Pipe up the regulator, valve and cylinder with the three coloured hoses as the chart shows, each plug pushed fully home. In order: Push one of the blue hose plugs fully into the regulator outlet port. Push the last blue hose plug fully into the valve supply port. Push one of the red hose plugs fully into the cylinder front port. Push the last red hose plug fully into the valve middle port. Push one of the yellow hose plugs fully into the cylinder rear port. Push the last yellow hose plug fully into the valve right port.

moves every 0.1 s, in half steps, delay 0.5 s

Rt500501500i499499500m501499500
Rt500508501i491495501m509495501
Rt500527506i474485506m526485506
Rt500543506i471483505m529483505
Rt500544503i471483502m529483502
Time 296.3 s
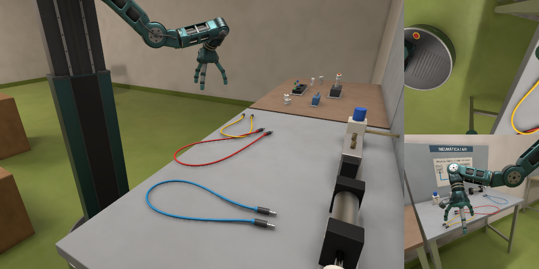C523 R507560537500600500567500425148t500416653i573542653m427542653e456507504

Rt500547493i475486498m525486498
Rt500547482i481489496m519489496
Rt500544474i486492495m514492495
Rt500538465i492496497m508496497
Rt500529468
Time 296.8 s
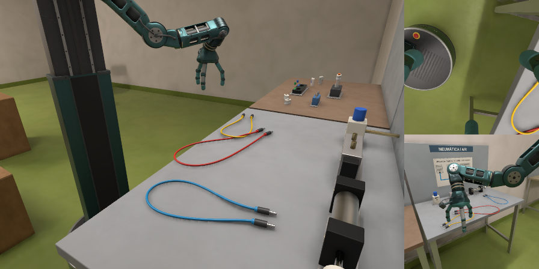C523 R507560537500600500567500425093t500448659i549528658m451528658e456507504

Rt500519477
Rt500509485
hold
hold
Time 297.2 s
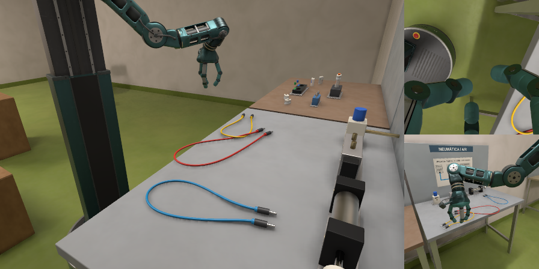C523 R507560537500600500567500425027t500505638i526515653m474515653e456507504

R500496500
R500490500e500492500
R500488500e500486500
hold
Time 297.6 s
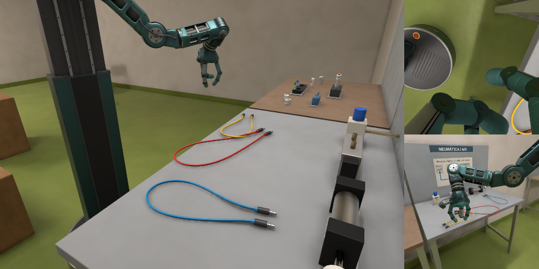C523 R507560537500600500567500425040t500529609i524514653m476514653e456507504

hold
hold
hold
R507502483500502497500
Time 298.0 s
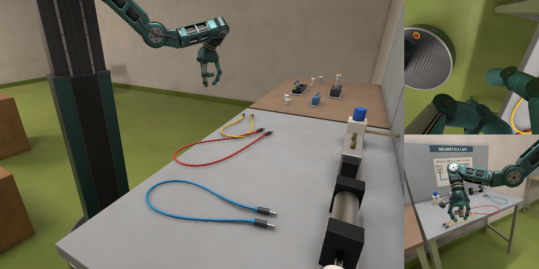C523 R507558537500600500567500425040t500530606i524514653m476514653e456505504

R517506464500502494500
R527510437502504490500
R535514412501506486500
R534516399500506484500
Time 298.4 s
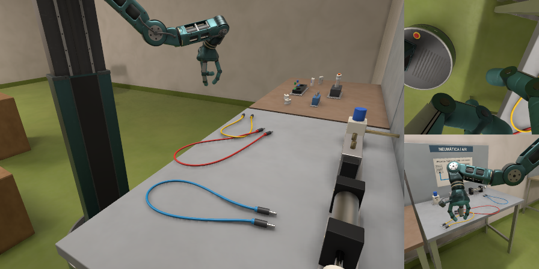C523 R507558537500600500567500425040t500530606i524514653m476514653e456505504

R531516396498506486500
R526516395498506486500
R520514395498506486500
R513512393495506485500
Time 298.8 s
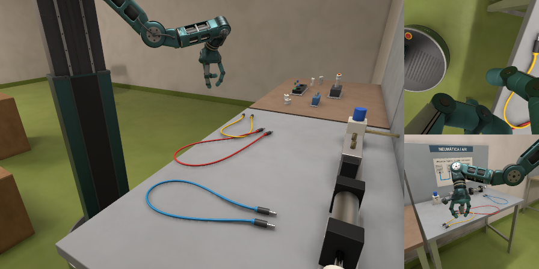C523 R513560524507600501564496423040t500530606i524514653m476514653e456507497

R509512394494504487500
R503512394494504487500
R496512392494506487500
R489512393494506487500
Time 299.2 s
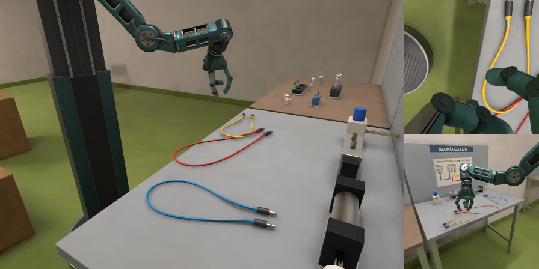C523 R519563501518598500560489421040t500530606i524514653m476514653e453509487

R485510394492504488500
R479510396492504491500
R473508396492504491500
R466510400492504491500
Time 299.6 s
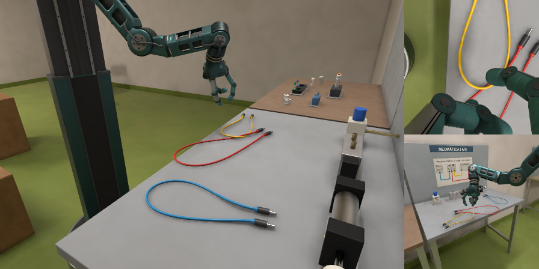C523 R520566478527596495556480419040t500530606i524514653m476514653e449512478

R462510401489504491500
R456508403489504494500
R449508404489504494500
R444508408489504494500
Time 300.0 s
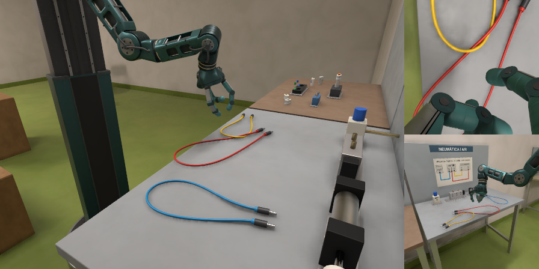C523 R516568455534593490551472419040t500530606i524514653m476514653e443514470

R440510412490504495500
R434508417490504495500
R428508420490504498500
R423506424489502499500
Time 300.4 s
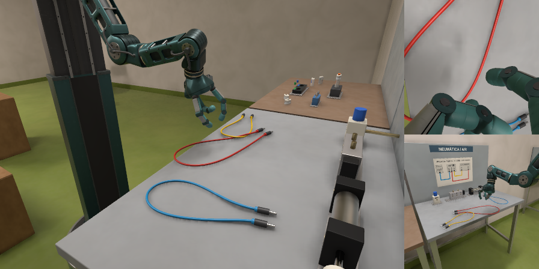C523 R506570434540590482547464420040t500530606i524514653m476514653e436517465

R418508430489502499500
R415508436490504501500
R411508440490504501500
R406506447490502501500
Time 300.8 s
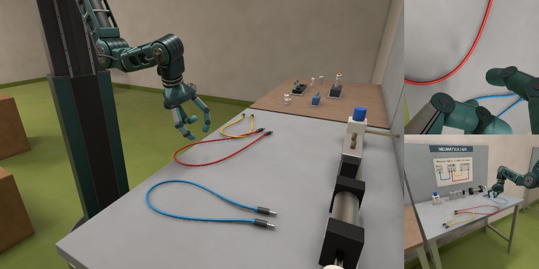C523 R492572416542587475544456421040t500530606i524514653m476514653e428519461

R404508454491502502500
R402508460493502504500
R400506465493502504500
R397506473492502507500
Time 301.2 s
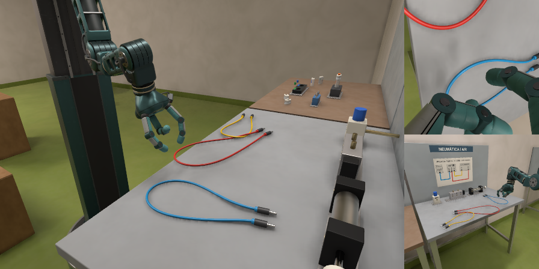C523 R473573401542585468542451424040t500530606i524514653m476514653e419521460

R395508480492504507500
R393508487495504507500
R393506492495502507500
R394508502497502508500
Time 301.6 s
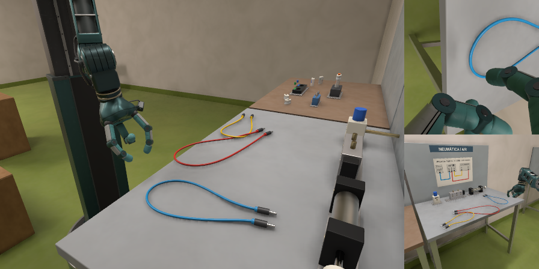C523 R452575392541584463542447426040t500530606i524514653m476514653e411523461

R394508510498502507500
R394508518499502508500
R396506524499502508500
R400506534499502508500
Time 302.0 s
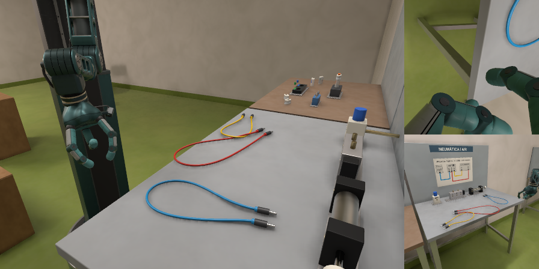C523 R429576389537584459544446428040t500530606i524514653m476514653e404525464

R404506539502502509500
R410508543505502509500
R423506543504502507500
R445504534502502506500
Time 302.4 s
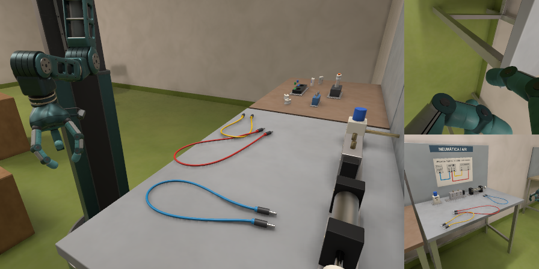C523 R406578392532585458546448428040t500530606i524514653m476514653e400526469

R467502523
R486502512
R497500503
hold
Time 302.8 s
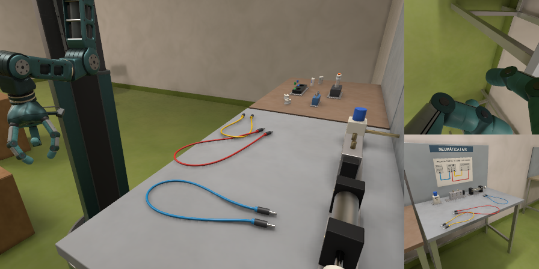C523 R387579402527587460547451427040t500530606i524514653m476514653e397527475

hold
hold
B505500504
B513500510
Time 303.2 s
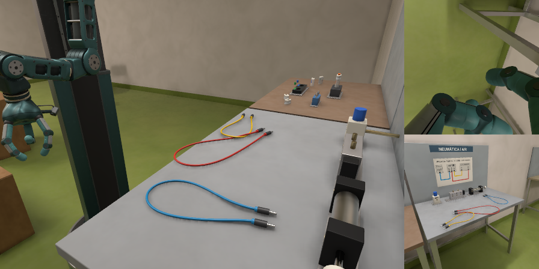C523 R382580405526588460548452426040t500530606i524514653m476514653e397527477

B523500518
B532501525
B540501532
R505502496501500502500 B547502537
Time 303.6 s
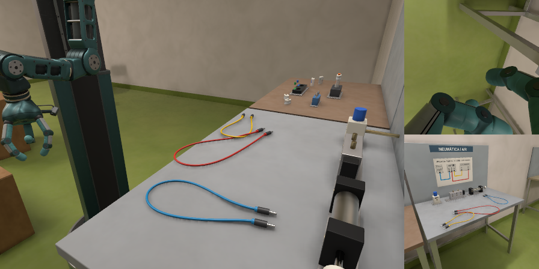C523 R383579404526588460548452426040t500530606i524514653m476514653e398527476

B554502542
R503500500 B560503546
B564503549
B567503552
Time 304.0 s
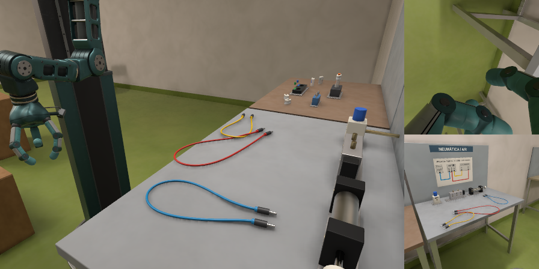C523 R398579395529588462553452430040t500530606i524514653m476514653e408527468

B569503553
B571504555
B570504554
B568503552
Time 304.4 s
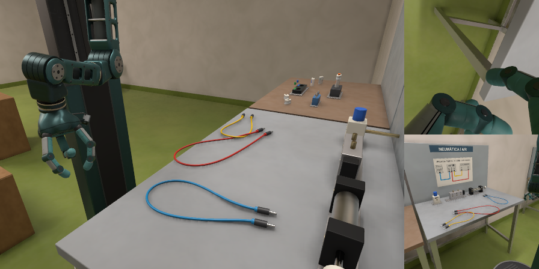C523 R431579380533588466562453438040t500530606i524514653m476514653e431527453

B564503548
B560503546
B554503542
B548502536
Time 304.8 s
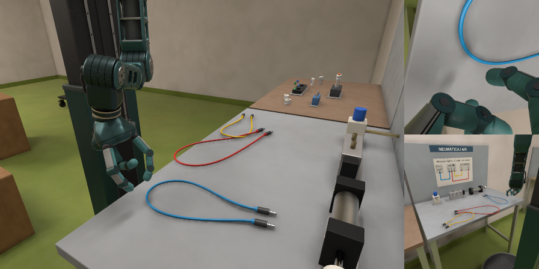C523 R472580368538588472572453449040t500530606i524514653m476514653e460527440

B540502530
B533501524
B524501517
R494498500 B514501510
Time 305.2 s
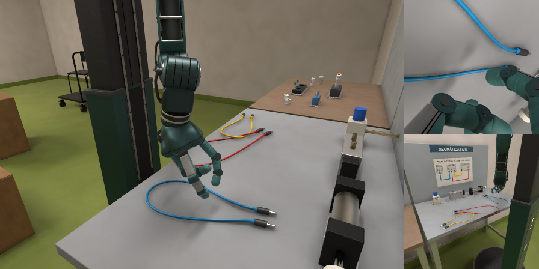C523 R510580363541588478578453459040t500530606i524514653m476514653e487527433

hold
hold
hold
R498500501
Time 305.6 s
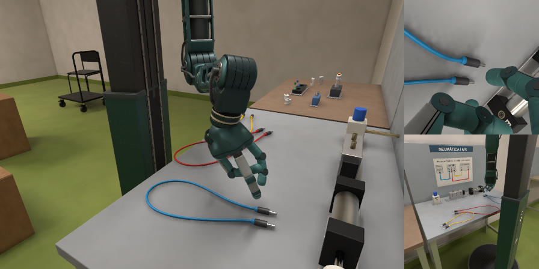C523 R530580362543588481581453465040t500530606i524514653m476514653e502527430

hold
hold
hold
hold
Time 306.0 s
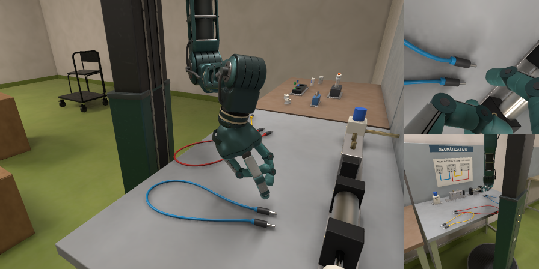C523 R531579362543588481581453466040t500530606i524514653m476514653e503527430

hold
hold
R500512500 B500500500
R497526500500498500500
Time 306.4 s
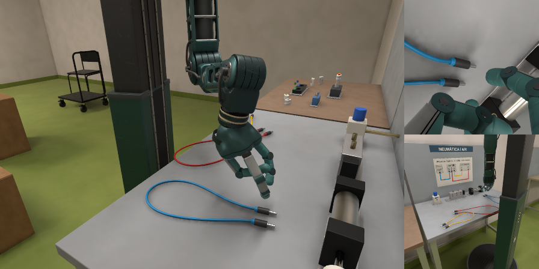C523 R532580362543588482581453466040t500530606i524514653m476514653e503527430

R494538500500494500500
R492546499500494500500
R494542500500496500500
R497534500500498500500
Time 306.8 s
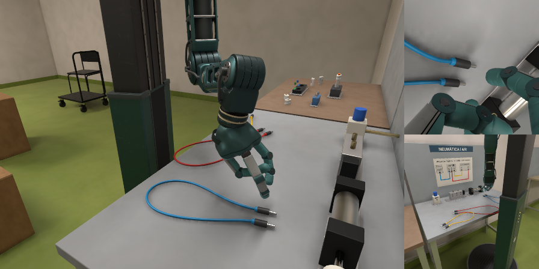C523 R531580362543588482581453466040t500530606i524514653m476514653e503527430

R499524498
R500518500
R500510500
R500504500
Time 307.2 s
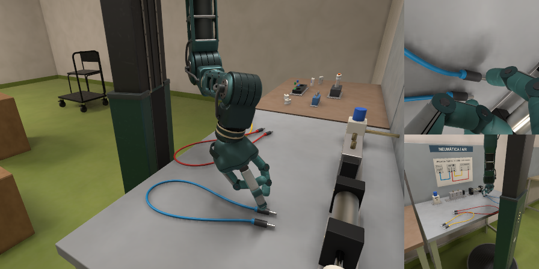C523 R530589362544588483582453469040t500530606i524514653m476514653e503527430

R500502500
hold
hold
hold
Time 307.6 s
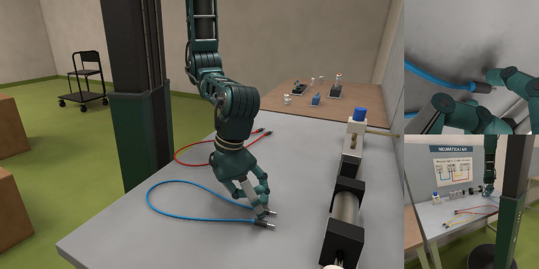C523 R530593362544588484583453469040t500530606i524514653m476514653e503527430

Ri486492500m514492500
Ri476486486m524486486
Ri476486486m524486486
Ri477487483m523487483
Ri478487482m522487482
hold
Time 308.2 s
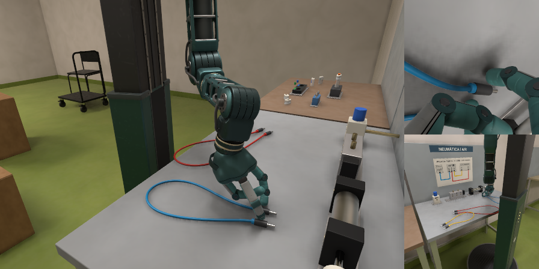C523 R530594362544588484583453469040t500530606i523514653m477514653e503527430

hold
hold
hold
hold
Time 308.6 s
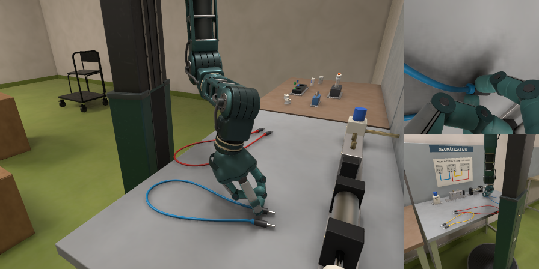C523 R530594362544588484583453469022t500530606i512507649m488507649e503527430

R500506500
R500512500
R500512500
R500508503
R504488507501500502500
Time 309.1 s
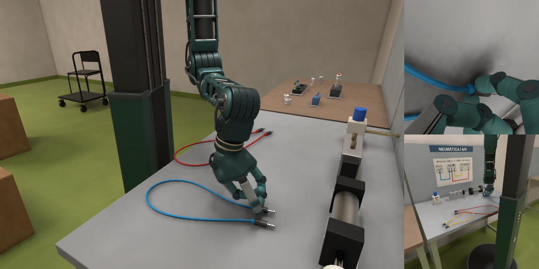C523 R530594362544588484583453469021t500530606i512507648m488507648e503527430

R512464516
R529448536
R542450564500502500500
R552468582500504500500
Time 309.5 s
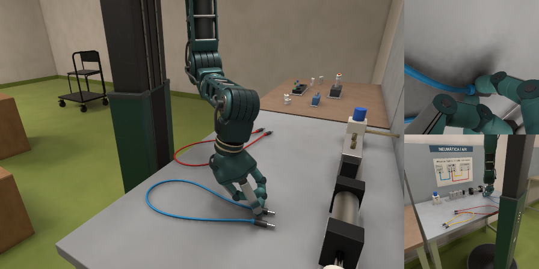C523 R530594362545588483582452470021t500530606i512507648m489507648e503527430

R556486589
R559498589503502500500
R558502588503504500500
R559502586500504500500
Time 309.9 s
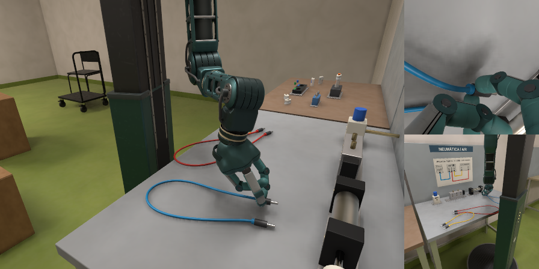C523 R534587368544588483583453469021t500530606i512507648m489507648e502528436

R559502589502504499500
R558502588502504499500
R557502591502504499500
R559502589502504499500
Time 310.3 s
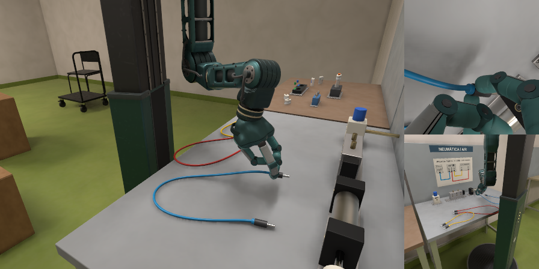C523 R546584386542589482582454467021t500530606i512507648m489507648e497527445

R560502588503504497500
R560502588504504499500
R562502589503504500500
R560502591503504500500
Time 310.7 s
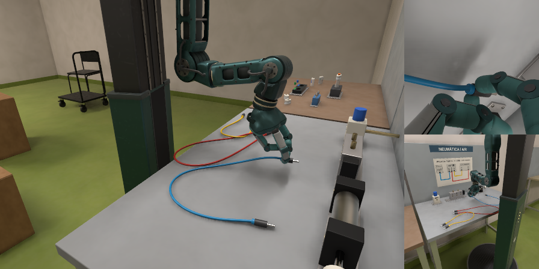C523 R559584405541589480581455464021t500530606i512507648m489507648e493527445

R560500591504504502500
R562500589504506502500
R560500588501504502500
R559502589501504502500
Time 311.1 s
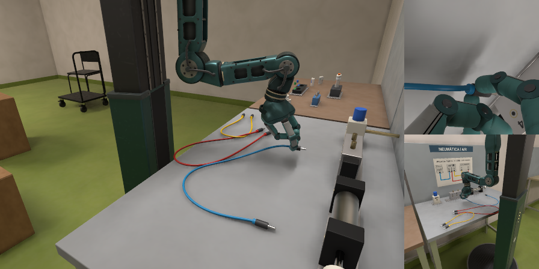C523 R571585424540589479580455461021t500530606i512507648m489507648e498528441

R560502588503504500500
R562500587503504500500
R565502578
R576506554503502500500
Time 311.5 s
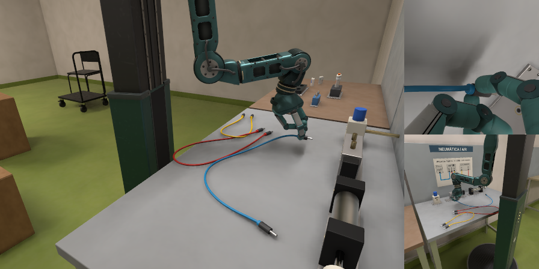C523 R584585443538590479579456457021t500530606i512507648m489507648e512527442

R582508527503502500500
R572508501
R552506487
R529504485
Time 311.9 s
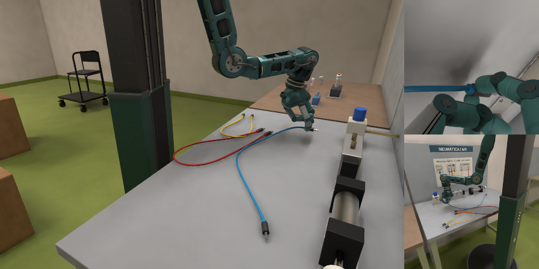C523 R597585462537590478578457455021t500530606i512507648m489507648e528522449

R515502490500500500500
R506502495
hold
R500500500
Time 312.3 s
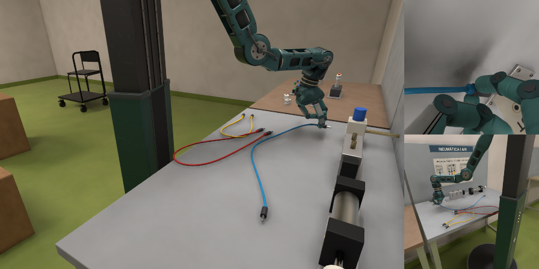C523 R613587467536590478577457453021t500530606i512507648m489507648e544515453

hold
R499498498
R500494494
R501490489
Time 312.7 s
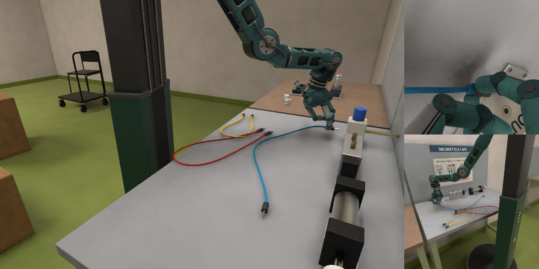C523 R616588465536590478577457453021t500530606i512507648m489507648e546513453

R500486484
R501484483499500498500
R504486483
R507490486
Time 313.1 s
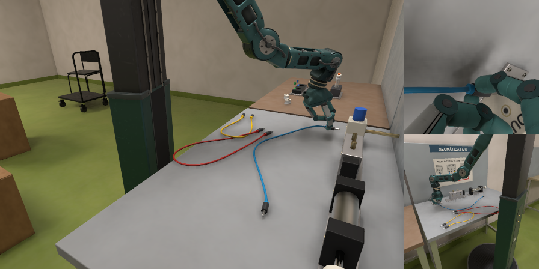C523 R616587464536590478578457453021t500530606i512507648m489507648e546513453

R511496488
R513498491
R512500492
R510500494
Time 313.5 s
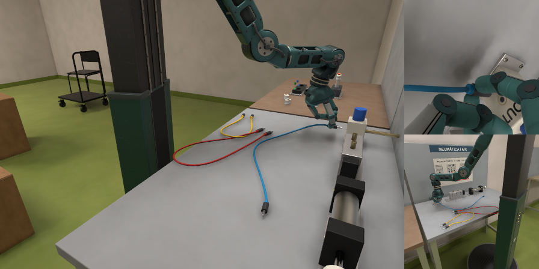C523 R616584461537590478577457454021t500530606i512507648m489507648e545514451

R507500496
R506498498
R506498498
hold
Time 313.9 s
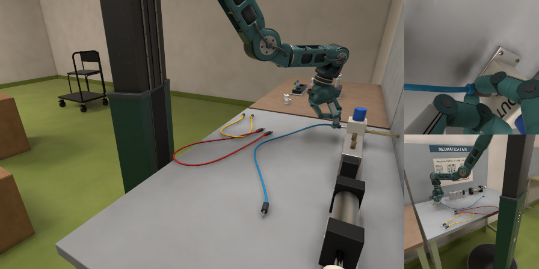C523 R619583459537590477577457454021t500530606i512507648m489507648e547513450

R506500498
hold
hold
R509498495
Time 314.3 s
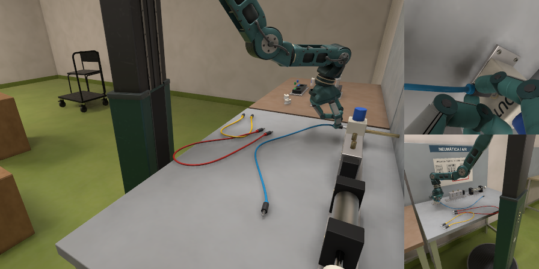C523 R619583458537590477577457454021t500530606i512507648m489507648e548512450

R515498493
R519498489
R524498487
R524498487
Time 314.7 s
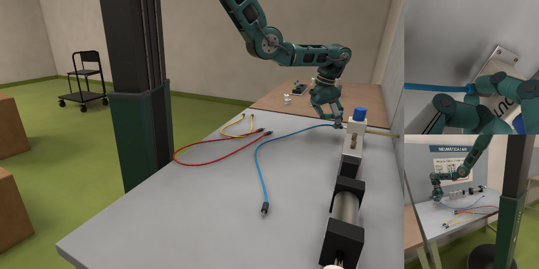C523 R619584458537590477577457454021t500530606i512507648m489507648e548512450

R527496485
R531494484
R534494481
R535496480
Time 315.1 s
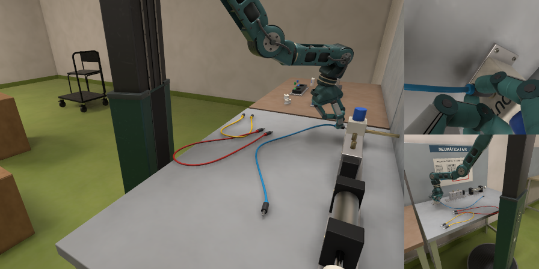C523 R621584457536591478578458454021t500530606i512507648m489507648e550511450

R530496482
hold
hold
R518496490
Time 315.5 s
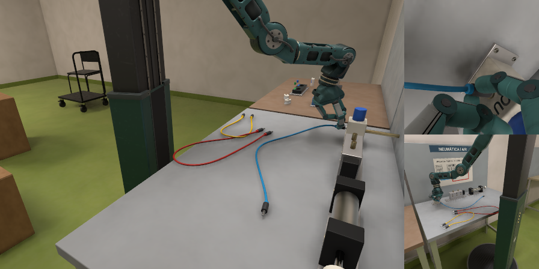C523 R622583457536591478578458454021t500530606i512507648m489507648e553509450

R510498496
R498500501
R494498505
R493498504
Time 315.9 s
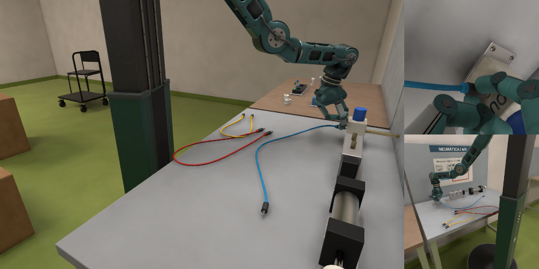C523 R623584456536591478578458454021t500530606i512507648m489507648e553508449

R494500505
hold
hold
Ri494497494m506497494
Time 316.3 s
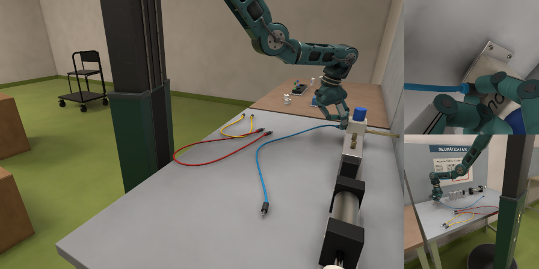C523 R623583456537590477577457453021t500530606i512507648m489507648e551510450

Ri512507497m488507497
hold
R496498501i512507497m488507497
Ri511507502m488507502
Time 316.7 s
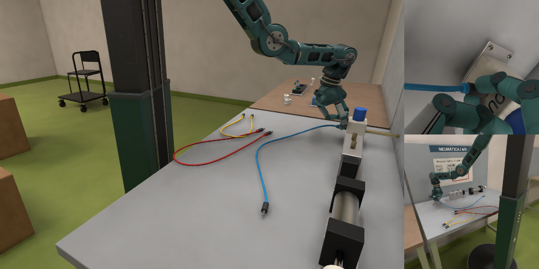C523 R623583456537590477577456453021t500530606i512507648m489507648e551510450

Ri504502506m495503506
Ri498499505m501499505
Ri497498505m504498505
Rm503498503
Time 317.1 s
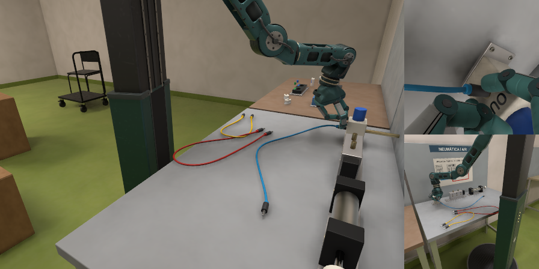C523 R622583457537590477577457454037t500530606i522512644m479512644e551510450

Ri499500502
hold
Ri500500501
R498500501
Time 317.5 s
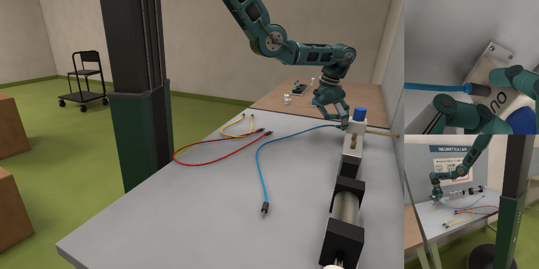C523 R622583456537590477577457454042t500530606i524514650m475514650e551511450

R492502507
R485504510501500502500
R487502509
R490500506
R494500502500502500500
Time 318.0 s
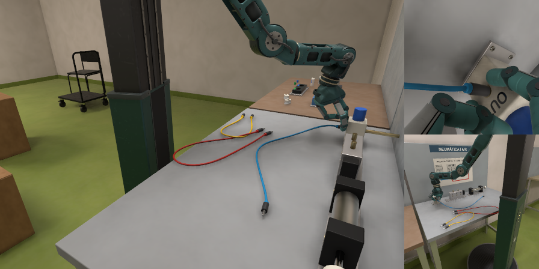C523 R622583456537590477577457454041t500530606i524514652m476514652e551511450

hold
R500502500
hold
Ri491495500m509495500
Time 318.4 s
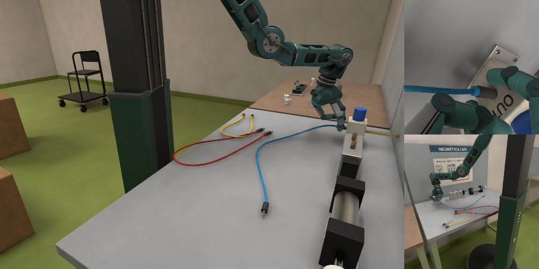C523 R620584458536590478577457453041t500530606i524514652m476514652e548512450

Ri480489494m519489494
Ri476486486m524486486
Ri476486484m524486484
Ri478487483m522487483
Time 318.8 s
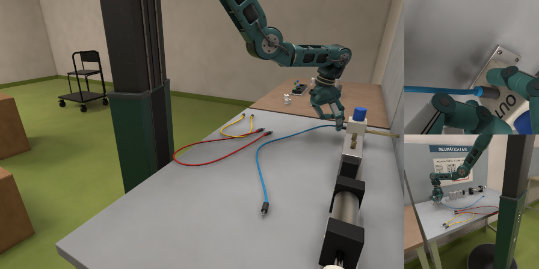C523 R619584458536590478577457453041t500530606i524514652m476514652e548512450

R498498501i478487482m522487482
hold
hold
hold
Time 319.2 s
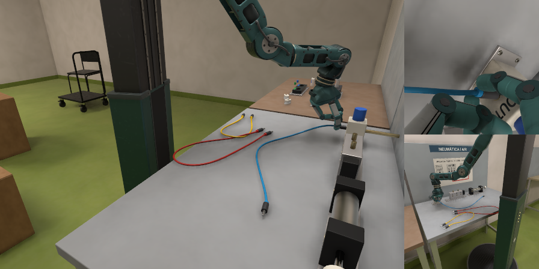C523 R619584458536590478577457453021t500530606i511506649m489507648e548512450

hold
R506498498
R512496492
R518494490
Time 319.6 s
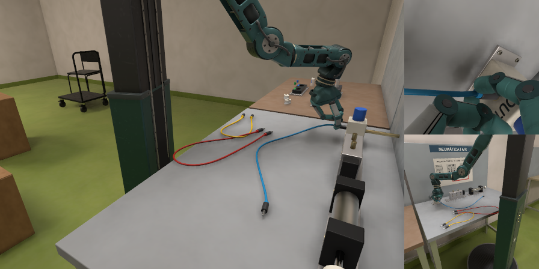C523 R619584458536590478577457453020t500530606i510506648m489506647e548512450

R525494486
R531494484
R535494480
R535494480
R535492480
hold
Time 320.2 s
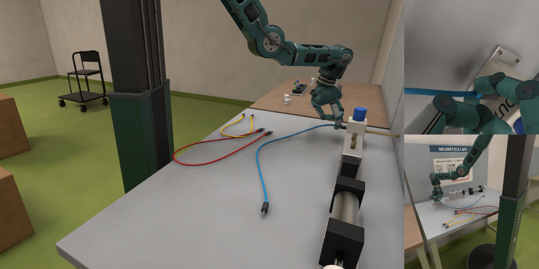C523 R620584458535591478578459453020t500530606i510506647m489506647e551510450

hold
R525494486
R516496491
R507496496
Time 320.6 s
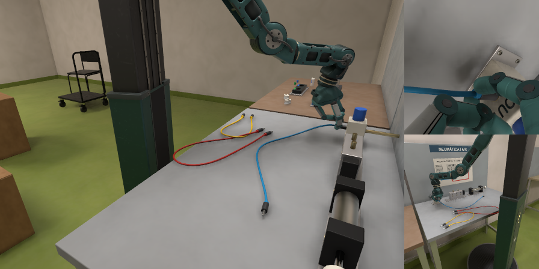C523 R620584458534591478578459453019t500530606i510506647m490506646e552509450

R498496501
R497496503
R494496502
R495496504
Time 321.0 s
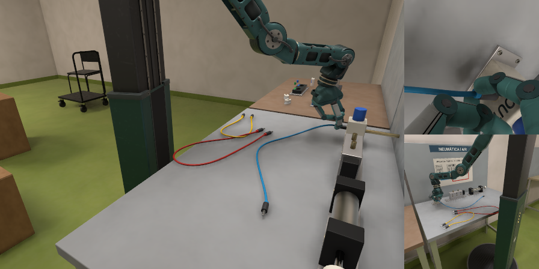C523 R620584458535591478578459453020t500530606i510506647m490506646e551511450

hold
hold
Ri509505497m491505497
Ri512507497m489507497
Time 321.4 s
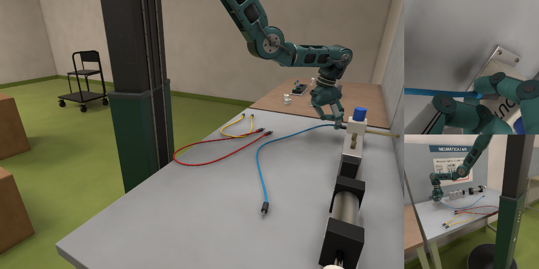C523 R620584458536591478577458452020t500530606i511506647m489506647e548512450

Rm488507497
R497498500i515509500m485509500
Ri508504505m492505505
R500502497i502501506m499501506
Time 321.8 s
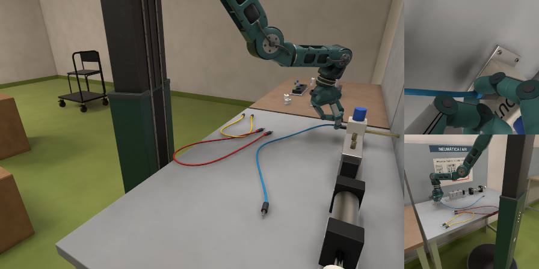C523 R620584458536590477577457452020t500530606i511506647m489506647e548512450

Ri496498505m504497505
Ri497498504m504498504
Rm502499503
hold
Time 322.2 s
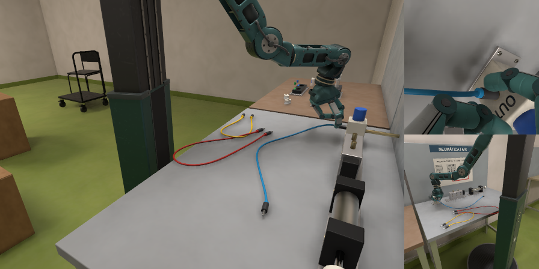C523 R619584459536590478577457453042t500530606i524514644m475514644e548512450

hold
hold
R491486502
R480470501
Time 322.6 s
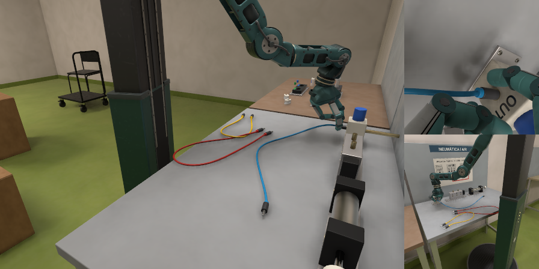C523 R619584459536590478577457453041t500530606i524514651m476514651e548512450

R457460484502506499500
R435458461500514497500
R426474437500522494500
R429490424500528494500
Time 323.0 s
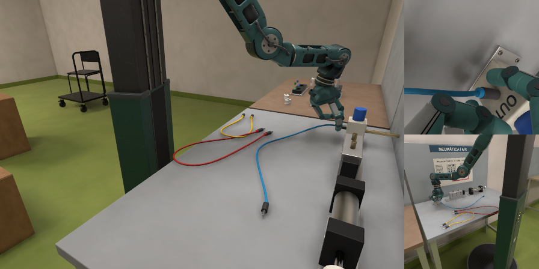C523 R619584459536590478577457453040t500530606i524514652m476514652e547513450

R431500417500532497500
R434502417499534498500
R433502420497536497500
R435500422497538497500
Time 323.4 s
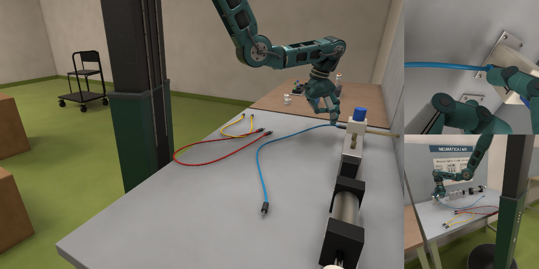C523 R609576454536590476573456448041t500530606i524514652m476514652e533521446

R436500423499538498500
R440500425497538500500
R441500426497536500500
R441500426497538500500
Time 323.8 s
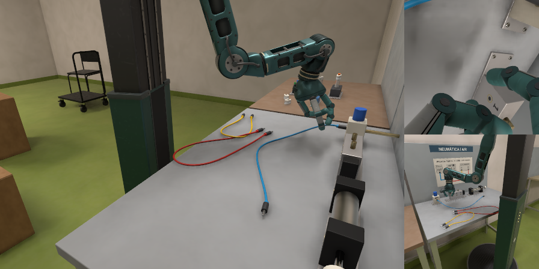C523 R594575436532589468558455432040t500530606i524514652m476514652e518526441

R441502426498538501500
R441502426498538501500
R442500424498536501500
R439500421498536501500
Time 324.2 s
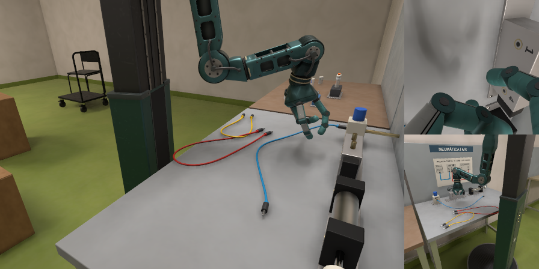C523 R580575419523588459536453419041t500530606i524514652m476514652e507527439

R438500419498536501500
R436500418497536503500
R435500419496534501500
R435500419496532501500
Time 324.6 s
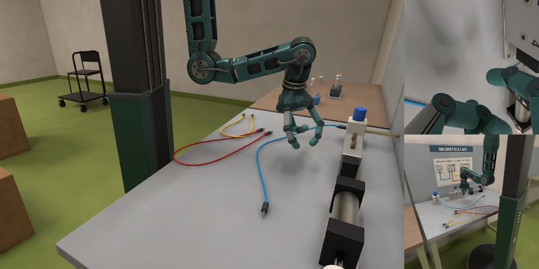C523 R566575403510588454512453412040t500530606i524514652m476514652e502528440

R439502423498526501500
R447504432498522501500
R460504450498514501500
R475502471498508501500
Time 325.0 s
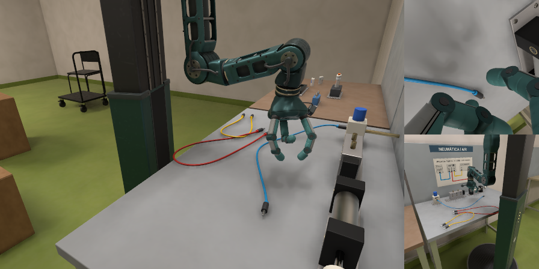C523 R552576386497588453489453412040t500530606i524514652m476514652e502528439

R490500488
R497500497
hold
hold
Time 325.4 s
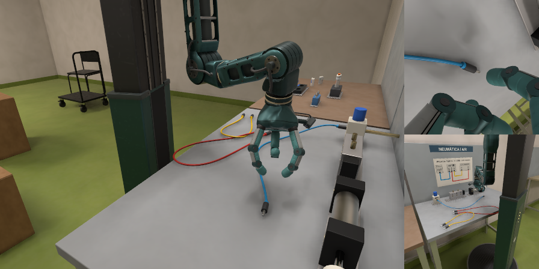C523 R539576370488588453473452416041t500530606i524514652m476514652e504527435

R502514499500502500500
R502530499501504502500
R503548500503508503500
R504558499504510502500
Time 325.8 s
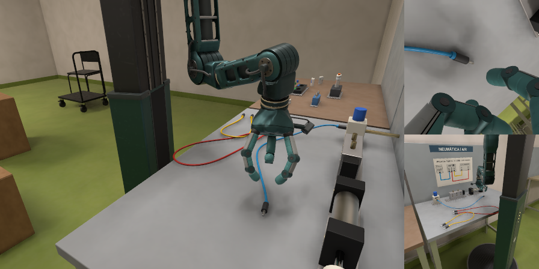C523 R537576368487587453472452417040t500530606i524514652m476514652e504527435

R504554499
R503542500502504499500
R500530500500502500500
R500520500
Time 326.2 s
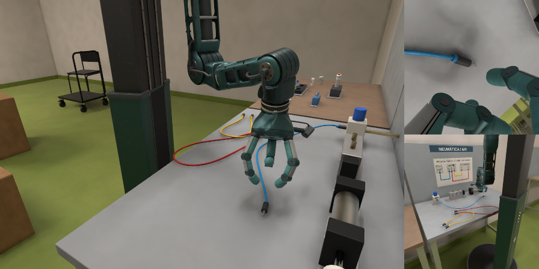C523 R537581368485588454470452418041t500530606i524514652m476514652e504527434

R500512500
R500506500
hold
hold
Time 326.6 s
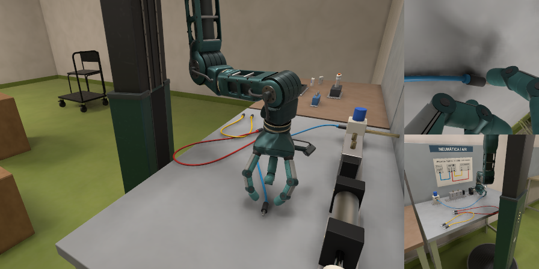C523 R538591367483588456467453418040t500530606i524514652m476514652e505527433

hold
hold
Ri491495500m508495500
Ri481489495m519489494
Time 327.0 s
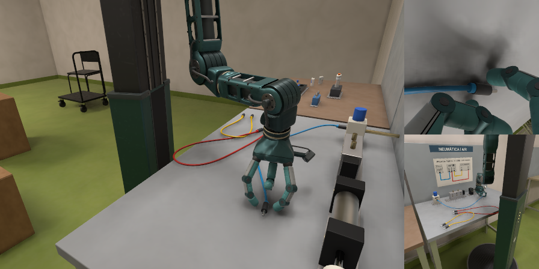C523 R538594367482588456467453418041t500530606i524514652m476514652e505527433

Ri476486486m524486486
Ri476486484m524486484
Ri478487483m522487483
Ri478487482m522487482
Ri478487483m522487483
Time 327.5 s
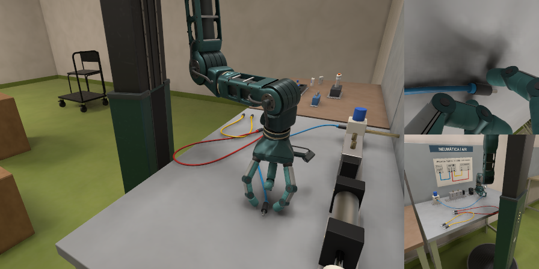C523 R538594367483588456467453418036t500530606i521512652m479512653e505527433

hold
hold
hold
R500506500
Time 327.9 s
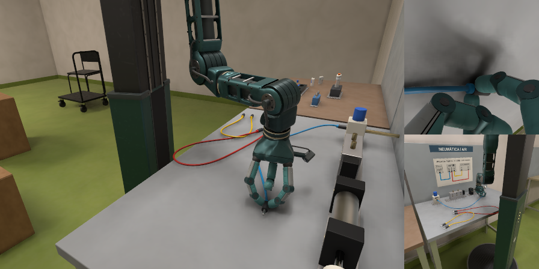C523 R538594367483588456467453418022t500530606i512507648m488507648e505527433

R500512500
R498514501
R500510503
R501488504
R506462510503496500500
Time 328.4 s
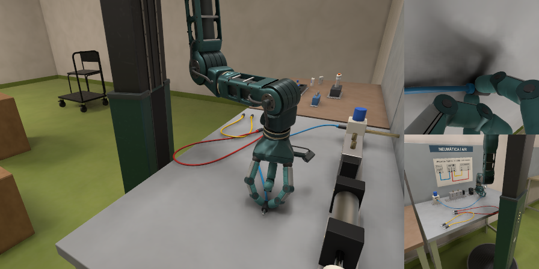C523 R538594367483588456467453418022t500530606i512507648m488507648e505527433

R518434524502484499500
R528424545500472500500
R539442567500464500500
R548468583500458500500
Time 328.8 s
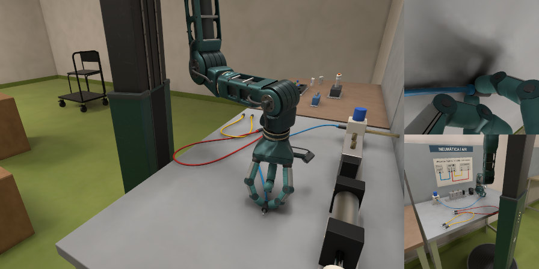C523 R538594368483588456467453418021t500530606i512507648m489507648e505527433

R552490587502454499500
R555500588500452497500
R555502588500448497500
R553502589500446497500
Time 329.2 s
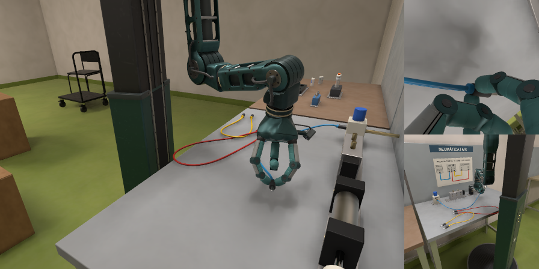C523 R544580377491588454482453413021t500530606i512507648m489507648e503528438

R553502589502446499500
R555504588503446497500
R555504588503446497500
R556502586502446499500
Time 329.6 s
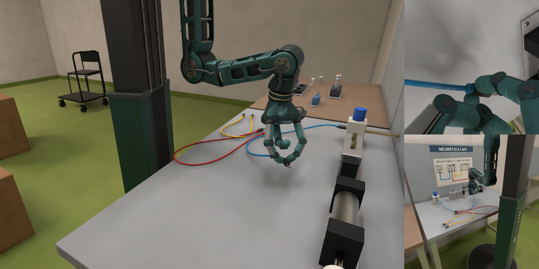C523 R556579395509588454513453413021t500530606i512507648m489507648e498528442

R561504582500450500500
R566508573501454502500
R576518548504460505500
R581528520504466507500
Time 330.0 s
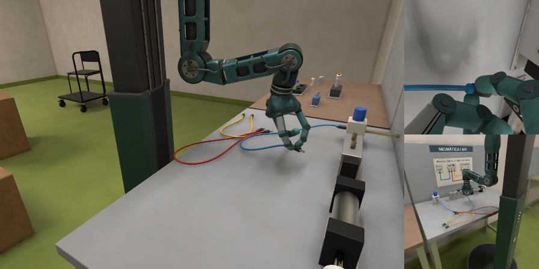C523 R568579415527588461545453424021t500530606i512507648m489507648e497528441

R570528495501476507500
R548522482500488506500
R528514484
R515508490501498502500
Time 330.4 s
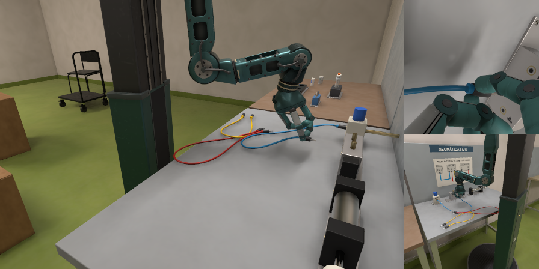C523 R582581430537589473569454444021t500530606i512507648m489507648e508527440

hold
hold
hold
R500500500
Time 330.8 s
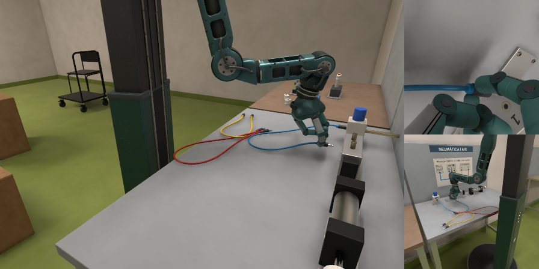C523 R594587428536590477577457452021t500530606i512507648m489507648e521525439

hold
R498494494
R498488489500500497500
R497484484
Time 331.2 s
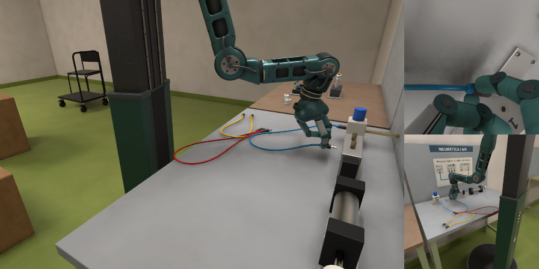C523 R595587427536591478577458453021t500530606i512507648m489507648e522525438

R498486483
R507490483
R514494488
R513498491
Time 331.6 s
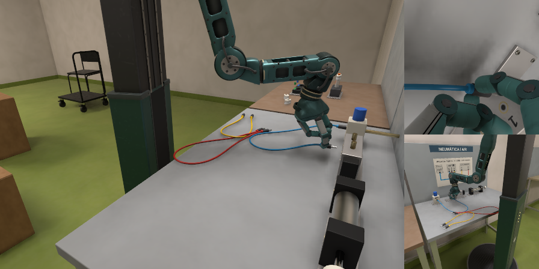C523 R595586426537590478577457453021t500530606i512507648m489507648e521525438

R512500492
R510500494
R507500496
hold
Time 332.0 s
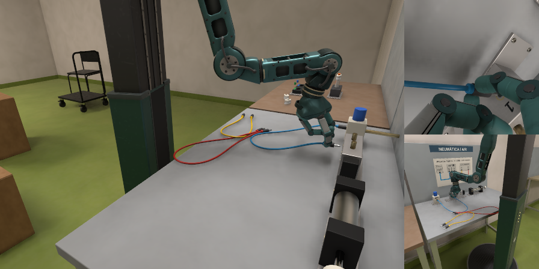C523 R596584423537590478577457453021t500530606i512507648m489507648e523525437

hold
R510498494
R516498491
R521498487
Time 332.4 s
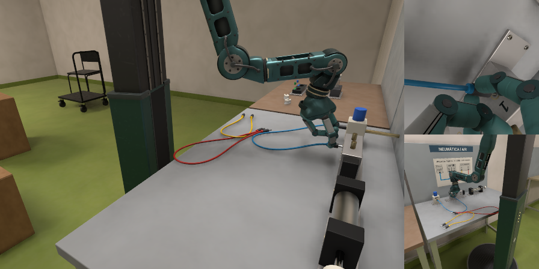C523 R597584422537590478577457453021t500530606i512507648m489507648e525524437

R521498487
R525496486
R528498484
R532496482
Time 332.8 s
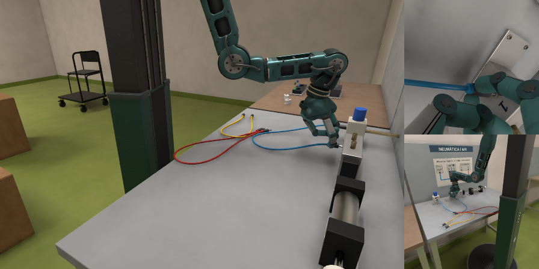C523 R598584421537591478577457453021t500530606i512507648m489507648e526524436

R535496480
R534496481
R528498484
hold
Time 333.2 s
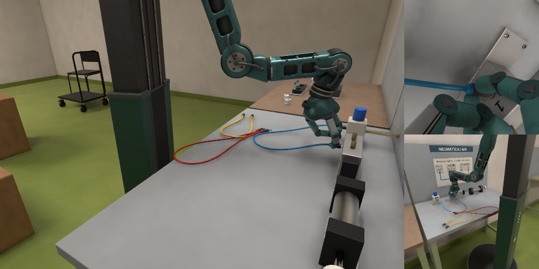C523 R599584421535591479578459453021t500530606i511507648m489507648e528523436

hold
R521500487
R512500492
R506500498
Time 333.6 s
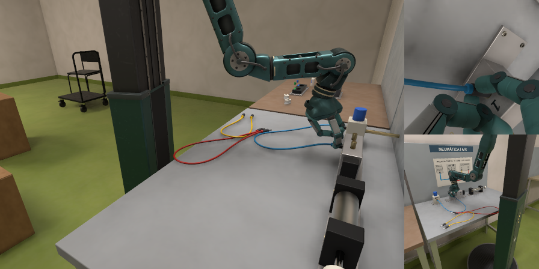C523 R600583420535591479578459453021t500530606i512507648m489507648e530522435

R498500501
R495500504
R494502502
R494502502
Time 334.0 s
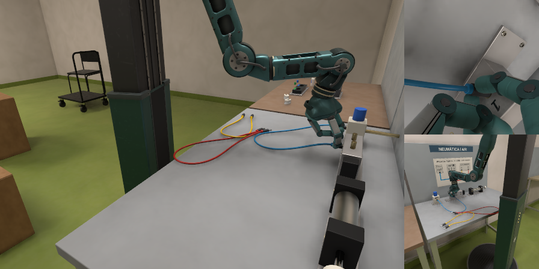C523 R600583420536591479578458453021t500530606i512507648m489507648e529523435

hold
hold
Ri509505497m491505497
Ri512507497m488507497
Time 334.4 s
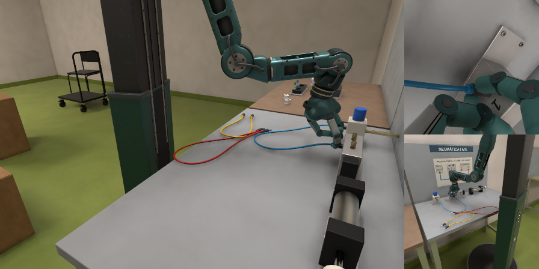C523 R600583420537590478577457453021t500530606i512507648m489507648e527523436

hold
Ri516509500m484509500
Ri507504504m493504504
Ri501501506m499501506
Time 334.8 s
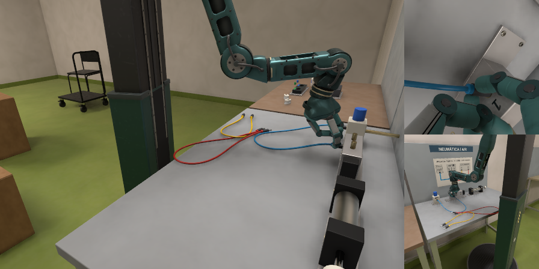C523 R600583420537590478577457453022t500530606i512507648m488507648e526523436

Ri496497505m504498505
Ri496498504m504498504
hold
hold
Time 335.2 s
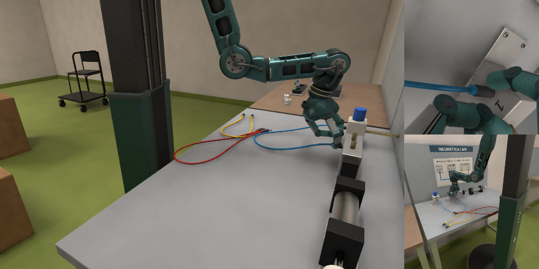C523 R599584421537590478577457453045t500530606i527516646m473516646e526523436

hold
R492486507499500496500
R481474514499498490500
R462466533498492483500
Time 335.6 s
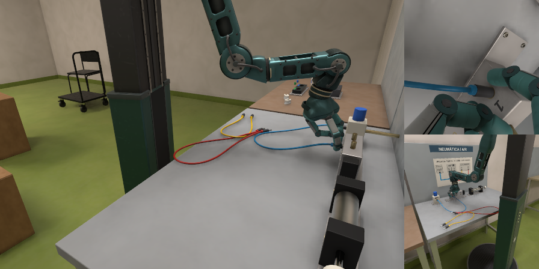C523 R599584421537590478577457453041t500530606i524514652m476514652e526523436

R448466550497486479500
R440476565497474484500
R440490574496466490500
R445498571498462494500
R449500566497462497500
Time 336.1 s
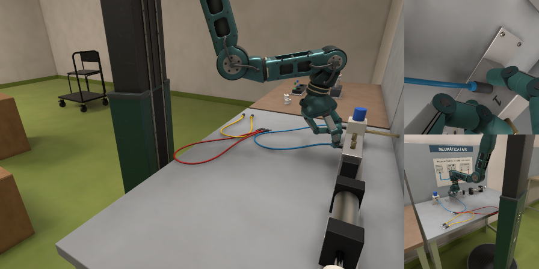C523 R596580423542588478575453454041t500530606i524514652m476514652e518526438

R453502562499462498500
R452502560499462498500
R453502562499462498500
R452502563497460500500
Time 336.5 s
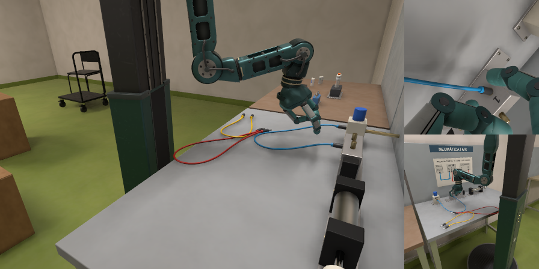C523 R584576438554583486577444470041t500530606i524514652m476514652e500528441

R452508563498460501500
R452514563498464504500
R456520559496468511500
R461522553495474515500
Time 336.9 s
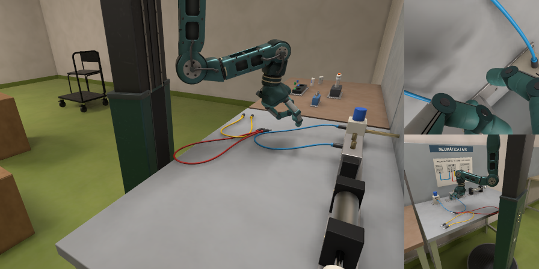C523 R574576451558582500582442494041t500530606i524514652m476514652e490527438

R472520541495482512500
R483516526498490507500
R492508512500494503500
R497502503
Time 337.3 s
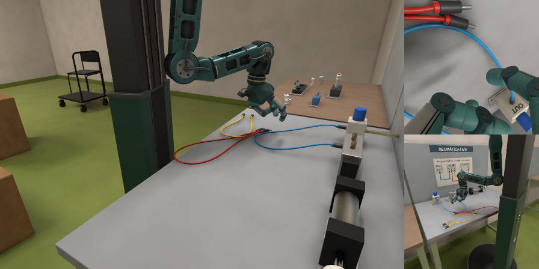C523 R564578466554583514581444518041t500530606i524514652m476514652e487526434

hold
hold
R507504505
R515508511
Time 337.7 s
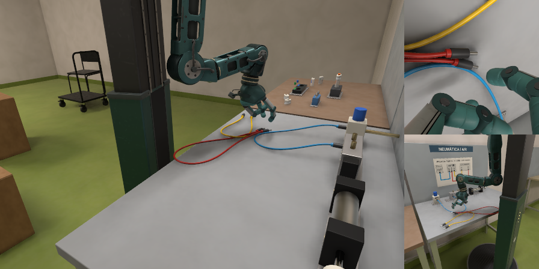C523 R558582473546587517582451529041t500530606i524514652m476514652e489527434

R526512515498502501500
R535516520
R537520521498500501500
R534518521498500501500
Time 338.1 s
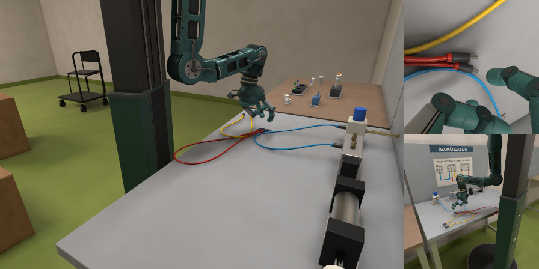C523 R558582473546587518582451530040t500530606i524514652m476514652e490527434

R531518518
R527520516500502503500
R516526510
R507528502
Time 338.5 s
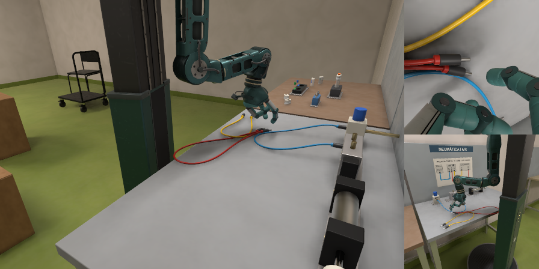C523 R564585477546587517582451530041t500530606i524514652m476514652e497528439

R498524491
R493516482
R489508475
R488502474
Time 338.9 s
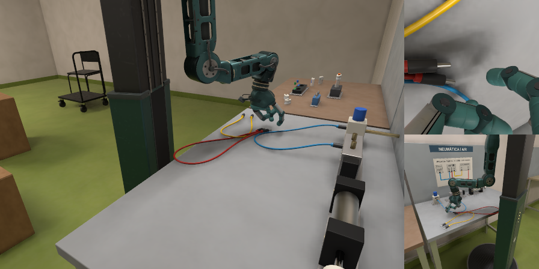C523 R570589481544588516583453529041t500530606i524514652m476514652e503528442

R487500476
R487500479
R486500483
R482500489
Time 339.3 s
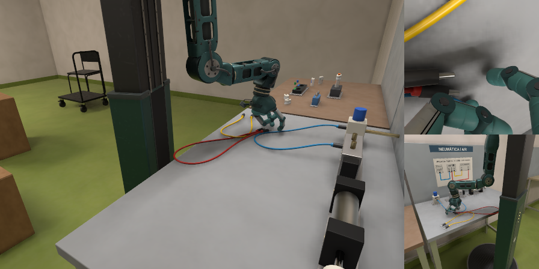C523 R570594478544588516583453529041t500530606i524514652m476514652e501528441

R481500493
R479500497
R480500499
R483498502
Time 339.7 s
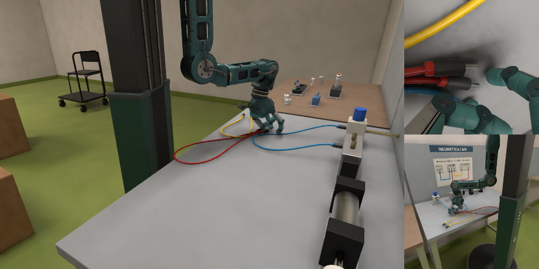C523 R567594473544588516583453529041t500530606i524514652m476514652e497528439

R483498502
R483500502
R486500502
R489500502
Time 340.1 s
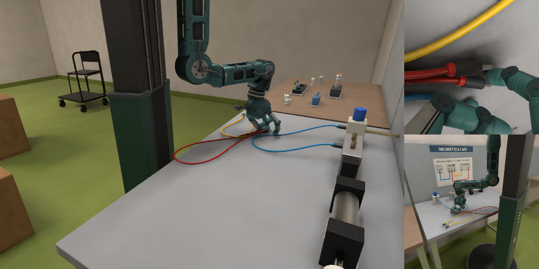C523 R563594472544588516583453529041t500530606i524514652m476514652e494527437

R493500501
R496500501
hold
hold
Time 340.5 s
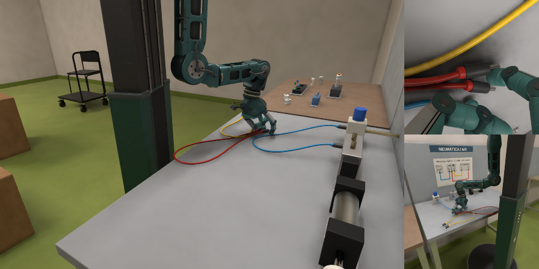C523 R559594473544588516583453529041t500530606i524514652m476514652e491527435

hold
Ri487492501m513492501
Ri476486487m524486487
Ri476486486m524486486
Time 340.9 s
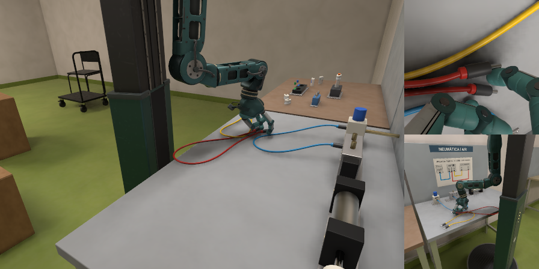C523 R558594473544588516583453529041t500530606i524514652m476514652e491527435

Ri476486484m524486484
R500500500i478487482m522487482
hold
hold
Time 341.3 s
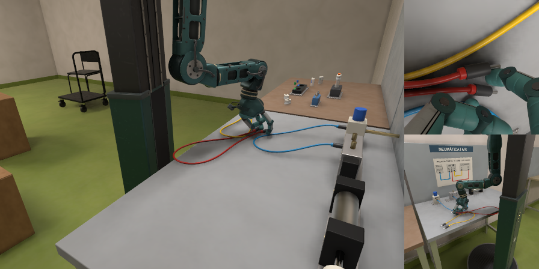C523 R558594473544588516583453529027t500530606i515508652m485509652e491527435

hold
hold
R500506500
R500510500
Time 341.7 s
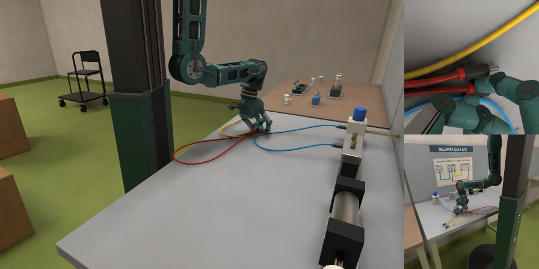C523 R558594473544588516583453529021t500530606i511507649m488507649e491527435

R500512500
R499510498
R499488496
R502460490500502500500
R519430476503508495500
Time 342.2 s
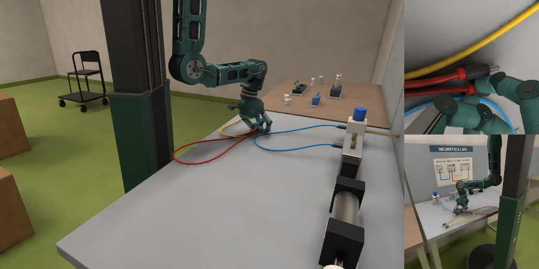C523 R558594473545588516583453529021t500530606i511507648m488507648e491527435

R527422455505512490500
R524444427503516492500
R512474404499518496500
R503492394497518497500
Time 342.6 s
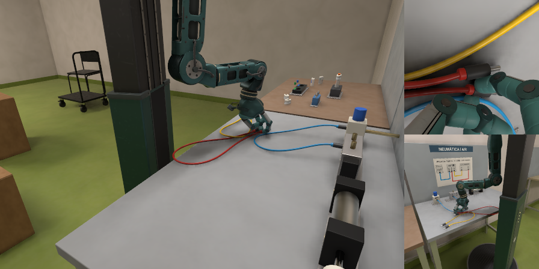C523 R558592472545588516583453529021t500530606i511506648m488507648e490527434

R495500390496518498500
R488502391496518501500
R482502391494518502500
R477502391495518504500
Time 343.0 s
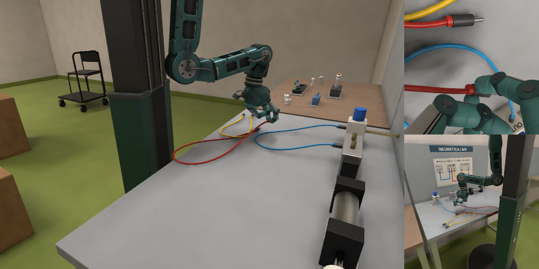C523 R562579460551585513583448520021t500530606i511506648m488507648e484526436

R472502392495518504500
R469502394495520504500
R465502395498522504500
R456500398498522504500
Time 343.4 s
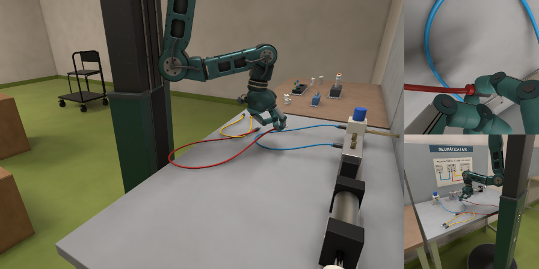C523 R561579437552585505585448510021t500530606i511506648m488507648e481525444

R450502400498522504500
R446502404500524506500
R443502404500528506500
R447502403500528506500
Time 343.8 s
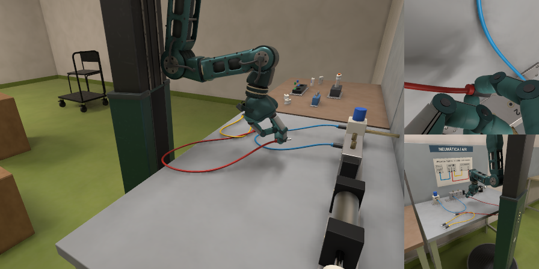C523 R554579414550587497587450499021t500530606i511506648m488507648e486526450

R456502398501526504500
R466502394501524504500
R474502390500522503500
R482504391500522503500
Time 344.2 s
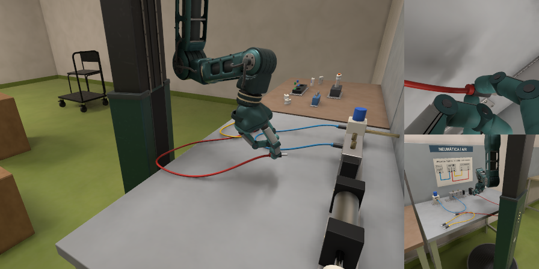C523 R543579393546588489587453484021t500530606i511506648m488507648e495527449

R492508393503520503500
R514518403503516503500
R533526416503514503500
R543526439501510502500
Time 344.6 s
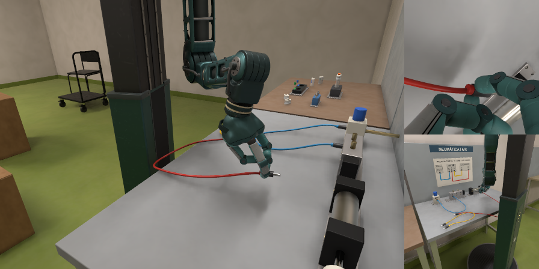C523 R534580371541589482583455468021t500530606i511506648m488507648e502527434

R541522465500506500500
R528516484
R516508491
hold
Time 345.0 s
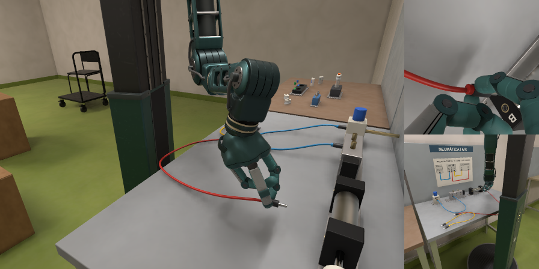C523 R534583348538590479579457456021t500530606i511506648m488507648e508523414

R502500499
hold
hold
hold
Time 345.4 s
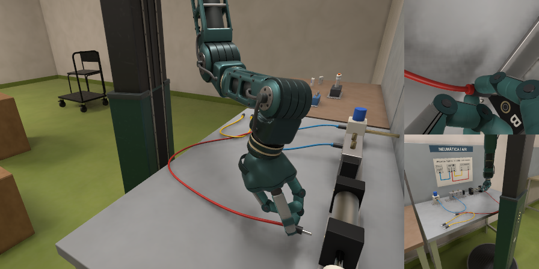C523 R541587341536590478577457453021t500530606i511506648m488507648e512520407

hold
R499494496
R496488490
R498484486
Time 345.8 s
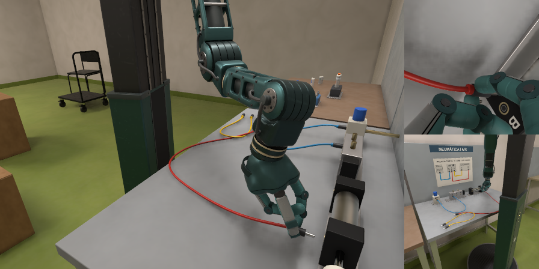C523 R542587341536590478577457453021t500530606i511506648m488507648e512520407

R501484483500502500500
R507490486
R512496490
R513498491
R512498492
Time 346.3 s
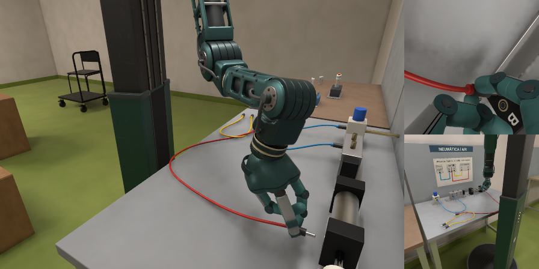C523 R542585339537590478577457453021t500530606i511506648m488507648e512519405

R509500495
R507500496
hold
hold
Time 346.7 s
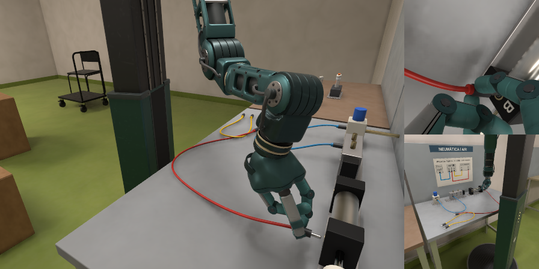C523 R543584336536590477577457452021t500530606i511506648m488507648e514517403

hold
R510500494
R516500491
R519498489
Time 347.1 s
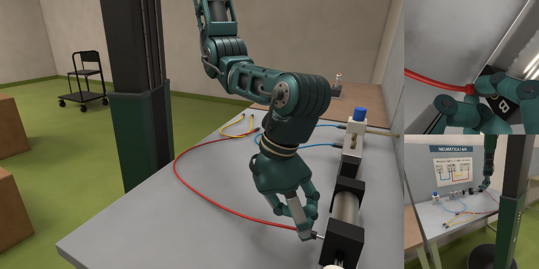C523 R544584336536591478577458452021t500530606i511506648m488507648e515517401

R519498489
R522496486
R525496483
R528496481
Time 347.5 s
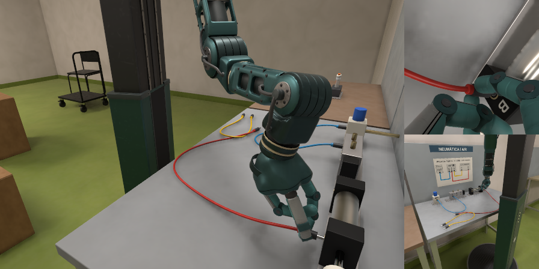C523 R545584335536591478577458452021t500530606i511506648m488507648e515516401

R533496480
R527496482
R527496482
hold
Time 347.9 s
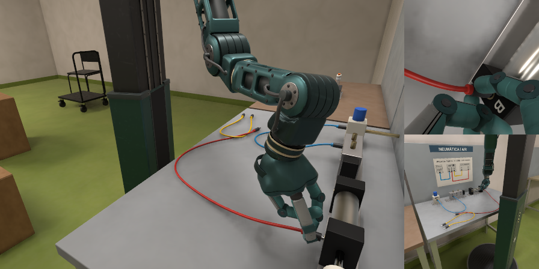C523 R546584334535591478577459451021t500530606i511506648m488507648e517515399

hold
R518498487
R512498492
R505500496
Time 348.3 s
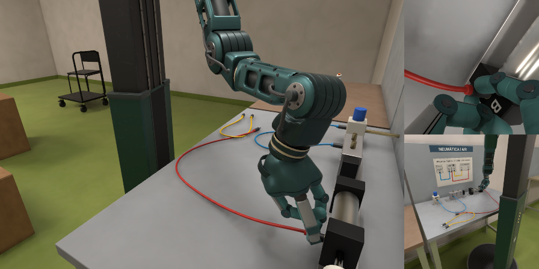C523 R547584334535591479577459451021t500530606i511506648m488507648e517514397

R498500501
R495500504
R495500504
R495500504
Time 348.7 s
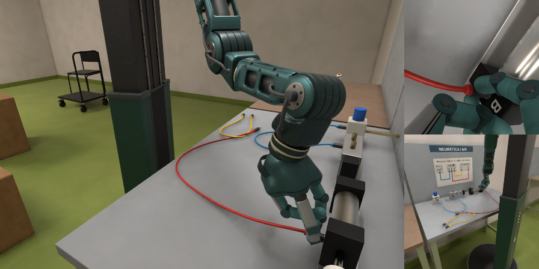C523 R547584334535591478577458451021t500530606i511506648m488507648e517515398

R494500502
hold
hold
Ri509505497m491505497
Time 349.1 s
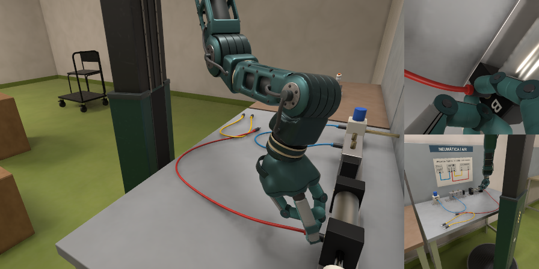C523 R547584334536590477577457452021t500530606i511506648m488507648e516516400

R495500504i512507497m488507497
hold
Ri516509500m484509500
Ri507504505m494504505
Ri501501506m499500506
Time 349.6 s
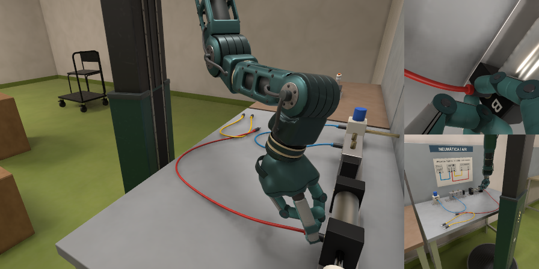C523 R547584334537590477577457452022t500530606i512507647m488507647e516516400

Ri496497505m505497505
Ri496498503m504498503
Ri498499502m502499502
hold
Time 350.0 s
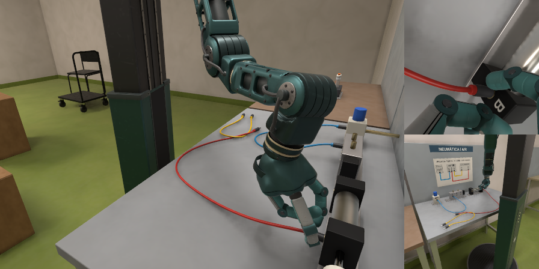C523 R546584335536590477577457452046t500530606i527516646m472516646e515516400

hold
R492486507
R486472517497498500500
R481464548493494498500
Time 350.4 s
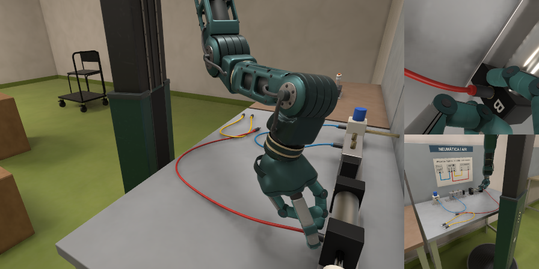C523 R546584334536590477577457452041t500530606i524514651m476514651e515516400

R482464580490488495500
R490476601492482497500
R500490606493476498500
R505500607496472498500
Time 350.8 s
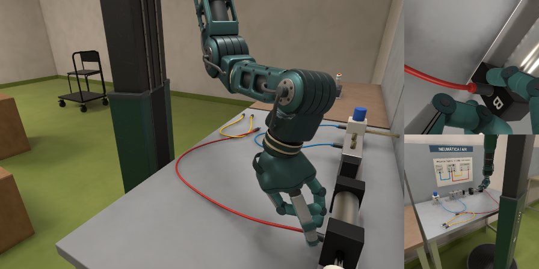C523 R545581336536590477577457453041t500530606i524514652m476514652e514518403

R507502605499470498500
R505502604500470500500
R505500604500468500500
R507500603502466499500
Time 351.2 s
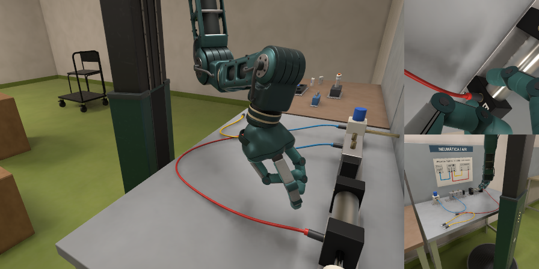C523 R543575355541588476581453465041t500530606i524514652m476514652e508525423

R511500599502464499500
R519500592502462499500
R527500586502462499500
R532500583503464500500
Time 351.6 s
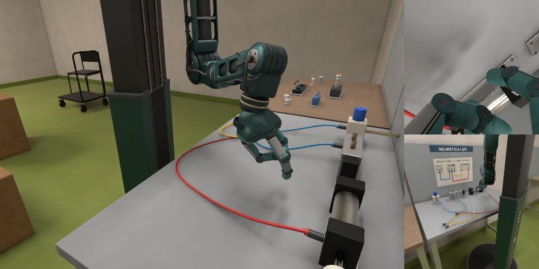C523 R544575378546588485587452485041t500530606i524514652m476514652e500528440

R538500586503464500500
R536502593503464497500
R531502597502466496500
R524500601502468496500
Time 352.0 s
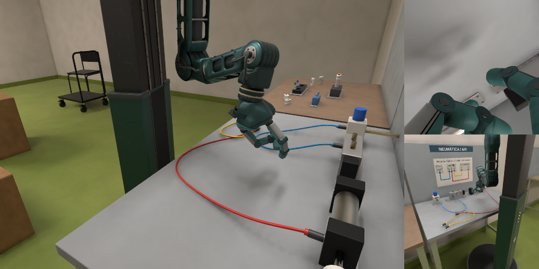C523 R548575399549587498587452509041t500530606i524514652m476514652e492527449

R520500602502470496500
R515500603503472495500
R513500603505474496500
R508500604505474496500
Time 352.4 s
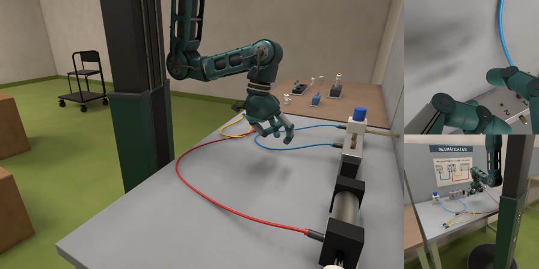C523 R556576419548587512582451530041t500530606i524514652m476514652e485526449

R504502602504474499500
R493506602504476502500
R480512599504478502500
R468520586501478507500
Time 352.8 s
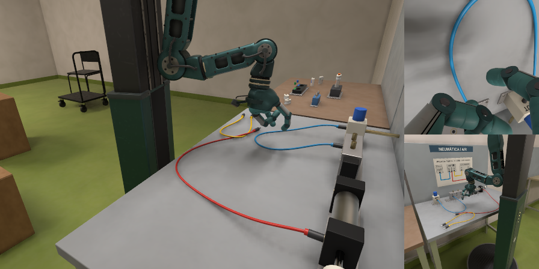C523 R559575441546586522572449546041t500530606i524514652m476514652e480525442

R462524570499480511500
R471522549499486508500
R484518530500492506500
R493510514
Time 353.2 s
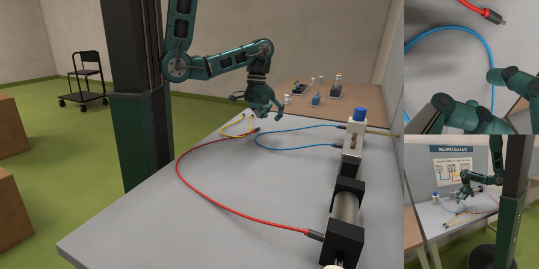C523 R558577463541585532563448558041t500530606i524514652m476514652e482526435

hold
hold
R500500500
hold
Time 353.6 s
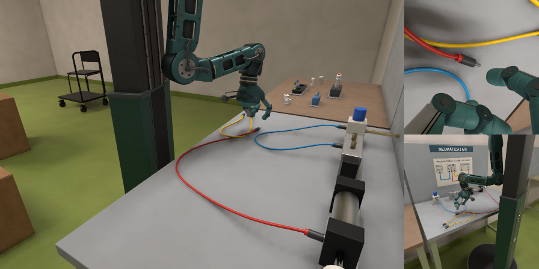C523 R551581475533588534559453565041t500530606i524514652m476514652e486526432

R501508502500502500500
R504518502500504500500
R507530502500508500500
R510536502500510500500
R507536502498508501500
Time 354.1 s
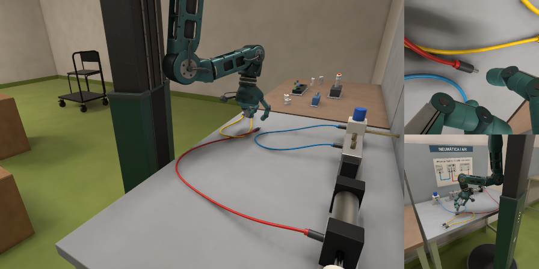C523 R551582475532588535559453565041t500530606i524514652m476514652e487526432

R503532500
R499524498500502500500
R495518497
R490510495
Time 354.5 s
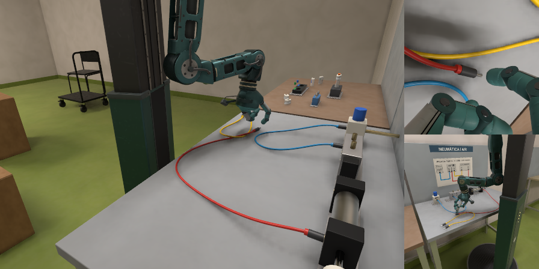C523 R552588476534588533563453562041t500530606i524514652m476514652e488526433

R489504496
R492500497
R495500497
hold
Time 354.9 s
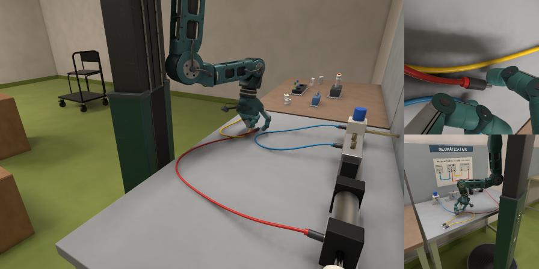C523 R552593475534588532564453561041t500530606i524514652m476514652e488526433

hold
hold
hold
hold
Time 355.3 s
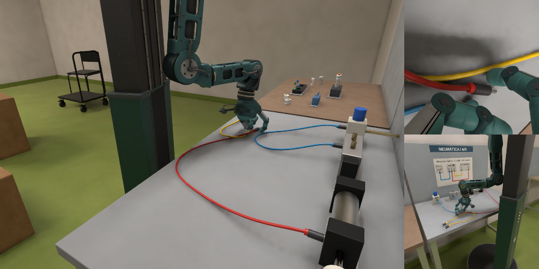C523 R551594475534588532564453561041t500530606i524514652m476514652e487526432

Ri490494500m511494500
Ri480488493m521488492
Ri476486486m524486486
Ri476486484m523486484
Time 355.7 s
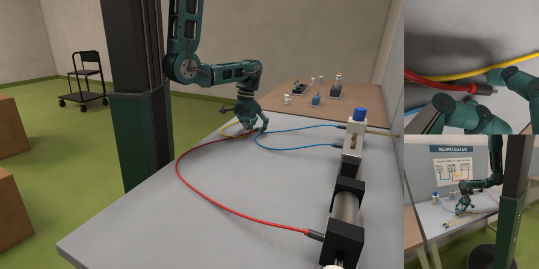C523 R550594475534588532564453561041t500530606i524514652m476514652e487526432

Ri478487483m522487482
Ri478487483
hold
hold
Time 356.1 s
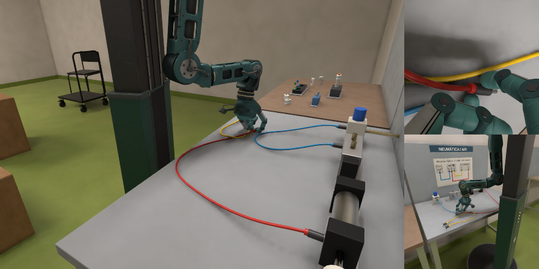C523 R550594475534588532564453561022t500530606i512507650m489506649e487526432

hold
R500506500
R500512500
R500512500
R499510498
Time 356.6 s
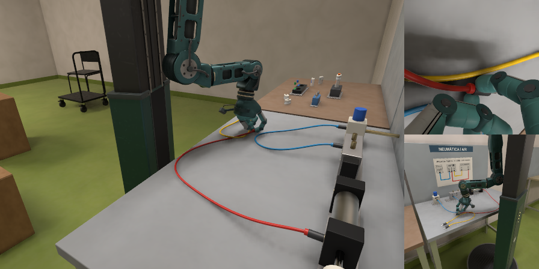C523 R550594475534588532564453561021t500530606i512507648m489506648e487526432

R502488496
R505462490500504500500
R514436477503518495500
R520428459505532490500
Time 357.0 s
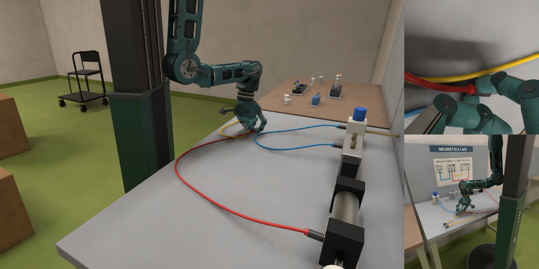C523 R551594475535588532564452560021t500530606i512507648m489506648e487526432

R528444438503542492500
R535468424502548496500
R540488421502552499500
R542498424502554499500
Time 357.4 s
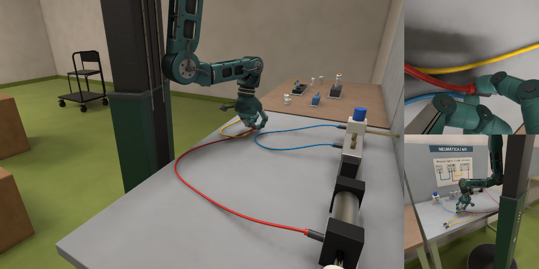C523 R552587472537587531567451557021t500530606i512507648m489506648e484526432

R542504426500554497500
R542504426500554497500
R541502425502554499500
R544502425501552502500
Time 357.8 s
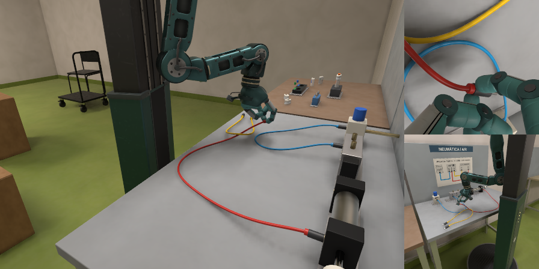C523 R559579457549585518580448530021t500530606i512507648m489506648e481525436

R548504424503552503500
R552508423503552503500
R556518427502546506500
R557526437502538511500
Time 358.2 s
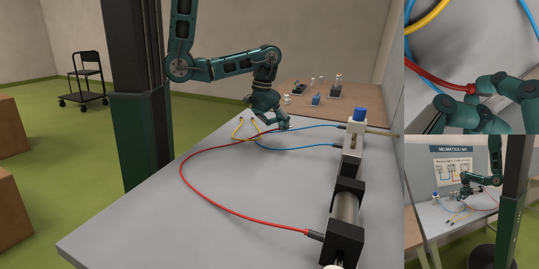C523 R568579440554584498584446496021t500530606i512507648m489506648e487527441

R550526454505526515500
R539524469503514513500
R524518485502506509500
R512510492
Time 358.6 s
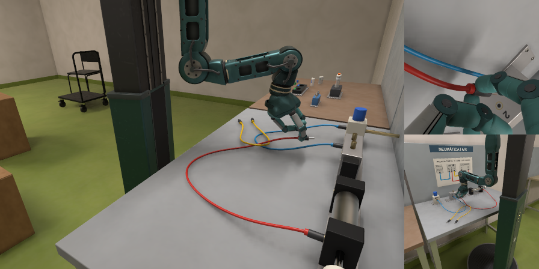C523 R579582423547586481578449464021t500530606i512507648m489506648e501528440

hold
R500500500
hold
hold
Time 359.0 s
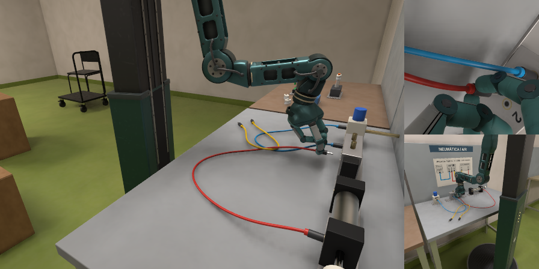C523 R587587415536591478577458452021t500530606i512507648m489506648e516526437

R500494497499498498500
R499488493497498497500
R498484489497500497500
R499482490499500496500
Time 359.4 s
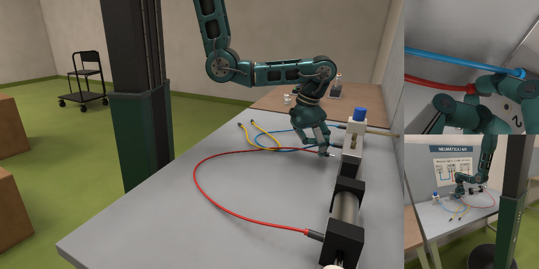C523 R588587415536591478577458452021t500530606i512507648m489506648e517526436

R505488490
R512496490499498498500
R516498491
R513500494
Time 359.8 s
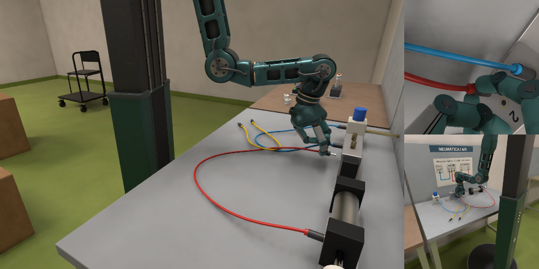C523 R588585414538590477577456453021t500530606i512507648m489506648e516526436

R509500495
R507498496
hold
hold
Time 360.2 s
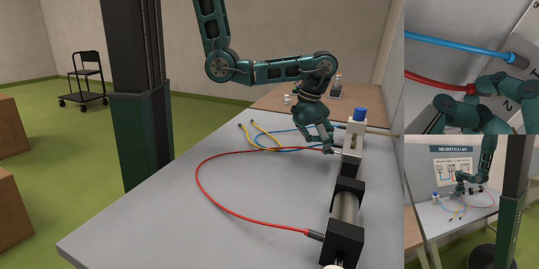C523 R590584412539589477576454455021t500530606i512507648m489506648e517526436

R506500498
hold
R507500496
R512498492
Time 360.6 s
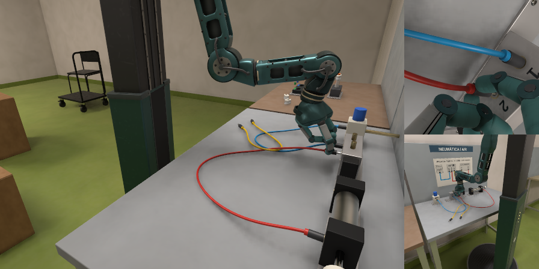C523 R590584411539589477577455454021t500530606i512507648m489506648e518525435

R519498489
R527498485
R527498485
R532496482
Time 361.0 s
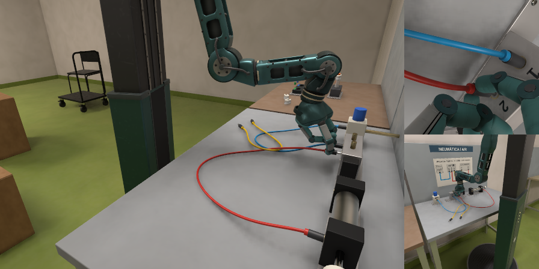C523 R591584411539589477577455454021t500530606i512507648m489506648e519525435

R537496479
R535496480
hold
hold
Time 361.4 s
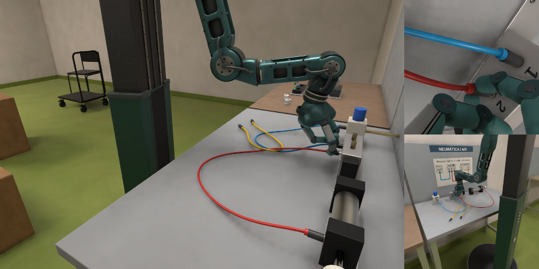C523 R592584410538590478577456454021t500530606i512507648m489506648e521525434

R521498490
R513500494
R506500498
R498500501
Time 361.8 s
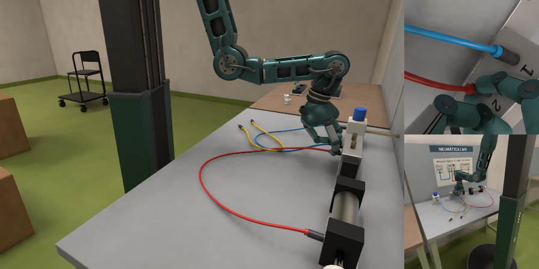C523 R593584409538590478578456454021t500530606i512507648m489506647e523524433

R495500504
R495500504
hold
hold
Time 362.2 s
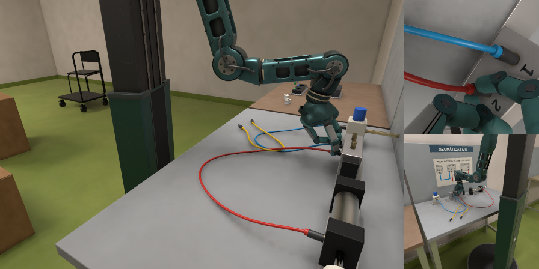C523 R593584409539589477577455454021t500530606i512507648m489506647e522525434

Ri494497495m506497495
Ri512507497m488507497
hold
R497502503i512507497m488507497
Ri511506502m488507502
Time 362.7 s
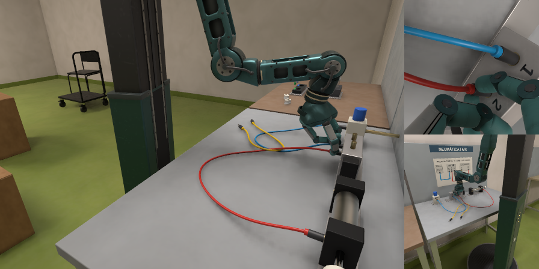C523 R593584410540589477576454454021t500530606i512507648m489506648e520525434

Ri504502505m495503505
Ri499499505m501500505
Ri497498505m503498505
Ri497498503m503498503
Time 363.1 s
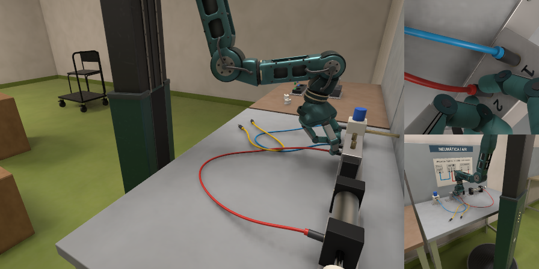C523 R592584410539589477576454454034t500530606i520512645m480511645e520525435

hold
Rm501500501
Ri500500501
R498496501
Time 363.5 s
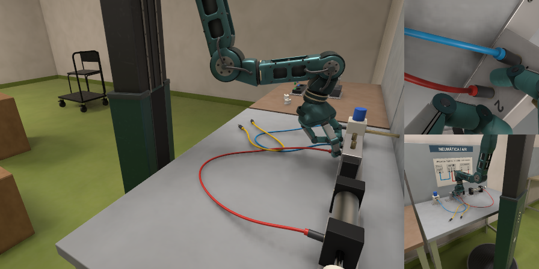C523 R592584410539589477576454455043t500530606i526515649m474515649e520525435

R491486505499500496500
R482474516498498491500
R466466540497486484500
R453466562494472478500
R452478576494458484500
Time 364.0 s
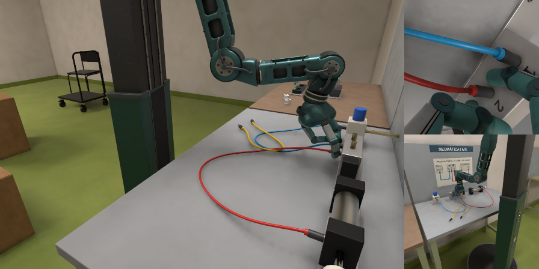C523 R592584410539589477576454454040t500530606i524514652m476514652e520525435

R458490579493450492500
R464498574494446500500
R470502569496444501500
R473502563496444501500
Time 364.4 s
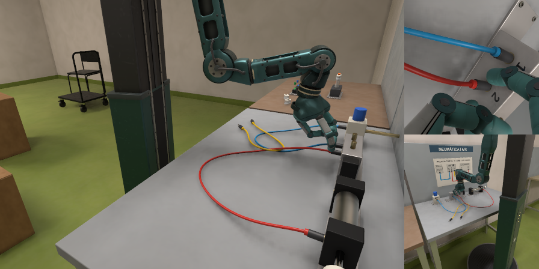C523 R588578416548585478575447461041t500530606i524514653m476514652e506527439

R472500562494444500500
R472500559494446500500
R475500559496446501500
R476500558497446503500
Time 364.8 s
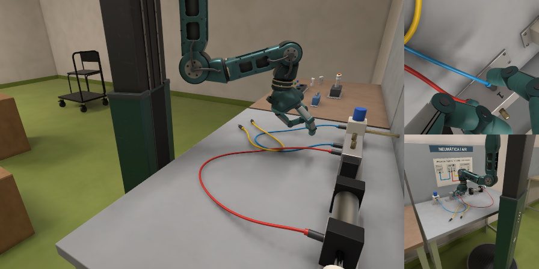C523 R579575433558581494581442492040t500530606i524514653m476514652e494527441

R479500558496446501500
R479500558496444501500
R479500558497444503500
R480498560497446503500
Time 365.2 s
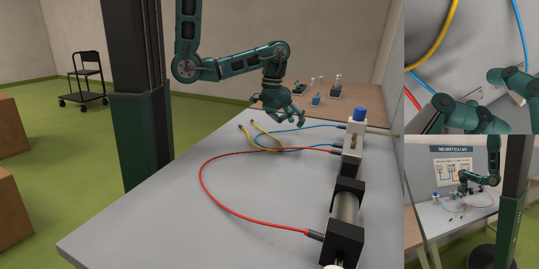C523 R573576447556582515577443528041t500530606i524514653m476514652e489527440

R480498562497446503500
R478500567497446503500
R477502568495444504500
R477506571497444505500
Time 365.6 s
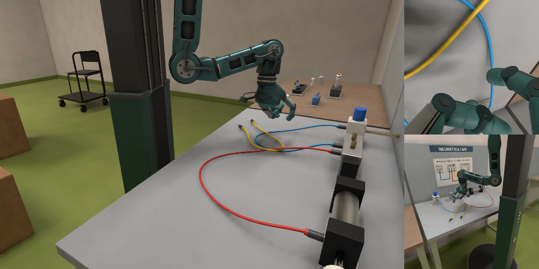C523 R568576460544583533560445559040t500530606i524514653m476514652e489527438

R476512573497446505500
R476520576495452507500
R477524571495458510500
R482522553497470508500
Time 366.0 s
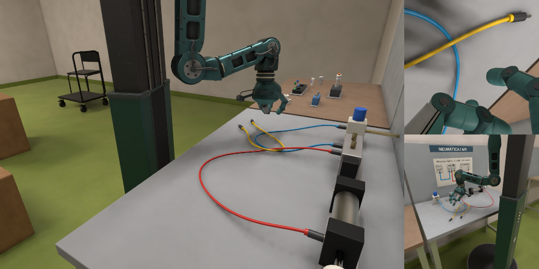C523 R563576474527585545532448579041t500530606i524514653m476514652e494527438

R489516530498482504500
R495508512500492500500
hold
hold
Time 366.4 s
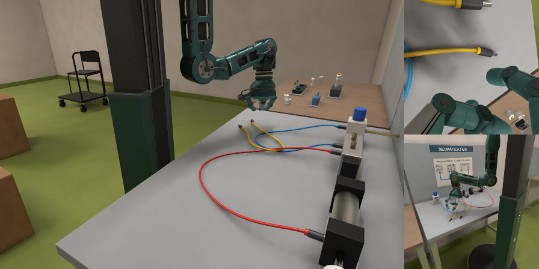C523 R557579490504588548502452588041t500530606i524514653m476514652e502528442

hold
R499510498500502500500
R497520497500506500500
R496532495500510500500
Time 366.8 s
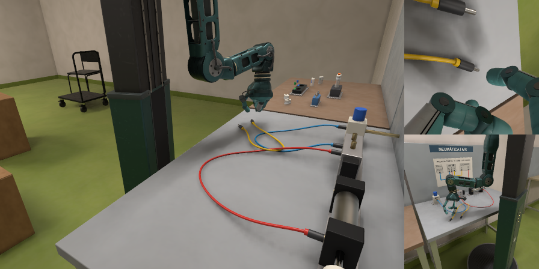C523 R555582496496588547493453588040t500530606i524514653m476514652e504527444

R496538493500510500500
R498536494500508500500
R499528496
R500520500
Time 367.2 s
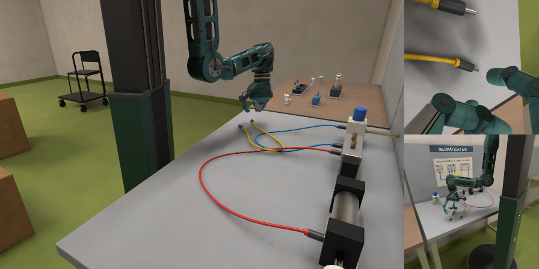C523 R555583496497588547494453588041t500530606i524514653m476514652e503528443

R500516500
R500510500
R500506500
hold
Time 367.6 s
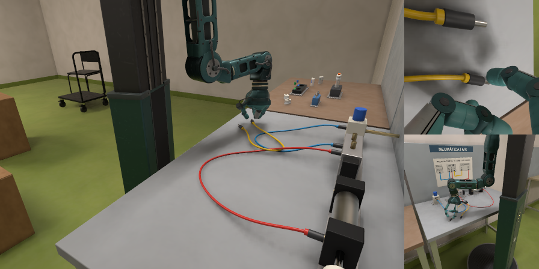C523 R554591495500588547499453588040t500530606i524514653m476514652e502528442

hold
hold
hold
Ri491495500m509495500
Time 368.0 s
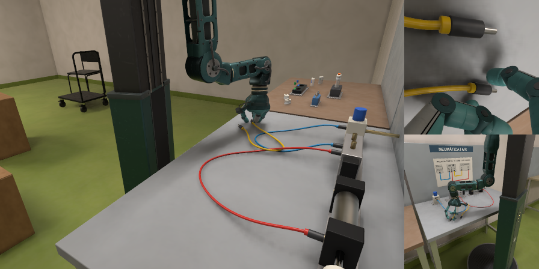C523 R554594495500588547499453588041t500530606i524514653m476514652e503528443

Ri480489494m520488493
Ri476486486m524486486
Ri476486484m523486484
Ri477487483m522487482
Ri478487482
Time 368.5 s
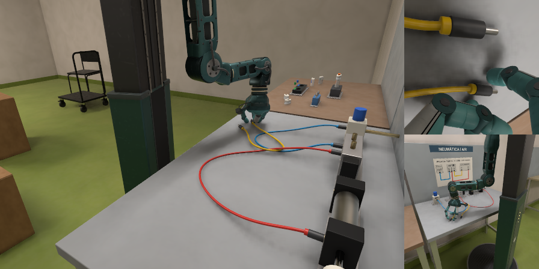C523 R554594495500588547499453588040t500530606i524514653m476514652e503528443

Ri478487483
hold
hold
hold
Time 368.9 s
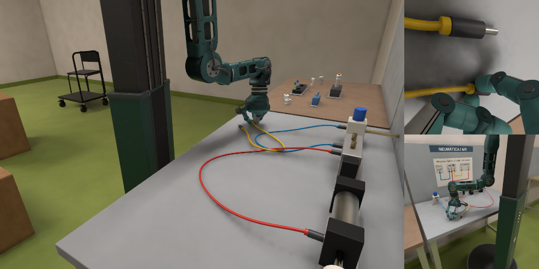C523 R554594495500588547499453588022t500530606i512507649m489507648e503528443

R500506500
R500510500
R500512500
R499510498
R499488496498502501500
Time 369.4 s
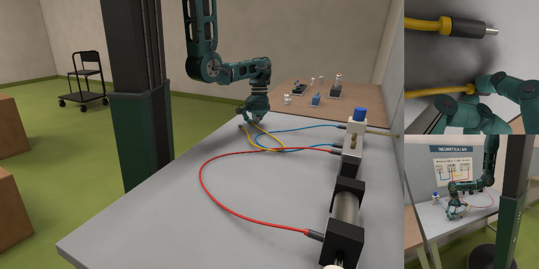C523 R554594495500588547499453588021t500530606i512507649m489507648e503528443

R499460487498506501500
R501432470500516500500
R498422443500530497500
R500442418500540497500
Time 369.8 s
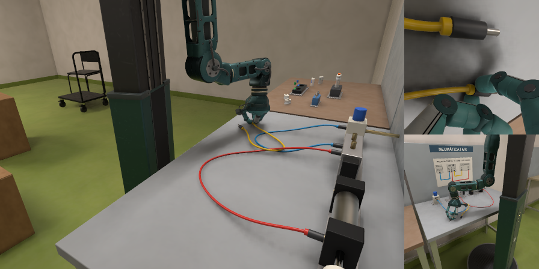C523 R554594495500588548499452588021t500530606i512507648m489506648e503527443

R504470401500546500500
R512490394498550501500
R517500395498554501500
R516502393498554501500
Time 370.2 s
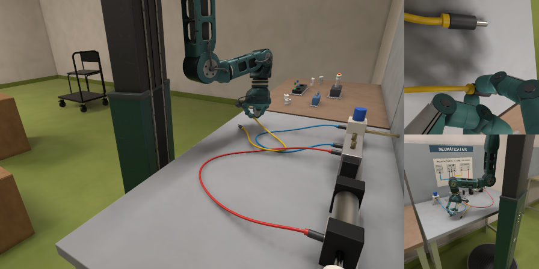C523 R554582488506588547510453588021t500530606i512507648m489506648e498528439

R512502392497554500500
R503502391497554500500
R498502391497554500500
R493502392497554500500
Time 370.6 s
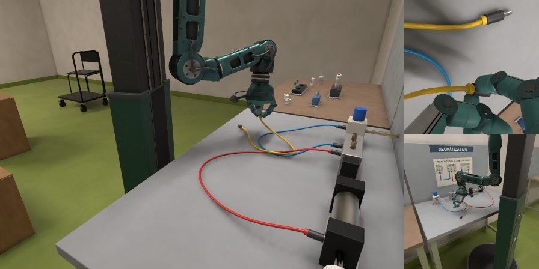C523 R557579466522588542540453578021t500530606i512507648m489506648e488527437

R492502393497556500500
R489502393496558498500
R485502394496558498500
R479504396496558498500
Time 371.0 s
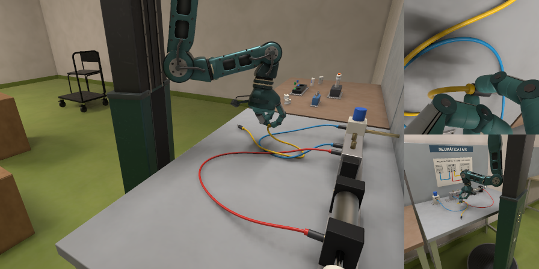C523 R558579443536589530568454557021t500530606i512507648m489506648e484526442

R476504402497558497500
R474502403497558497500
R477502403497558500500
R490504400498556501500
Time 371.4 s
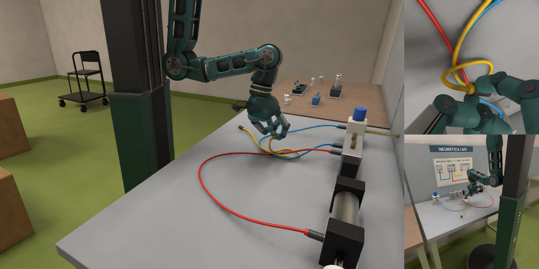C523 R555579420545588511585453525021t500530606i512507648m489506648e486526448

R506510400500550500500
R528518407504544505500
R547524422508536506500
R551524445508524506500
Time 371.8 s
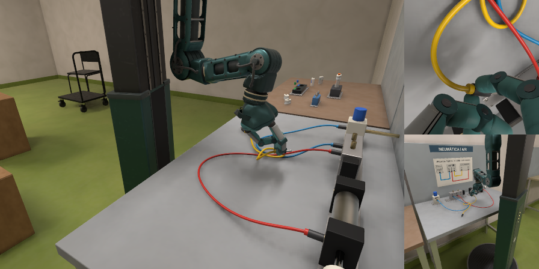C523 R550580398547588490587452488021t500530606i512507648m489506648e492527449

R544522465504514505500
R528516484
R515508493500502500500
R506502498
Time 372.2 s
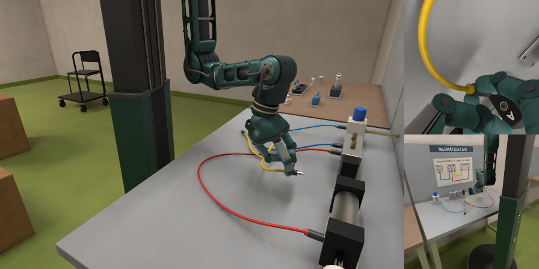C523 R555583378540589478579455459021t500530606i512507648m489506648e505527435

hold
hold
hold
hold
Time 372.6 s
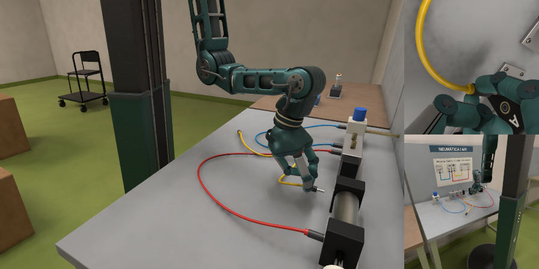C523 R561587373536590477577457453021t500530606i512507648m489506648e511526428

hold
hold
hold
hold
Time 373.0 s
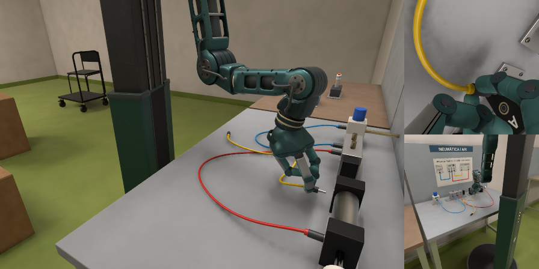C523 R562587373537590477577457453021t500530606i512507648m489506648e511526428

hold
hold
R499494496
R498488489
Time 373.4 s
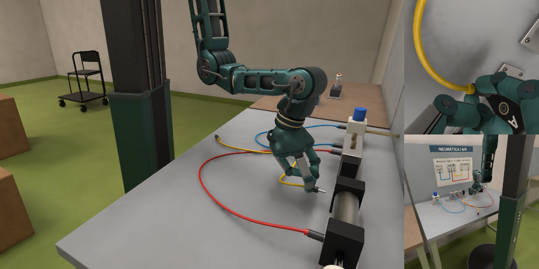C523 R561587373537590477577457453021t500530606i512507648m489506648e511526428

R497484484499500498500
R500484484
R505488485499500498500
R512494487
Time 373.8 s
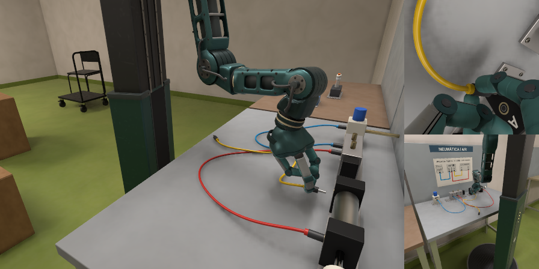C523 R561587372537590477577457453021t500530606i512507648m489506648e511526427

R513500491
R513500494
R510500494
R507500496
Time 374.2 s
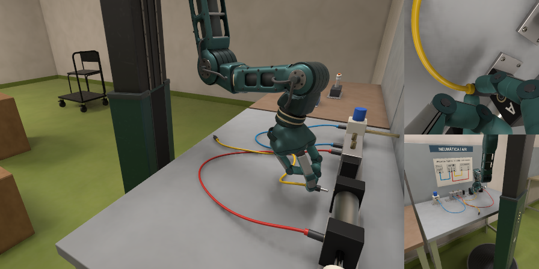C523 R562584369537590477576456453021t500530606i512507648m489506648e512525426

hold
hold
hold
R510500494
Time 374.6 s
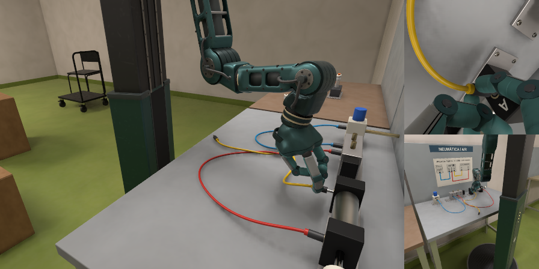C523 R564584367537590477577456453021t500530606i512507648m489506648e514525424

R515498490
R521498487
R521498487
R522496486
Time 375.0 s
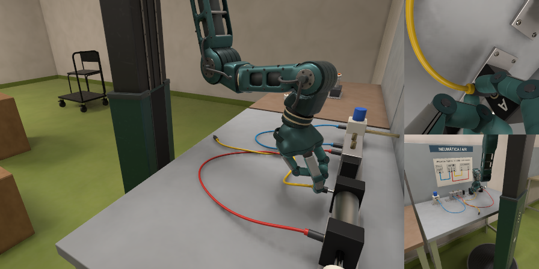C523 R564584367537590477577456453021t500530606i512507648m489506648e514525423

R527496482
R531496481
R534496478
R533496480
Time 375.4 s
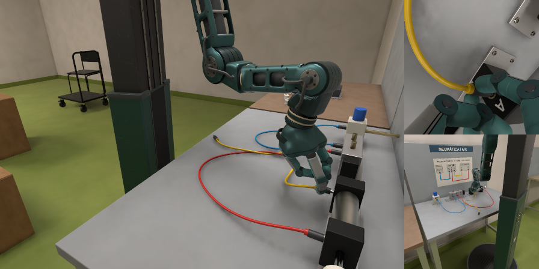C523 R565584367537590477577457452021t500530606i512507648m489506648e516524422

R524498485
hold
hold
R516498488
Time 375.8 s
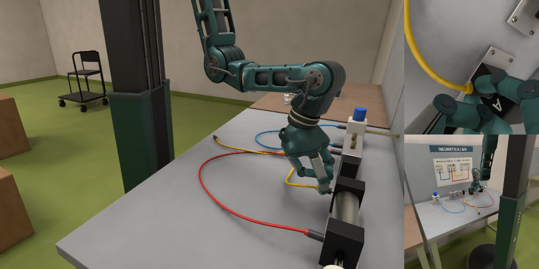C523 R567583366536590477577457452021t500530606i512507648m489506648e518523420

R510500494
R503500497
R497500500
R494500502
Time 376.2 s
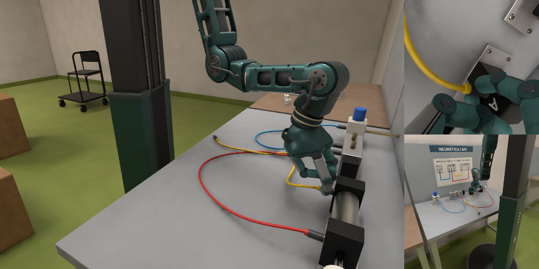C523 R567583365536591478577458452021t500530606i512507648m489506648e518523420

R493500504
hold
hold
Ri509505497m491505497
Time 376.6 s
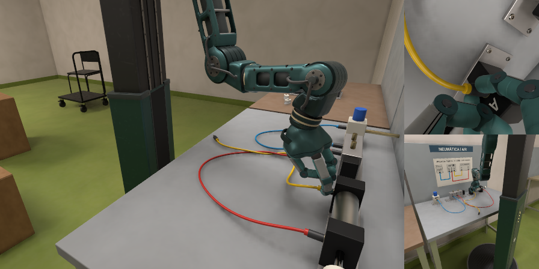C523 R567583365537590477577456453021t500530606i512507648m489506648e517524421

Ri512507497m488507497
hold
Ri515509500m484509500
Ri506504505m493504505
Ri501501506m499501506
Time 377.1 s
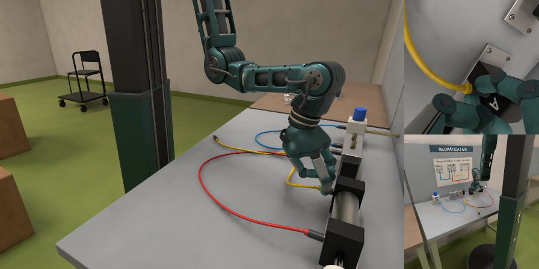C523 R567583366538590477576456453022t500530606i512507648m488507647e516524422

Ri496498505m504498505
Ri496498503m504498503
Rm502499502
hold
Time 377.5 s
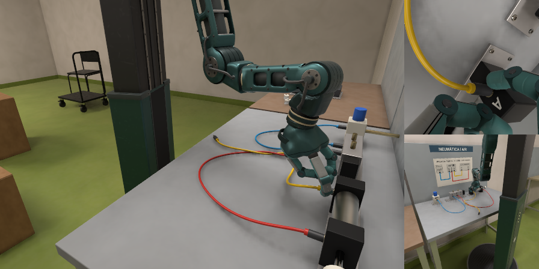C523 R566583366538590477576456453045t500530606i527516646m473516646e516524422

hold
R494486508497500497500
R483474520493498495500
R469466543488484492500
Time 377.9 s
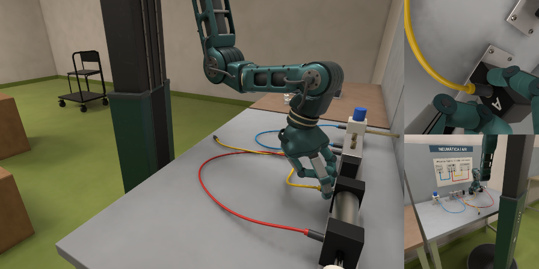C523 R566583366538590477576456453041t500530606i524514652m476514652e516524422

R459466565485468489500
R461476577489454494500
R468488576494448500500
R475496569498444504500
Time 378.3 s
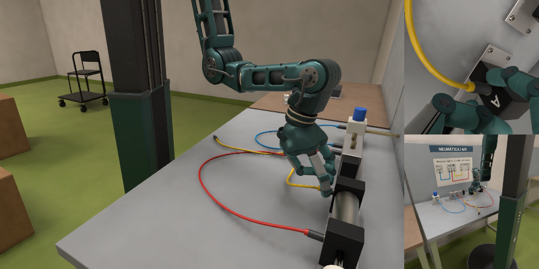C523 R565581368539589475576453455041t500530606i524514652m476514652e513525425

R477500562498444507500
R480502560500444506500
R482500558502444506500
R482498555504446507500
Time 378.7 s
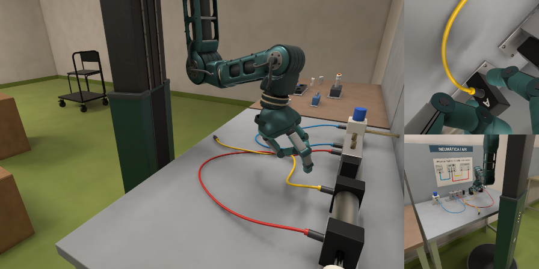C523 R557575383550585482583447483041t500530606i524514652m476514652e501528440

R482500553504446507500
R485500553504444507500
R486500552504444505500
R486500552504444505500
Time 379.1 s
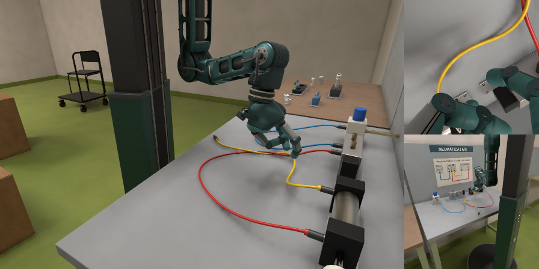C523 R553575397549587503585451519041t500530606i524514652m476514652e495527446

R488500553503444503500
R486500554503444503500
R486500554503444500500
R489500555502444499500
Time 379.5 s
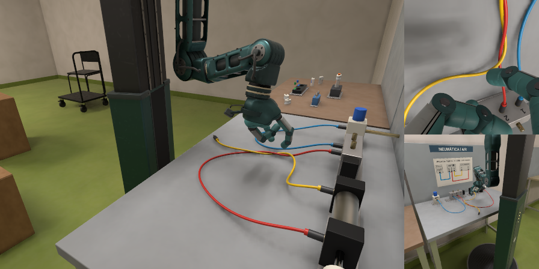C523 R549575409539589524573454551040t500530606i524514652m476514652e492527449

R489500557502446499500
R490500559500446500500
R490500559500446500500
R490500562502444499500
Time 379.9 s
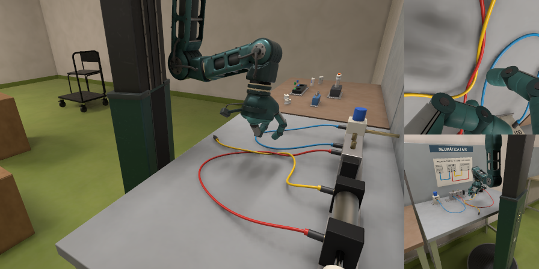C523 R546575421524589539547454576041t500530606i524514652m476514652e487526450

R490500567503444500500
R486502573503446500500
R485504577503446500500
R483506578502448499500
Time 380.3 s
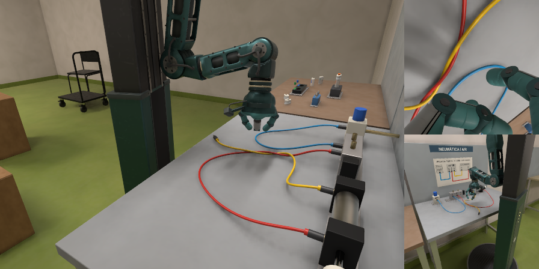C523 R543575433507589545513455588041t500530606i524514652m476514652e481525449

R481506575502454499500
R480506557503468500500
R486504536501482502500
R493502517
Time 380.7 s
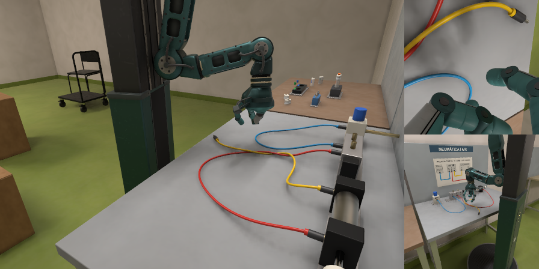C523 R540576449487589545476454585041t500530606i524514652m476514652e477525442

hold
R500500500502500499500
hold
hold
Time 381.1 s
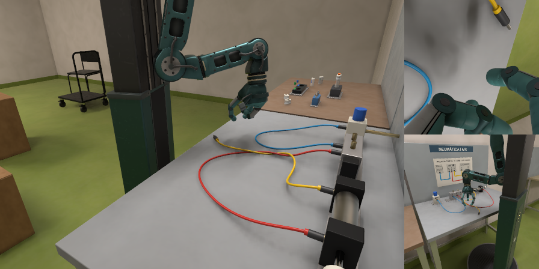C523 R536577461476589540455454577041t500530606i524514652m476514652e478524435

B499500499
B494500490
B484500474
B473501455
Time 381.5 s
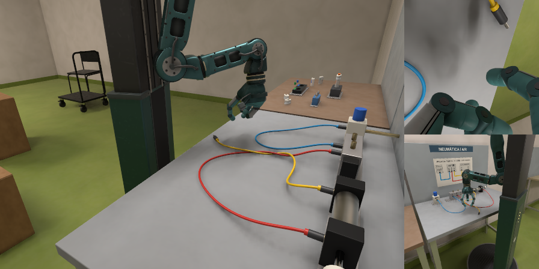C523 R535577462476589540455453576040t500530606i524514652m476514652e478524434

R493498498500500500500 B465502442
R492498499 B462502436
B462502437
B466502444
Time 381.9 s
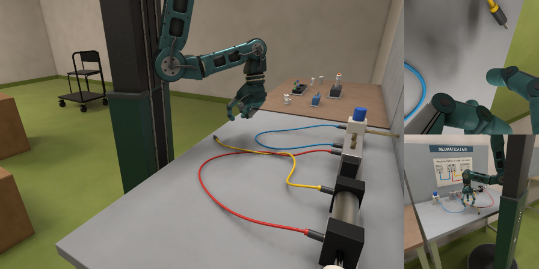C523 R534577461477588541457453577041t500530606i524514652m476514652e475524435

B473501456
B484501475
hold
R504500499
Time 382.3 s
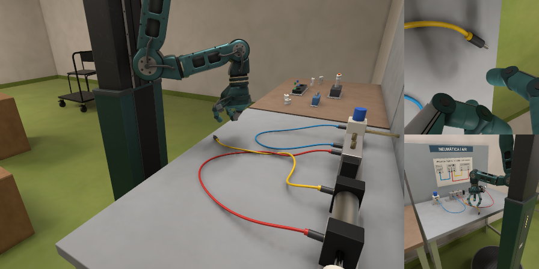C523 R520577456485588545472453584040t500530606i524514652m476514652e458524442

hold
hold
hold
hold
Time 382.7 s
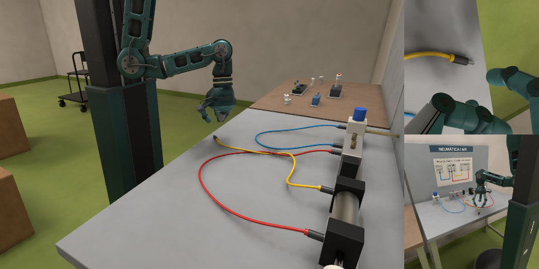C523 R513577455490588545479453586041t500530606i524514652m476514652e450524446

R498512501
R502530499500498500500
R500548497500496500500
R499556498500496500500
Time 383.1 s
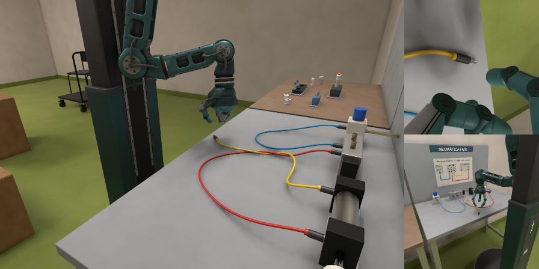C523 R514577455489588546479453586041t500530606i524514652m476514652e451524446

R497552500
R499540498499498498500
R500528500
R500520500
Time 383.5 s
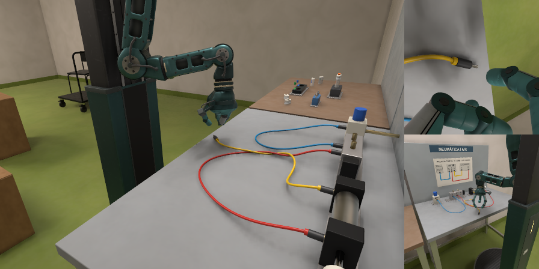C523 R514583455488588545478453586041t500530606i524514652m476514652e451524446

R502512499
R502506499
R500502500
hold
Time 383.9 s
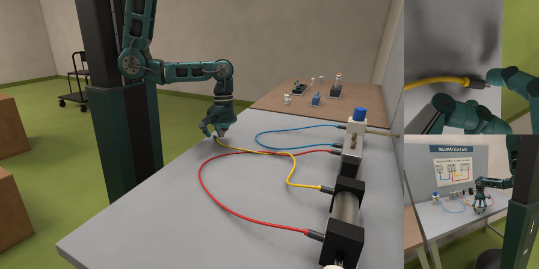C523 R513592455488588545476453585041t500530606i524514652m476514652e451524446

hold
hold
Ri491495500m509495500
Ri481489494m519489494
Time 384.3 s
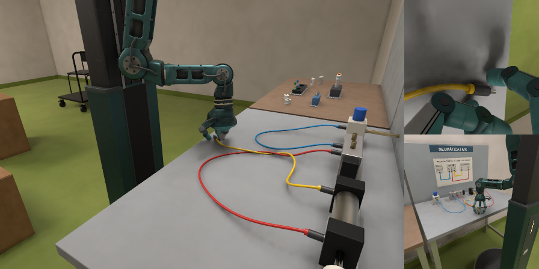C523 R514594454488589545476454585040t500530606i524514652m476514652e451525446

Ri476486486m524486486
Ri476486484m524486484
Ri478487483m522487483
Ri478487483m522487483
hold
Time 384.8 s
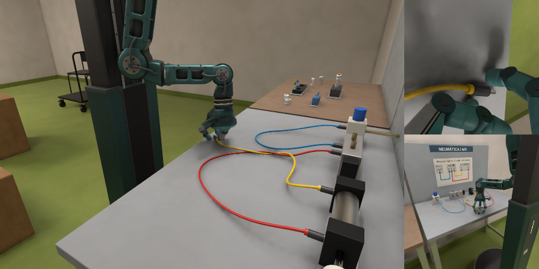C523 R513594454488589545476454585030t500530606i517510652m483510652e451525446

hold
hold
R500506500
R500514500
R500514500
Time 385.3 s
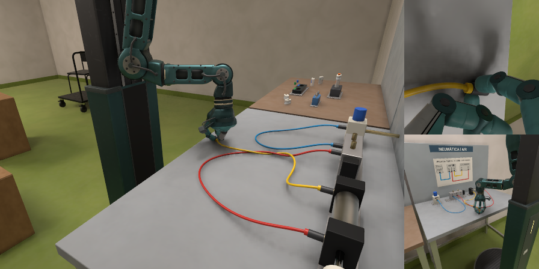C523 R513594454488589545476454585022t500530606i512507648m488507649e451525446

R500510500
R503488497500502500500
R508460493500508503500
R521434482500526500500
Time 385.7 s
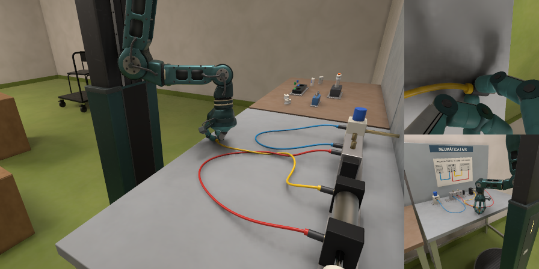C523 R514594455488588545476453585021t500530606i512507648m488507648e451525446

R532428470500544500500
R542446460498554501500
R550470457498556501500
R553488457498556501500
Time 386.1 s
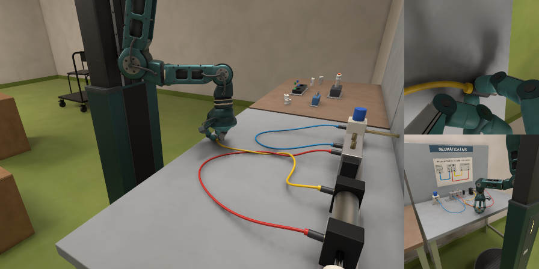C523 R514591454489588545479453586021t500530606i512507648m489507648e451525446

R551500458498556501500
R550504460498556501500
R547504462499556498500
R544502465499556498500
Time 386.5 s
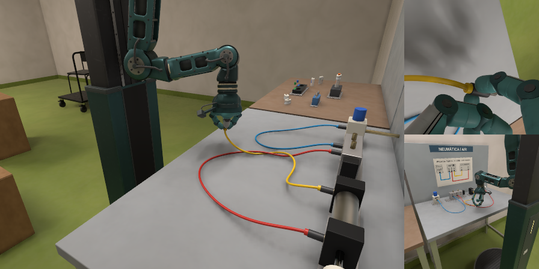C523 R523579446506589546511454588021t500530606i512507648m489507648e457526448

R543502468499556498500
R543504468499556498500
R546504468497556497500
R546502468499556496500
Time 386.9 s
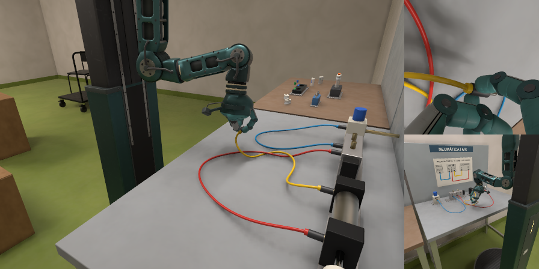C523 R534580437524589539546454576021t500530606i512507648m489507648e466527447

R548502469500558497500
R549502468500558497500
R551504467502556499500
R552504465502556499500
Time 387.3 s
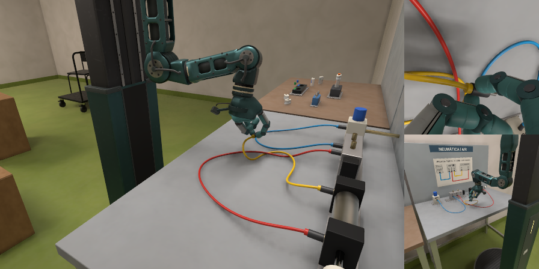C523 R544580429539589525573454551021t500530606i512507648m489507648e472528445

R555504466502556499500
R559504464503556500500
R564504461504556502500
R568508457504556505500
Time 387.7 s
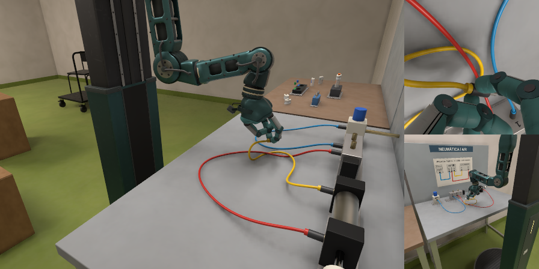C523 R555581422547588506586453516021t500530606i512507648m489507648e481527443

R568516457504552507500
R559522464502538506500
R545522472503524503500
R525518483501510502500
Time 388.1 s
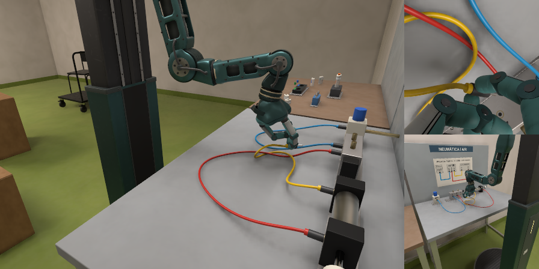C523 R568582414546588488586453479021t500530606i512507648m489507648e494525438

R513510491
hold
hold
hold
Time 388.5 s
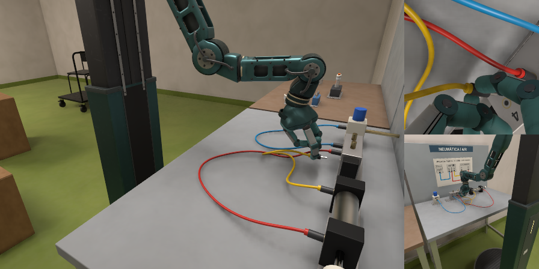C523 R580586405537590478578457454021t500530606i512507648m489507648e510518432

R499494496
R499486493501500502500
R501482489
R502482487501498502500
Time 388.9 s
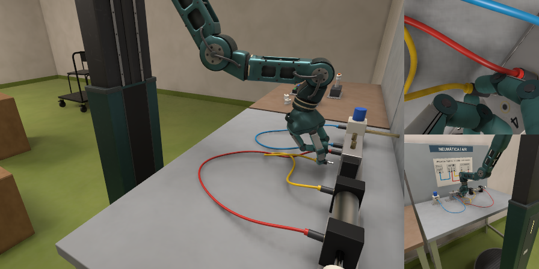C523 R582587404537590478577457453021t500530606i512507648m489507648e513517431

R506488489
R512494490
R513500491
R512500492
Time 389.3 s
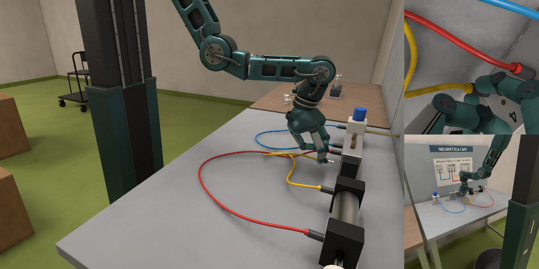C523 R582585403536591478577458453021t500530606i512507648m489507648e513516430

R509500495
R507498496
R506498495
R505500496500500500500
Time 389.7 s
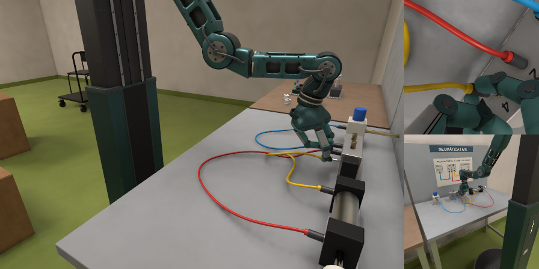C523 R584584401536591479578459453021t500530606i512507648m489507648e516515428

hold
hold
R510498494
R515498490
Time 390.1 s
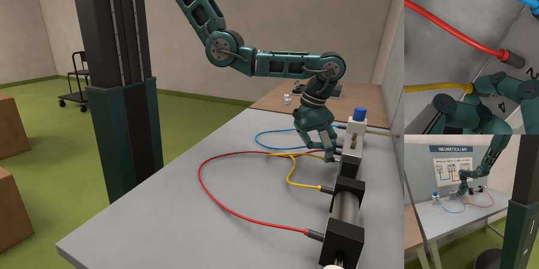C523 R584584400535591479578459453021t500530606i512507648m489507648e517514428

R521498487
R521498487
R524496485
R528496484
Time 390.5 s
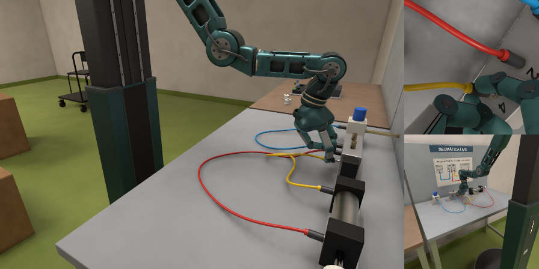C523 R585584400535591479579460453021t500530606i512507648m489507648e518513427

R531496481
R534496478
R530498482
hold
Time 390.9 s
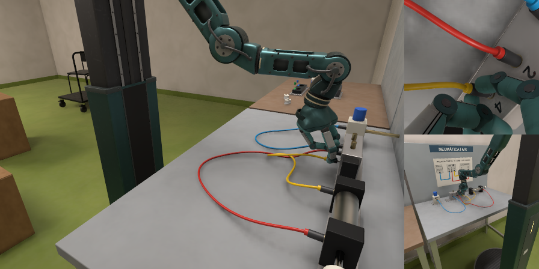C523 R586584399534592480579461453021t500530606i512507648m489507648e521511426

hold
R519498489
R512500492
R503500497
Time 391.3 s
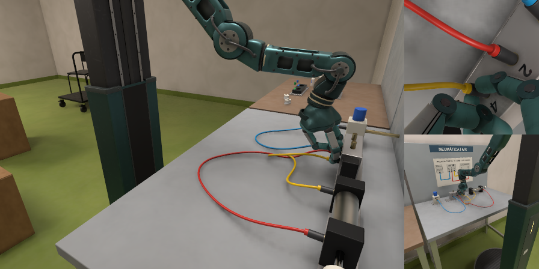C523 R587583399533592480579461453021t500530606i512507648m489506648e523509425

R496500501
R494500502
R493500504
hold
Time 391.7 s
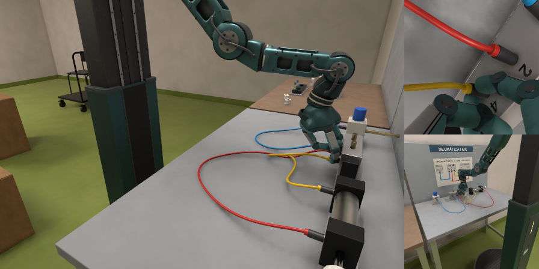C523 R587584399534592480579460453021t500530606i512507648m489506648e522510426

hold
Ri494497494m505497494
Ri512507497m488507497
hold
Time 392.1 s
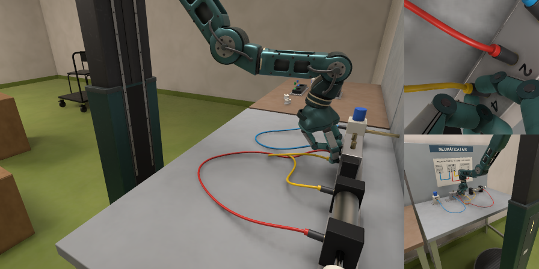C523 R587583399536591479578459453021t500530606i512507648m489507648e520512427

Ri512507497m488507497
Ri511506502m489507502
Ri504502506m495503506
Ri499499505m501499505
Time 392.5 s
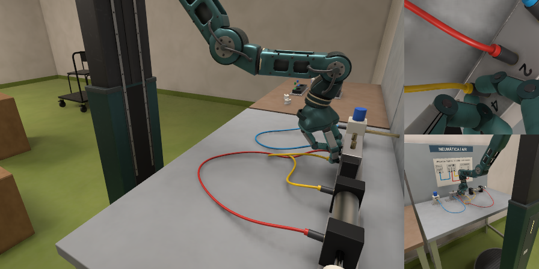C523 R587583399535591479578459453023t500530606i513507646m488507646e519512427

Ri497498505m503498505
Rm503498503
hold
Ri499500501
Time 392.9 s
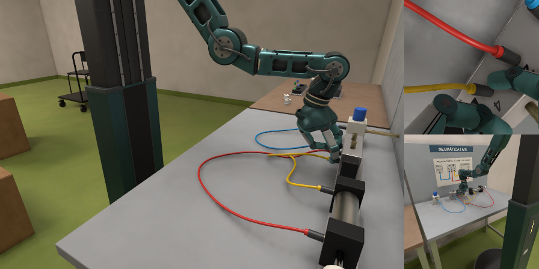C523 R586583399535591479578459453045t500530606i527516647m473515647e519512427

hold
R500498500
R494488502
R485474507499500498500
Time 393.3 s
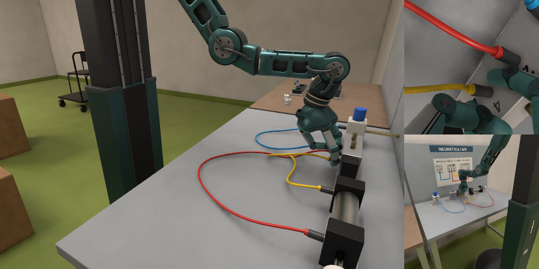C523 R586583399535591479578459453041t500530606i524514652m476514652e519512427

R475458514496500490500
R466446522493500480500
R459444525491500474500
R456448525489500472500
R456452525491500471500
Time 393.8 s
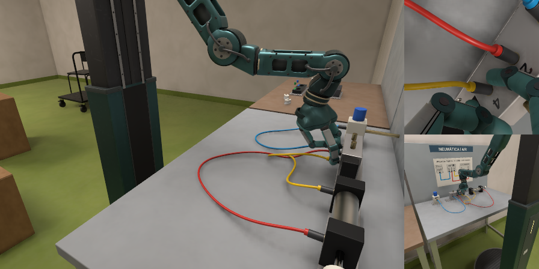C523 R585581400536591479578459453040t500530606i524514652m476514652e517514428

R454454527491500471500
R455454528492500473500
R459456525492500475500
R469468519494500481500
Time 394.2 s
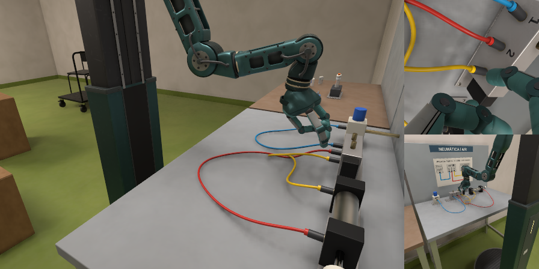C523 R577569405551582473570443456040t500530606i524514652m476514652e500523435

R479480513496500490500
R491490505
hold
hold
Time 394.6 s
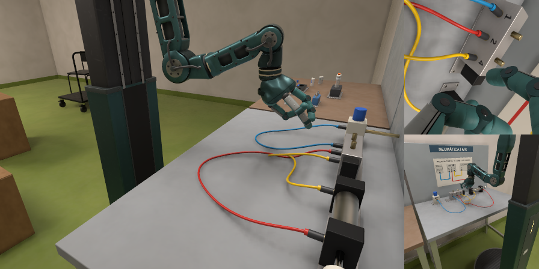C523 R568559410566569469557428461040t500530606i524514652m476514652e481527442

hold
hold
hold
hold
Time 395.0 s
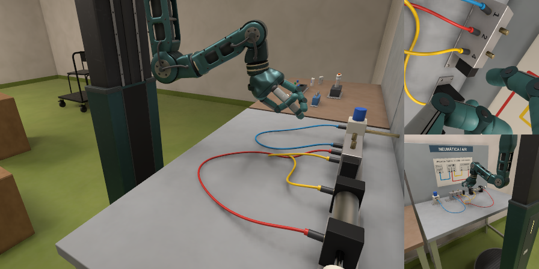C523 R565556412569565468553425462040t500530606i524514652m476514652e477528444

hold
hold
hold
hold
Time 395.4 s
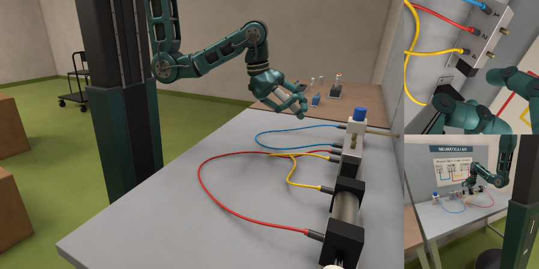C523 R565556412569565468554425462040t500530606i524514652m476514652e477528444

hold
hold
hold
hold
hold
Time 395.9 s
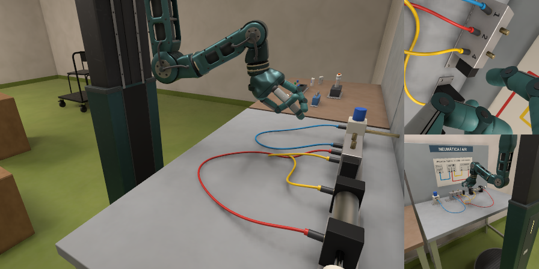C523 R566556412569565468554425462040t500530606i524514652m476514652e477528444

hold
hold
hold
hold
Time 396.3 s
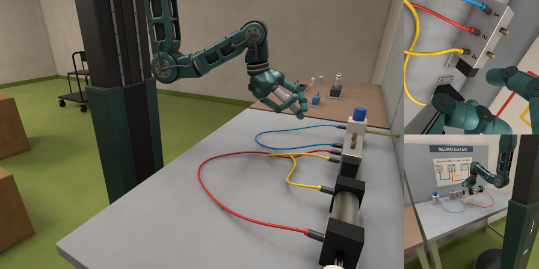C523 R565556412569565468554425462040t500530606i524514652m476514652e477528444

hold
hold
hold
hold
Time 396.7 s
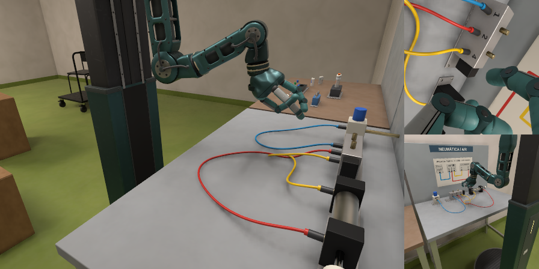C523 R566556412569565468554425462040t500530606i524514652m476514652e477528444

done
